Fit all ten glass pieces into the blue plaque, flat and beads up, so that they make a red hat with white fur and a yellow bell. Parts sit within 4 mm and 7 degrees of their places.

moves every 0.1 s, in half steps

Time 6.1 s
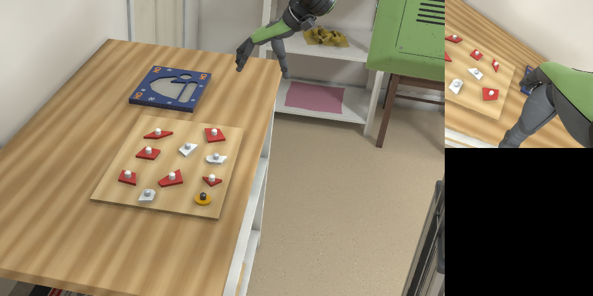C533 R530647570500600500404500528096t515488623i521606624m504606625r487607622e594546595

hold
Rm500498500
Ri498500500m500481499r500489501
Ri496500500m500456485r500458494
Ri495500500m502444462r502436467
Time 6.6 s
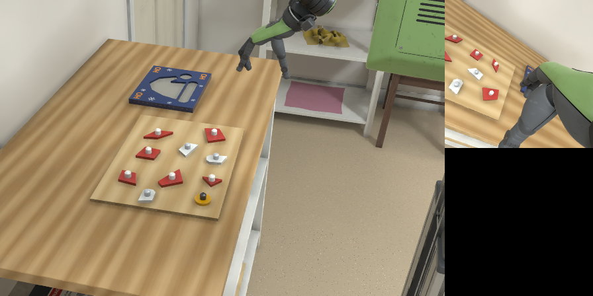C533 R530647570500600500404500528087t515488623i518605624m504574618r487579621e594546595

Rm502457456r503448447
Ri498500500m502481468r502476456
Rr501496478
Rm500499494r500499493
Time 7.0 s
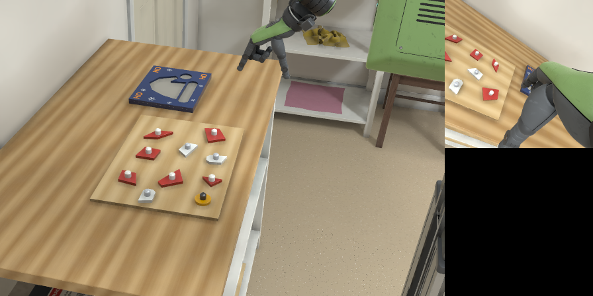C533 R530647570500600500404500528071t515488623i516605624m506544579r490540571e594546595

Rm500500495r500500495
B500500502
B500500507
B500500513
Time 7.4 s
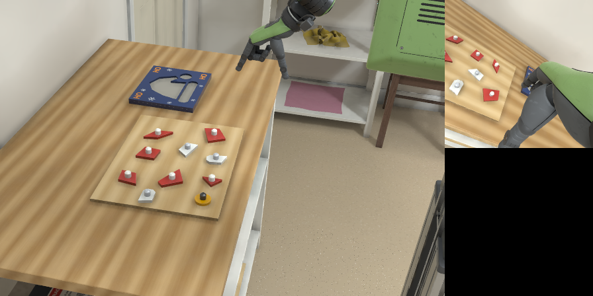C533 R528647569500600500404500527072t515488623i516605624m506544574r490540567e593546595

B500500521
B500500527
R499500498 B500500534
B500500539
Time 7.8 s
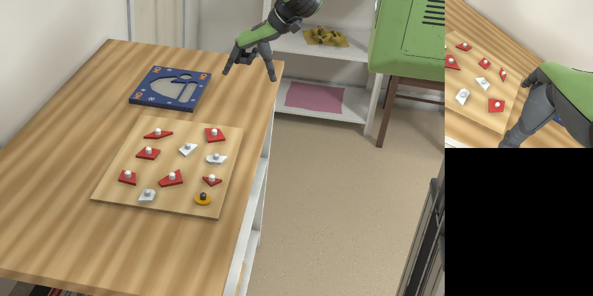C533 R519647563500600500402500518072t515488623i516605624m506544574r490540566e583546594

R499498498 B500500546
B500500551
B500500556
R499500498 B500500561
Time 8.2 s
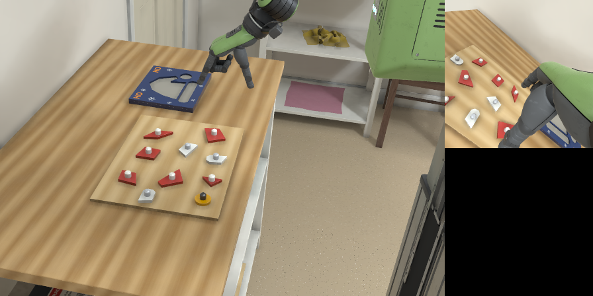C533 R506647552500600500400500505072t515488623i516605624m506544574r490540566e563545591

B500500566
B500500569
B500500573
B500500577
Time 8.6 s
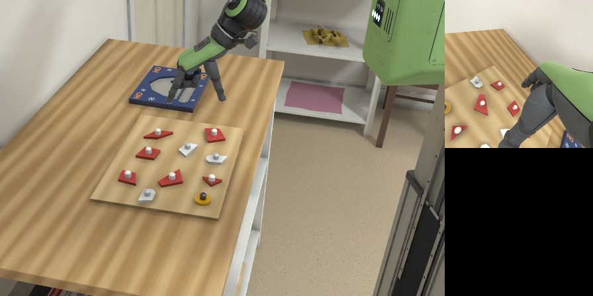C533 R488647528500600500402500481072t515488623i516605624m506544574r490540566e537545581

B500500580
B500500582
B500500583
B500500584
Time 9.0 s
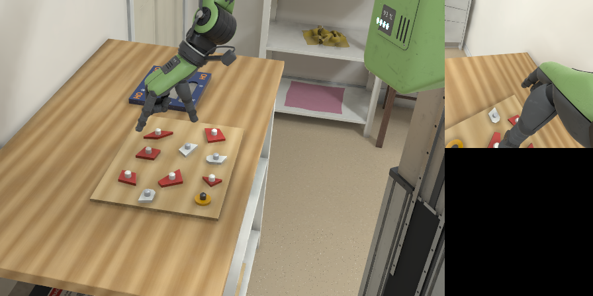C533 R477647504500600500408500460072t515488623i516605624m506544574r490540566e511545563

B500500585
B500500585
B500500585
B500500584
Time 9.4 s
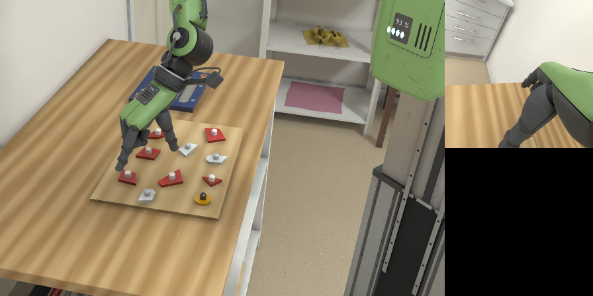C533 R471647472500600500421500438072t515488623i516605624m506544574r490540566e488545539

B500500583
B500500580
B500500578
B500500574
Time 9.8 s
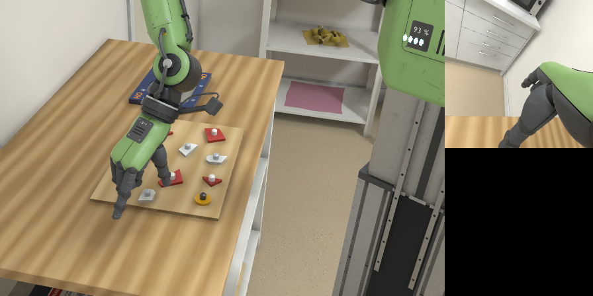C533 R473647439500600500441500419072t515488623i516605624m506544574r490540566e473545510

B500500571
B500500567
B500500563
B500500558
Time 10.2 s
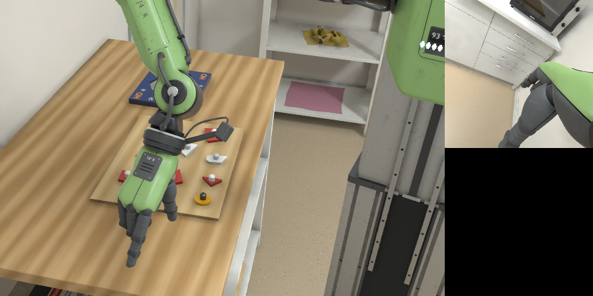C533 R481647415500600500458500409072t515488623i516605624m506544574r490540566e466545485

B500500552
B500500546
B500500541
B500500536
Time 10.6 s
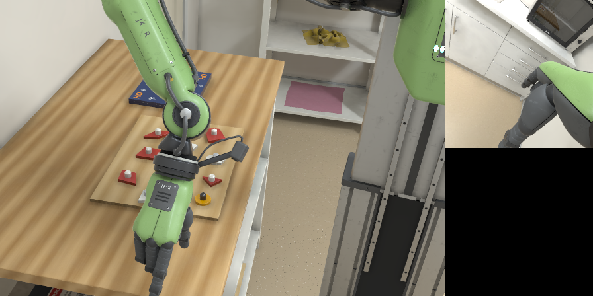C533 R488647400500600500471500404072t515488623i516605624m506544574r490540566e465545466

B500500529
B500500522
B500500515
R500500503 B500500508
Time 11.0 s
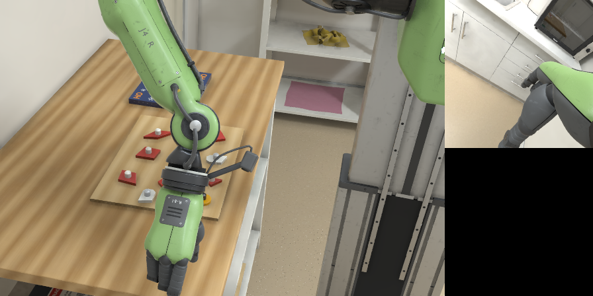C533 R492647393500600500476500403072t515488623i516605624m506544574r490540566e465545457

B497500503
B487500500
B472500500
B458500500
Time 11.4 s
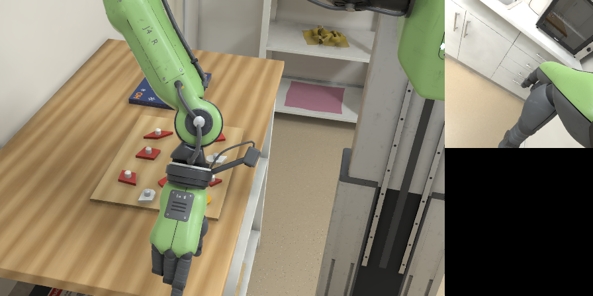C533 R494648400500600500477500403072t515488623i516605624m506544574r490540566e466546462

B448500500
B445500500
B448500500
B457500500
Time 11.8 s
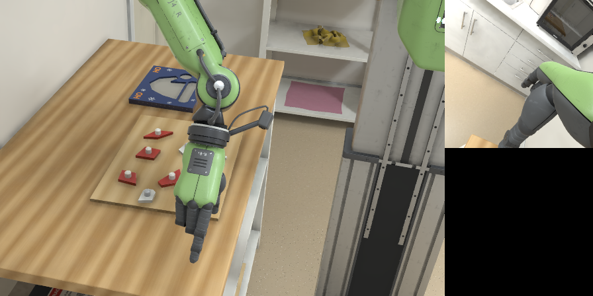C533 R499647422500600499477499403072t515488623i516605624m506544574r490540566e471546484

B471500500
B487500499
B498500491
R498504491 B502500475
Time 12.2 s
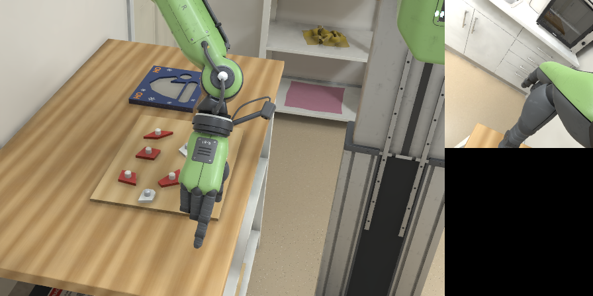C533 R501647430500600499476499403072t515488623i516605624m506544574r490540566e473546493

B501500457
R499500506 B500500443
R500498510 B500500437
B500500440
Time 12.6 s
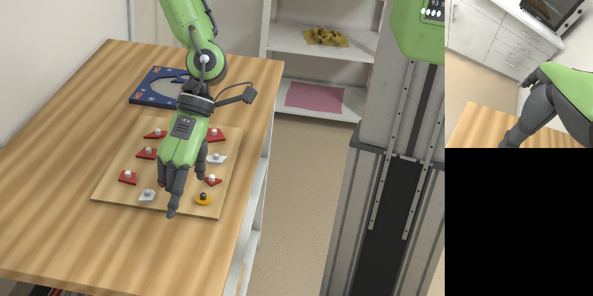C533 R489647449500600500459500409072t515488623i516605624m506544574r490540566e474546513

B500500449
B500500463
B500500481
hold
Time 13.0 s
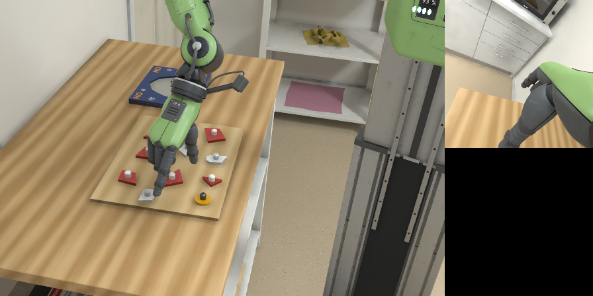C533 R485647459500600500451500413072t515488623i516605624m506544574r490540566e476546528

R502498499
hold
hold
R500500500
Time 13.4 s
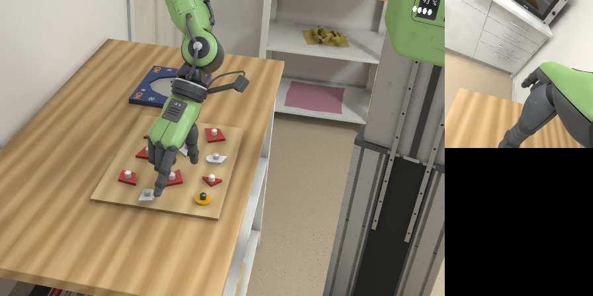C533 R485647459500600500451500413072t515488623i516605624m506544574r490540566e476546527

hold
hold
hold
R496504495498496497500t500505501i499495501
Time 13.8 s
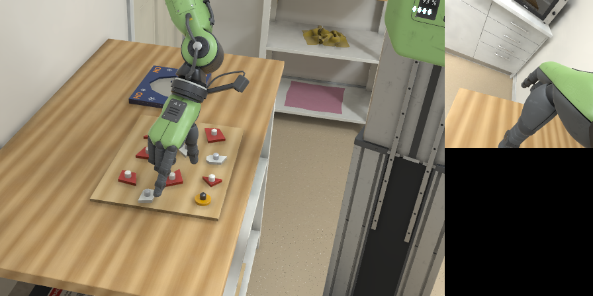C533 R485647459500600500451500413072t515488623i516605624m506544574r490540566e476546527

R490508493497490492500t500512501i499489501
R480516493496484488500t500512501i500489501
R470520498494478482500t500513500i500487500
R465522510493478478500t500512500i500487500
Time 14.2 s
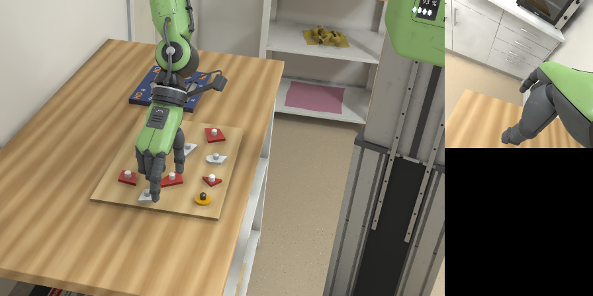C533 R481651458511599496463501407049t515503624i515590625m506544574r490540566e477547529

R462522526493480475500t500513500i500487500
R459526549492486470500t500513500i500487500
R457526569492492470500t500512500i500488500
R453528589492504470500t500510500i500488500
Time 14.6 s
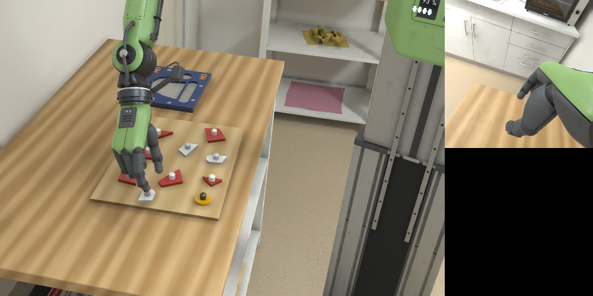C533 R472656470532595493472502404026t515518624i515574625m506544574r490540566e479552536

R453530607494514472500t500509500i500489500
R455532613493526475500t500509500i500495500
R457532611493538478500t500503500i500496500
R462532602493544480500t500503500
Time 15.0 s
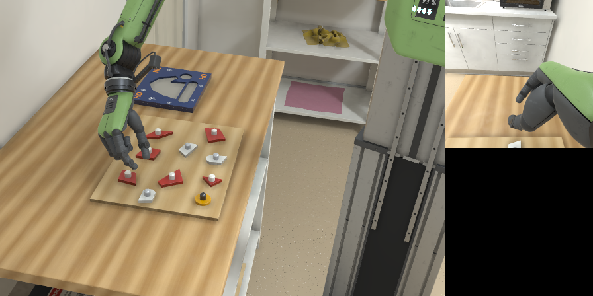C533 R463663494545587478451504413014t515526624i515567625m506544574r490540566e486563549

R469530587492544483500t500501499i500497499r500500499
R478522560494534489500t500508498i501491498m500500498r500500498
R487516535497522492500t500502500i500498500m501500500r500500499
R494508515498510497500t500506499i500495499m500500499r500500499
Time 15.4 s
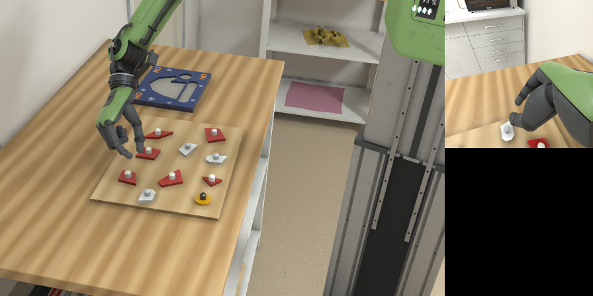C533 R459667504545582465434505425006t515531623i516561624m506543573r490540565e494572557

Rt500498501i499505501m500500501r500500501
Rt500498501
hold
hold
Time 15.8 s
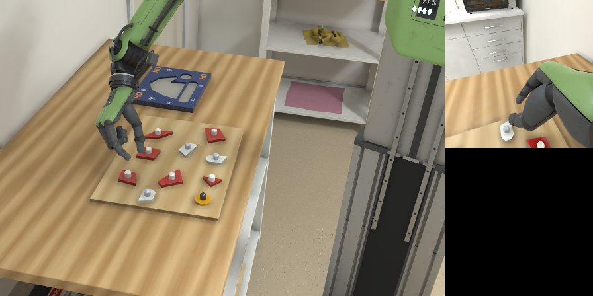C533 R458667505545582464433504426010t515529624i515565625m506544574r490540566e494573557

R500510500e499508498
R500526500e499526498
R500542500e500540500
R499550498e501546502
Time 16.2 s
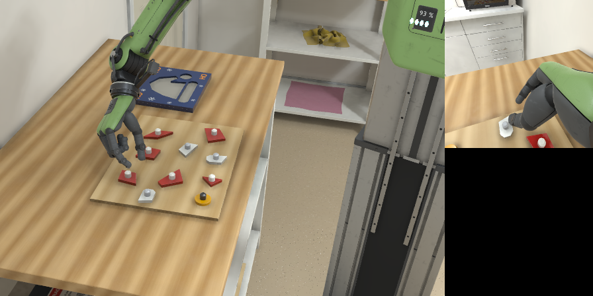C533 R459674505545582464433505426011t515528625i515565625m506544574r490540566e494578557

R499552498e501546502
R499544498e500544500
R500530500e498532497
hold
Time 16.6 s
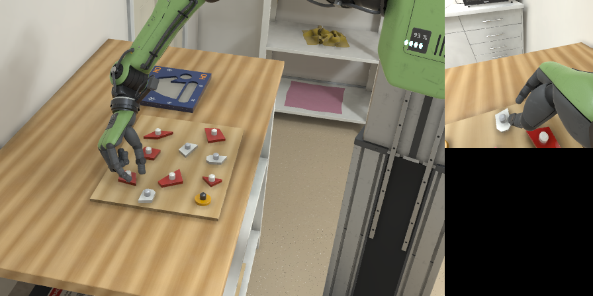C533 R458682505545582464433504426011t515528625i515565625m506544574r490540566e494587557

R500502500
hold
hold
hold
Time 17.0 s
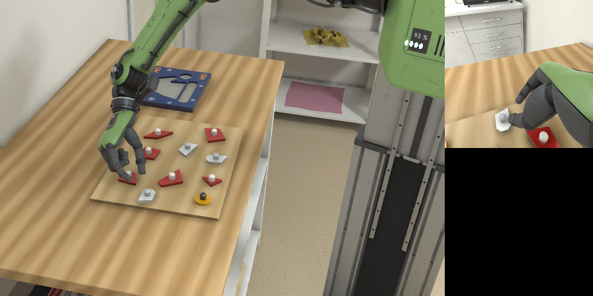C533 R458682505545582464433504426011t515528625i515565625m506544574r490540566e494587557

R508506497501500502500
R515514493502500503500
R525522490503498508500
R530528487503498510500
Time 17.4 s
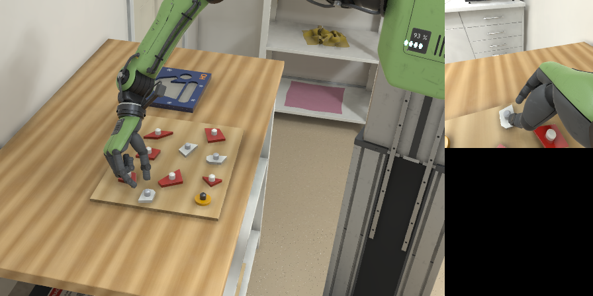C533 R462685503542584466433503426011t515528625i515565625m506544574r490540566e495588558

R527526489502500509500
R517520492500502507500
R509514495501502504500
R503508498500502503500t500506500i500497500
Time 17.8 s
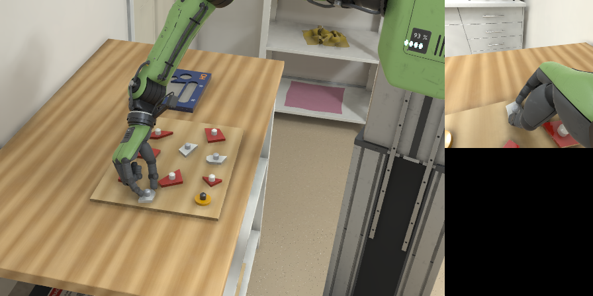C533 R465689502537586466432500427011t515529625i515565625m506544574r490540566e498591560

Ri500496500
Rt500506500i500496500
R502500499t500505500i501495500
Rt500505500i501495500
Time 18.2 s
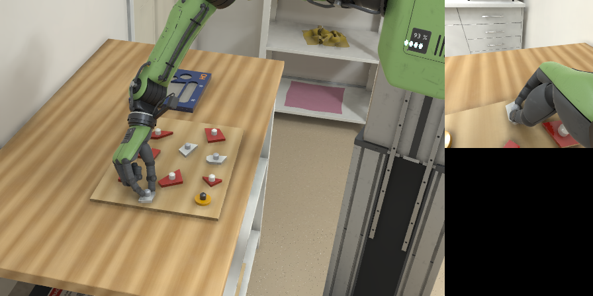C533 R465690502537586465432500427003t515534625i515562626m506544574r490540566e499592561

Rt500502499i500498499
Rt500506498i500494498m500500498r500500498
R500500500t501507497i501493497m500500497r500500497
R500494500500498497500t501509497i501493498
R499484498498494494500t501508498m500500497r500500497
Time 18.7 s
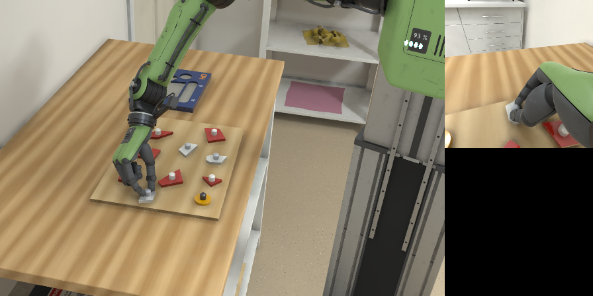C533 R465690502537586465432500427002t515535624i516560625m506544572r490540564e499591560

R495474496497492490500m500500497r500500497
R490466493499494486500m500500497
R477470480503506485500m500500497r500501497
R464480467510522487500
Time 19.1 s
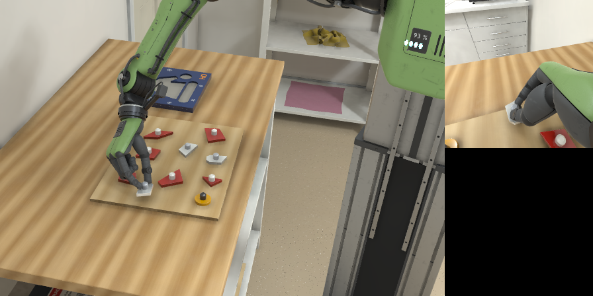C533 R464684501546582466435505424001t515536624i516560625m506544569r490540561e494586557

R453490455514538492500i501493498m500500497r500501498
R445496451513550497500
R443498456510556503500m500501498r500501499
R449498466508556507500
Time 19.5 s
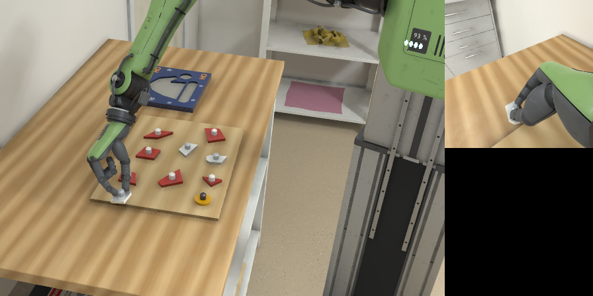C533 R453682491539583461416515448001t515536624i516560625m507544566r490541558e490583553

R456500479507556510500
R461500492506558511500
R467500503504558512500
R474500515501556512500
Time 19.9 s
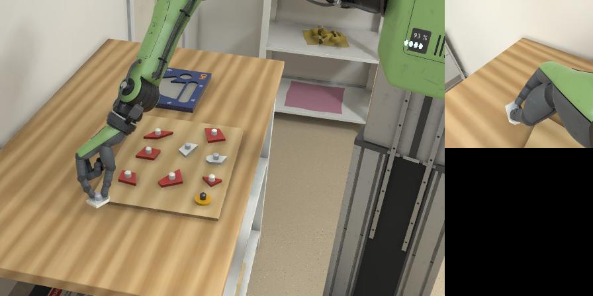C533 R442682488511587453401509494001t515536624i516560625m507545565r490542558e491585553

R480500523501556512500
R486500531501556512500
R491500535501556512500
R495500536501556512500
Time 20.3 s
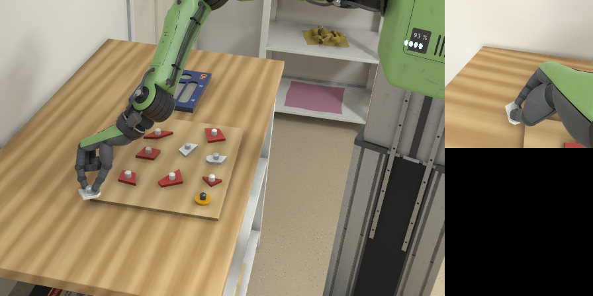C533 R437682493487588454405502530001t515536624i516560625m507545565r490542558e495592556

R498500537500558510500
R498500534500558510500
R496500531499556508500
R495500526498556507500
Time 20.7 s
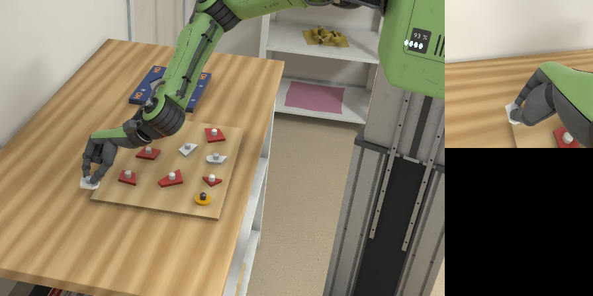C533 R436682502460585466430495571001t515536625i516560625m507545565r490542558e502605556

R494500522498558507500
R495500516498558504500
R494500512498558504500
R496498508498558501500
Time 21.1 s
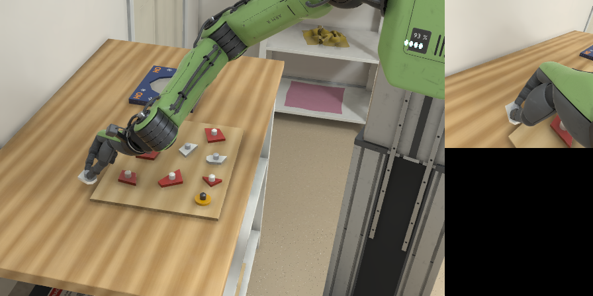C533 R434682506446583485467495594001t515536624i516560625m507545565r490542558e506619547

R498498501499554498500
R502498496499550496500
R505498494501538494500
R505498494500524497500
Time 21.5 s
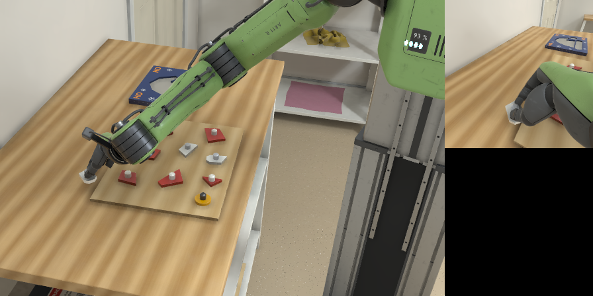C533 R434682506446584503500496600001t515536624i516560625m507545565r490542558e505627533

R505498496499512498500
hold
R500500500500500500500
hold
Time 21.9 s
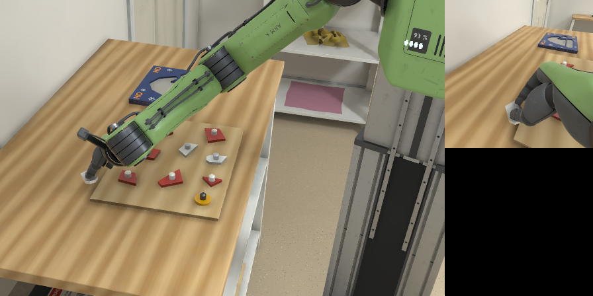C533 R435682506447585507508496600001t515536624i516560625m507545565r490542558e505628530

hold
R500498500 B500500494
B500500483
B500500469
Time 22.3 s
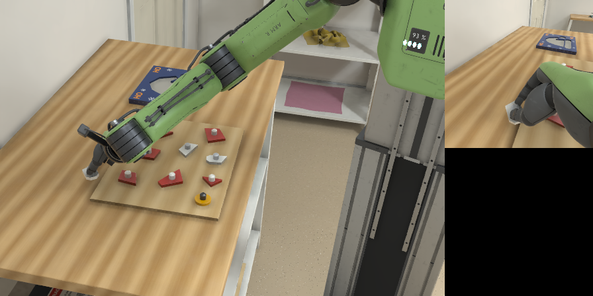C533 R435682511447585509511496599001t515536624i516560625m507545565r490542558e506628533

R501500504 B500500457
B500500447
R501500502500500500500 B500500439
B500500433
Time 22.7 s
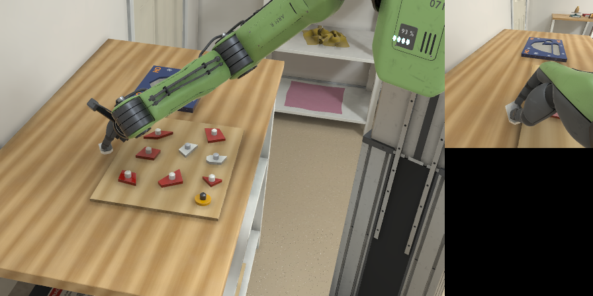C533 R440682539450585518527496596001t515536624i516560625m507545565r490542558e512628547

B500500427
B500500423
R501500502 B500500423
B500500424
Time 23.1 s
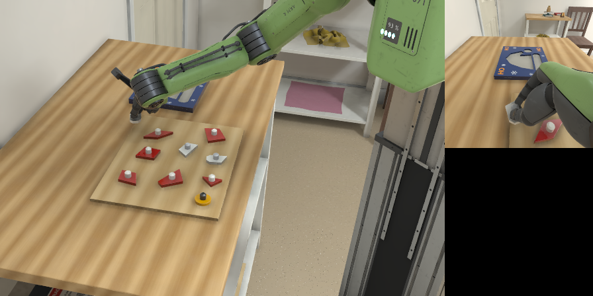C533 R453682576455585529548496588001t515536624i516560625m507545565r490542558e525628567

B500500427
B500500432
B500500440
R499498498 B500500448
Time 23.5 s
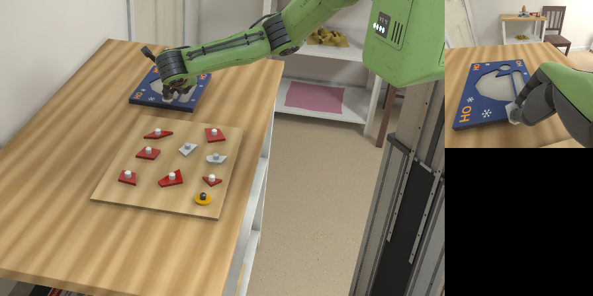C533 R471682604462585537564496576001t515536624i516560625m507545565r490542558e541628581

B500500458
B500500470
B500500483
R499498496
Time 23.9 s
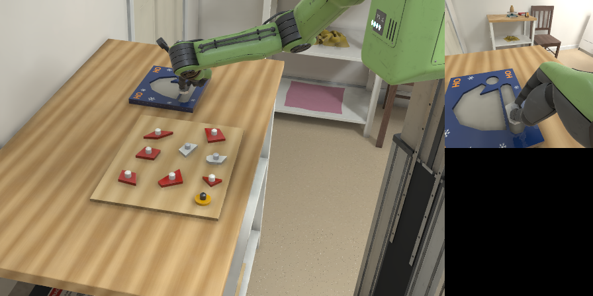C533 R480682614465585540570496571001t515536624i516560625m507545565r490542558e549628587

hold
hold
hold
hold
R500504500
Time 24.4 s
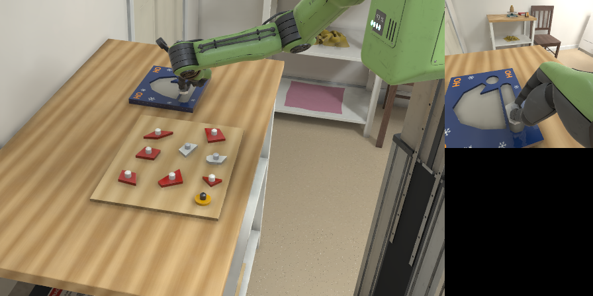C533 R479682613464585540570496571001t515536624i516560625m507545565r490542558e549628587

R500510497498502501500
R500518497497504502500
R500522497497504502500
R503520498497504502500
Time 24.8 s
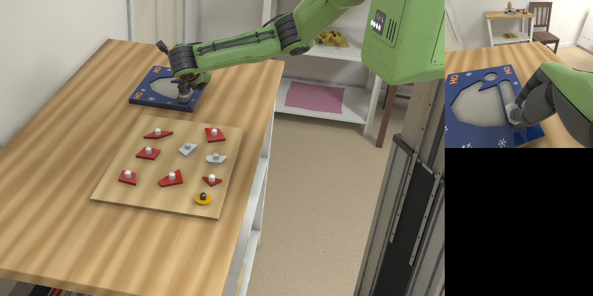C533 R479685613464585539572498570001t515536624i516560625m507545565r490542558e548629585

R502514499
hold
hold
hold
R500500497500500503500
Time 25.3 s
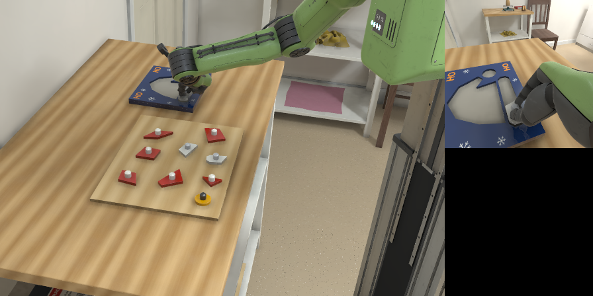C533 R480687613464585538572499569001t515536624i516560625m507545565r490542558e548630584

R500502497
R502506499
R500508500498500501500
R499508498
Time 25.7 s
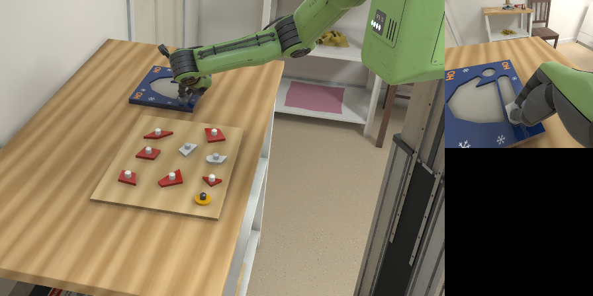C533 R480688613463585538572501569001t515536624i516560625m507545565r490542558e549630584

R499506496
R500504497
R502504499500500500500
hold
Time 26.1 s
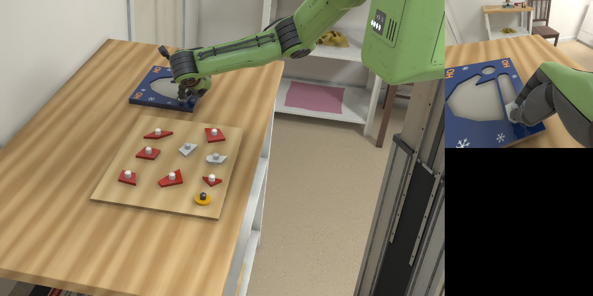C533 R480689612462585537572502569001t515536625i516560625m507545565r490542558e549630584

hold
R500500500
hold
Rt501505499i501495499
Rt500502500i500498500
Rt500499500i500501500
Rt500498500i500502500
Rt500497500i500503500
Rt500497500i499504500
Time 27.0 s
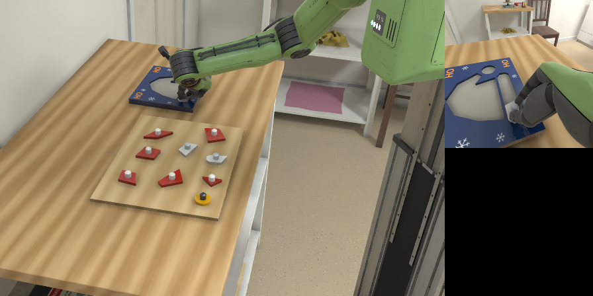C533 R480690612462585537572502569006t515533625i516563626m507545565r490542558e549630584

Rt500496500i499502500m500500501r500500501
Rt500496500i500500499m500500502r500499502
Ri500499500
Rm500499503r500499502
Rm500498504r500499504
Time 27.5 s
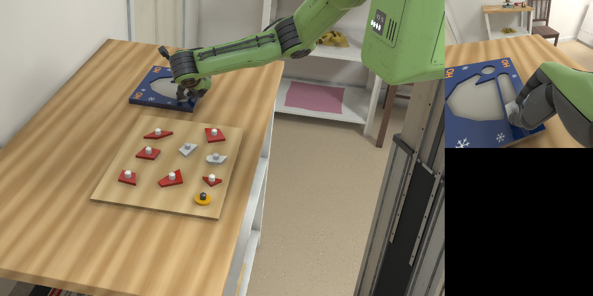C533 R480690612462585537572502569010t515529625i515564625m507545567r490541560e549630584

hold
Rm500500502
Rm500500502r500500501
Rm500500502r500500502
R500498500t500499500i500501500m500500502
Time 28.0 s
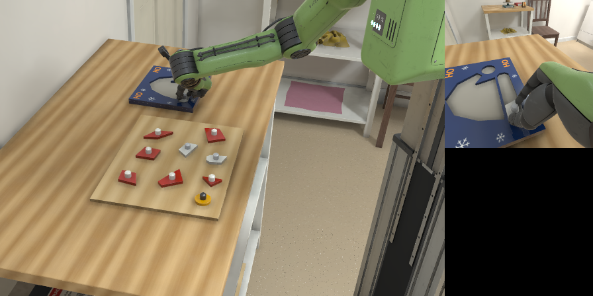C533 R480690612462585537572502569009t515529625i515564626m507543572r490540564e549630584

R500494500m500500502r500500502
R500488497502500499500
R502478496503500500500m499501502
R508472491504500499500
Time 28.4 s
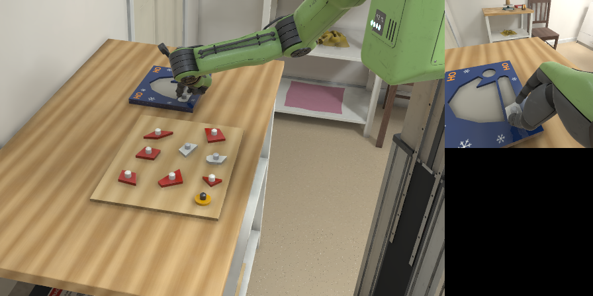C533 R480686612463584539572500569011t515528625i515565626m506543574r490540566e549630585

R526472475504498499500
R541476455
R559480442499496498500
R565484437498494497500
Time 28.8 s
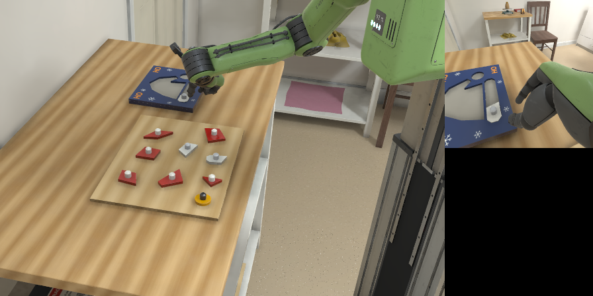C533 R490681602462584539570499571011t515528625i515565626m506544574r490540566e556630587

R555488450496494498500
R536494468
R515498483
hold
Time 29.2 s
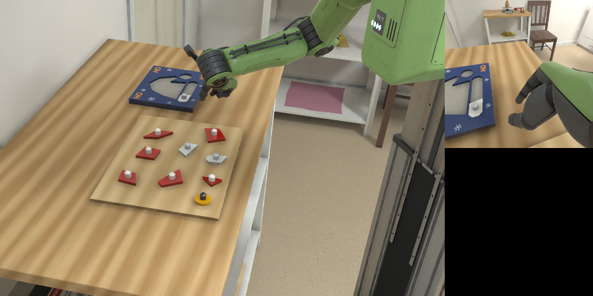C533 R496680595462585536569500572011t515528625i515565626m506544574r490540566e562630588

R499502498500500500500
hold
B500500501
B500500510
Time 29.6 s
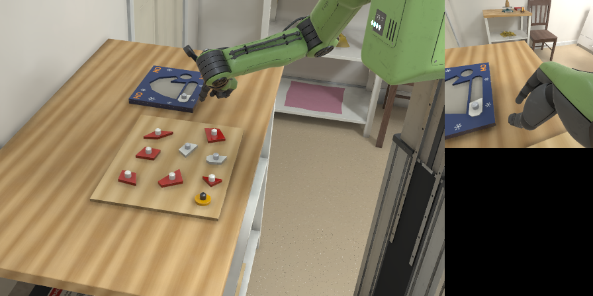C533 R496680595462585536569500572011t515528625i515565626m506544574r490540566e562630588

B500500526
B500500544
R498498497 B500500557
B500500563
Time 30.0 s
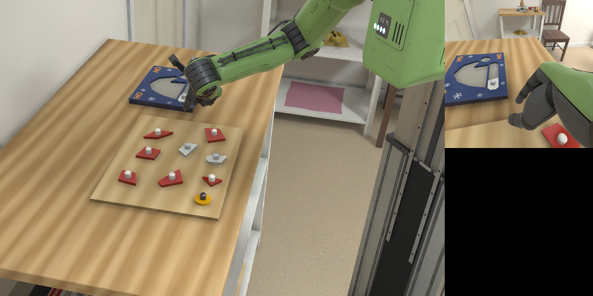C533 R484680579457585530558500581011t515528625i515565626m506544574r490540566e552630582

B500500561
B500500553
B500500538
B500500520
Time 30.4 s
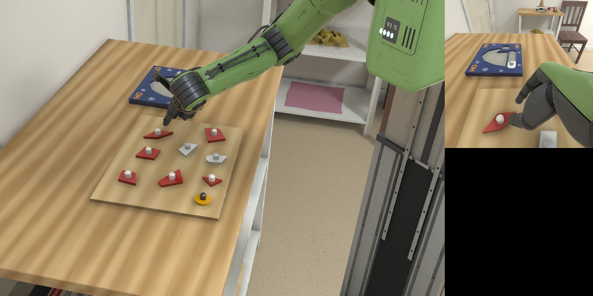C533 R473680561453585524546500589011t515528625i515565626m506544574r490540566e540630573

R501500502
hold
hold
hold
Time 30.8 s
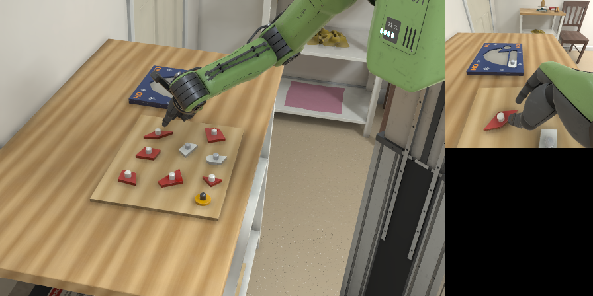C533 R474680561453585524546500589011t515528625i515565626m506544574r490540566e539630573

hold
R493506500500502500500
R484516505500506497500
R472528506499510496500
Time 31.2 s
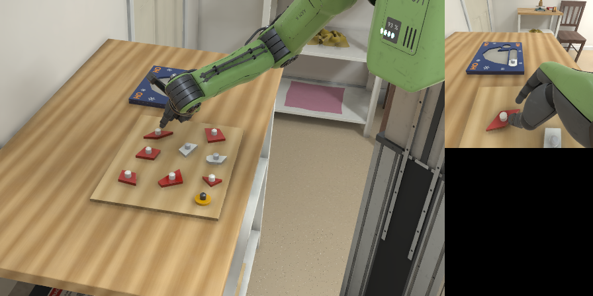C533 R471682562455586525549500587011t515528625i515565626m506544574r490540566e538631571

R468534507498510494500
R474530505498508494500
R484524505498504497500
R492514503
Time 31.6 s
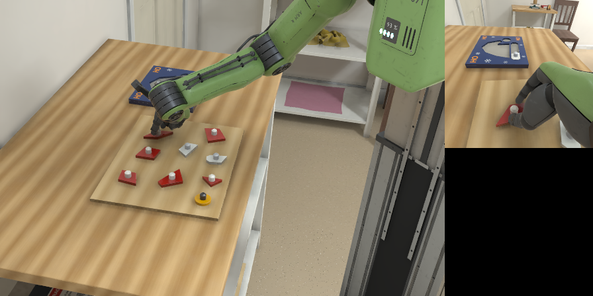C533 R466689564459588526553499585011t515528625i515565626m506544574r490540566e534633565

R497506502
R500502500
hold
Rt500506500i500495500
Rt500507500i500494500
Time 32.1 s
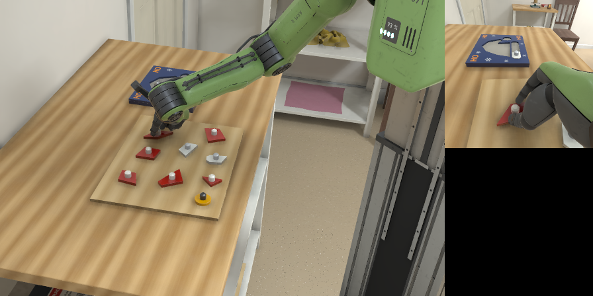C533 R466689564459588526553500585011t515528625i515565626m506544574r490540566e534634565

R500500500i500494500
Rt500506500i501493500
Rt500502499i501497499
Rt500507498i501493498m500500499r500500499
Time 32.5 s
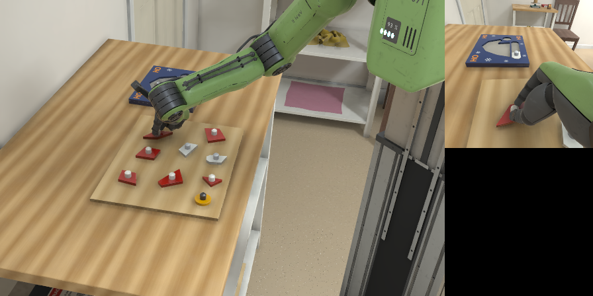C533 R466689564459588526553500585002t515534625i516560627m506544574r490540566e534634565

Rt500508497i501492497m500500497r500500497
R500502500500502500500t501510497i501492497
Rm500500497r500500497
R500500500500500500500m500500497r500500497
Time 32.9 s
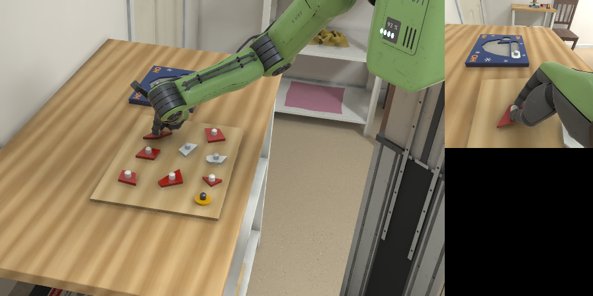C533 R466689564459588526553500585001t515535625i516559625m506544572r490540563e533634565

R500500500i501492498m500500497
Rm500500497r500500497
R500492500
R501482502503498500500t501508498m500500497r500501498
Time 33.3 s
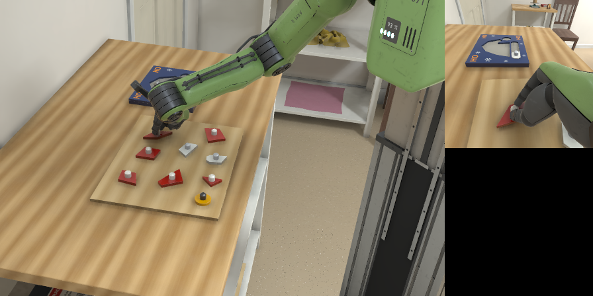C533 R466689564459588526553500585001t515535625i516559626m506544568r490541560e533634565

R500470507505496504500
R497464520508492507500
R493470546510480507500m500500498r500501499
R487482575516468508500
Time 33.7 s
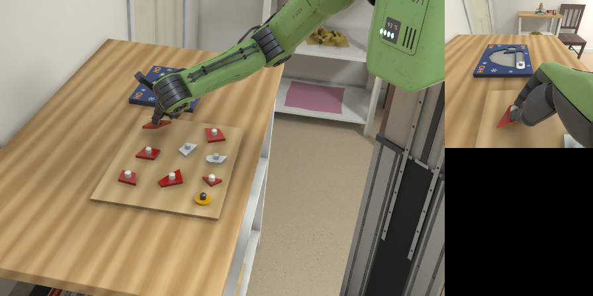C533 R465682569454584528546496589001t515535625i516559626m506545566r490542558e534629572

R481492600518458507500
R475496612518450504500t500505499i501496499
R468498613517448499500
R470496589512458499500t499501501i500499501m500499510r500498509
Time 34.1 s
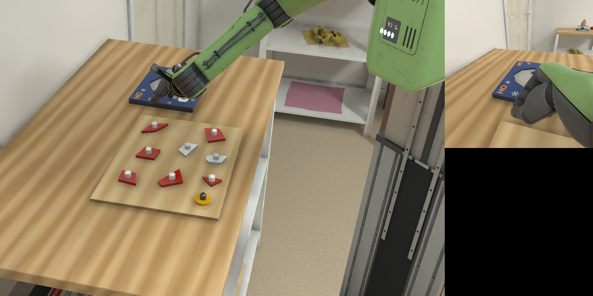C533 R459681592443580520513485598000t516541624i517553624m506545565r490542557e536610590

R485498542506480498500t499502501
Ri500497501
Rt500504499i500496499m500500502r500500502
Rt501507497i501493497m500500497r500500497
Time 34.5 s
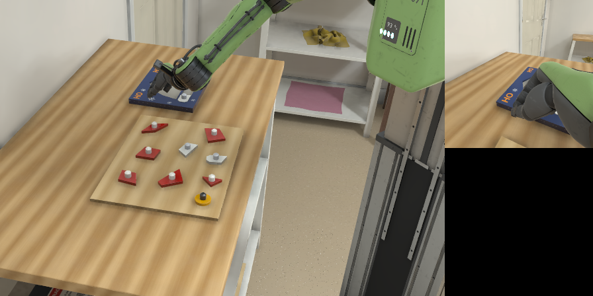C533 R457681597442580517504482598000t515541625i516553626m506543574r490540566e535604593

Rt501506498i501495498
R502500496500498500500t501505499
R507500487499494498500t500499500i500501500m500499500r500500501
R517498469496490498500t500491500i499508500m500500502r500500502
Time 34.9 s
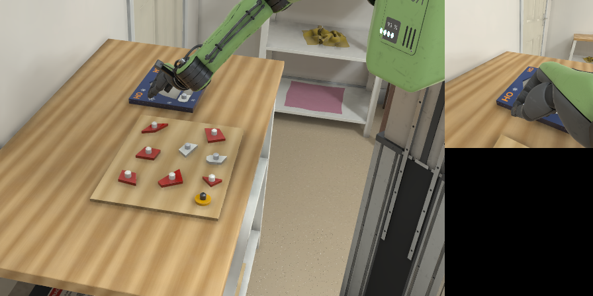C533 R458681596442580515502483598000t515541625i517553625m506543571r490540563e535604593

R529498450492484496500t500487500i499512500m500500503r500500503
R538498435490478493500i499511500
R543498429488474491500t500493500
R541498435490476490500
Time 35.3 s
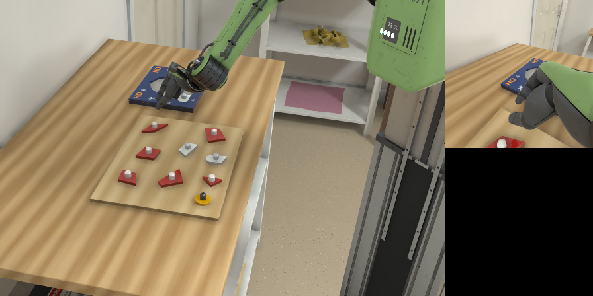C533 R466680582445583501487490599010t515529625i516565625m506543574r490540566e535597596

R531500451491482492500
R520502470494490495500
hold
R502502496499498498500
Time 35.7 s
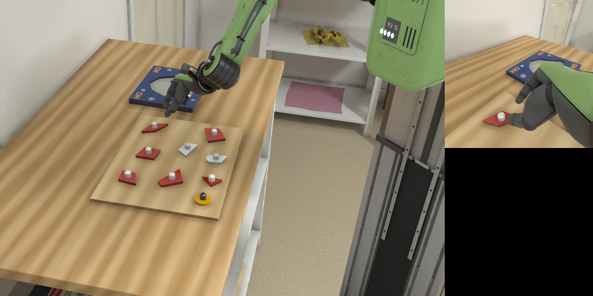C533 R470680575448585493478495597011t515528625i516565625m506543574r490540566e535594598

hold
R500500500
R498500501
R492506499
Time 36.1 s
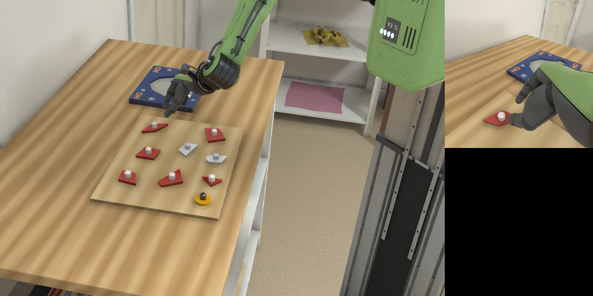C533 R470680575449586492477495597011t515528625i516565625m506543574r490540566e535594598

R484516495497500500500
R474528492495498496500
R471534492
R478528494498498497500
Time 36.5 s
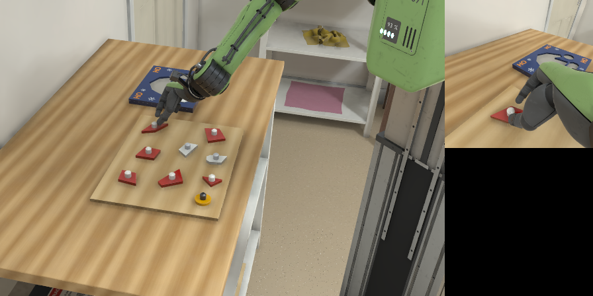C533 R465687573451587489476499597011t515528625i516565625m506543574r490540566e539604595

R486520495498498497500
R493512498
R497506500t500506500i500496500
hold
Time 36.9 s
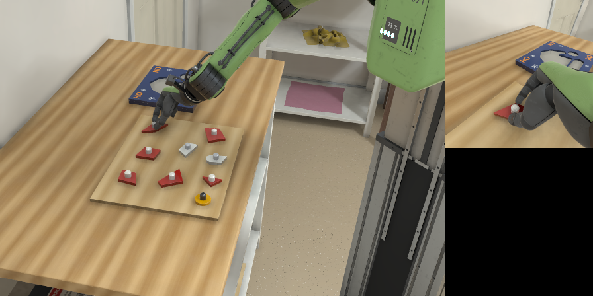C533 R463689573452587488476500597008t515531625i516564625m506543574r490540566e540608593

Rt500506500i500495500
R500500500t500505500i500495500
Rt499505500i500495500
Rt500502499i500498499
Rt500506498i501494498m500500498r500500498
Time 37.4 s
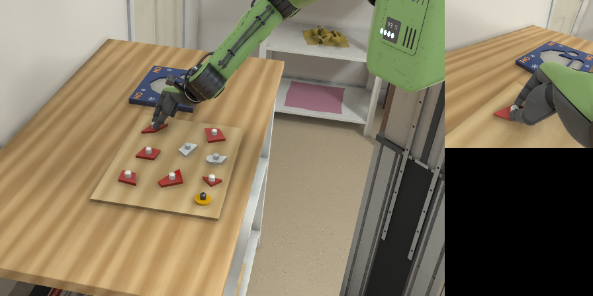C533 R463689573452587488476500597002t515535625i515560626m506543574r490540566e540608593

R500498500t500507497i501493497m500500497r500500497
R500490500500500503500t501508498i501492498
R498480501501500504500t501508498m500500497r500500497
R492468503502496506500i501493498m500500497r500500497
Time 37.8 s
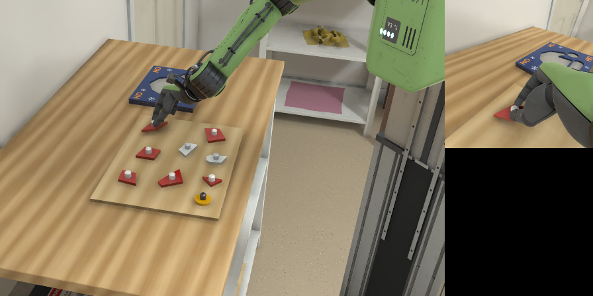C533 R463687573451586488475499597001t515536625i516559625m506543571r490540563e539605594

R478462507505490506500m500500497
R450468513505478506500t501507498i501494498m500500497r500500497
R426476525504466502500t501505499i501496499m500500497r500501498
R412480533504458499500
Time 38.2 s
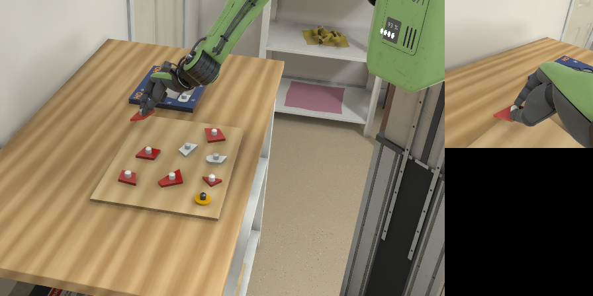C533 R453680576450585483461495592001t515535625i516559625m506544568r490540559e530593596

R410482537502456496500m500500499r500501500
R421482538500456493500t500503499i500497499m500500501
R439482539500456490500t499498501i499503501m500500504r500500503
R465488527498468491500t499502501i500499501m500500508r500499507
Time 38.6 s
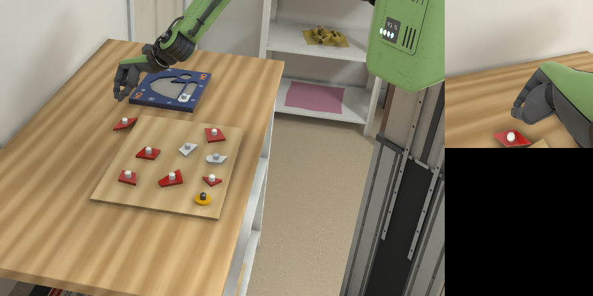C533 R438677583460587470436497577000t516541623i517555624m506544567r490541559e520583594

R489496511
Rt500504500i500496500m500500504
Ri500495500
R502500499501502502500t500500499i500497500
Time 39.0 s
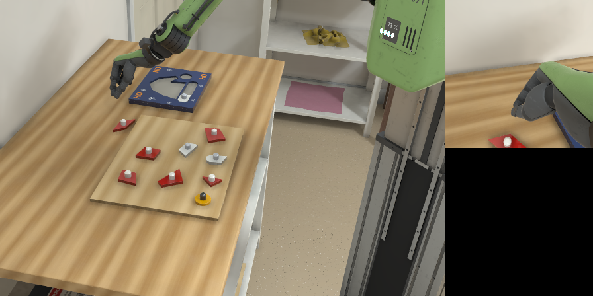C533 R435676586466588466428499570000t515542625i516554626m506543574r490540566e519582593

R505504496501510504500t500495500i500502500
R513508490502522509500t500490500i498512501
R522512486503534513500t500488500i498514501
R528514481501544514500i499509499
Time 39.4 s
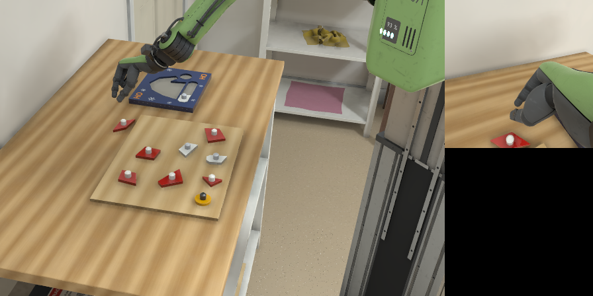C533 R437678584456586473440494580005t515533625i515563627m506543575r490540566e524588594

R533516477501552512500
R534516476500556507500
R533514477498558504500
R530512480498556501500
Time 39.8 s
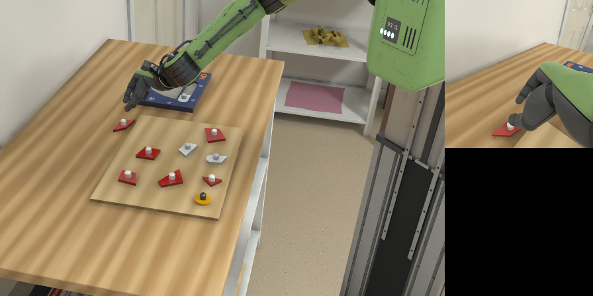C533 R444681580444582494477492597011t515528625i515565625m506544575r490540566e532607590

R530512480496554498500
R525512480498546497500
R519508485499532496500
R511504491499520496500
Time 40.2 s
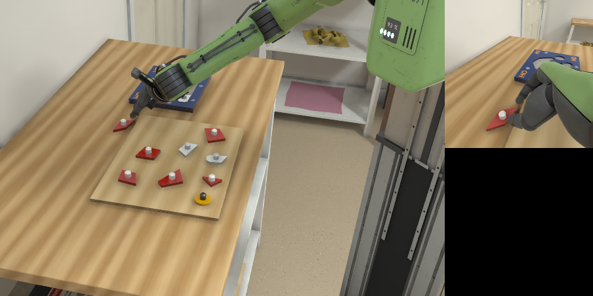C533 R449683577446584509508494600011t515528625i515565625m506544575r490540566e533620580

R505502496
hold
hold
hold
R491506502498500501500
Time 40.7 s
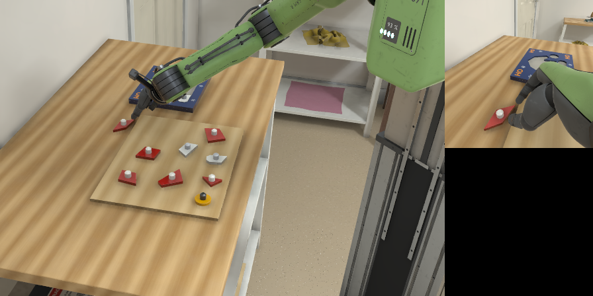C533 R450684576448584512514494599011t515528625i515565625m506544575r490540566e532622579

R481514505497500500500
R469524509496498498500
R463532508495498496500
R469530506495498496500
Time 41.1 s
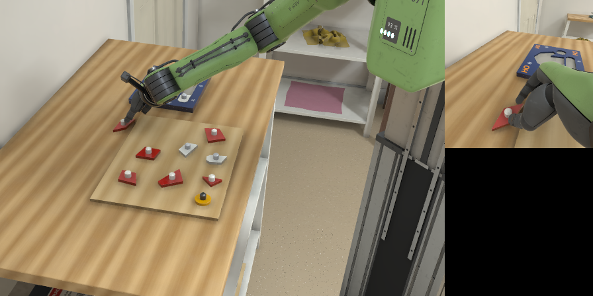C533 R445688578448585510513497599011t515528625i515565625m506544575r490540566e530624575

R481522505496498498500
R491512502
R498506501498500501500t500505500i500497500
R500502500t500506500i500496500
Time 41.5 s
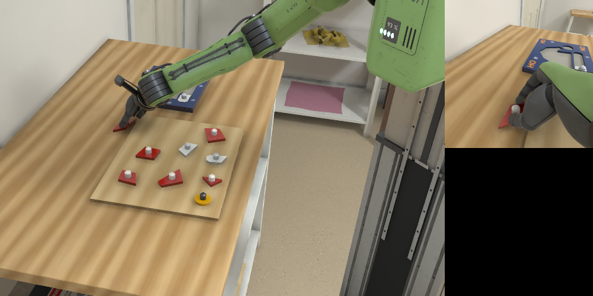C533 R442692578449586506512500599010t515529625i515564625m506544575r490540566e528626572

R500502500500500500500t500506500
Rt500499499i500496500
Rt500504499i500498500
Rt501508498i501493498m500500497r500500497
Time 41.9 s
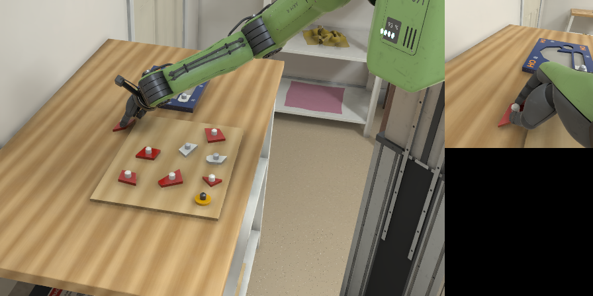C533 R442692578450586506512500599006t515532624i515562626m506543575r490540566e528626572

hold
R500500500m500500497r500500497
R498492501m500500497r500500497
R500480503504500502500t500507498i501494498m500500497
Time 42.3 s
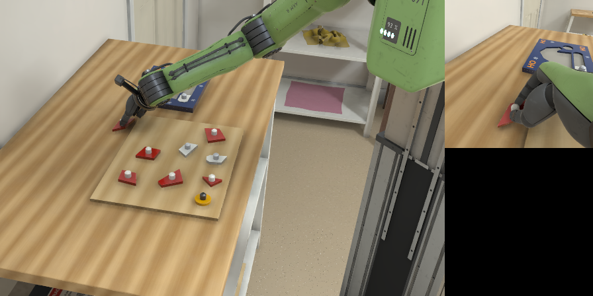C533 R441691578449586507512499599002t515535624i516560625m507544570r490540562e528626572

R501462504508500504500m500500497r500500497
R503452510509498505500
R507460535512490509500m500500497r500501497
R509474561513480510500
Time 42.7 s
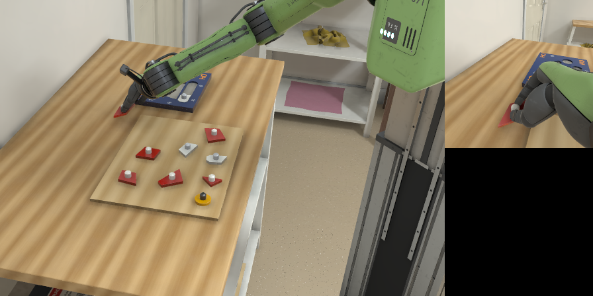C533 R442683584444582511507492599002t515535624i516560625m507544567r490541559e529620579

R511488583512472509500
R513496599508466504500t501506498m500501498r500501499
R515500607504464499500
R514498610501466494500
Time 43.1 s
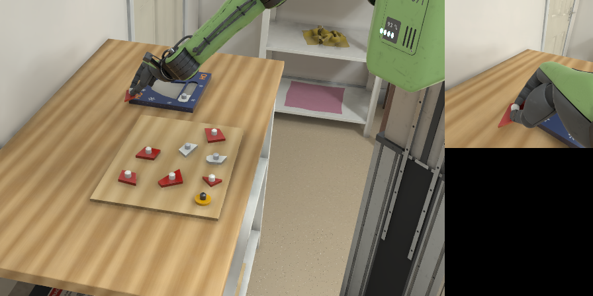C533 R445682605441581500482487598002t515535624i516560625m507545565r490542558e531602593

R517500613496470488500
R521502615494474482500
R530500608490478480500
R539498596488484481500
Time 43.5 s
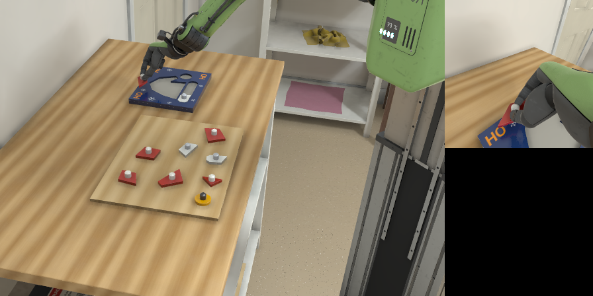C533 R450682629453587485463496593002t515535624i516560625m507545565r490542557e529588597

R538496569489490486500
R529498541493494490500
R516498518496496495500
hold
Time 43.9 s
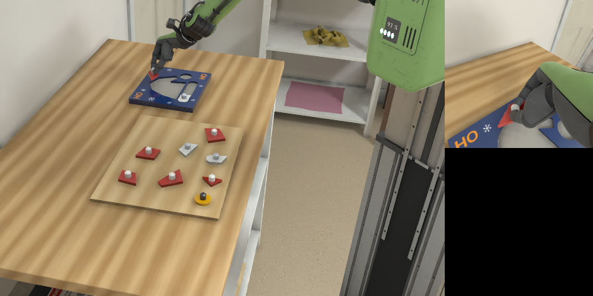C533 R456681637459589479459503591002t515535624i516560625m507545565r490542557e530587598

hold
hold
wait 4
R502504499
R504510499497502502500
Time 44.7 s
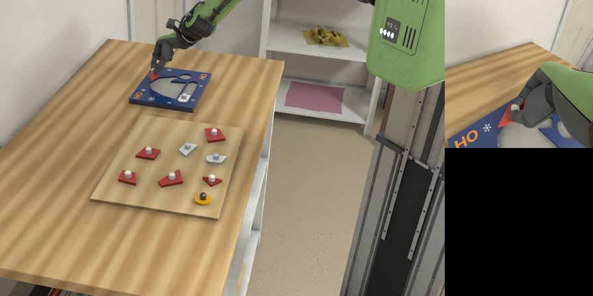C533 R456682636459589479459503591002t515535624i516560625m507545565r490542557e530587598

R507518500496502505500
R507524500496502505500
R509522498498502504500
R506514498497502502500
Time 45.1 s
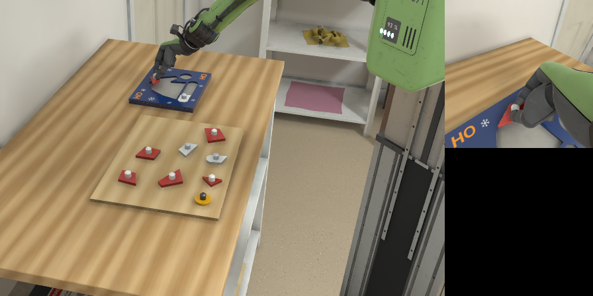C533 R457686636456587477461504592002t515535624i516560625m507545565r490542557e534594597

R503506498
R502502499
hold
hold
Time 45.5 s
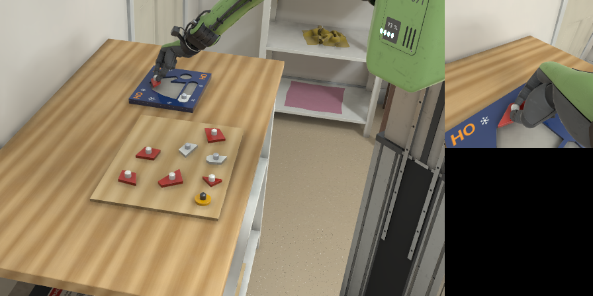C533 R458687636455586477461505592002t515535624i516560625m507545565r490542557e535595597

R498504501501500502500
R498510501502500503500
R496510501502500503500
R494508502502500503500
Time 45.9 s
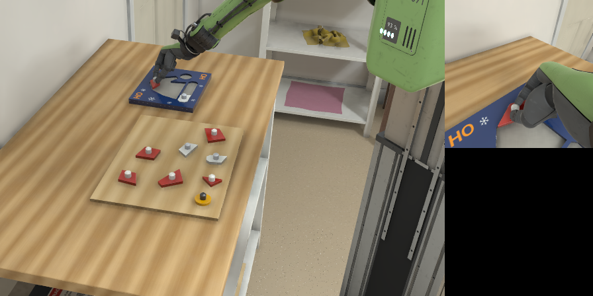C533 R457689636454586478461502592002t515535624i516560625m507545565r490542557e535598596

R496506501
hold
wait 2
Rt501503499i500497499
Rt500501500i500501500
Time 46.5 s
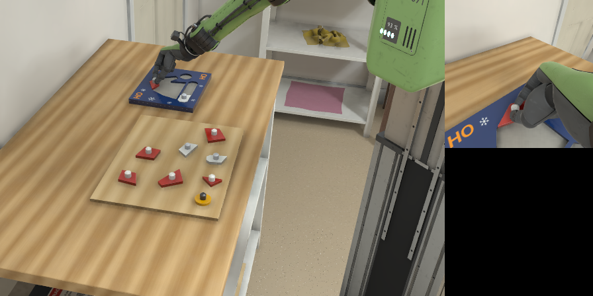C533 R456690636453586478461502592003t515534624i516560625m507545565r490542557e535600595

Rt500498500i500502500
Rt500497500i500503500
Rt500496500i500503500
Rt500496500m500500501
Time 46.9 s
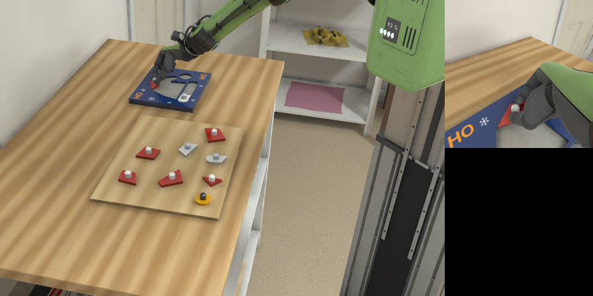C533 R456690636453586478461502592008t515531624i516563625m507545565r490542557e535600595

Rt500496500i500502500m500498503r500499504
Ri499502500m500499503r500499505
Rr500498506
Rm500500502r500499505
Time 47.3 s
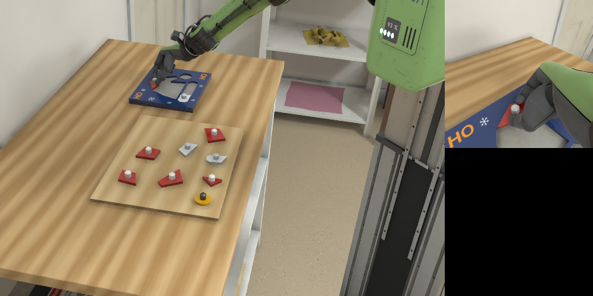C533 R456690636453586478461502592011t515528624i515565625m507544568r490541562e535600595

hold
Rm500500502r500500502
Rm499500502
R500496500t500502500i500499500m499500505
R500490500499500498500t501506499i501495499m500500502r500500498
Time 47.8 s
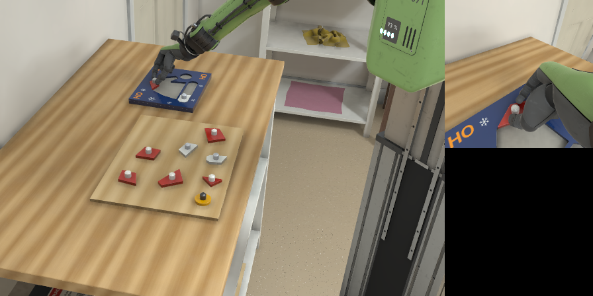C533 R456689636453586478461502592011t515529624i515566625m506543572r490540566e535600595

R498484497t500501500i500499500m500500503r500500501
R495476494500502497500t501504499i501496499m500501500r500500499
R486476475508502497500t500497501i500502501m500500502r500500501
R480482447513502497500
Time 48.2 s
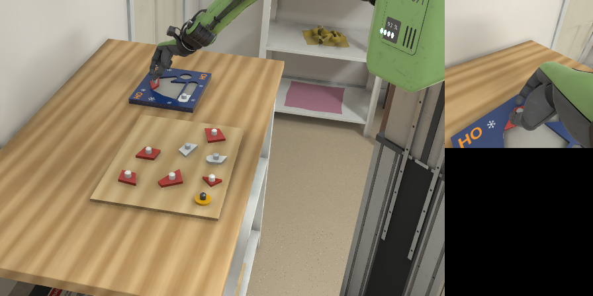C533 R455685634455587480462501592007t516532623i516563624m506543573r490540565e533593597

R479488420517502499500i499502501
R485490398520502503500
R499492384517500502500
R518492380514500502500
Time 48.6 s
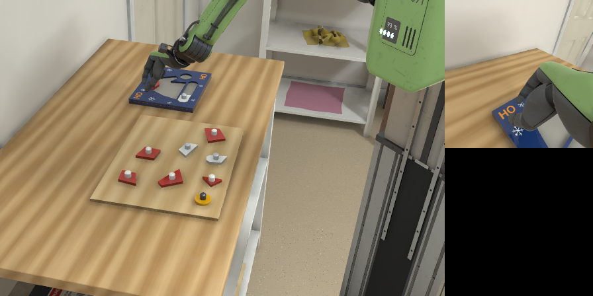C533 R452683611454588493463487592010t515529624i515565626m507543574r490540566e528586597

R534494380
R544496383502498499500
R552498387498494494500
R556498389497490490500
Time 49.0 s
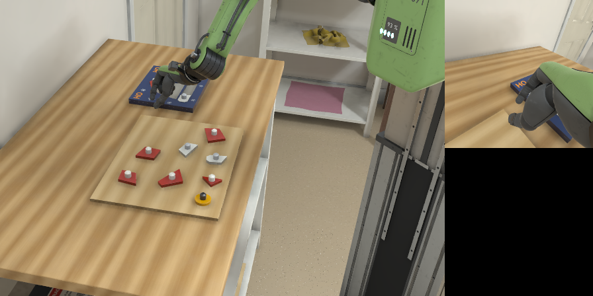C533 R462682586456590494460487591010t515529624i515565626m507543574r490540566e528587597

R555498392496486488500
R555498392493480485500
R554498390492474483500
R551498390494468482500
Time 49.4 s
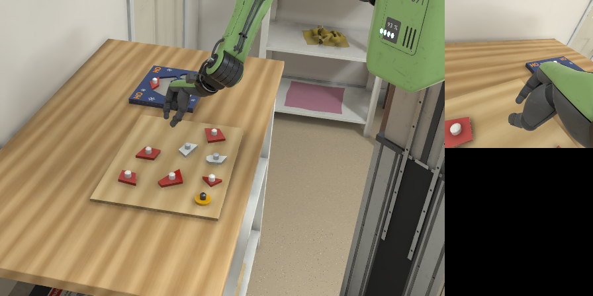C533 R475681562468594484445495584010t515529624i515565626m507543574r490540566e533592598

R546498389494460482500
R543496389492454483500
R541496390492448486500
R539498394493444490500
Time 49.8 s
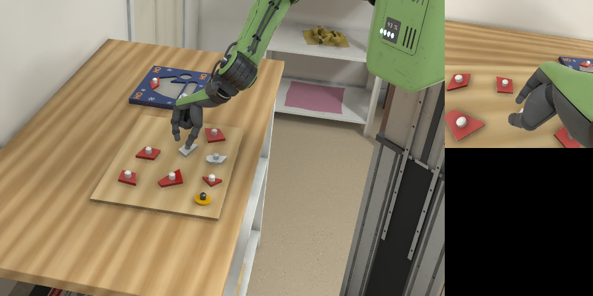C533 R483681541484595473423505563010t515529624i515565626m507543574r490540566e541601597

R539498397494444495500
R540498401493444500500
R538498408494444505500
R537496414493446510500
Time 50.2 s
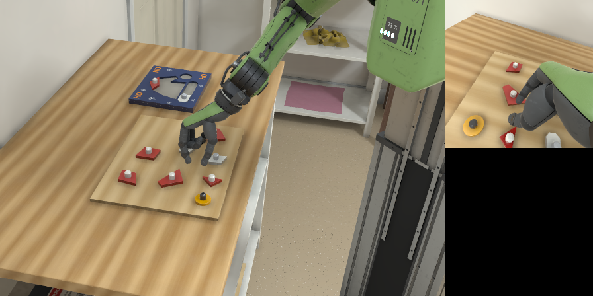C533 R493680516498594465403506521010t515529624i515565626m507543574r490540566e552614592

R530496431494456512500
R522498453497468510500
R512498473498482507500
hold
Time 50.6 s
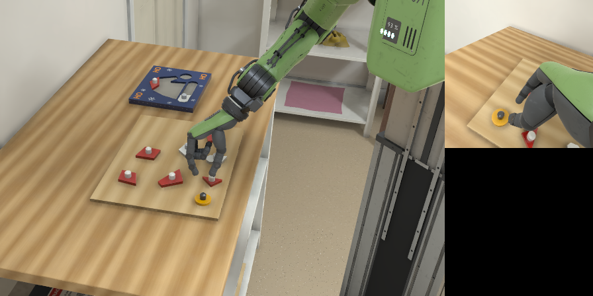C533 R497679507500593463400500501010t515529624i515565626m507543574r490540566e560621588

hold
hold
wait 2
R501502502
hold
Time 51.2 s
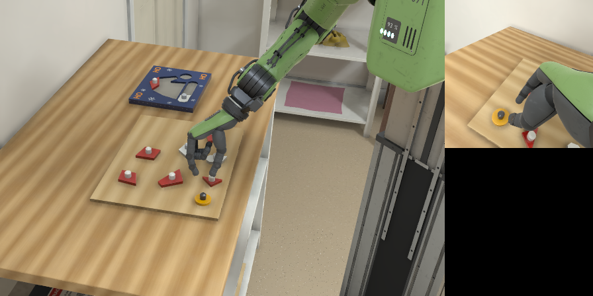C533 R497679507500593462400500501010t515529624i515565626m507543574r490540566e560621588

hold
hold
R499508496
R499518488
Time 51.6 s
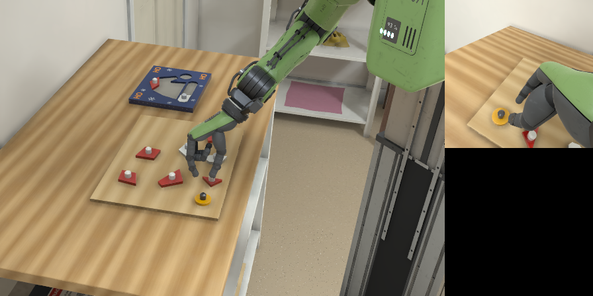C533 R497681507500593462400500501010t515529624i515565626m507543574r490540566e561622587

R500530477
R501538472
R500534474
R499526483
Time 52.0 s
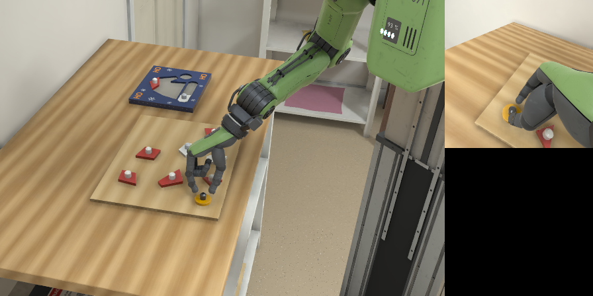C533 R497688502499593462400500502010t515529624i515565626m507543574r490540566e569632577

R500516493500498500500
R500508497
hold
hold
Rt500505500i501495500
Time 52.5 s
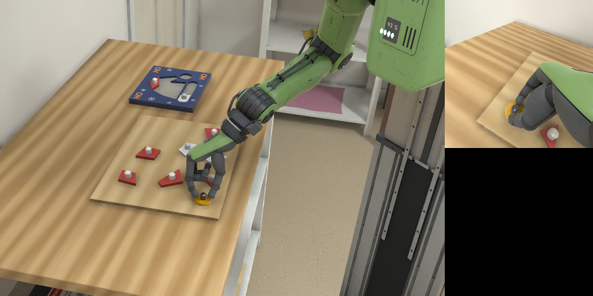C533 R497690501500593462400500501010t515529624i515565626m507543574r490540566e570633575

Rt500506500
Ri501494500
Rt499505500i500494500
Rt500501499i500498499
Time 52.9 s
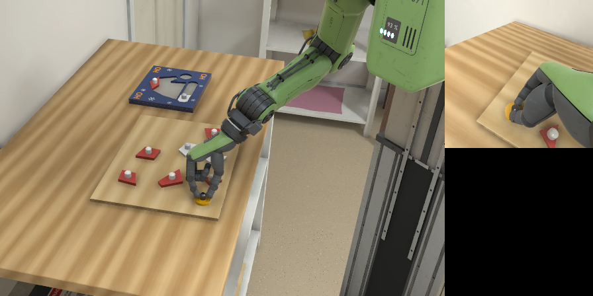C533 R497690501500593462400500501003t515534625i516560626m507543574r490540566e570633575

Rt500505498i500494498m500500499r500500499
Rt501507497i501493497m500500497r500500497
Rt501508498
Rm500500497r500500497
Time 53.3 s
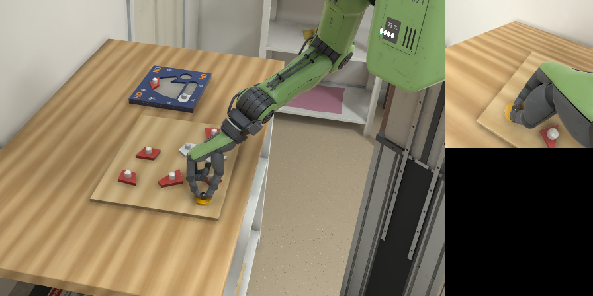C533 R497690501500593463400500501002t515534624i516559625m507543572r490540563e570633575

Rm500500497r500500497
R500500500m500500497
Rm500500497r500500497
R500492500
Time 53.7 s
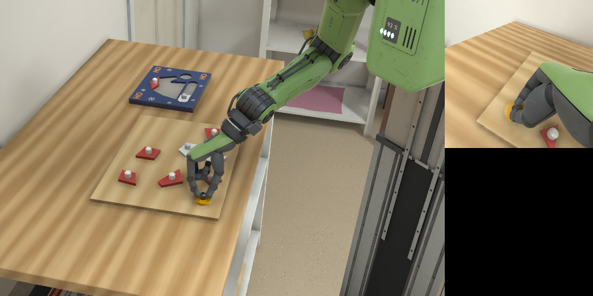C533 R497690501500593462400500501002t515534624i516559625m507544569r490540560e570633575

R500482500m500500497r500501498
R497470502500498503500
R492462509500494507500
R479470521497482512500m500501498r500501499
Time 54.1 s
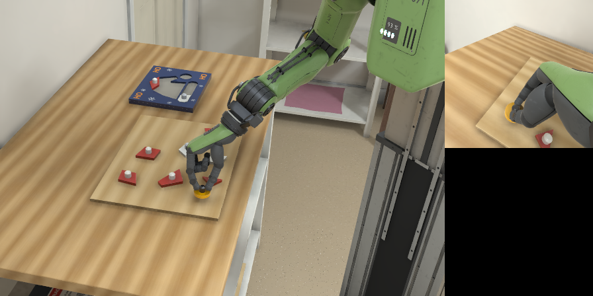C533 R496684502498593463400498499002t515534624i516560625m507544566r490541558e567630579

R468482530493470518500
R466492538492460516500
R469496542491454512500
R474500545492452506500
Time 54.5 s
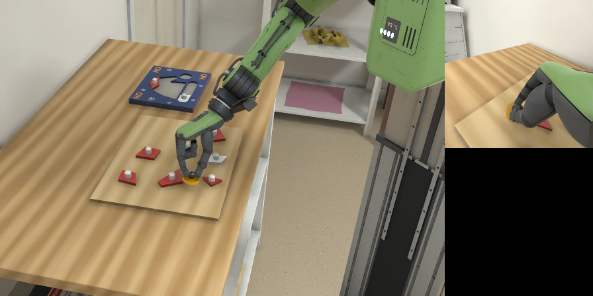C533 R489681510499590457405486472003t515534624i516560625m507545565r490542558e549610594

R480500553493452500500
R481502570495454494500
R480502586497460490500
R480502601502468486500
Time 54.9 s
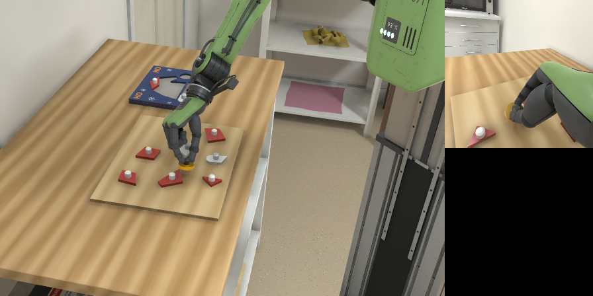C533 R486682525517588456419487443003t515534624i516560625m507545565r490542558e531591597

R479500614503476485500
R480498621505486484500
R482498625508496484500
R486498627510504487500
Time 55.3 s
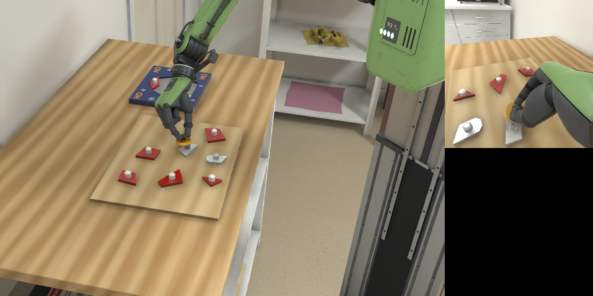C533 R482682551532587463425499434003t515534624i516560625m507545565r490542558e523582595

R489498627510512487500
R492500627511522489500
R496500629513528490500
R498498628511536491500
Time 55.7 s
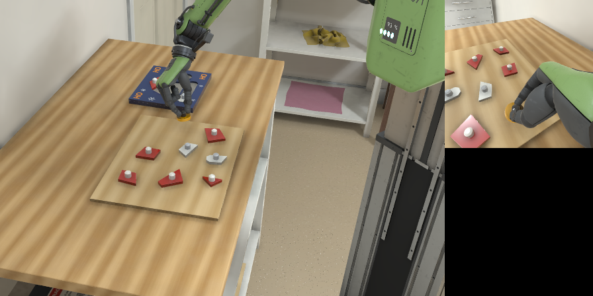C533 R480681579534587465417510446003t515534624i516560625m507545565r490542558e525582596

R498498628512544493500
R498500625512550496500
R497500621512554499500
R497500614510556500500
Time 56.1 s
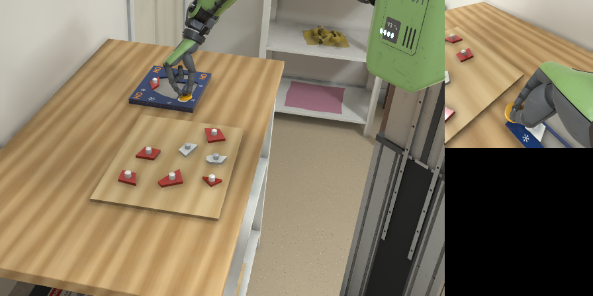C533 R479681607524589461404517480003t515534624i516560625m507545565r490542558e531587598

R496500606510558500500
R496502599507560502500
R498502595506560505500
R500502591505558506500
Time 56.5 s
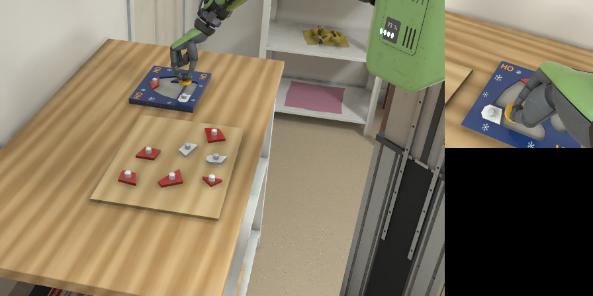C533 R478681629505591459404516524003t515534624i516560625m507545565r490542558e536593598

R502500587506558508500
R504500580505556509500
R507500571502552509500
R507500552500538507500
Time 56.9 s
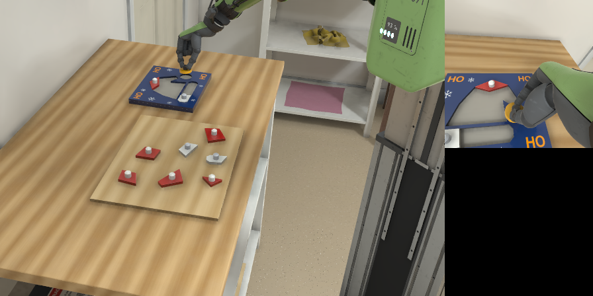C533 R478681645485592463419510557003t515534624i516560625m507545565r490542558e538599597

R506500534502526506500
R502500516
hold
hold
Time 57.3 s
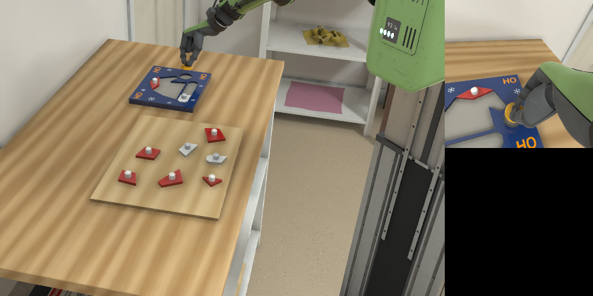C533 R478681651476591466429507570003t515534624i516560625m507545565r490542558e538601596

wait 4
R499500498
hold
hold
hold
R500504500
R500510497504500502500
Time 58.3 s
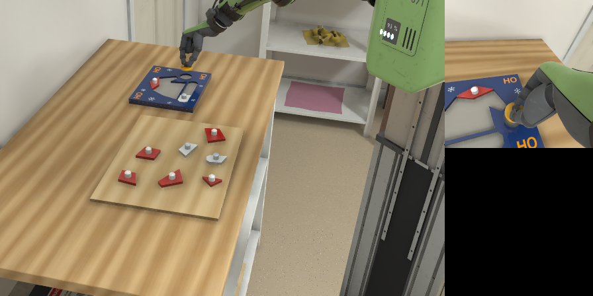C533 R478682651476591467429507570003t515534624i516560625m507545565r490542558e538601596

R500518497507500502500
R499524496510500503500
R499524496507500502500
R499516498504500502500
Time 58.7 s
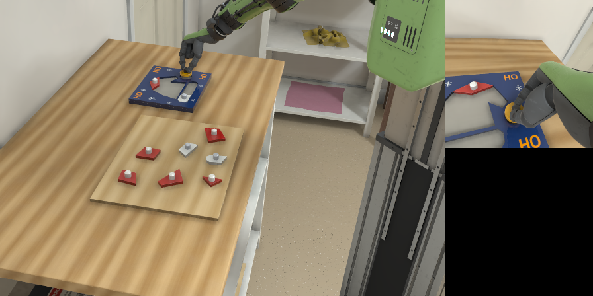C533 R478687650475593472429501570003t515534624i516560625m507545565r490542558e539604594

R500508500503500500500
hold
Rt499507498
hold
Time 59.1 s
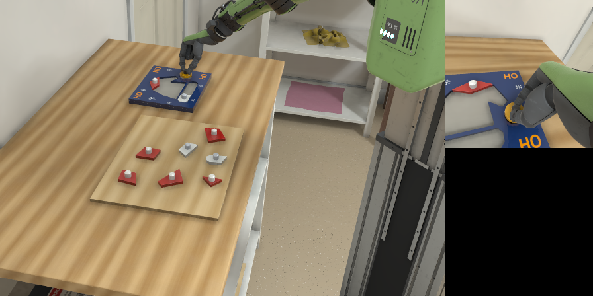C533 R478687650475593473428501570003t515534624i516560625m507545565r490542558e539605594

R499500498500502500500
R502504499497506500500
R502506499497510500500
R502508499
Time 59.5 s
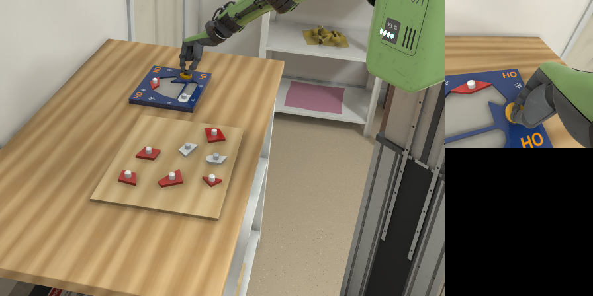C533 R478688650474592473432502573002t514535624i516560625m507545565r490542558e539605595

R502508499504502502500
R502506499
hold
Rt502507498
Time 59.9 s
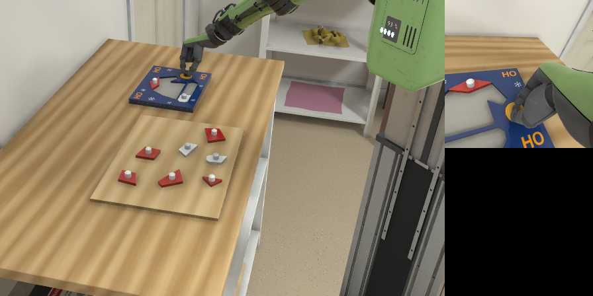C533 R478689650473593474432500573002t514535624i516560625m507545565r490542558e539606594

hold
Rt501505499i501495499
Rt499502500i500498500
Rt499499500i500501500
Rt499498500i499502500
Rt500497500i500503500
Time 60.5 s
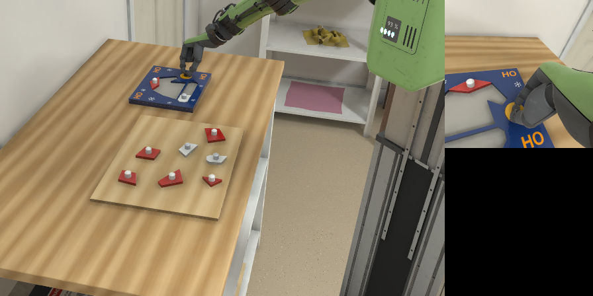C533 R478689650473593474432500573005t514533624i515562626m507545564r490542558e539606594

Rt500496500i500503500
Rm500500502r500500501
Rm500499505r500499505
Ri500501500m500500504
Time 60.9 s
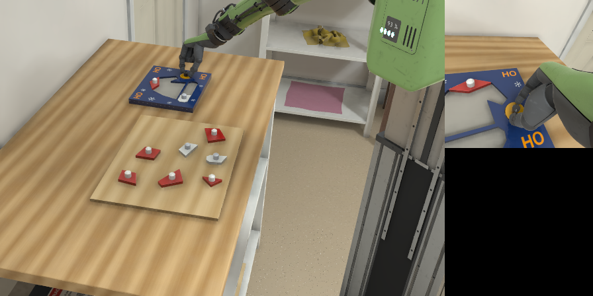C533 R478689650473593474432500573010t514529624i515564626m507544568r490541560e539606594

R500496500497500500500t501499500m499501504r500499505
R498492501m499501503r500499504
R497484500496496498500
R498476497495492496500m500500502r500500502
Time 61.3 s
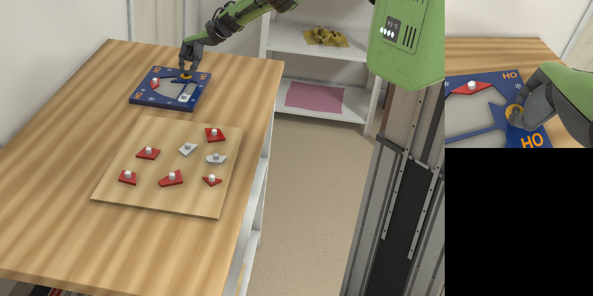C533 R478687650474592472431503572011t515529624i516565626m506545571r490540565e539604594

R495476484494482495500m500500502
R494482462492470493500
R490488442492460493500
R491494426492452493500m500499501
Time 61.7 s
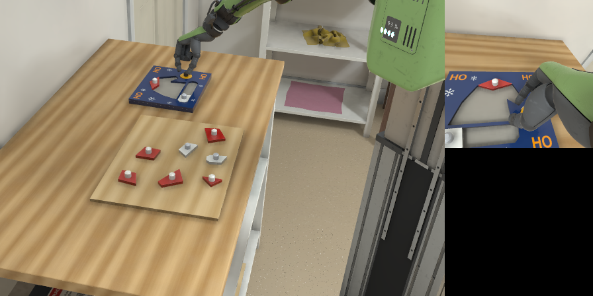C533 R477684641486592462416509553011t515529624i516565626m506545573r490540566e538599597

R495496415491448495500
R498496408489446496500m500499501
R500498404490446497500m500500501
R500496402490446500500m500500501
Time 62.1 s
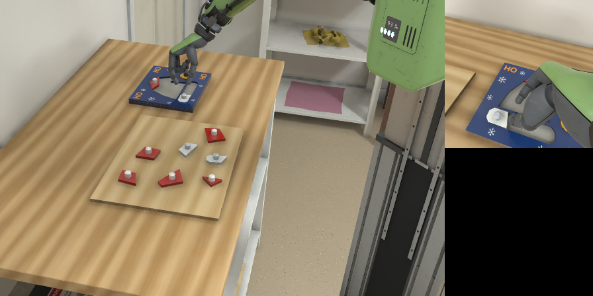C533 R477683623503589455403514520010t515529624i516565626m506544574r490540566e536595598

R499496394488446501500
R502496388487448503500
R502496382486452501500
R504496381487456503500
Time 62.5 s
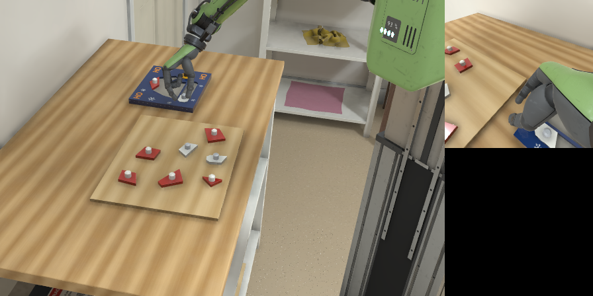C533 R478683596522585452403512477010t515529624i516565626m506544574r490540566e533590598

R504496381487460503500
R504496381487466503500
R505496382488472504500
R508494385491476505500
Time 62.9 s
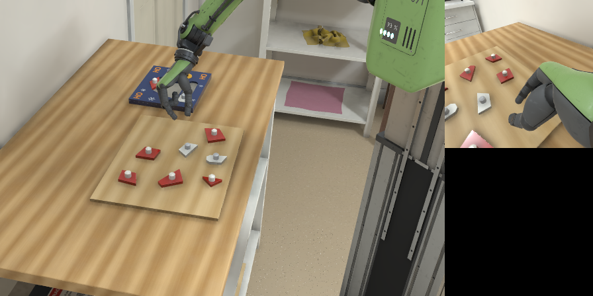C533 R479682570531582451412506453010t515529624i516565626m506544574r490540566e529587597

R510494404494482502500
R510496434496490501500
R505498464497494502500
R502498486498498501500
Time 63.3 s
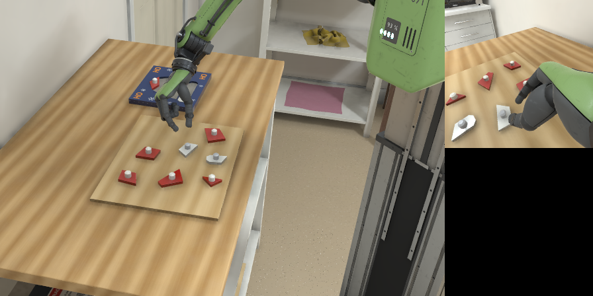C533 R481681557534581452416504446010t515529624i516565626m506544574r490540566e526585596

hold
hold
hold
R505506494501502502500
R509514485504502505500
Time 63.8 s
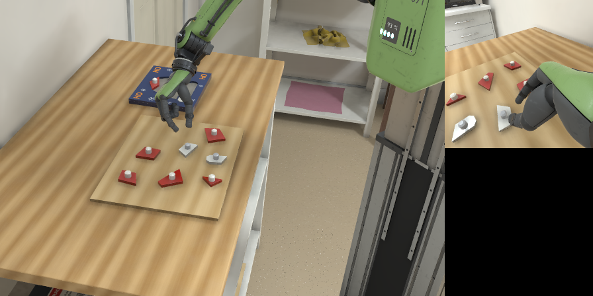C533 R481682557534581452415504447010t515529624i516565626m506544574r490540566e526585597

R514524476506504508500
R521530471507506510500
R517528477508508507500
R511520484508506507500
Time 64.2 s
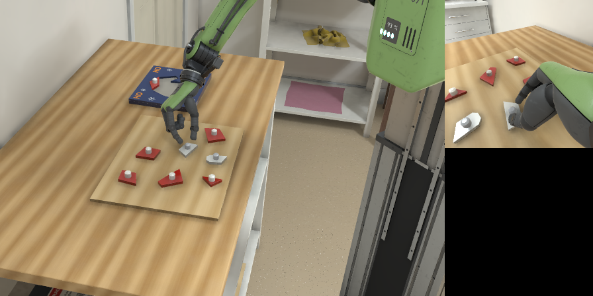C533 R484688552527585455413502451010t515529624i516565626m506544574r490540566e531588598

R505512491504504505500
R502508496t500504500i500495500
R502504499501502502500t500505500i500494500
Rt500505500i500494500
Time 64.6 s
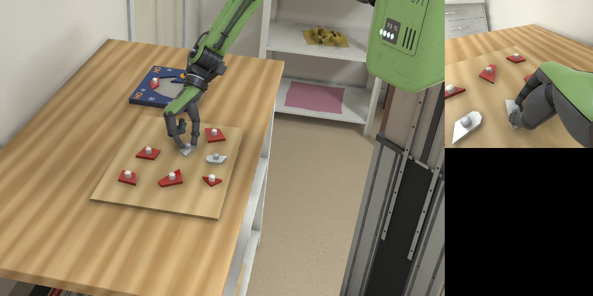C533 R485690551524586456412500453006t515531624i516562626m506544574r490540566e532590598

Rt500505500i501494500
Rt500501499i500498499
Rt500505498i501494498m500500499r500500499
Rt501507498i501492497m500500497r500500497
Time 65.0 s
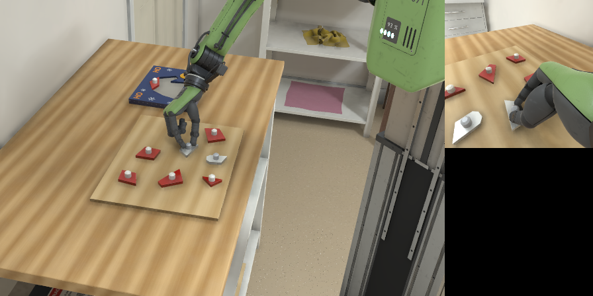C533 R485690551524587456412500453004t515533624i516559626m506544574r490540566e533590598

hold
R500492500496498498500m500500497r500500497
R498484501495494496500t501507498m500500497r500500497
R494474499493492490500m500500497
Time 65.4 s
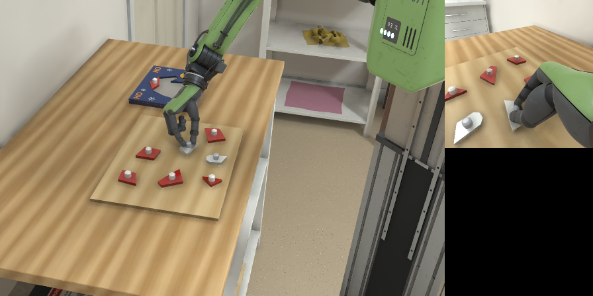C533 R485688551526585455413500451003t515533624i516558625m506544571r490541562e531589598

R488466497492494486500m500500497r500500497
R466470496498506484500
R448480492505522484500m500500497r500501498
R430490488510538490500
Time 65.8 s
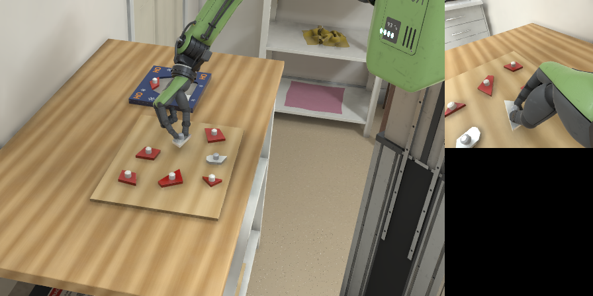C533 R478682550533581452411510455003t515533624i516558625m506544568r490541559e524584596

R419494487514550495500
R420496491512556499500m500500498r500501499
R428498495511558504500
R441500505510558507500
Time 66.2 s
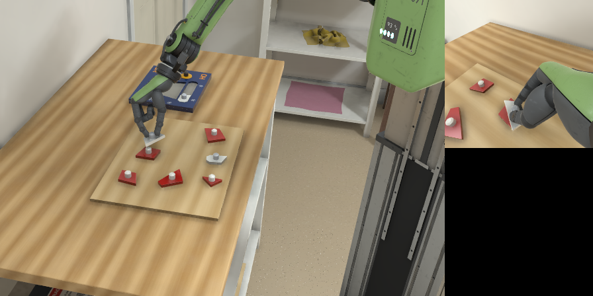C533 R461681548515585449401513494003t515533624i516558625m506544565r490542558e521583594

R450498513509558508500
R460500523507558510500
R469500529507558510500
R478500534507558510500
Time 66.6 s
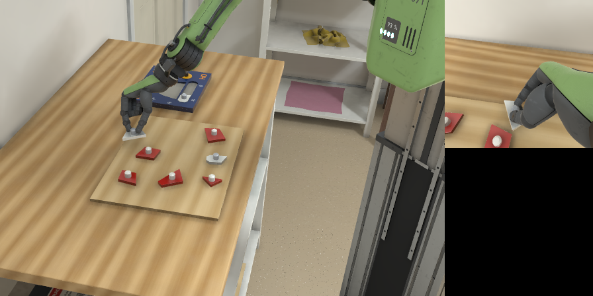C533 R451681553488588454407507537003t515533624i516558625m506544565r490542558e523587595

R486500538506558511500
R493500540506558511500
R496500541506558511500
R499500541505558509500
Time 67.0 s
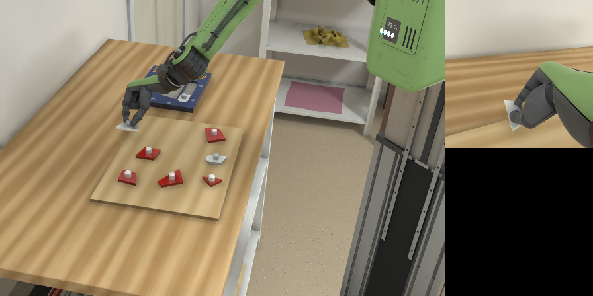C533 R448681562463587468431498573003t515533624i516558625m506544565r490542558e529596595

R499500538503558510500
R497498535502558509500
R497498532500558507500
R498498530500558507500
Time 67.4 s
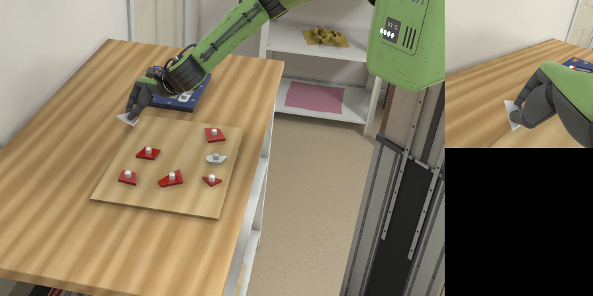C533 R447681570448585488469494595003t515533624i516558625m506544565r490542557e533609590

R497498525499558506500
R495498519500558503500
R493500513498558501500
R496498505497556500500
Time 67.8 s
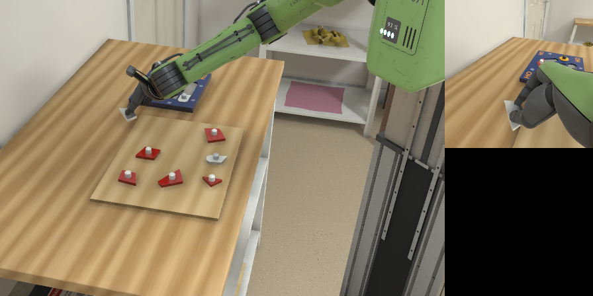C533 R446681576446583511512495599003t515533624i516558625m506544565r490542557e530621578

R499498498498552497500
R501498494496538495500
R502498493498524497500
R503498498499512498500
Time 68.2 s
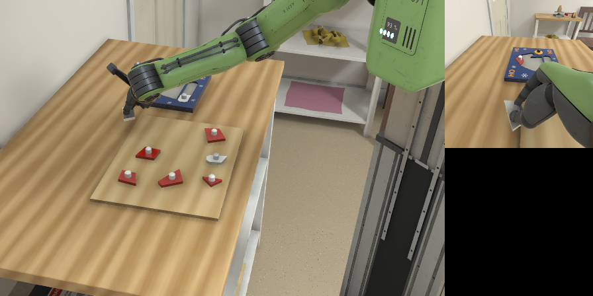C533 R446681575453585524540497591003t515533624i516558625m506544565r490542557e524626568

hold
hold
hold
B500500499
B500500491
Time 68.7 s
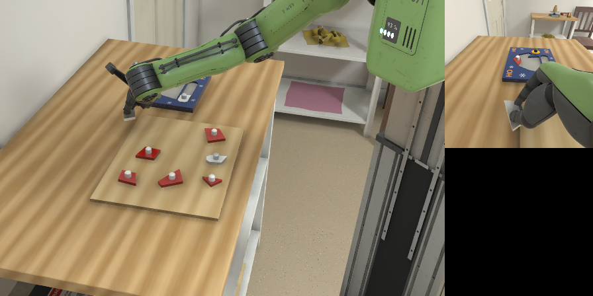C533 R446681575454585525542497591003t515533624i516558625m506544565r490542557e524627567

B500500475
B500500457
R502500503500500500500 B500500444
R502500503 B500500437
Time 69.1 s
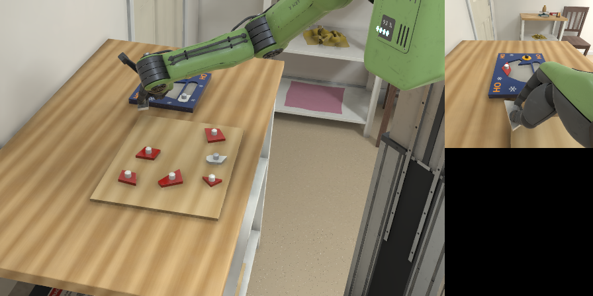C533 R456681592457585530552496585003t515533624i516558625m506544565r490542557e532627576

R501500502 B500500434
B500500437
B500500445
B500500458
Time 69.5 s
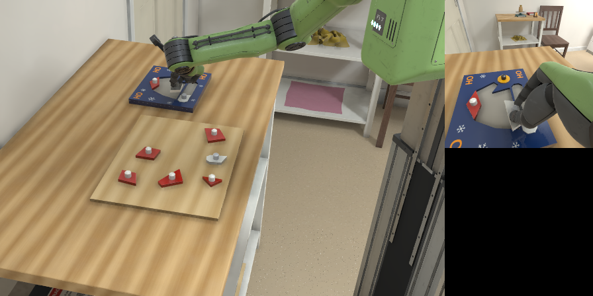C533 R476681619463585537567496574003t515533624i516558625m506544565r490542557e548627588

B500500474
R498498497
hold
hold
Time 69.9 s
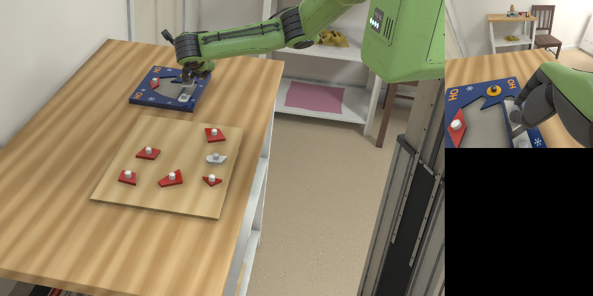C533 R482681624465585539570497571003t515533624i516558625m506544565r490542557e552627590

hold
hold
R500504500
R500510500498502501500
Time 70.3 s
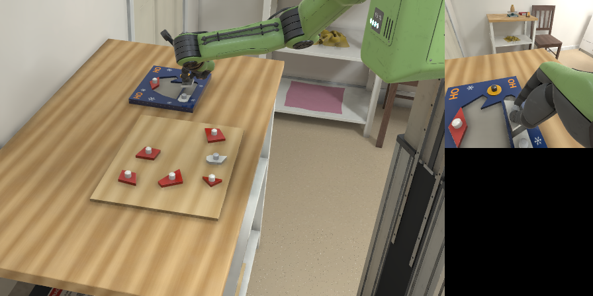C533 R481682624465585539570497571003t515533624i516558625m506544565r490542557e552627590

R502520499497504502500
R502524499496506501500
R500520500496506501500
R500514500
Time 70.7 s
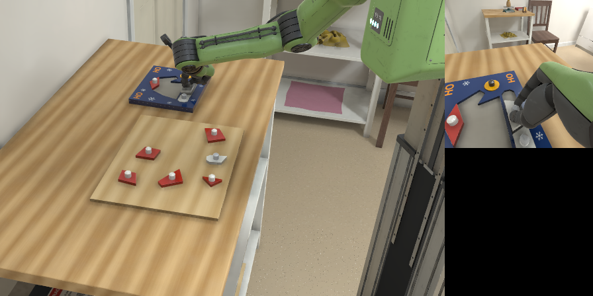C533 R481686624465586538573499568003t515533624i516558625m506544565r490542557e550628588

R502508499
hold
hold
hold
R500504500498500501500
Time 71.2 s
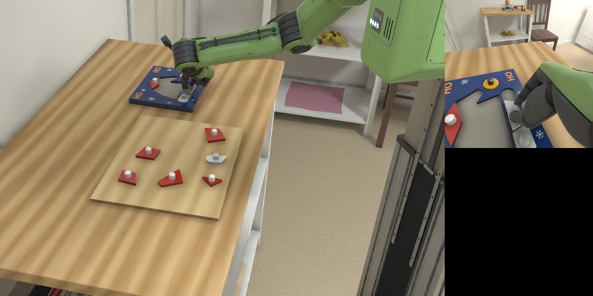C533 R482687624465586538573500568003t515533624i516558625m506544565r490542557e550628588

R500510500
R499510498
R498506497498500501500
R499504498
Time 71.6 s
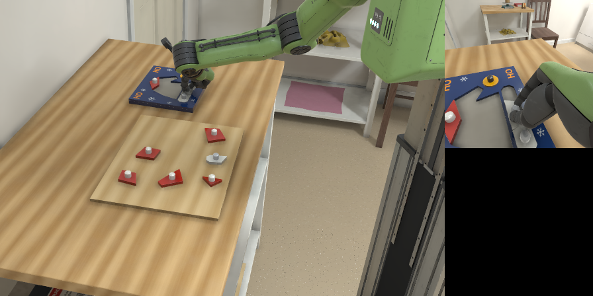C533 R481689624465586537573501568003t515533624i516558625m506544565r490542557e550629587

R500504500
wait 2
Rt501505499i501495499
Rt500502500i500498500
Rt500499500i500501500
R500500500t500498500i500502500
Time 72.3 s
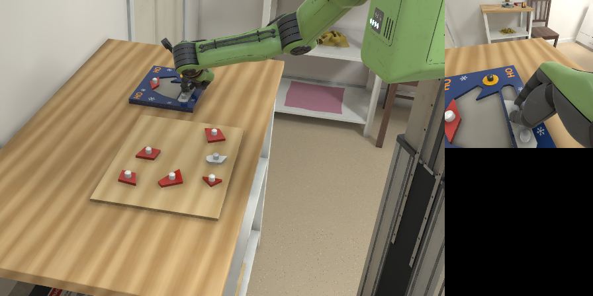C533 R481690624465586536573501568004t515532625i516559626m506544565r490542557e550629587

R500500500t500496500i500503500
Ri499503500
Rt500498500i499503500m500500501
Ri499503500r500500501
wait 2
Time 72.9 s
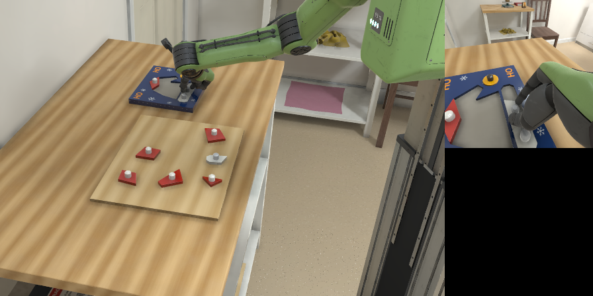C533 R481690624465586536573501568009t515529624i515564626m506544566r490542558e550629587

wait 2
R500494500t500499500i500502499m500499503r500499503
R500488500502500499500m500498504r500499505
R502482496i500501500m500498504r500499505
R507476490503500498500m500499504r500499504
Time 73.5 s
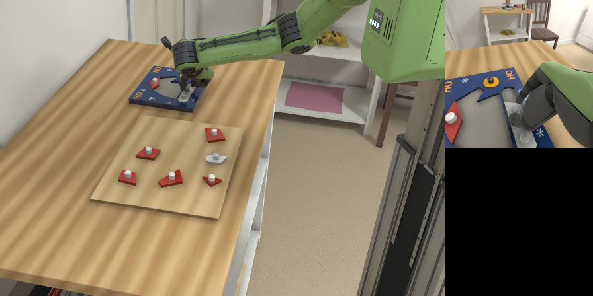C533 R481687624465586537573500568010t515529624i515565625m507542569r490541563e550629587

R516476472502498496500m500500502r500499503
R529478450501494494500m500500502
R543482429498488494500m500501502
R555484417495484491500
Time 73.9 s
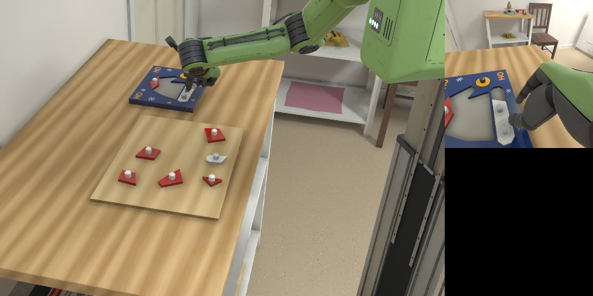C533 R487683614466587536570497572010t515529624i515566626m507542572r490540566e557629589

R558486415493482490500
R556488422491482492500m500501502
R540492441492486493500
R526494462494492495500
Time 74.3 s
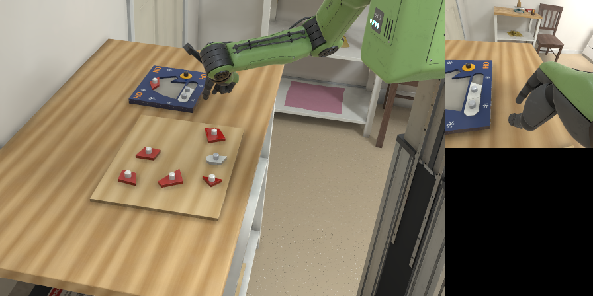C533 R499680597468590528560497580011t515529624i515565626m507543574r490540566e567631589

R513498480496496498500
hold
hold
hold
B500500501
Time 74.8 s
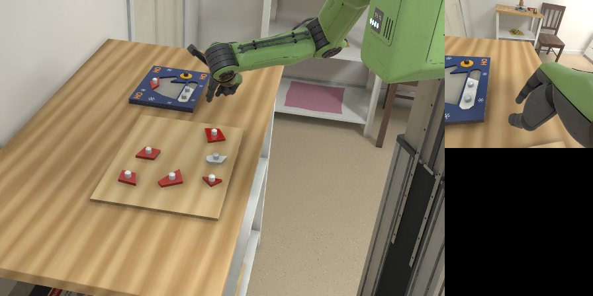C533 R500680595468591526559498581011t515529624i515565626m507543574r490540566e568631589

B500500508
B500500522
R499500498 B500500539
B500500554
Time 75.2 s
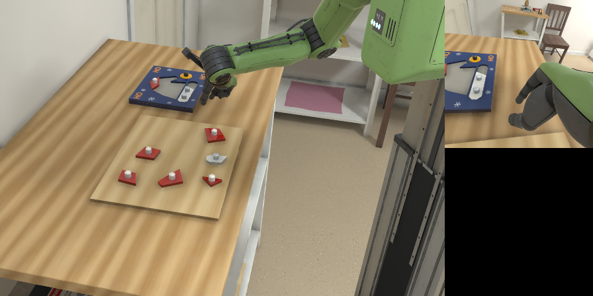C533 R495680588466591523554498584011t515529624i515565626m507543574r490540566e563631587

R498498497 B500500563
B500500569
B500500571
R500500500 B500500569
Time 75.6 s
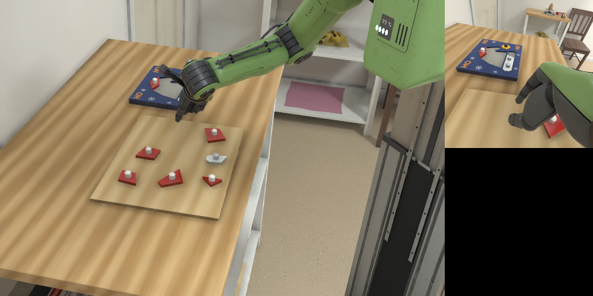C533 R479679564462591516536498593011t515529624i515565626m507543574r490540566e546631577

B500500562
B500500552
B500500539
R501500502 B500500523
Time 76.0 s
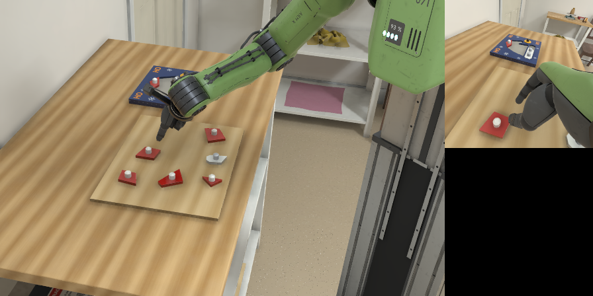C533 R470680543460591510520498598011t515529624i515565626m507543574r490540566e534632566

hold
R502500503
hold
hold
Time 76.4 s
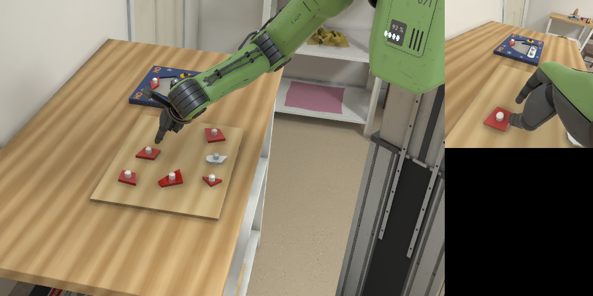C533 R470680542460591510519498598011t515529624i515565626m507543574r490540566e533631566

hold
R493508500
R486518501499498498500
R476530501498498494500
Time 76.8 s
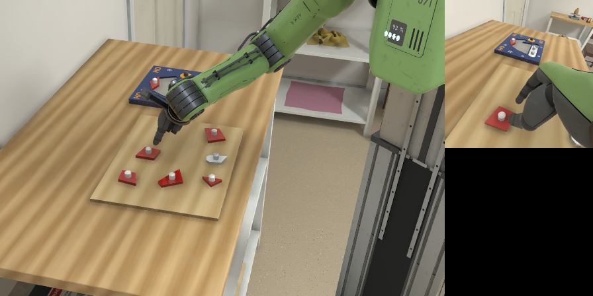C533 R469681542460591509519498598011t515529624i515565626m507543574r490540566e533632565

R470538500498498494500
R474534500496498495500
R484524499
R493514500
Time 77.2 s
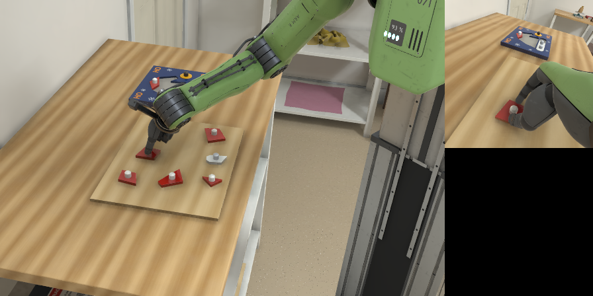C533 R463688542464593507517499599011t515529624i515565626m507543574r490540566e531634561

R498508501
R500502500500498500500
hold
R500500500500500500500
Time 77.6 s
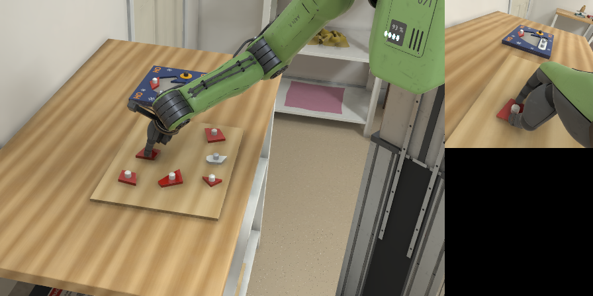C533 R463690543464593506516500599011t515529624i515565626m507543574r490540566e531634561

Rt500504500i500495500
Rt500505500i501494500
Rt500505500i501494500
Rt500505500i501494500
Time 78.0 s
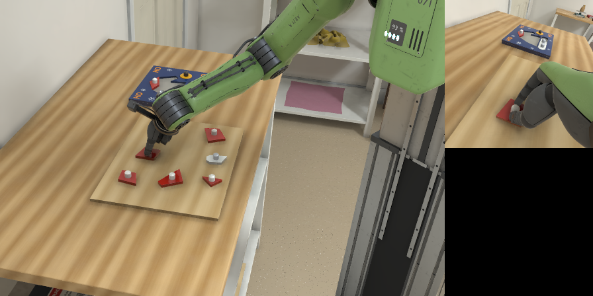C533 R463690543464593506517500599004t515533625i516560626m507544574r490540566e531634561

Rt500501500i500497500
Rt500504499i500494498m500500499
Rt500507498i501492497m500500497r500500497
hold
Rt501510498i502492498m500500497r500500497
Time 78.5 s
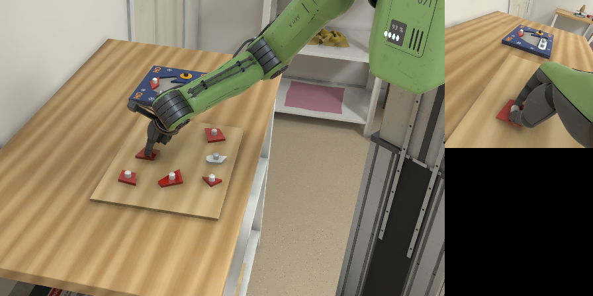C533 R462690543464593506517500599003t515533625i516558626m507544572r490540564e531634561

Ri501492498m500500497r500500497
Rm500500497
Rt501508497i501491497m500500497r500500497
R500492500
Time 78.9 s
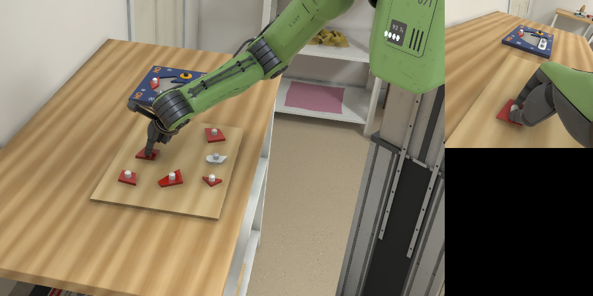C533 R463690542464593506517500599002t515534625i516559626m507544569r490540560e531634561

R500482500503500500500m500500497r500501498
R499470506505498504500
R497464515508492507500
R491470540510480510500m500501498r500501499
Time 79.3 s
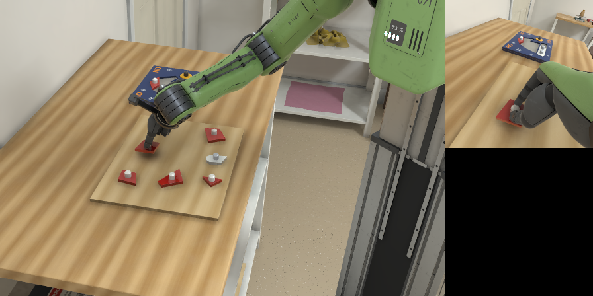C533 R462684544462592508514497599002t515533624i516558626m507544566r490541559e530631564

R484482561510466513500
R478490570511454511500
R472494569512446509500
R464498561508442504500
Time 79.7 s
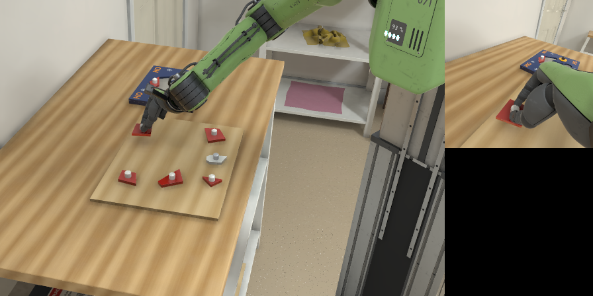C533 R457681558453588502483489598003t515533624i516558626m507545565r490542558e530614582

R453500551507442500500
R444500546506446495500
R437500543505448491500
R439500545503450488500
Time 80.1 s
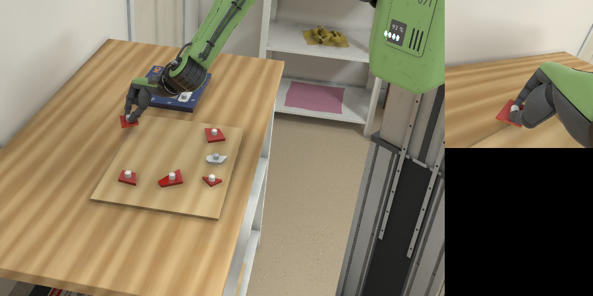C533 R446681568458590487444485582003t515533624i516558626m507545565r490542558e521592589

R443500544501454484500
R453502547499458483500
R466500551498460481500
R486500557495462481500
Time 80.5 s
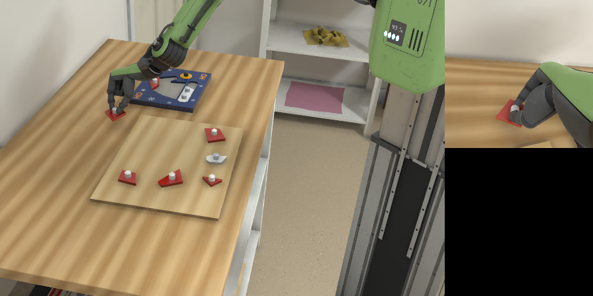C533 R436682579476594476420494559003t515533624i516558626m507545565r490542558e513582587

R502498559493466480500
R523498566491468479500
R539498571490468480500
R559498576486470485500
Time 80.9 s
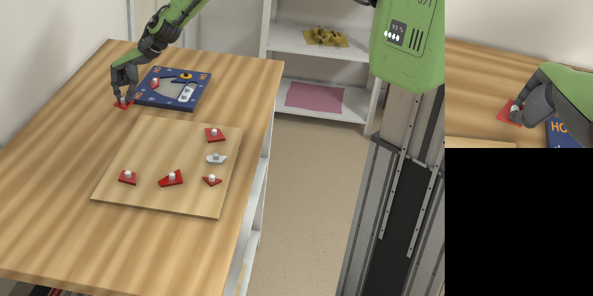C533 R439681591495595468409508540003t515533624i516558626m507545565r490542558e514582587

R575496581485474491500
R585496584488478497500
R588498581489480506500
R579500573493484513500
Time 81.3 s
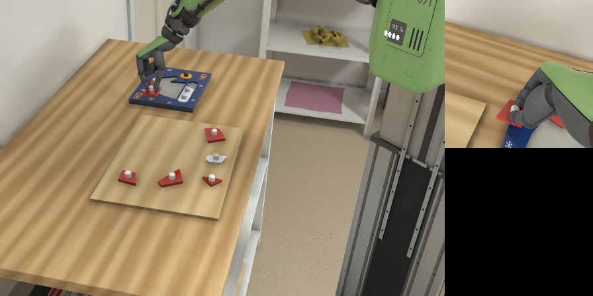C533 R458681611506591459403515519003t515533624i516558626m507545565r490542558e524591591

R566500563498490517500
R547502545499494516500
R527502525501498512500
R511500511
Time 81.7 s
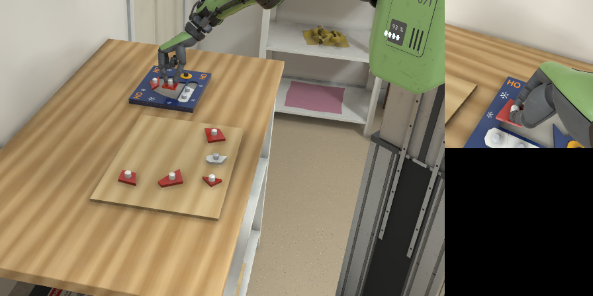C533 R468681621497591458401504514003t515533624i516558626m507545565r490542558e529601589

R504500502501500502500
R502500499
hold
hold
R500504500502502499500
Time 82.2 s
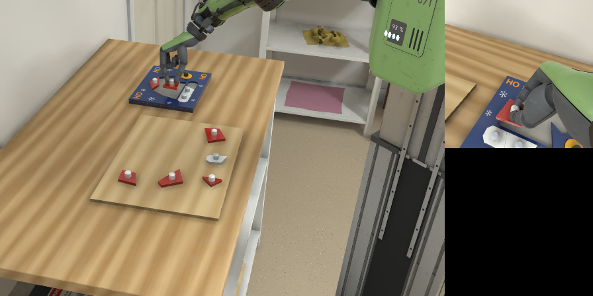C533 R469681621497591458401503514003t515533624i516558626m507545565r490542558e529602589

R500510503503504500500
R501518504503508500500
R501524504503512500500
R501522504503510500500
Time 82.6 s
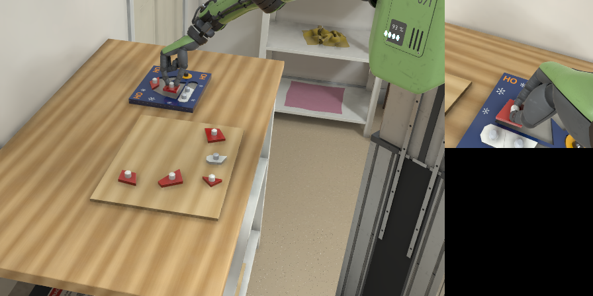C533 R469685622495592460402503519003t515533624i516558626m507545565r490542558e530603589

R500514503503506500500
R500506503
hold
hold
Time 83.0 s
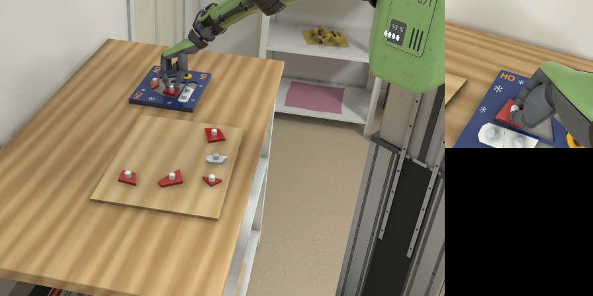C533 R469687623493592462403502522003t515533624i516558626m507545565r490542558e531604588

R500500500500500500500
hold
R502506499501500502500
R500510497
R501510494
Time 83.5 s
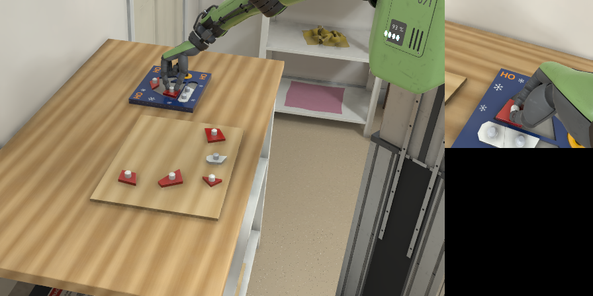C533 R469688622492592463403501523003t515533624i516558626m507545565r490542558e531605588

R501506492499500498500
R502506493
R500504497500500500500
hold
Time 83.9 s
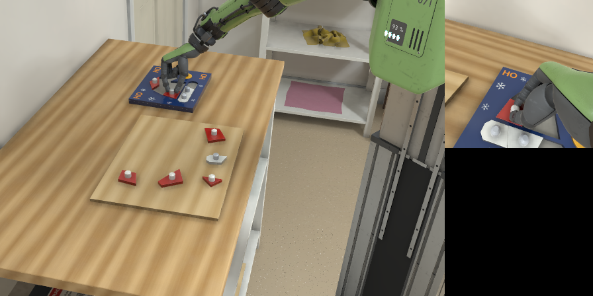C533 R469690621493592462403502523003t515533624i516558626m507545565r490542558e531605588

hold
Rt501507498i501494498
R500500500t500502500i500498500
Rt500499500i500501500
Rt500498500i500502500
Rt500497500i500503500
Rt500496500i499504500
Rt500497500
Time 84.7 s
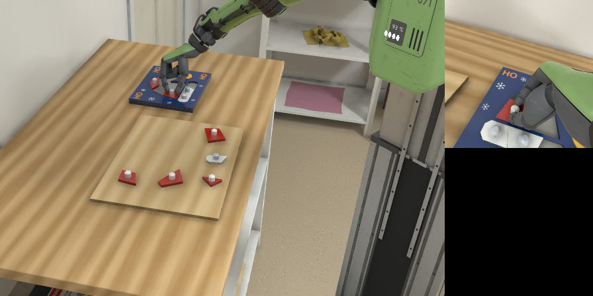C533 R469690621493592462403502523008t515530625i516561626m507545565r490542558e531605588

Rt500499500i499504500m500500501
R500498500i499505500m500500502r500499502
R500494500m500499505r500499505
R499486498497496500500m499500504r500499506
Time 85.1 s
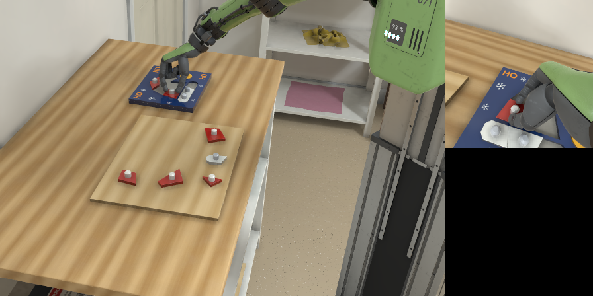C533 R469689621493592462403502522012t515529625i515566626m507545567r490541560e531605588

R498476491494492499500i500500499m499499506r500499505
R496472478493484498500i500499500m500499504r500499503
R492474450492470496500m500499504r500500502
R493478422491458495500i500499500m500500502
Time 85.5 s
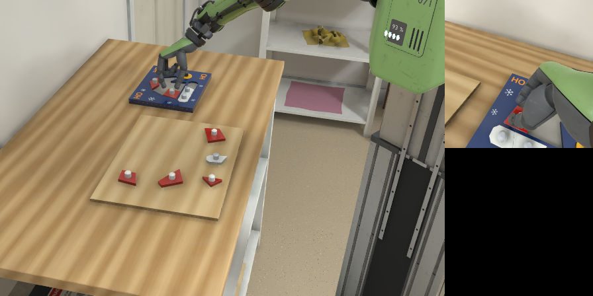C533 R468684616500590457401504509011t515529625i515566626m507543572r490540565e530601590

R493480399489448496500r500500501
R497482384489444496500m500500501
R499482374489446496500m500500501
R501482370488450497500
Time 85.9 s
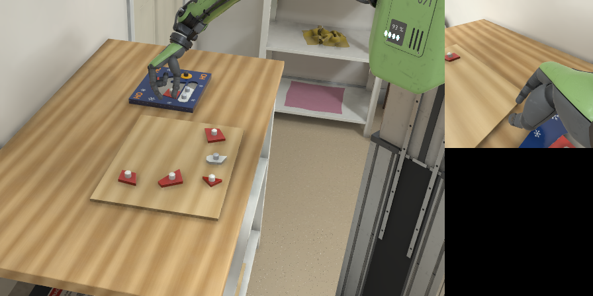C533 R468680592521587454405507470011t515529625i515565625m506543574r490540566e525592591

R503482369488454497500
R503482369489458496500
R503482369489464496500
R504482371490470497500
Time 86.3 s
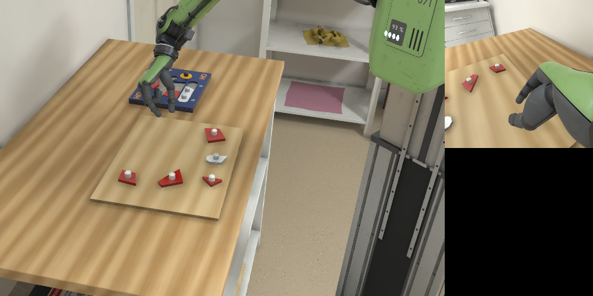C533 R469676563537582457419505441011t515529625i515565625m506543574r490540566e516584589

R504482371493478498500
R507480371496482498500
R512480377497488500500
R511480390498492501500
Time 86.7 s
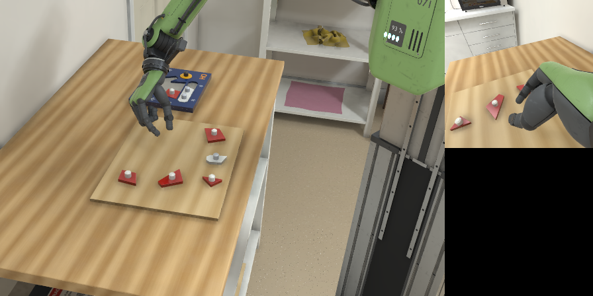C533 R471673539544580460428505430011t515529625i515565625m506543574r490540566e509578584

R510484421
R509492453500498500500
R504496479500498500500
hold
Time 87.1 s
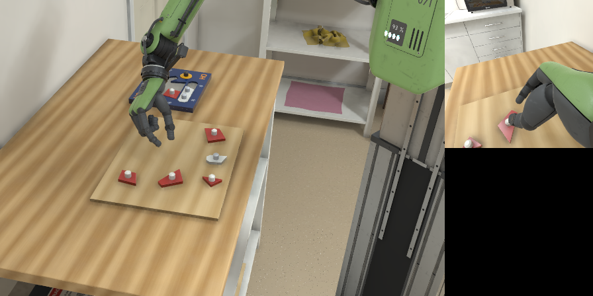C533 R473670524545580461431504428011t515529625i515566625m506543574r490540566e506575582

hold
hold
R500508500e501508502
R500522500e500522500
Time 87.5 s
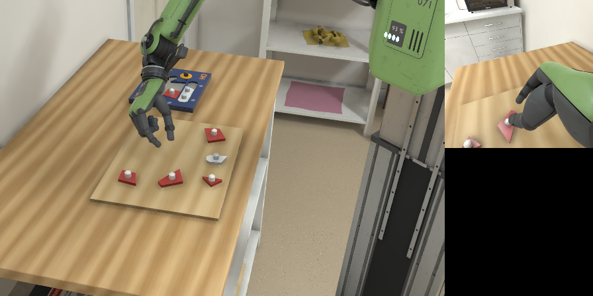C533 R473671524545580461431504428011t515529625i515566625m506543574r490540566e506576582

R500538500e500536500
R500544500e500544500
R499540498e500540500
R499526498e500526500
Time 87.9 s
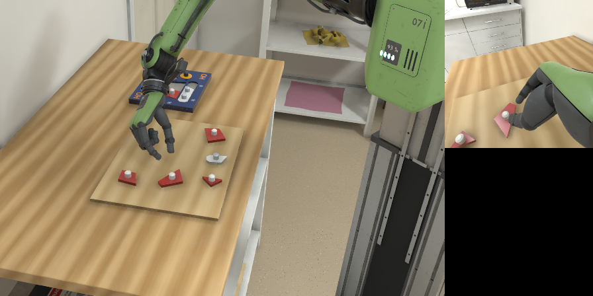C533 R473680524546580461431504428011t515529625i515566625m506543574r490540566e506585582

hold
hold
hold
hold
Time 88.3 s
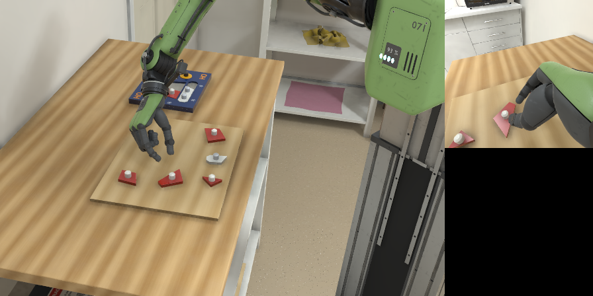C533 R473680524545580461431504428011t515529625i515566625m506543574r490540566e506586582

R506508495502502503500
R511518489505504506500
R520528480509508511500
R524532476512510516500
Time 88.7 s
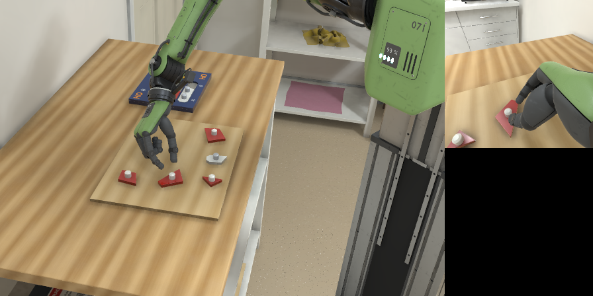C533 R475685521539584463428503431011t515529625i515566625m506543574r490540566e507587583

R521530479511512514500
R515522486508512514500
R508514494505508509500
R503506498502504506500t500505500i500496500
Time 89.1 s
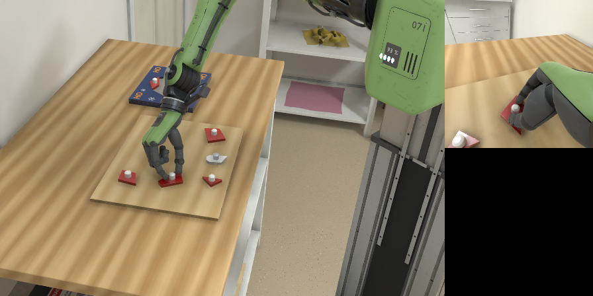C533 R478690519529589465423501436011t515529625i515565625m506543574r490540566e511591586

R502502499t500506500i500495500
hold
Rt500505500i501495500
Rt500505500i500499500
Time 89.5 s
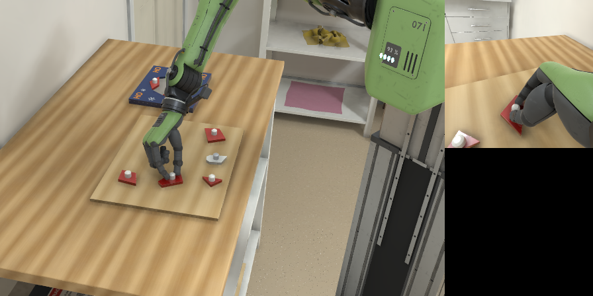C533 R478690518528589465423500437003t515534625i515561626m506543574r490540566e512592586

Rt500502499i500498499
Rt500506498i501494498m500500499r500500499
Rt500507497i501491497m500500497r500500497
R499496498498498497500t500506498i501493498
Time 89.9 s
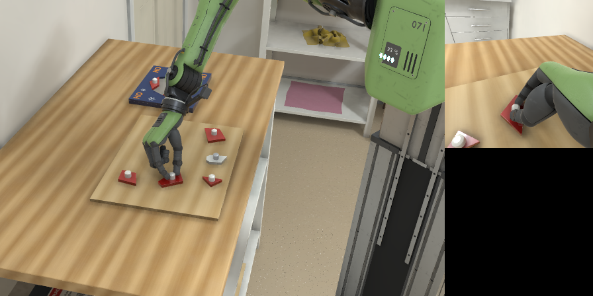C533 R478690518528589465423500437002t515535624i516560625m506543573r490540564e512592586

R497488500495494494500t501504499i501495499m500500497r500500497
R494478499493488488500m500500497r500500497
R490468497489488483500m500500497r500501498
R480470487493502485500i500496499
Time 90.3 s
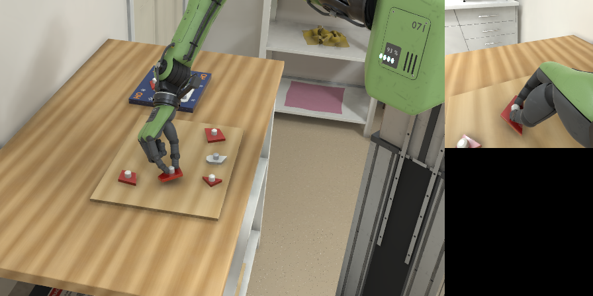C533 R477685518538585463427503431002t515534625i516560626m507544569r490540561e508588584

R470478480499518488500
R456486476502536496500
R446494476507548502500
R445498484508556504500
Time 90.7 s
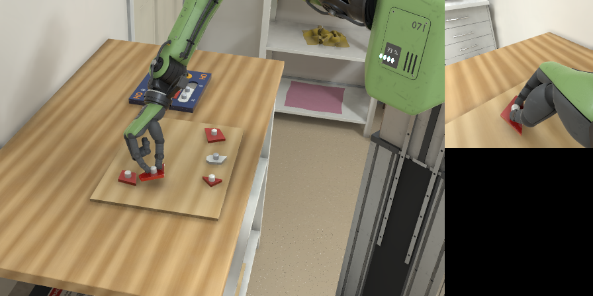C533 R466682513529584455411507455002t515535625i515560626m507544569r490541561e506587583

R446498496508558507500
R449498509506558508500t501506498i501495498m500500499r500500499
R455498520505558506500i501494498
R459500529505558506500i501495498
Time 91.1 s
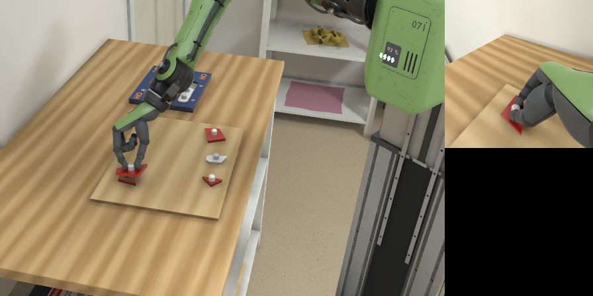C533 R454682515505587451400504497002t515535624i516560625m507544568r490541560e509591584

R462498536506556508500t500504499i500496499
R469498544505556509500
R475498552505556509500
R481498557505556509500
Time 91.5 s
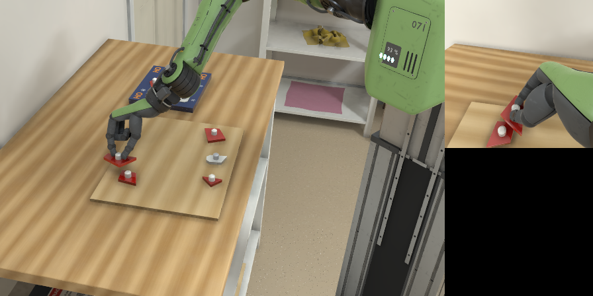C533 R447681526480588457408497539002t515535624i515560625m507544568r490541560e513596586

R485498562505556509500
R487500565503558510500
R491500567503558510500
R493498566503556510500
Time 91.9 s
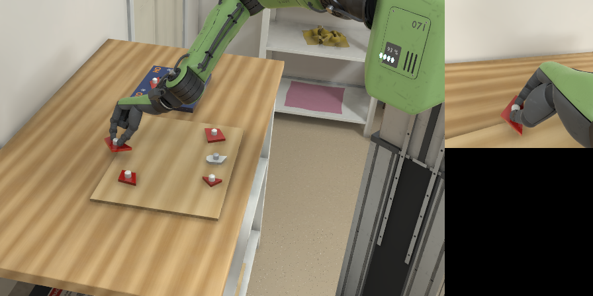C533 R444681541458586472433491573002t515535624i515560625m507544568r490541560e518604586

R493496566505556509500t501506499i501495499
R490498566505556509500t501505499i501496499
R489496564505558509500i501495499
R485496562506558508500t501506498i501494498m500500499
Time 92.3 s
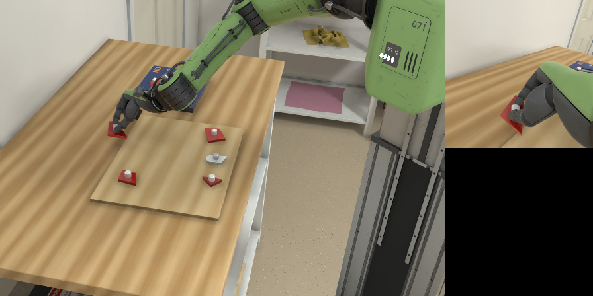C533 R441681556445584496470485594002t515535625i516561626m507544568r490541560e522616583

R479496561505558506500t500505498
R474496561504556505500t500506498r500501499
R471498560502556503500t501507498
R467498558501554502500t501508498i500493498m500501499
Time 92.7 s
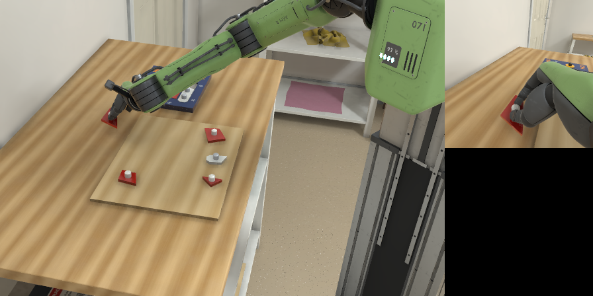C533 R435681569447582521512483598002t515535624i516560625m507544567r490542559e519626573

R464498555497552500500m500501498r500500499
R465498552496548498500i501493498r500500498
R469498552492542496500
R475498550492538496500
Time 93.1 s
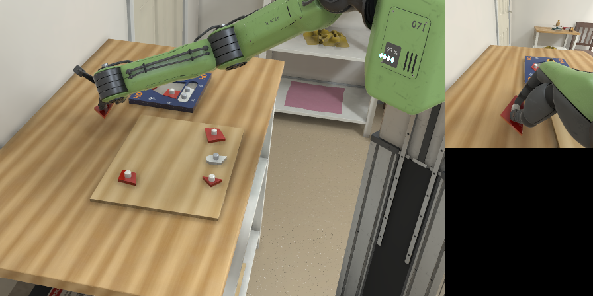C533 R428681581459585533544486589002t515535624i516560625m507545565r490542557e509629560

R480498546488534497500
R485498542488530497500
R492498536486526498500
R497498525490518500500
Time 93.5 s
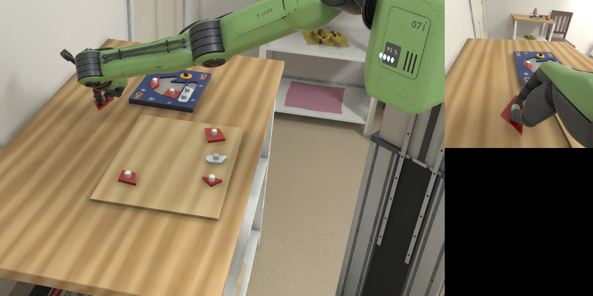C533 R426681589468589532562494578002t515535624i516560625m507545565r490542557e498623550

R501498514494512499500
R503498508497506500500t501506498i501494498
Rt501504499i500496499m500500501r500500501
R500498500r500500502
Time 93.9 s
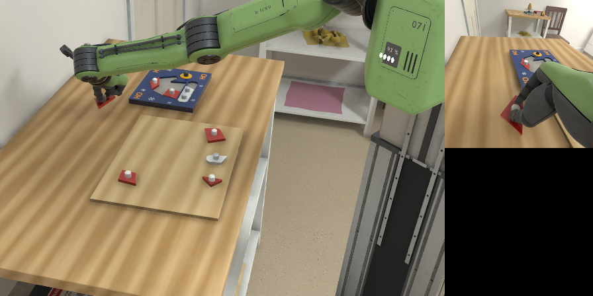C533 R426681591469590532565495576003t515535624i515560625m507545566r490542558e495620548

Rm500499502
Rr500500502 B500500499
B500500490
B500500474
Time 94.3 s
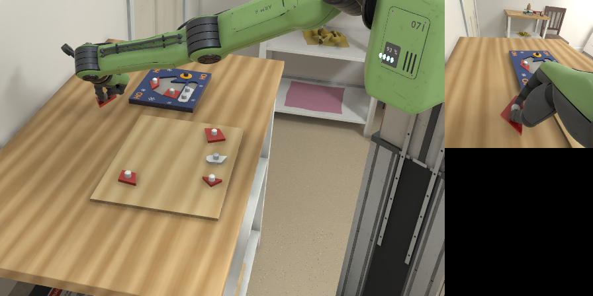C533 R428681594469589533566495575002t515535624i515561626m507544567r490542560e496620549

R502500503 B500500456
R502500506 B500500443
B500500437
R501500502 B500500436
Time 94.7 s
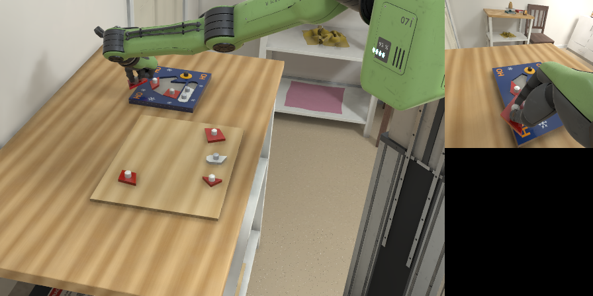C533 R447681623476590537578495563002t515535624i515561626m507544567r490542560e505620565

B500500441
B500500451
B500500468
R498498497 B500500486
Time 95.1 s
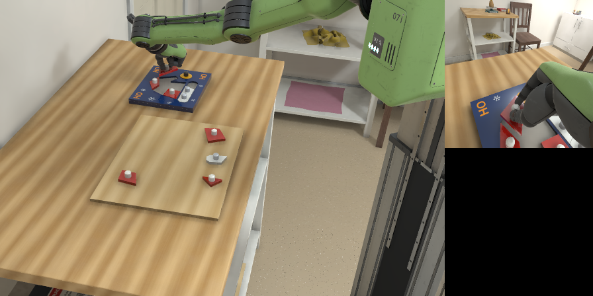C533 R464681643480590540585495552002t515535624i515561626m507544567r490542560e515620579

R497498492
hold
hold
hold
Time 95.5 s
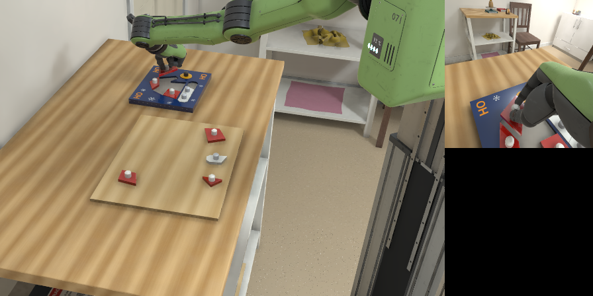C533 R464681642480589540585495552002t515535624i515561626m507544567r490542560e516620579

hold
R500504500
R502510499500500503500
R502520499501500504500
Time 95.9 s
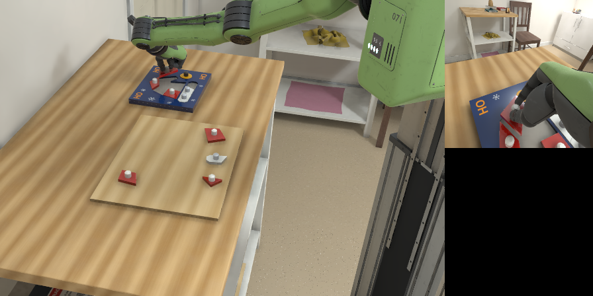C533 R464683642479589540585496552002t515535624i515561626m507544567r490542560e516621579

R503524500501500504500
R504522502501500504500
R501514502
R500508500500500503500
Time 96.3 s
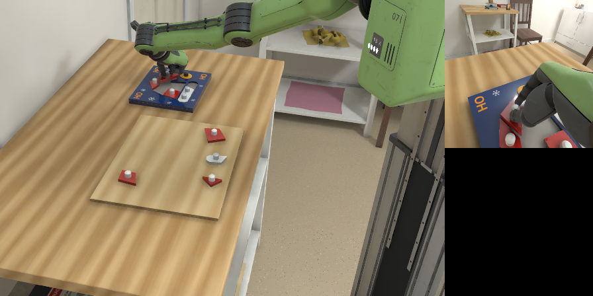C533 R464687642477589540585498552002t515535624i515561626m507544567r490542560e516622578

R499502498
hold
hold
R502500499503500500500
R502502499503498500500
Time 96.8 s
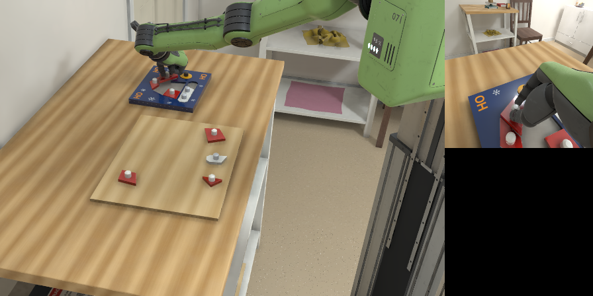C533 R464687642476588541585499552002t515535624i515561626m507544567r490542560e516622578

R502504499
R502506499501500502500
R500508500500500503500
R500506503
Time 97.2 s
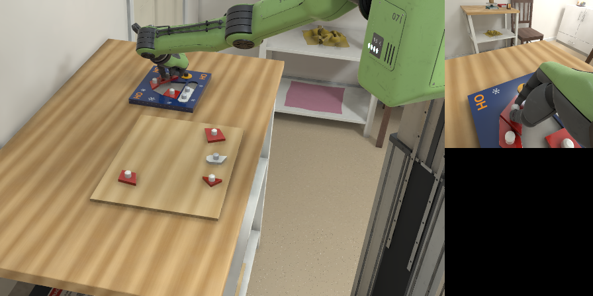C533 R464689642475588541585499553002t516535624i515561626m507544567r490542560e517623578

R500504500
R502504499
hold
hold
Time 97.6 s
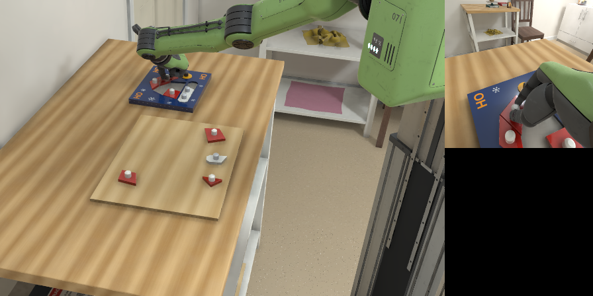C533 R464689642475588541585500553002t516535624i515561626m507544567r490542560e517623578

hold
Rt500502499i500498499
Rt501500500i500499500
R500498500t500498500i500502500
Rt500497500i500503500
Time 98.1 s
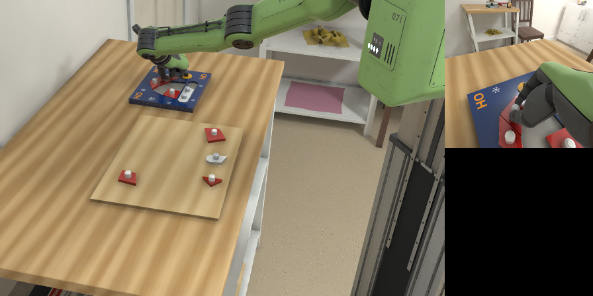C533 R464689642475588541585500553004t516533625i515562626m507544567r490542560e517623578

Rt500496500i500504500
Rt500496500m500500501r500500501
Rt500497500m500500502r500499503
R500494500r500499504
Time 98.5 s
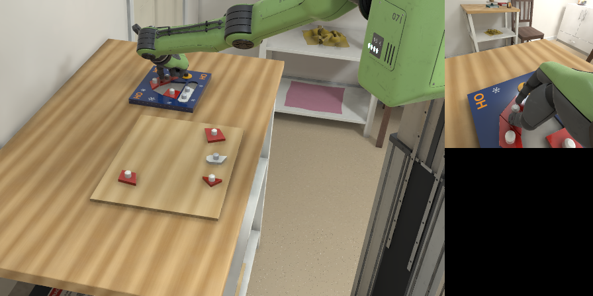C533 R464689642475588541585500553010t515529624i515565626m507544568r490541562e517623578

R499488498502502499500m500500502r500499504
R499480496502500496500m500500502r500499503
R499476488504498495500
R498480474505496494500m499500502
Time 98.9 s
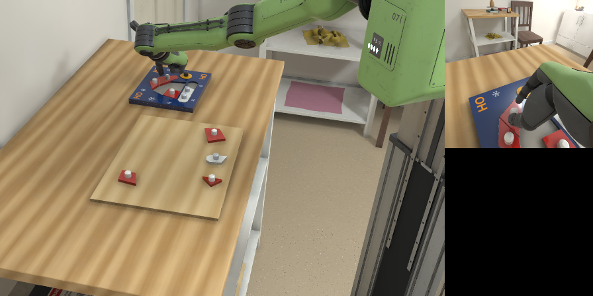C533 R464685640477587543585496553011t515529624i515566626m507544570r490540565e518623579

R500486454508490494500m499500502r500500501
R505494438510484493500m500500502
R512498427507480492500m500500502
R517498424505478494500m500500502
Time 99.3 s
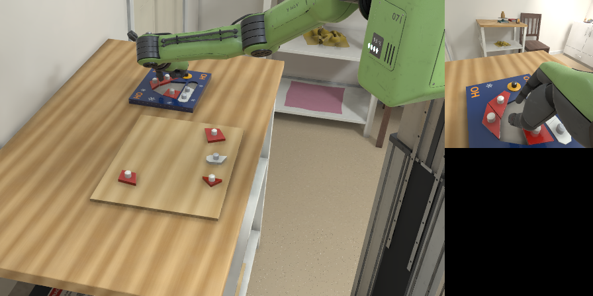C533 R465683627476586545577488563011t515529624i515566626m506543573r490540566e527629581

R521496419504474495500
R525498415502470496500
R528498412499466498500
R532498410496460498500
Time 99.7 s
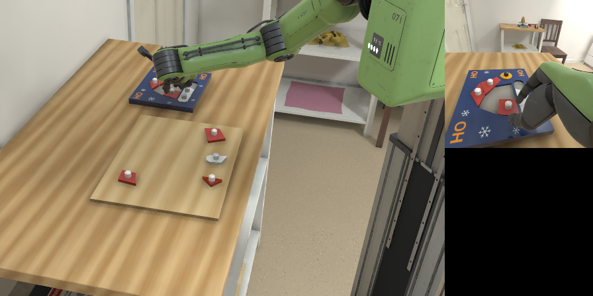C533 R471683608468586539560486579011t515529624i515566626m506543574r490540566e540634586

R532498407492454496500
R534498406489448496500
R534498406488446497500
R530500408486444495500
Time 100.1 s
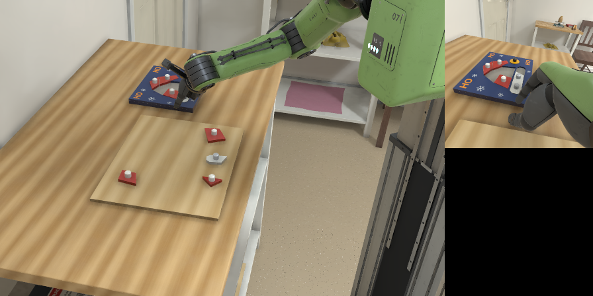C533 R479682588460590519525491596011t515529624i515566626m506543574r490540566e552634591

R529500410487442493500
R526498412487442493500
R523498415488442494500
R522500417488442494500
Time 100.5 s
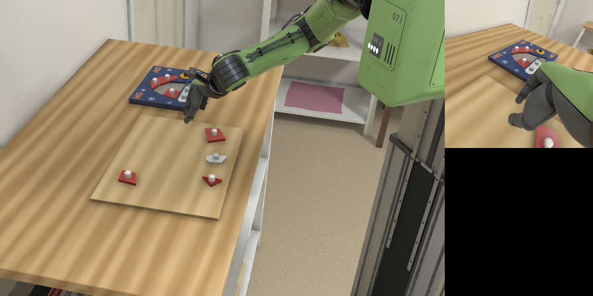C533 R484682568462592493482500598011t515529624i515566626m506543574r490540566e561631596

R525500418489442496500
R526500419488444497500
R526500419490442497500
R527500421492442499500
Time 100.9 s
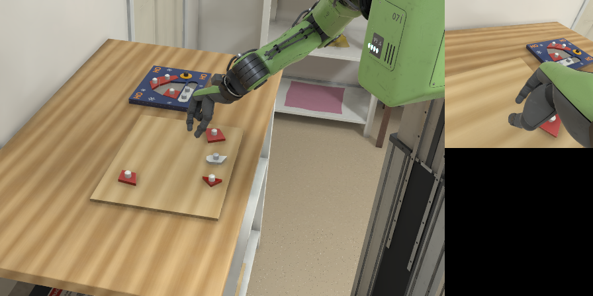C533 R490681550472592472442507581011t515529624i515566626m506543574r490540566e567628598

R530500424491442502500
R532500427491442505500
R535502430492444506500
R537500436493446508500
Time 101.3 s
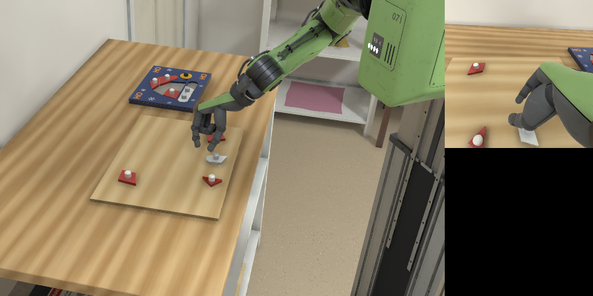C533 R497681534484589457414508550011t515529624i515566626m506543574r490540566e573627599

R537500444495450509500
R531500458495462509500
R520498474495476506500
R510498490498488504500
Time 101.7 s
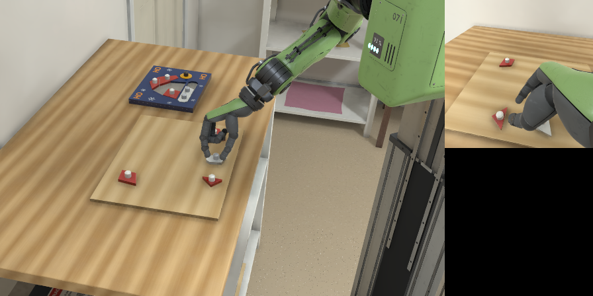C533 R503681526490587452404504528011t515529624i515566626m506543574r490540566e578626600

hold
hold
R500502500500500500500
hold
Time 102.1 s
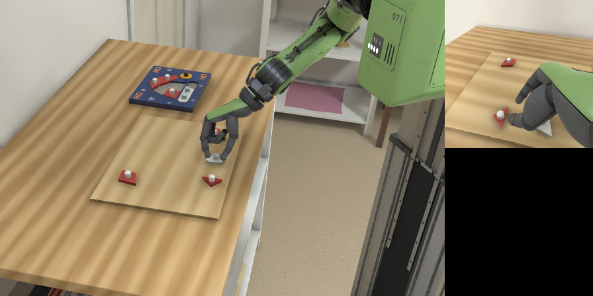C533 R503681526490587452403503526011t515529624i515566626m506543574r490540566e578625600

R500504497
R498510491498502501500
R497520482498502504500
R495530471499502506500
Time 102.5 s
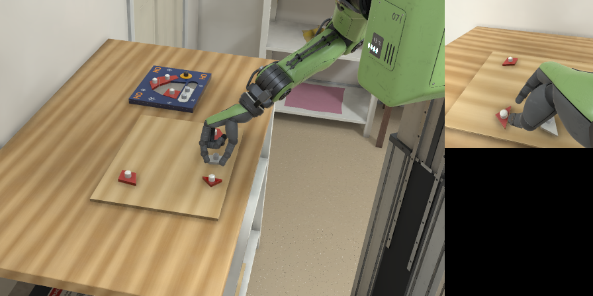C533 R503683524488586451404502527011t515529624i515566626m506543574r490540566e582630596

R496532468
R498528474500500503500
R498522484501498502500
R500512493
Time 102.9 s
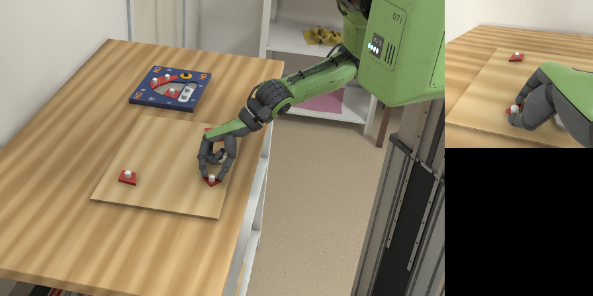C533 R502690519487586451404500526011t515529624i515566626m506543574r490540566e590641583

R499504498
hold
R500500500
Rt500504500i500495500
Rt499505500i500494500
Ri500494500
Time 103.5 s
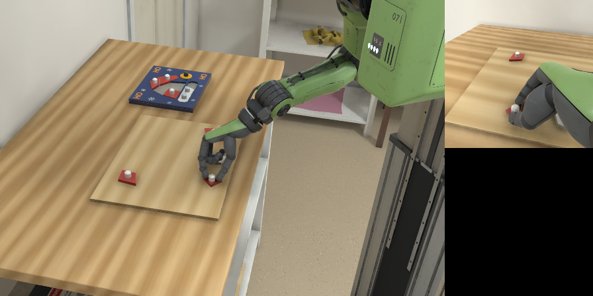C533 R502690519487586451404500526006t515531624i516562626m506543574r490540566e590642582

Rt500505500i501493500
R500502500t500502499i500496499
Rt500504499i501495498m500500498r500500498
Rm500500497r500500497
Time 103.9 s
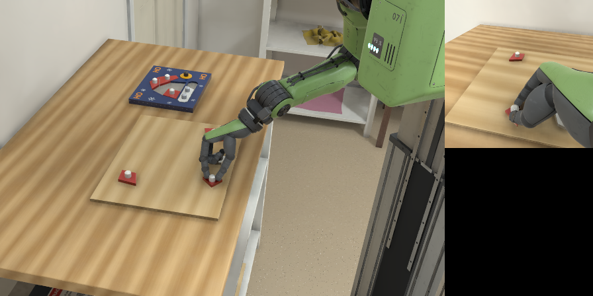C533 R502690519486586451404500526003t515533624i516559626m506543574r490540566e590641582

Rt500506499i501494499
Ri501494499m500500497r500500497
Rt500506498i501493498m500500497
Rt499507498i501492497m500500497r500501497
R499500498t499508498i501491497m500500497
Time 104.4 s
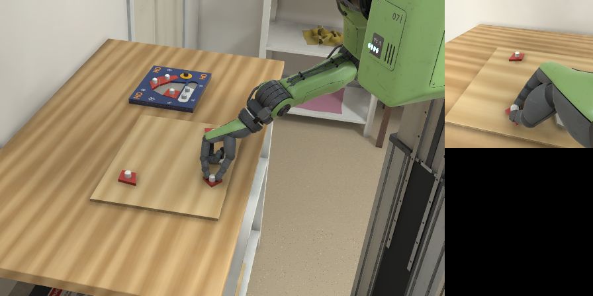C533 R502690519487586451404500527002t516534624i516559626m506544569r490540561e590641582

R499492498m500500497r500501498
R498482501t500508498r500501498
R492468506500504500500m500501498r500501498
R483462513502508499500t501507498i501493498r500501498
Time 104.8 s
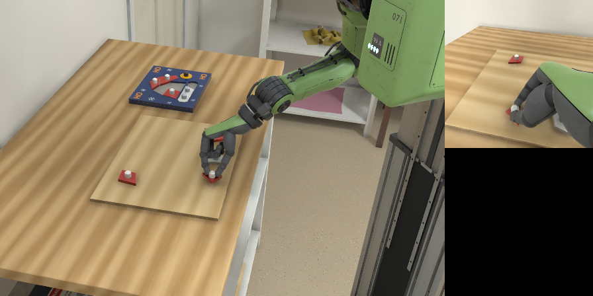C533 R501686519486586452404500528002t514534625i516558626m506544566r490542559e588640585

R459470532503518498500t501506499i501495499r500500499
R435482553505528496500m500499501r500499501
R418492571508538497500m500499502r500499502
R411496584508544497500i501494498
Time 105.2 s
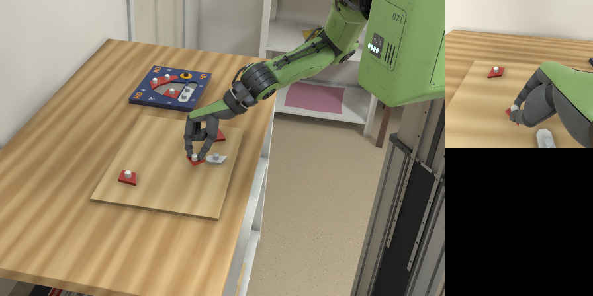C533 R489682530480588458411502545002t515534625i516559626m506544566r490541559e574636592

R408496591507548500500
R411496594507550502500i501493498
R414496594505548504500t502507498
R413498597505548506500t502508497i501492497m500500499r500500499
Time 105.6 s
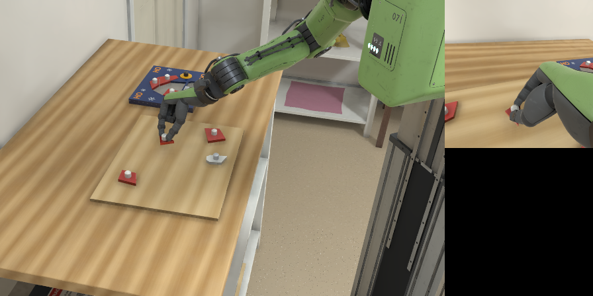C533 R470682550466590471433498574002t515534625i516559626m506544567r490541560e560633593

R414498599503546508500t502509497i501491497r500501499
R417496599502546509500m500501498r500501498
R418496601500544507500
R418496601500542507500t501508498
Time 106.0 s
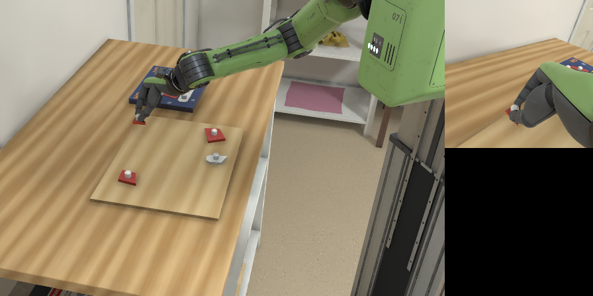C533 R451682572454588485461495592002t515534624i516559626m506545566r490542558e549634590

R423498597499538506500
R431498591498534504500
R451496571498526504500
R473496546498518501500
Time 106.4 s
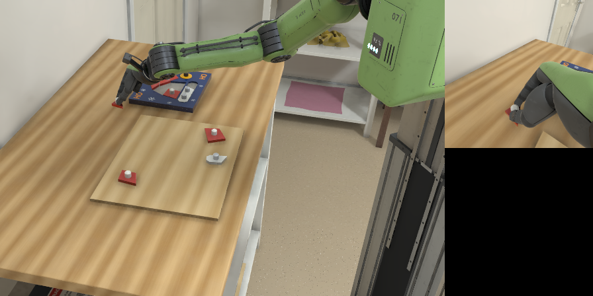C533 R436682590449586496485496599003t515534625i516558626m506545565r490542558e537634584

R490498523
Rt501506498i501494498
Ri501495499m500499501r500500501
Rm500499502r500499502
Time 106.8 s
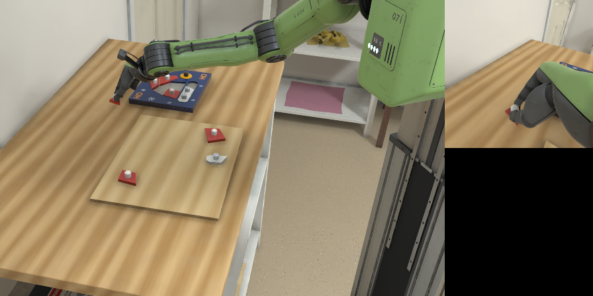C533 R435681593449586498489496599003t515534624i516559626m506545566r490542558e535634583

B500500499
B500500489
B500500472
R502500503 B500500454
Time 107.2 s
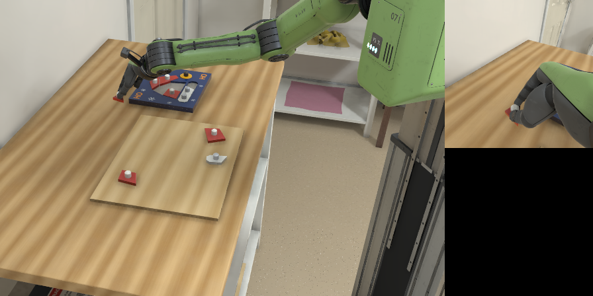C533 R438681599449586500492496600002t515534624i516559626m506544567r490541560e538634586

R504500505498502501500 B500500443
B500500440
B500500445
B500500456
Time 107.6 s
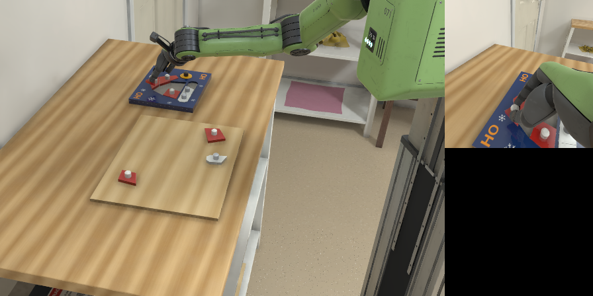C533 R459681627449586509511496599002t515534624i516559626m506544567r490541560e554633596

B500500473
R498498497
R495498496500498500500
hold
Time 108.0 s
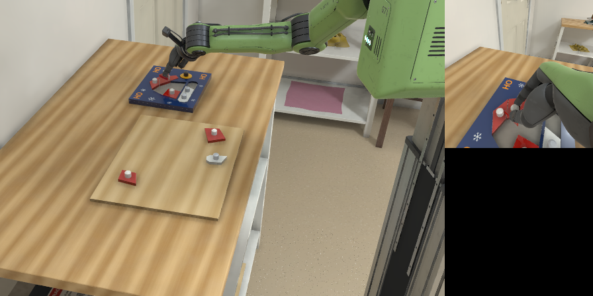C533 R464681633449586511515496599002t515534624i516559626m506544567r490541560e559634598

hold
R503500500
hold
hold
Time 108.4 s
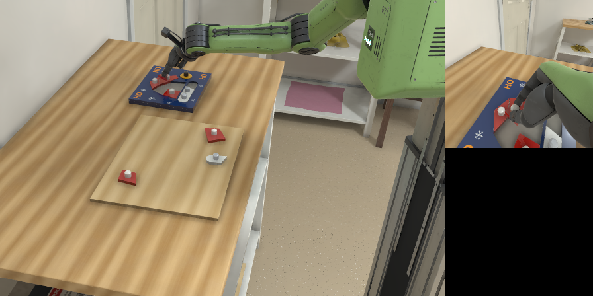C533 R464681633449586511514496599002t515534624i516559626m506544567r490541560e559634598

hold
R502504499500502500500
R504512502497504500500
R505520504497506500500
R507524502494506499500
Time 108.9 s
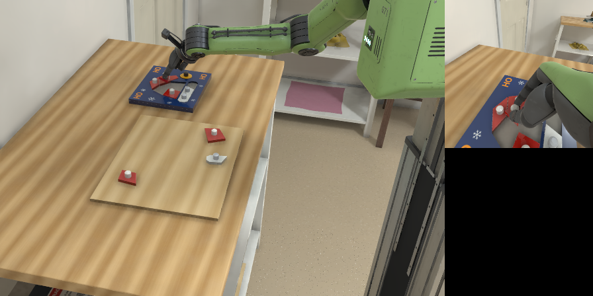C533 R465683633450586511516497599002t515534624i516559626m506544567r490541560e558634597

R506522501
R504514502497504500500
R503506500
hold
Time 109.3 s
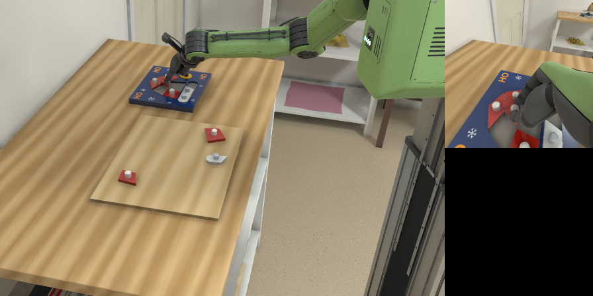C533 R466687634450586510520500598002t515534624i516559626m506544567r490541560e558635596

hold
R500500500
hold
R500506500
R498510501499500498500
R497508502
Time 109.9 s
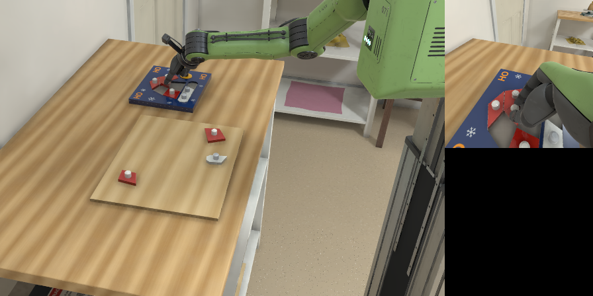C533 R466689634451587510520500598002t515534624i516559626m506544567r490541560e557636595

R494506502498500501500
R497506502
hold
R500502500
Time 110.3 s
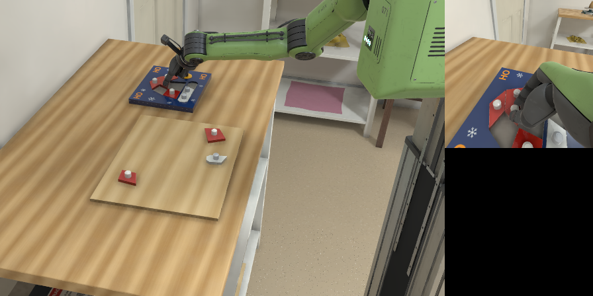C533 R465690634450586509520501598002t516534624i516559626m506544567r490541560e557636595

R500502500
hold
hold
Rt500503499i500497499
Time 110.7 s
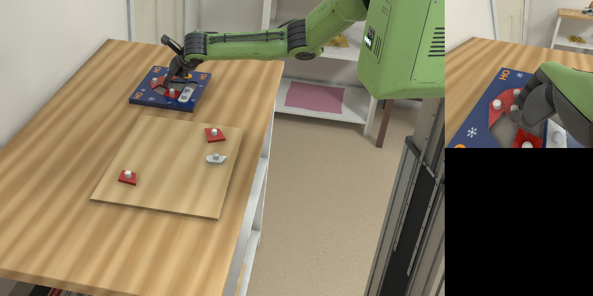C533 R465690634450586509520501598003t516534624i516559626m506544567r490541560e557636595

Rt500501500i499500500
R500500500t500499500i500502500
Rt500497500i500503500
Rt500496500i500504500
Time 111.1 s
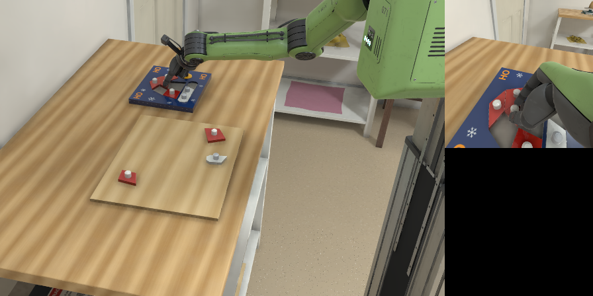C533 R465690634450586509520501598006t515531624i516560626m506544567r490541560e557636595

Ri499504500
Ri499505500
Rt500501500
Ri500503500
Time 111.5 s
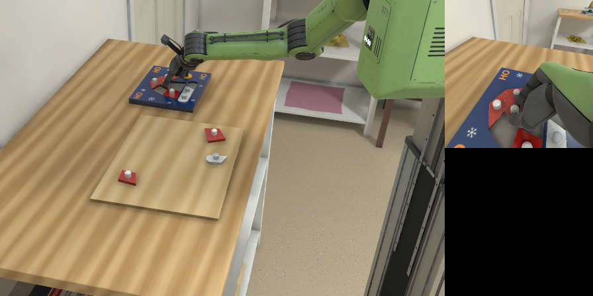C533 R465690634450586509520501598010t515530625i515565626m506544567r490541560e557636595

Ri500502500
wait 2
R500494500t500498500i499503500m500500502r500499503
R500488497502500499500m500499504r500499505
R502480493503498498500i499500500r500499505
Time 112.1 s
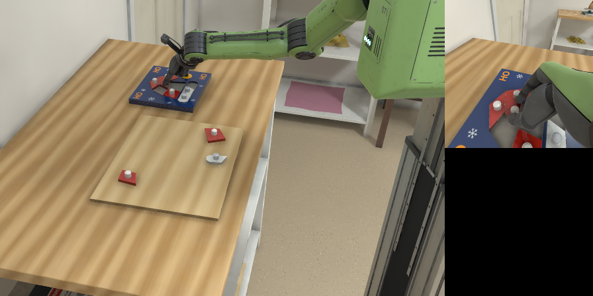C533 R465689634450586509520501598011t515529625i515567626m507544568r490541561e557636595

R505476481504494499500i500498500m500499504
R516478455506486498500m500500502r500500502
R527482426505476496500m500500502
R538488402504468492500m500501502
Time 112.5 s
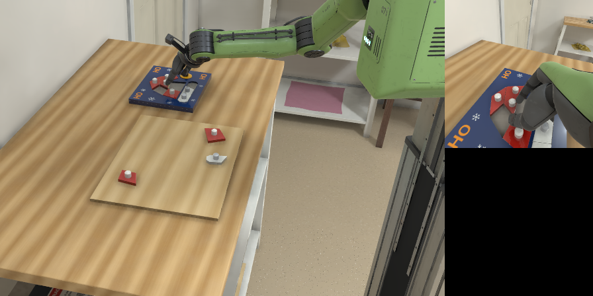C533 R468684625451587507509497600011t515528624i515566626m507543573r490540566e564635598

R546494389503462490500
R549496387501458492500
R549498384500456493500
R551498383497454492500
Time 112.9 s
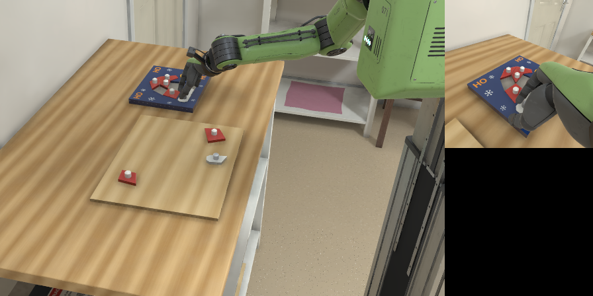C533 R479682601457590495479495598011t515528624i515566626m507543574r490540566e576635600

R551500383497452492500
R552498384498450494500
R555498384496450495500
R557500383496448498500
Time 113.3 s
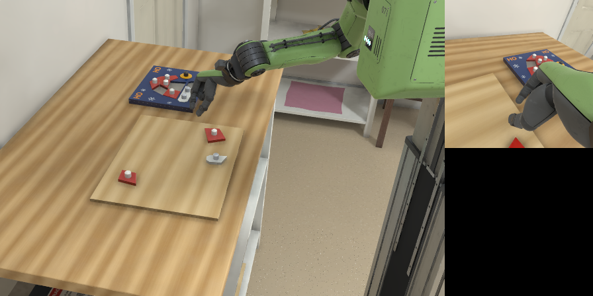C533 R491681576465592480446498584011t515528624i515566626m507543574r490540566e587635599

R558500385497448500500
R558500392497452502500
R558498402495456504500
R547498426496466505500
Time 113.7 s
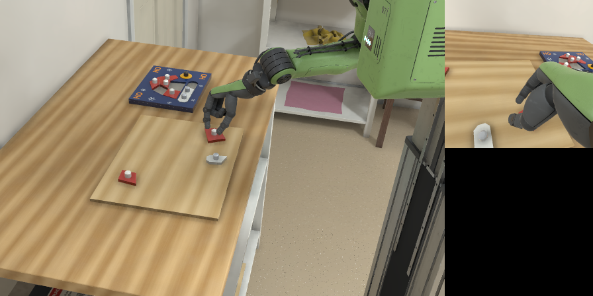C533 R503680553474591467420499560011t515528624i515566626m507543574r490540566e600639592

R533498452498478504500
R519500478
R507502492
hold
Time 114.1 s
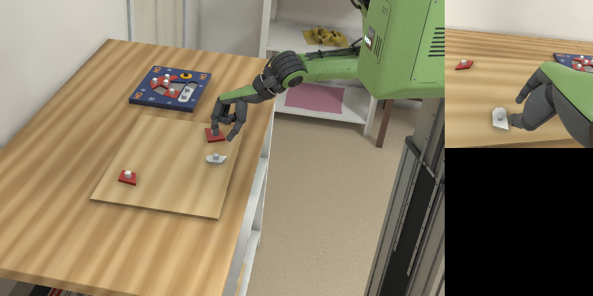C533 R507680547476590464415498552011t515528624i515566626m507543574r490540566e605640588

hold
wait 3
R502502499
hold
hold
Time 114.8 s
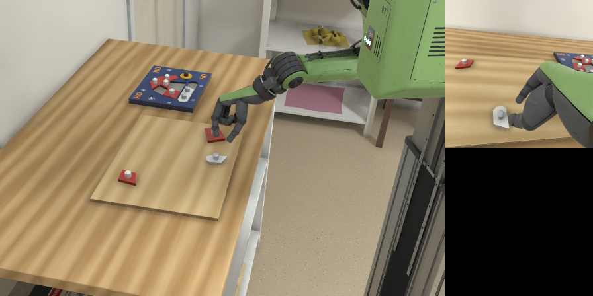C533 R507680546476590464415498552011t515528624i515566626m507543574r490540566e605641588

hold
R496508495
R493516490
R487526480497500500500
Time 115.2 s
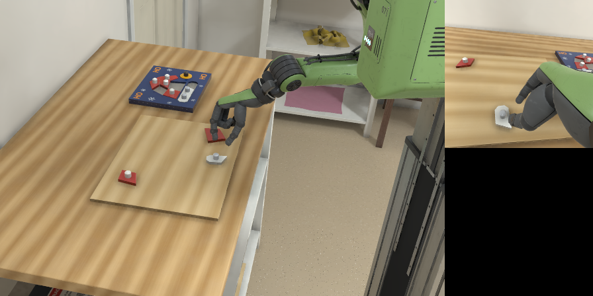C533 R506683545476590463415499552011t515528624i515566626m507543574r490540566e606643585

R485536474497498500500
R487532477
R492524483
R497514492
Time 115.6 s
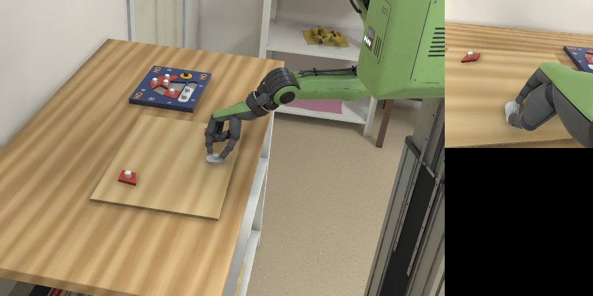C533 R504689541477590462414500551011t515528624i515566626m507543574r490540566e606649574

R499508498
R500502500500500500500
hold
Rt500504500i501494500
Rt500505500
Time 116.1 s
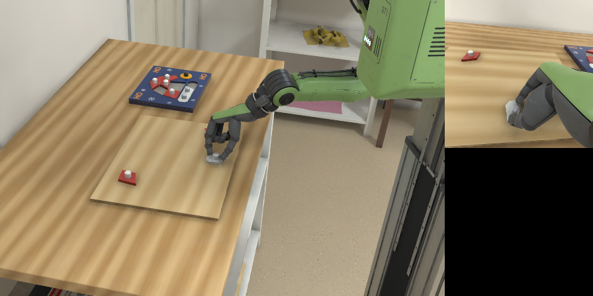C533 R504689541477590462414500551010t515529625i515565626m507543574r490540566e606649573

R500502500t500505500i501493500
Rt500505500i501493500
Rt500502500i500495500
Rt500504499i500495498m500500499
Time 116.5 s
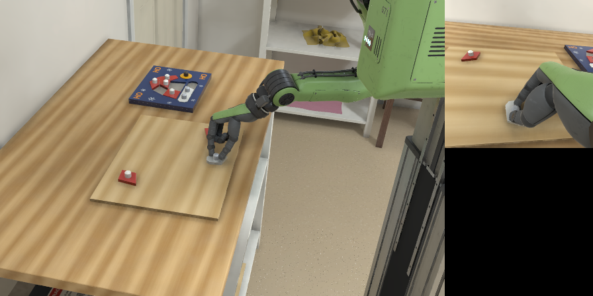C533 R504690541477590462414500551003t515533625i516559627m507544574r490540566e606649573

Rt500507497i501492496m500500497r500500497
Ri501493497
Rt500510497i501491497m500500497r500500497
Rm500500497r500500497
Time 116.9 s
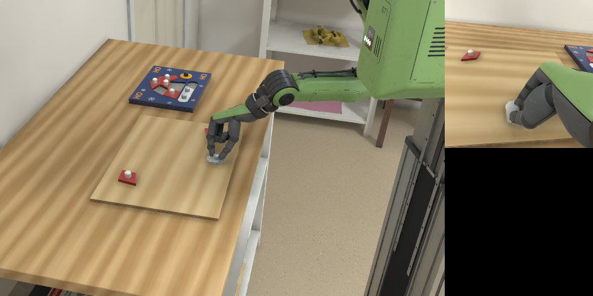C533 R504690541477590462414500551003t515533624i516558625m507544571r490540563e606649573

Rm500500497
R500498500t501509498m500500497r500500497
R500490500
R500482500m500500497r500501498
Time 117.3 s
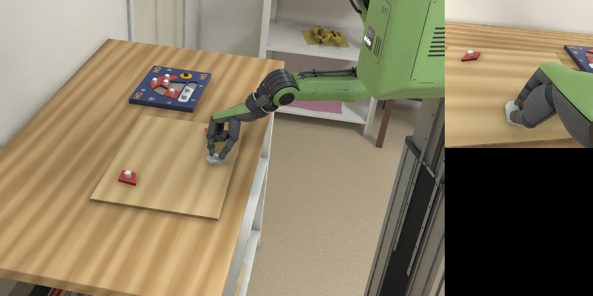C533 R504689541477590462414500551002t515534624i516558626m507544568r490540560e606649573

R498470507502504499500
R493464518502510496500
R485470542501522492500m500501498r500501498
R478482570500534490500
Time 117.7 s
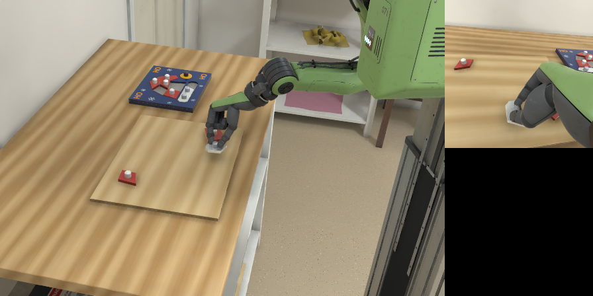C533 R502683545477591465419502558003t515534624i516558626m507544566r490541558e601648579

R472490592503546490500
R469496604504554489500
R471496606505556494500
R473496606505558496500
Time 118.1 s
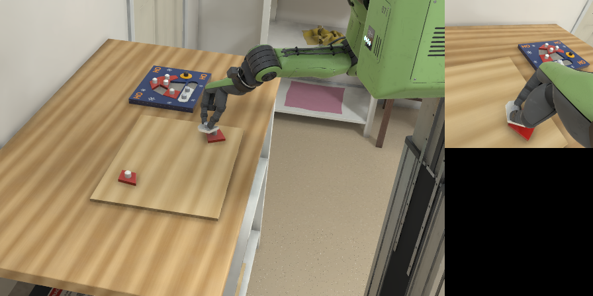C533 R496682567472593476446505584003t515534624i516558626m507545564r490542557e590642591

R477498604506558498500
R478498603506558501500
R480498601507558502500
R482498602508556504500
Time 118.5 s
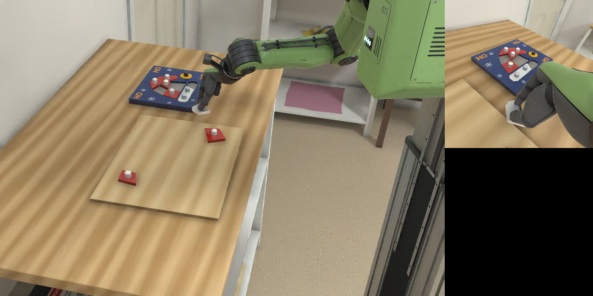C533 R491682589465593493487502599003t515534624i516558626m507545564r490542557e580639596

R481498603508556504500
R481498606508556504500
R481498606508556507500
R483498606508556507500
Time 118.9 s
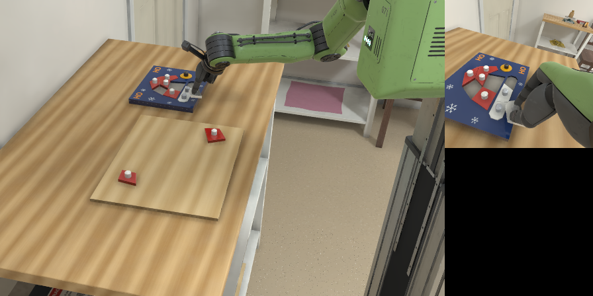C533 R487682612463592514528497596003t515534624i516558626m507545564r490542557e570637597

R485498602506554508500
R489498594505550506500
R497498571504538505500
R500498546502524503500
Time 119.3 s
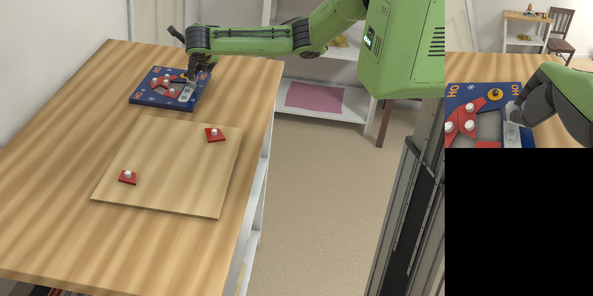C533 R484682632467590529560496580003t515534624i516558626m507545564r490542557e559635596

R501498522501512502500
hold
R502498499
hold
hold
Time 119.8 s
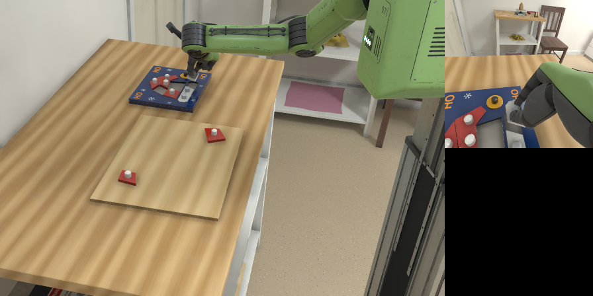C533 R485681635468589532565496576003t515534624i516558626m507545564r490542557e557635596

hold
hold
R500498500
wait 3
R499504498
R499512498498500501500
R499520498498500504500
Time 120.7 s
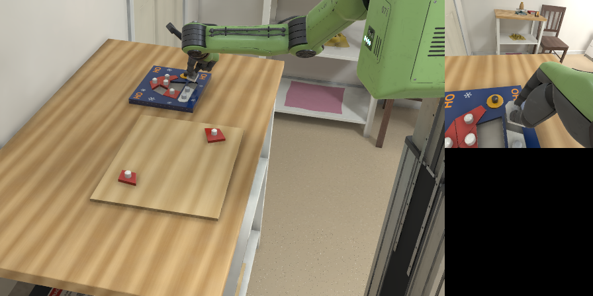C533 R484682635467589531564497576003t515534624i516558626m507545564r490542557e557635596

R500526500498500504500
R500524500497498502500
R499516498
hold
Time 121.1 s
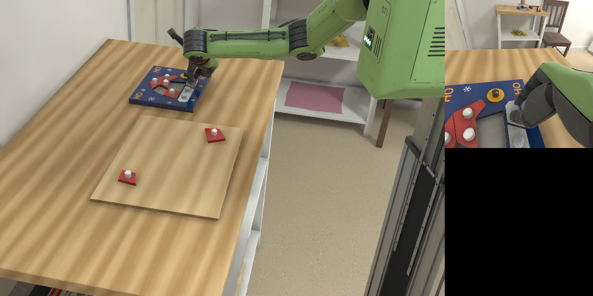C533 R484687635465589529564500577003t515534624i516558626m507545564r490542557e558636595

hold
hold
R500504500
R500510500498500501500
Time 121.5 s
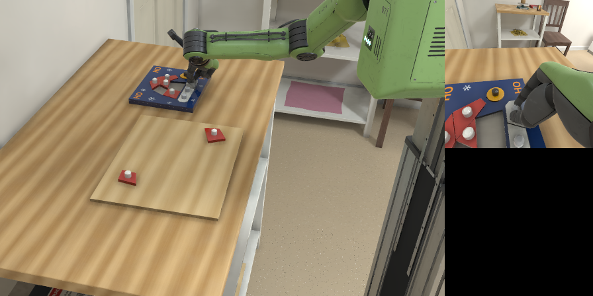C533 R484688635465589529564500577003t515534624i516558626m507545564r490542557e557636595

R500512500
R500508500
R500504500
hold
hold
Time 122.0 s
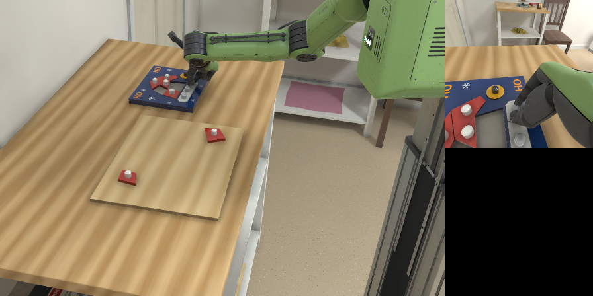C533 R484689635465589528564501577003t515534624i516558626m507545564r490542557e557637594

Rt501505499i501495499
Rt500499500i500499500
Rt500498500i500501500
Rt500497500i500503500
Rt500496500i499504500
hold
Rt500499500i499503500m500500502r500499503
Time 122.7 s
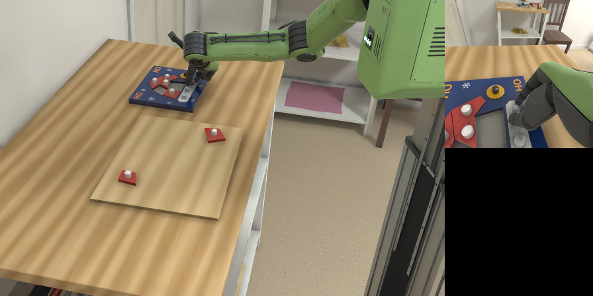C533 R484689635465589528564501577010t515529625i515563626m507545564r490542557e557637594

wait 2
Rm500499501
Rm500499501
Ri500500499
hold
Rm500500501r500500501
Rm500500502r500499503
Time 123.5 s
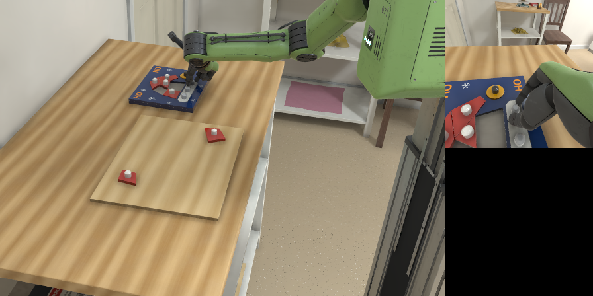C533 R484690635465589528564501577009t515529625i515564625m507544568r490541560e557637594

R500496500t500499500i500502501r500499504
R500492500m499500502r500499504
R500484497502498499500i500501500m499500502r500500503
R497478492503496498500
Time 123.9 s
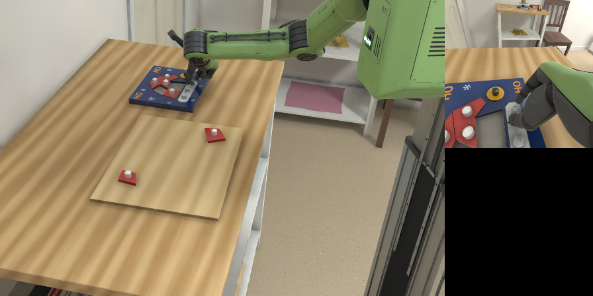C533 R484687635465589529563500577011t515528625i515566626m506544570r490540565e558636595

R491476479502488499500m500500502r500500501
R487480460500474497500m500500502r500500501
R482488441498462497500m500500502
R479492423496452498500m500500502
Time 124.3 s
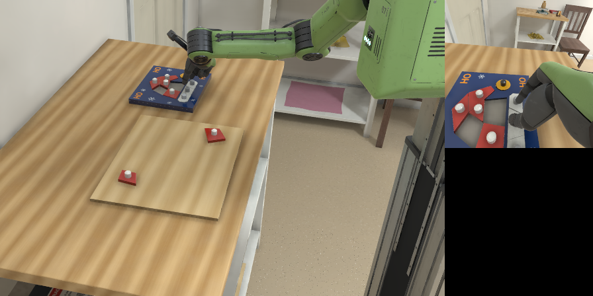C533 R481683625461590520545499589011t515528625i515566625m506544572r490540566e561637595

R478496413496448498500m500500502
R479496410496446498500m500500502
R480498409497446500500
R482498408496446501500
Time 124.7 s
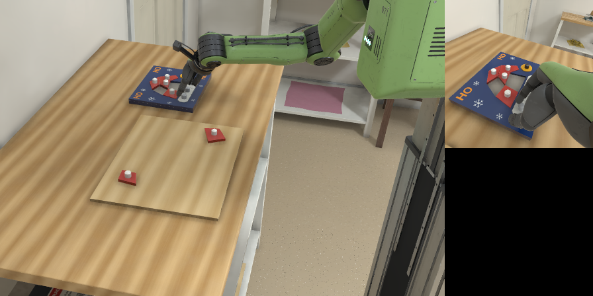C533 R476683605458591501506501600011t515528625i515566625m506543574r490540566e567639595

R481498406497446502500
R480498405498446504500
R481498403498446504500
R480498399500446507500
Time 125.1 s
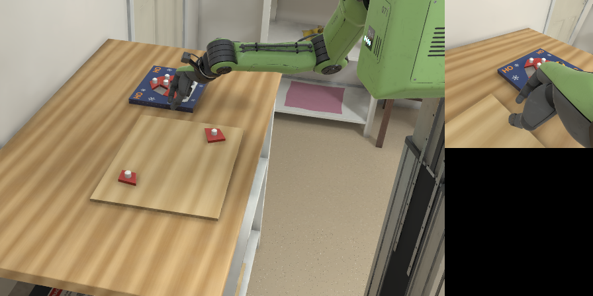C533 R472682584459590484466502594011t515528625i515566625m506543574r490540566e572643590

R483498397500448510500
R486498397500452510500
R490498415503460510500
R491498439502472509500
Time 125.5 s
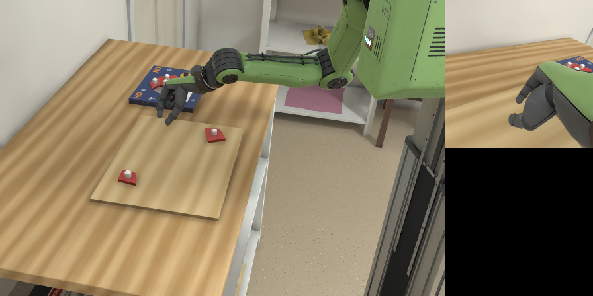C533 R469681566460587472439497579011t515528625i515566625m506543574r490540566e575649582

R495500464499484506500
R498500484500494503500
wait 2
R502500499
B500500501
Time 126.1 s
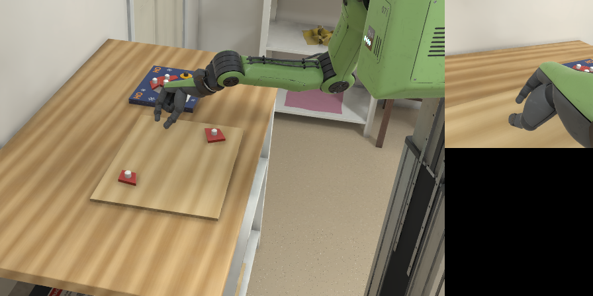C533 R469681561460586469434496575011t515528625i515566625m506543574r490540566e576651580

B500500511
B500500528
R498500497 B500500546
B500500557
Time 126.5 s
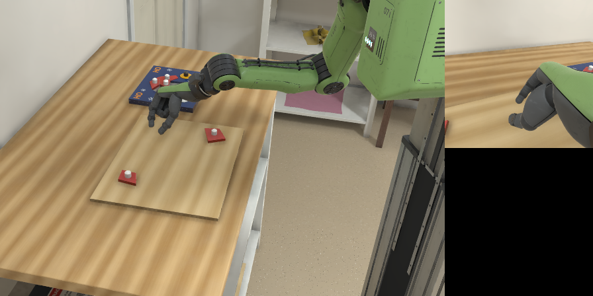C533 R465681551462586466428496570011t515528625i515566625m506543574r490540566e570651577

B500500560
R500500500500500500500 B500500555
B500500542
B500500523
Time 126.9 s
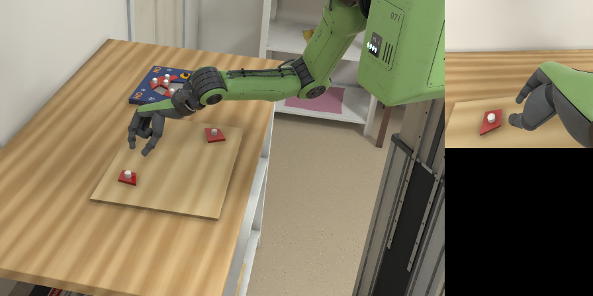C533 R458681527468586461418496557011t515528625i515566625m506543574r490540566e557651570

R501500502
R502500503
hold
hold
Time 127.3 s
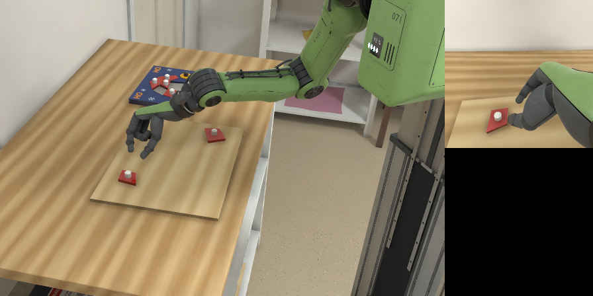C533 R458681526468586460418496556011t515528625i515566625m506543574r490540566e557651570

hold
R497508492
R491516485499498498500
R484526472498496497500
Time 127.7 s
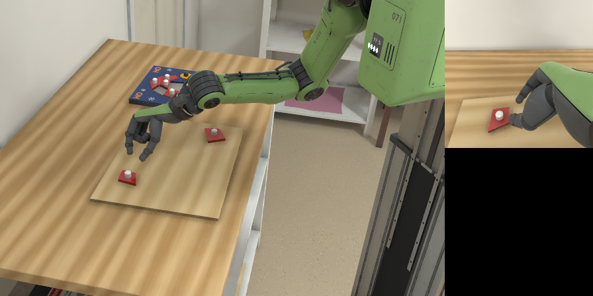C533 R457682525469586460417497556011t515528625i515566625m506543574r490540566e556652568

R482532466498494497500
R484530469
R490524480499496498500
R495514491
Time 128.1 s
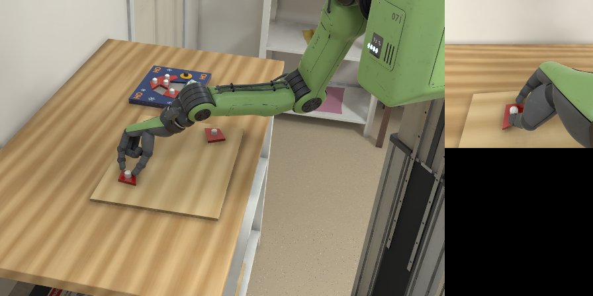C533 R454689518472586458415499553011t515528625i515566625m506543574r490540566e555655560

R500508497
hold
R500500500
Rt500505500i500496500
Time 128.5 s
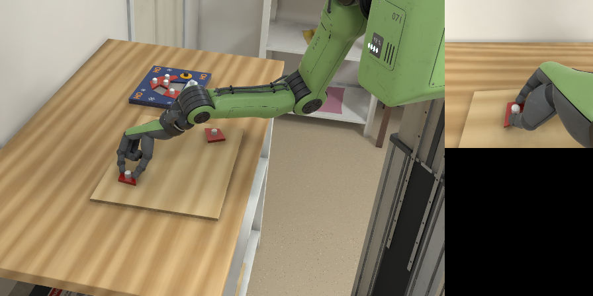C533 R454690518473586457415499553011t515529625i515566625m506543574r490540566e555655559

hold
R500502500t500506500i500496500
Rt500505500i500495500
Rt500505500
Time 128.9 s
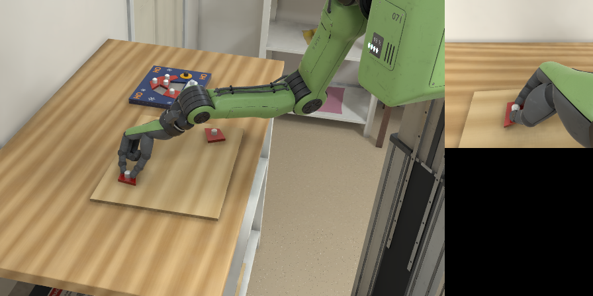C533 R454690518473586457415499553003t515534625i515561626m506544574r490540566e555655559

Rt500501500i500499500
Rt500505498i501495498m500500499r500500499
Rt500507497i501492497m500500497r500500497
hold
Rt500507498i501493498m500500497r500500497
Rt500505499i501495499m500500497r500500497
Rm500500497
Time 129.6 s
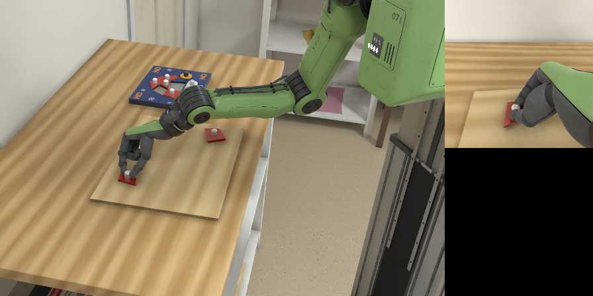C533 R454690518473586457415499553002t516535624i516560625m506544571r490540562e555655559

Rm500500497r500501498
R500498500
R500492500
R498482501
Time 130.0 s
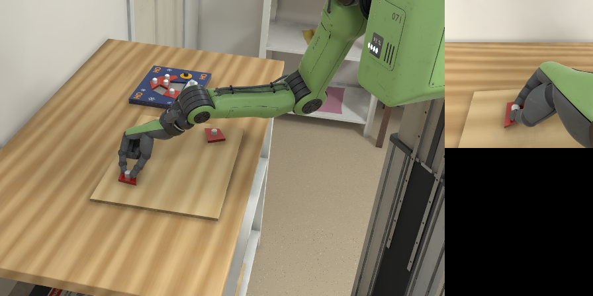C533 R454689518473586457415499553002t515535625i516561626m506544568r490541560e555655559

R499470508500504503500
R500462520501506504500
R505470552500508507500
R506482584499510511500
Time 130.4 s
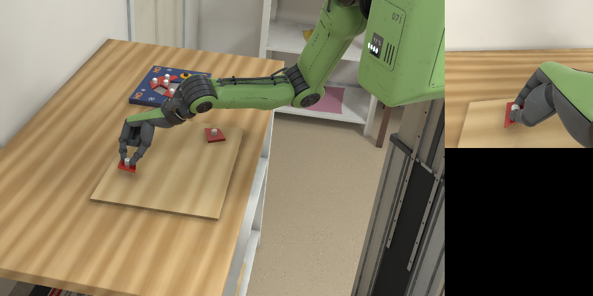C533 R454683524468585459417496556002t515535625i516561626m506544568r490541560e555652566

R507492608495510514500
R507496621495506514500
R506498622496502508500
R503498619495500504500
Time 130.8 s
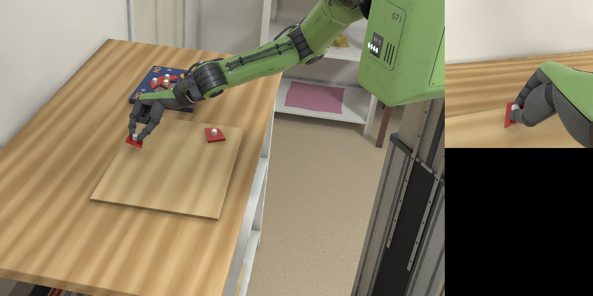C533 R455682545459581458421491560002t515535625i516560626m506544568r490541560e557634593

R498498618496498498500
R492498620498498494500
R490498621497500490500
R490500624495504486500t501506498
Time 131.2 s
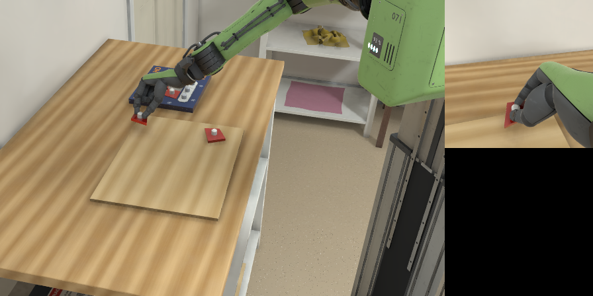C533 R454681575462581455420495559002t515535625i516560626m506544568r490541560e550606608

R492502625495506486500t501507498i501494498
R500502624495510484500i501493498m500500499r500501499
R507500624495514484500t501508498i501492498m500500498r500501498
R514498623495516484500
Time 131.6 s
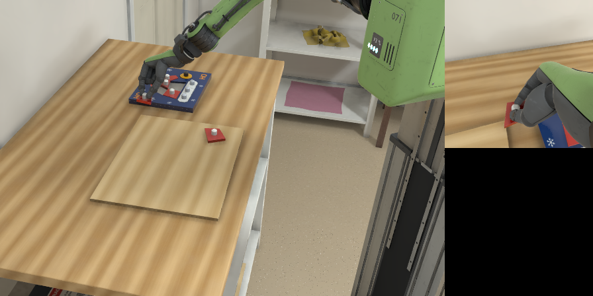C533 R454682602469583454424507565002t515535624i516560626m507544567r490542559e542591610

R522498617495518484500t501507498i501493498m500500498
R528498605496518485500t501506498i501494498
R525498579497516490500t501505499m500500501
R521498550498510494500i500495499r500500501
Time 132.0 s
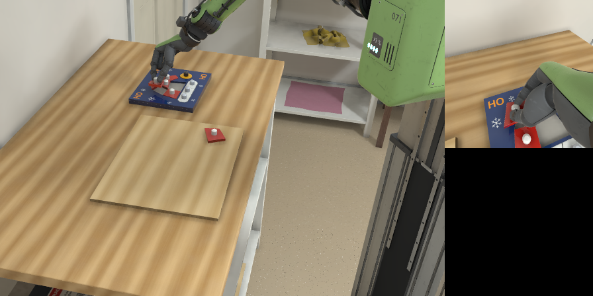C533 R459682624472584454434517573002t516535624i516560626m507544565r490542558e539587609

R510498523500504497500m500500502
Rr500499502
R500500500
hold
hold
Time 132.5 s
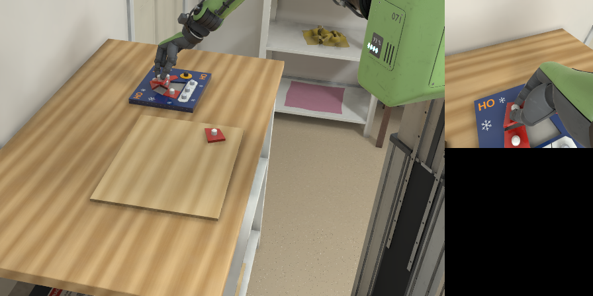C533 R461682627472585455435518574002t516535625i515561626m507544567r490541560e539587609

R500504497504502502500
R500510497508506504500
R502518496513510507500
R506522495517514509500
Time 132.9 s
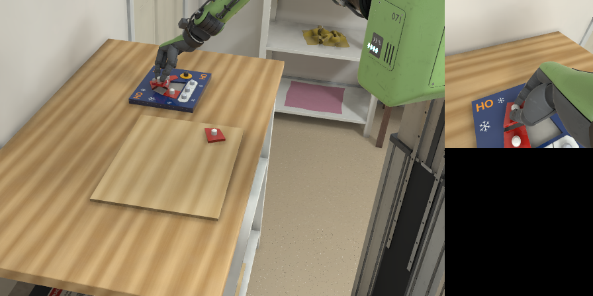C533 R461684627468586461438512578002t516535625i515561626m507544567r490541560e541588610

R508518494516512508500
R506512495512510506500
R502506496
R500502497
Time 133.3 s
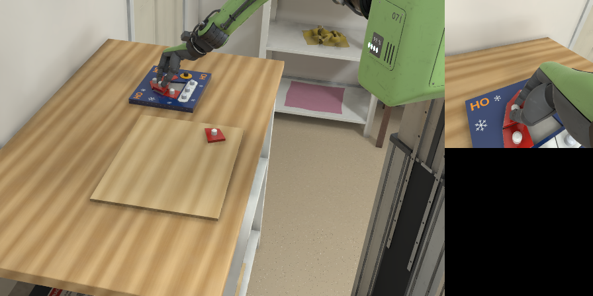C533 R462687627461588471444502583002t516535625i515561626m507544567r490541560e545593611

hold
hold
R500500500498500501500
R500502503497500502500
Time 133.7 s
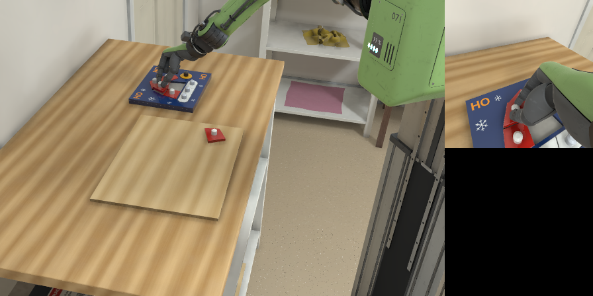C533 R462687626461587471444502583002t516535625i515561626m507544567r490541560e545593611

R501506502498500504500
R500510500
R498508501501500504500
R497506502501500504500
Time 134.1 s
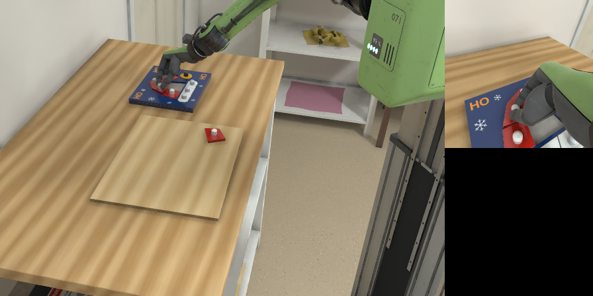C533 R461689627458586470444501583002t516535625i515561626m507544567r490541560e548597610

R500504500501500504500
R502504499
hold
R500500500
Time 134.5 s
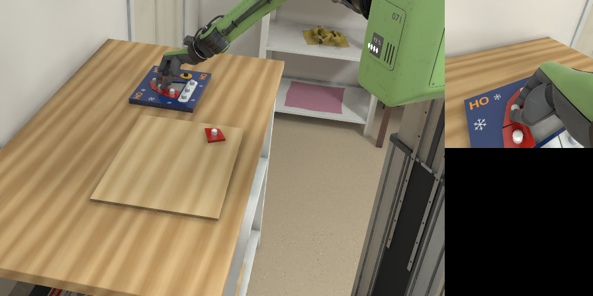C533 R461689627457586471444500583002t516535625i515560626m507544567r490541560e549600610

hold
R500500500
hold
Rt500504499i501496499m500500501
Rt500501500i500499500m500500501
Rt500499500i500501500m500500499
Rt500498500i499502500m500500499
Rt500497500i499504500
Rt500496500i499505500
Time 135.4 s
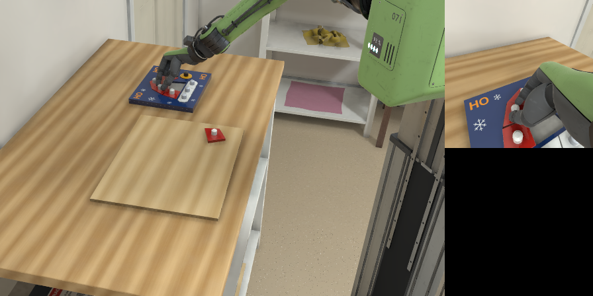C533 R461690627457585471444500583006t516532625i515563626m507544567r490541560e549600610

Rt500496500i500503500
Rt500496500i500503500
R500498500t500496500i500503500m500500501r500500501
R500494500497500500500t500498500i500501500m500500502r500499503
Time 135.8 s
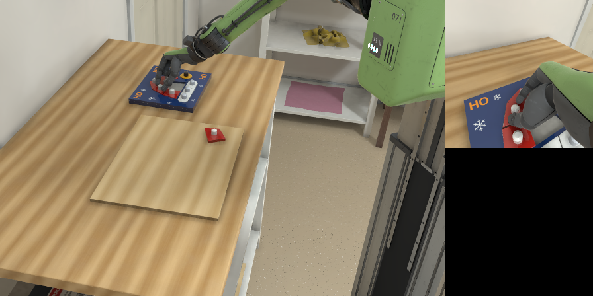C533 R461689627457585470444501583013t516528625i515567626m507544567r490541561e549600610

R500486500495498496500m500501504r500499504
R500478500493494490500t500501499i500499499r500499504
R496474495492488486500m500500502r500500503
R498480481495474484500m499500502
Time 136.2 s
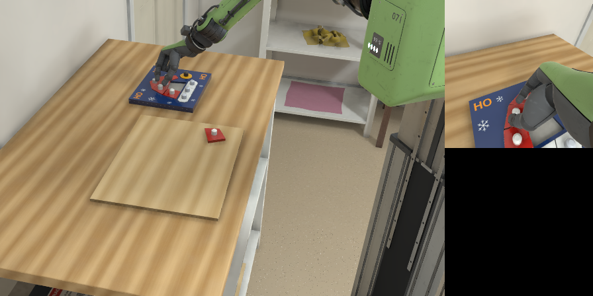C533 R461685626466587463438509578012t516528624i515566625m507544571r490540565e543591610

R503488468497460482500
R510492457496448488500t499500500m500500502
R517494449497442492500i500499500
R527496446495440496500
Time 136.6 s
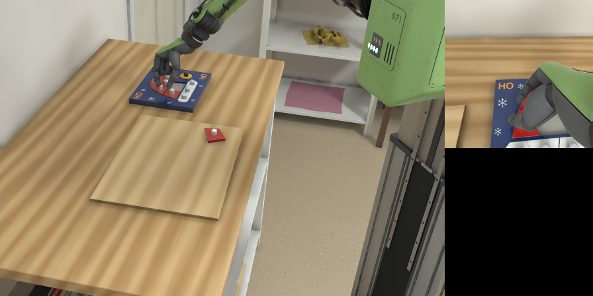C533 R465684616490588453414517548012t515528624i515566625m507544573r490540566e539587610

R532496443494438499500m500499501
R538496441494440502500
R542496437492440503500m500499501
R548496435492440506500
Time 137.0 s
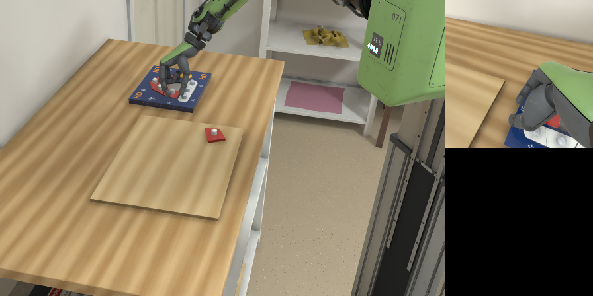C533 R474683603511585449401516505011t515528624i515565625m507543574r490540566e540588610

R550494431490440507500
R554494426489440509500
R557494420487442510500
R561494418487444510500
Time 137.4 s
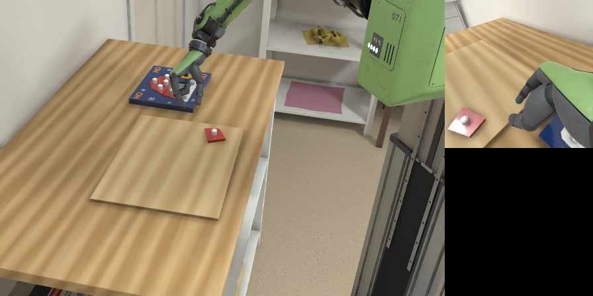C533 R486682587528583451408508461011t515528624i515565625m507543574r490540566e540587610

R560494421487450510500
R548494441488462507500
R532494460491476505500
R517496479497488502500
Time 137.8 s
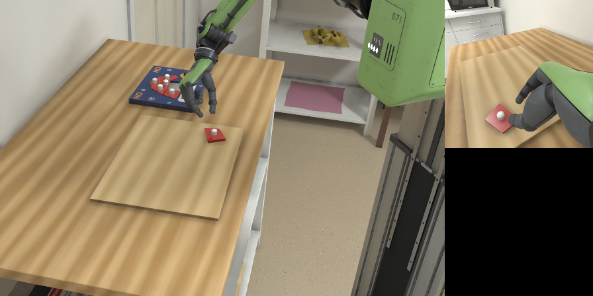C533 R496681575535581453420499439011t515528624i515565625m507543574r490540566e539586609

hold
hold
hold
R505506494
R512516486504502502500
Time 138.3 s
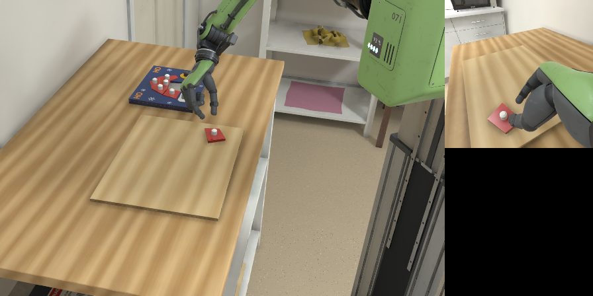C533 R497682574535581454421500439011t515528624i515565625m507543574r490540566e539586609

R519526478505504504500
R522530473506506505500
R517528477508506507500
R512522486506504505500
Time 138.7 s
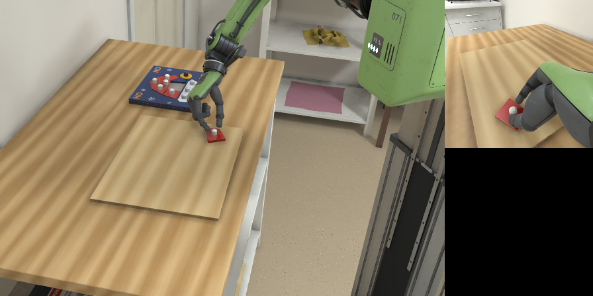C533 R500688569530585457419500442011t515528624i515565625m507543574r490540566e542588610

R507514492505504504500
R502508496t500503500i500497500
R500502497t500504500
Rt500504500i500496500
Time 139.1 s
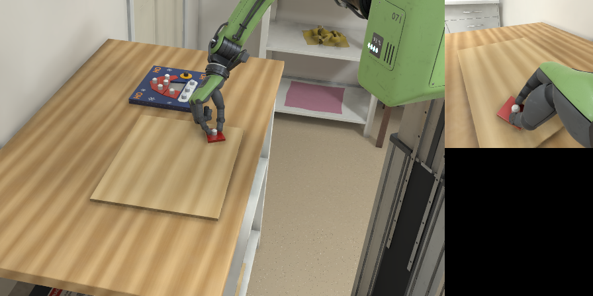C533 R501690569529586458418500443008t515530624i515563625m507543574r490540566e544589611

Rt500504500i500496500
R500500500t500504500i500496500
Ri500496500
Rt500501500i500499500
Rt501505498i501495498m500500498r500500498
R500496500499498498500t500506498i501494498m500500497r500500497
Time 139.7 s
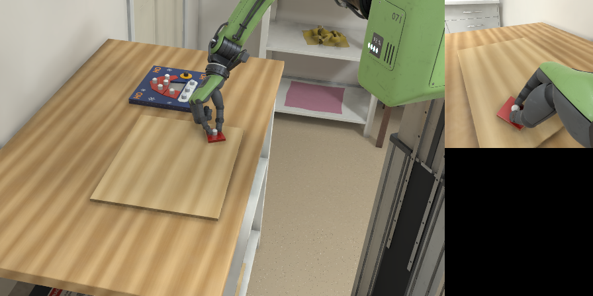C533 R501690569529586458418500443003t515533625i515560626m507543574r490540566e544589611

R498488501495496496500t500508498i501492498m500500497
R497478500491494495500m500500497r500500497
R493470498488494491500t501507498m500500497r500500497
R480470490491502489500m500500497
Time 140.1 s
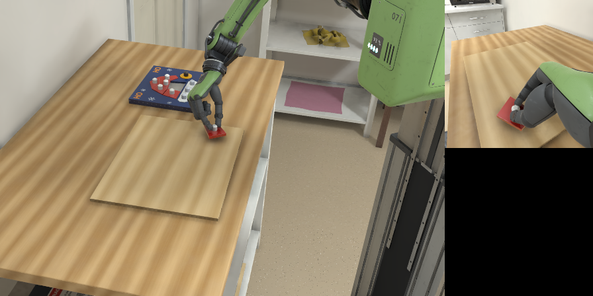C533 R500685569534582454420500440002t515534624i516559626m507543570r490540561e541588610

R464476480494514489500m500500497r500500497
R447488470501528492500
R436496466505540494500m500500497r500501498
R433498468508548494500
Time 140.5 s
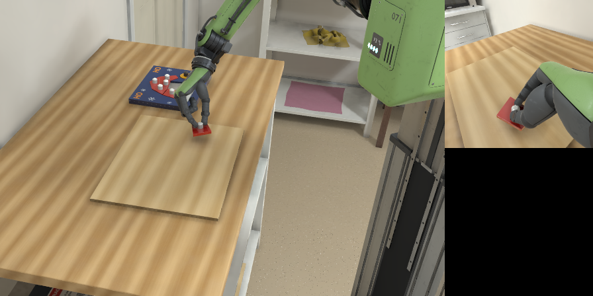C533 R490682563530580447410505456002t515534624i516559626m507544567r490541559e539587609

R436498479508550497500
R439500489507550500500m500501499r500501499
R445500497506550501500
R451500505506550501500
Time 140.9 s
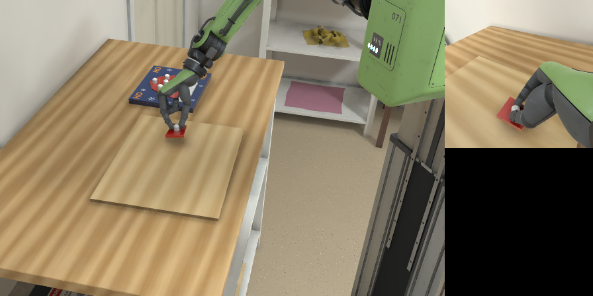C533 R476682560511582444401509493002t515534624i516559626m507544565r490542557e540588610

R457498513506550501500
R462498519507550502500
R467498526505550504500
R474500532506550505500
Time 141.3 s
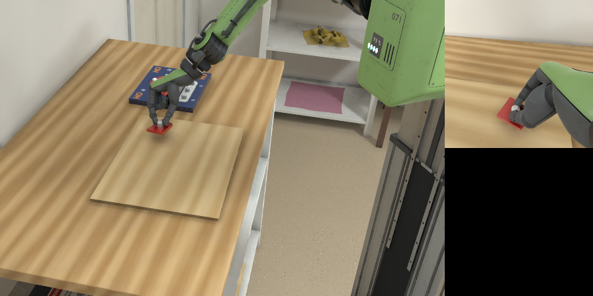C533 R467682563492584446404508525003t515534624i516559626m507544565r490542557e541591610

R481500537506548505500
R489500541506548505500
R494498545506550505500
R499498548505550506500
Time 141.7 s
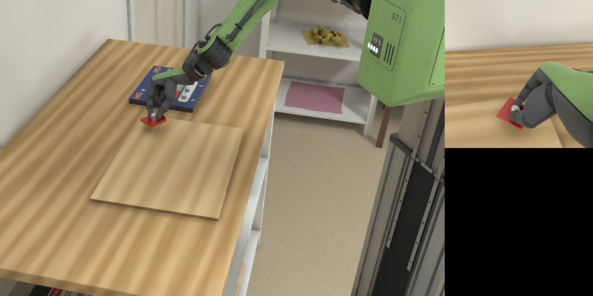C533 R462682573469585458422502563003t515534624i516559626m507544565r490542557e545595610

R506498551505550506500
R512498551506548505500
R516500553506548505500
R520500553506550505500
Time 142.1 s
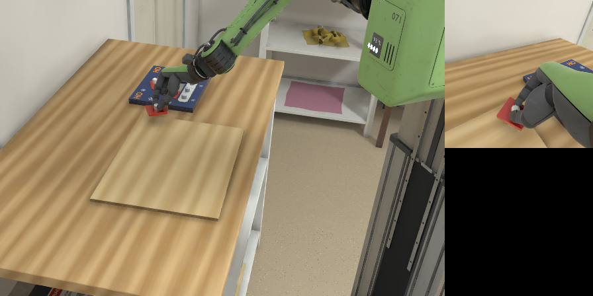C533 R464682585453585476450496586003t515534624i516559626m507544565r490542557e549601610

R525498552506550505500
R528498549506548505500
R528498546506548505500
R528500546506550505500
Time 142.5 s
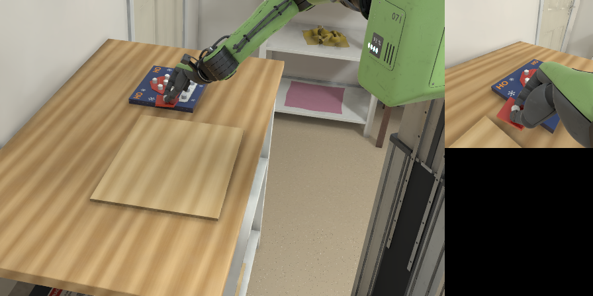C533 R469681597445583499484491598003t515534624i516559626m507544565r490542557e554609608

R528498546506550505500
R527498542506550505500
R524498537505548506500
R517498535505548506500
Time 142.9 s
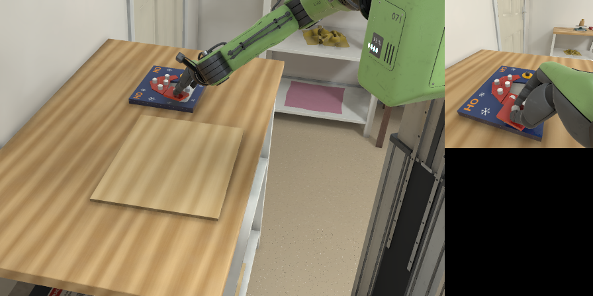C533 R475682607445581523522487597003t515534624i516559626m507545565r490542557e555619603

R511498534505550504500
R506498534502550503500
R500498533502550503500
R493498533501550502500
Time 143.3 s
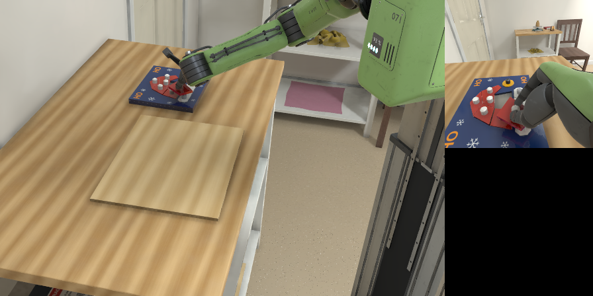C533 R477681615456578544556486582003t515534624i516559626m507545565r490542557e550629595

R488498534500548503500
R484498535497546502500
R483498533496544501500
R484498532494540502500
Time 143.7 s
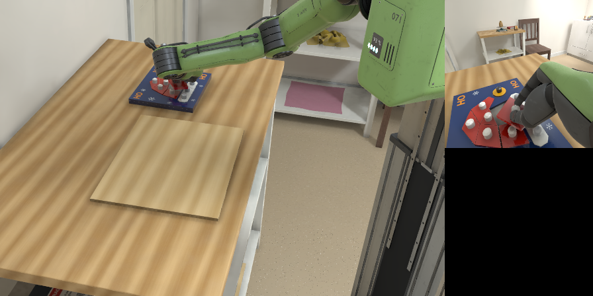C533 R474681623473579555581488557003t515534624i516559626m507545565r490542557e537632586

R486498531494536502500t502507499
R490498530492534503500
R492498529491532502500
R496498524490530503500
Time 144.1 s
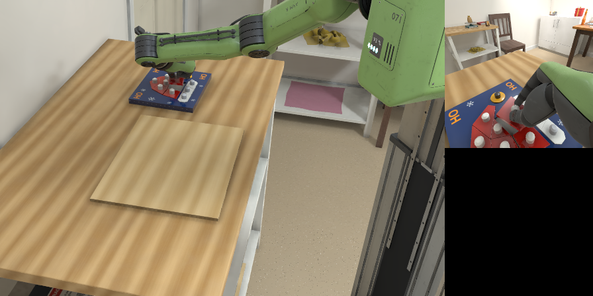C533 R472682630487582556594492535003t516534625i516559626m507545565r490542557e524629579

R499496518490526503500
R501498512492518503500
R502498506496512501500
R502498503498506501500
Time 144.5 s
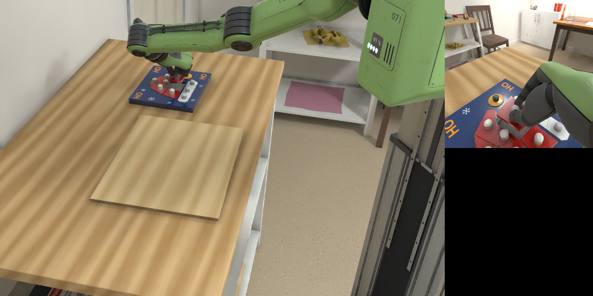C533 R472681632493585552598495521003t516534625i516559626m507545565r490542557e516623576

hold
hold
R500500497
hold
R500504500
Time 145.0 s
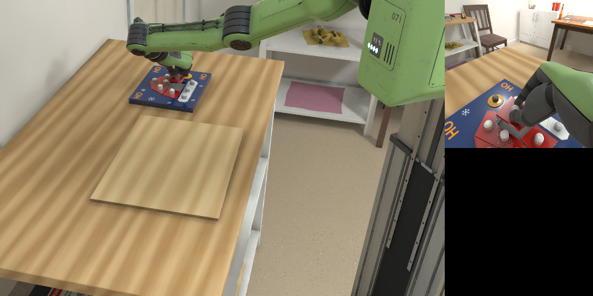C533 R472681632493585552598496520003t516534625i516559626m507545565r490542557e516623576

R500510500498498501500
R499520498498496501500
R498524497500496503500
R498520497500496503500
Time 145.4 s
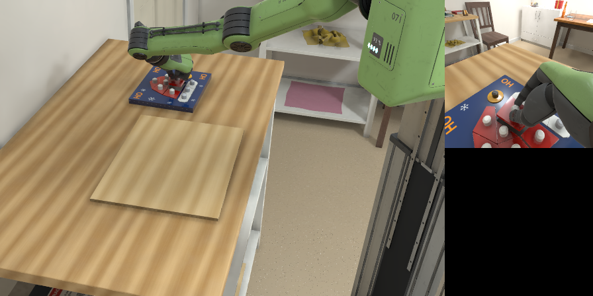C533 R472685632491585551598497522003t516534625i516559626m507544565r490542557e516624575

R499514498
hold
hold
R499500498500500500500
hold
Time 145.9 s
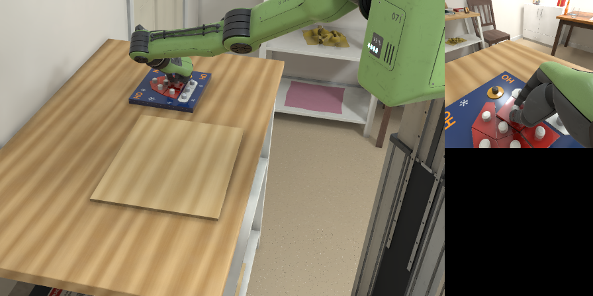C533 R472687632490586551597498523003t516534625i516559626m507545565r490542557e516625575

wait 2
R500500500
R500502500501498502500
R500504500t500507498
R502506499
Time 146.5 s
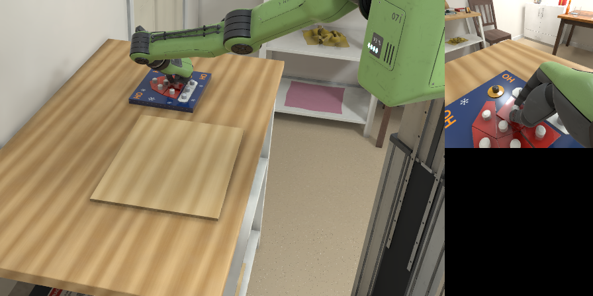C533 R472688632489585551597499524003t516534625i516559626m507545565r490542557e516625575

R502508499
R500508500498500501500
R500504500
hold
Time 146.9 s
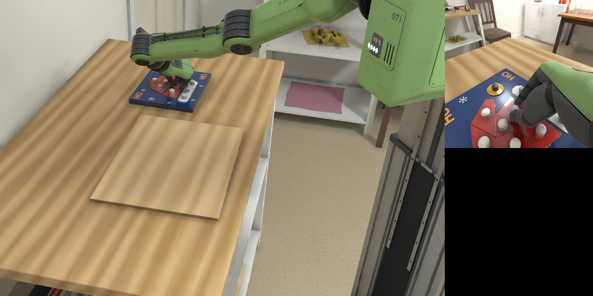C533 R472689632488586550597499524003t515534625i516559626m507544565r490542557e516625574

hold
Rt500504499i500496499
Rt501500500i500499500
Rt500498500i500501500
Rt500497500i500503500
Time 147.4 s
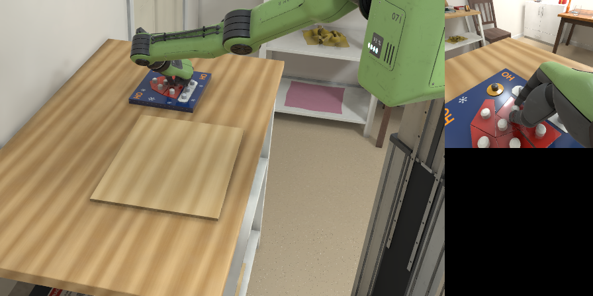C533 R472689632488586551597499524005t515532625i516560626m507545565r490542557e516625574

Rt500496500i500504500
hold
Rm500500502r500499504
Rm499501504r500499505
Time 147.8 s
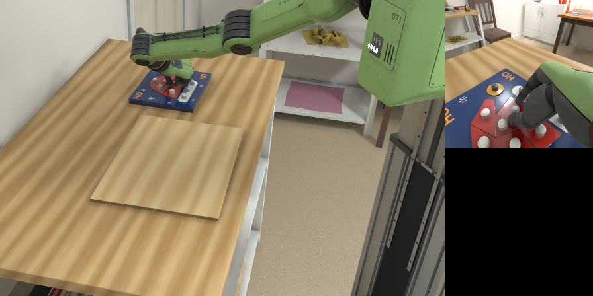C533 R472689632488586551597499524010t515529625i516564626m507544566r490541559e516625574

R500494500t500500499m499501505r500498506
R499488498502500499500m499499507r500499505
R495478496502498499500m500498505
R487468493500494497500t499498500i499502499m500499504r500500502
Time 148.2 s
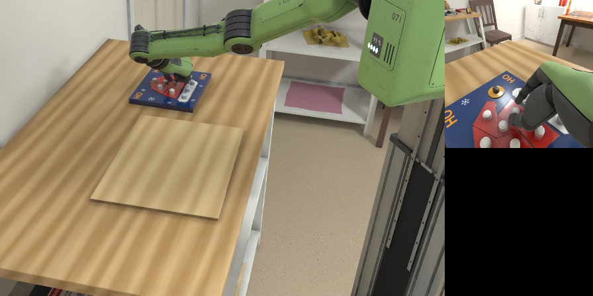C533 R471686632489585551597498525009t515529624i516564626m506543573r490540565e516625575

R467456480499484498500t499489500i499511499
R447450467496470501500t500485500i500515499r500500501
R435448459496458501500i500513500
R432448454495450504500
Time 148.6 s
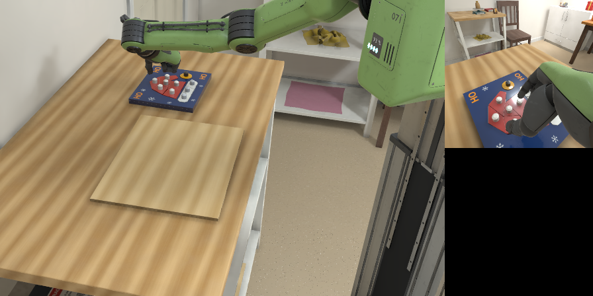C533 R459675624476587544588499548031t515515624i515579625m506544574r490540566e519626577

R432450454497446502500
R434452457498446504500
R440458458500446503500
R445462459502450503500
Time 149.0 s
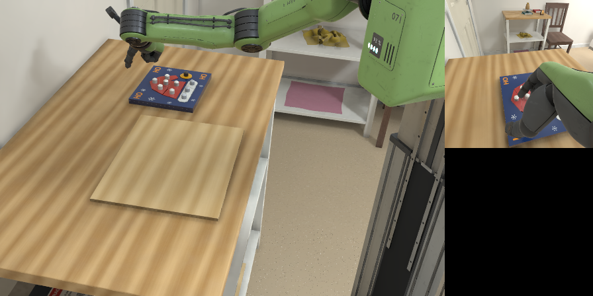C533 R445665614460586530562501579033t515514624i515579625m506544574r490540566e522626580

R458470469502462503500
R473480481501476502500
R487492490500488500500
hold
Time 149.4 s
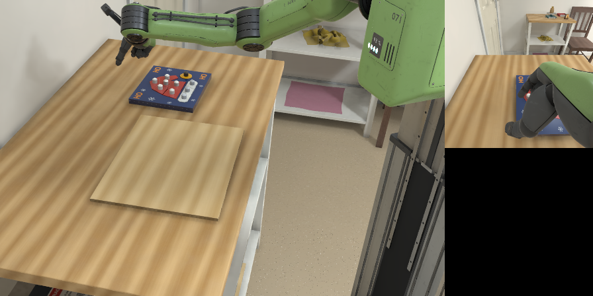C533 R440662610455586524548501587033t515514624i515579625m506544574r490540566e523626581

R499500498500498500500
hold
hold
hold
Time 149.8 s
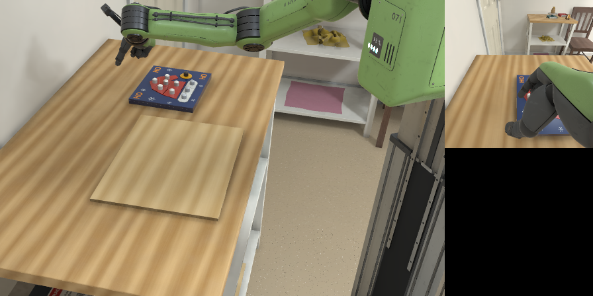C533 R439662610454586524548501588033t515514624i515579625m506544574r490540566e523626581

hold
hold
hold
hold
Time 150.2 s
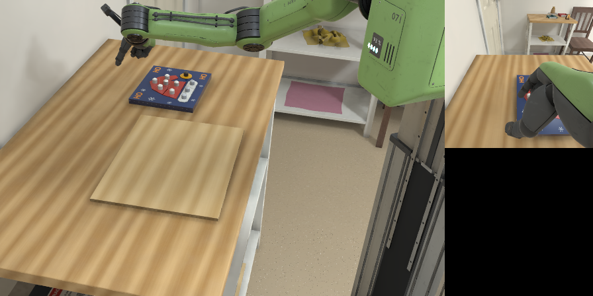C533 R439662610455586524548501588033t515514624i515579625m506544574r490540566e523626581

hold
hold
hold
hold
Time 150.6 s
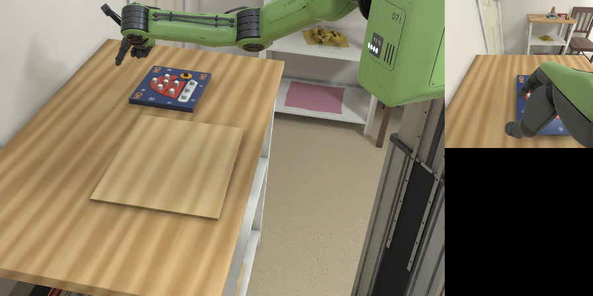C533 R439662610455586524548501588033t515514624i515579625m506544574r490540566e523626581

done
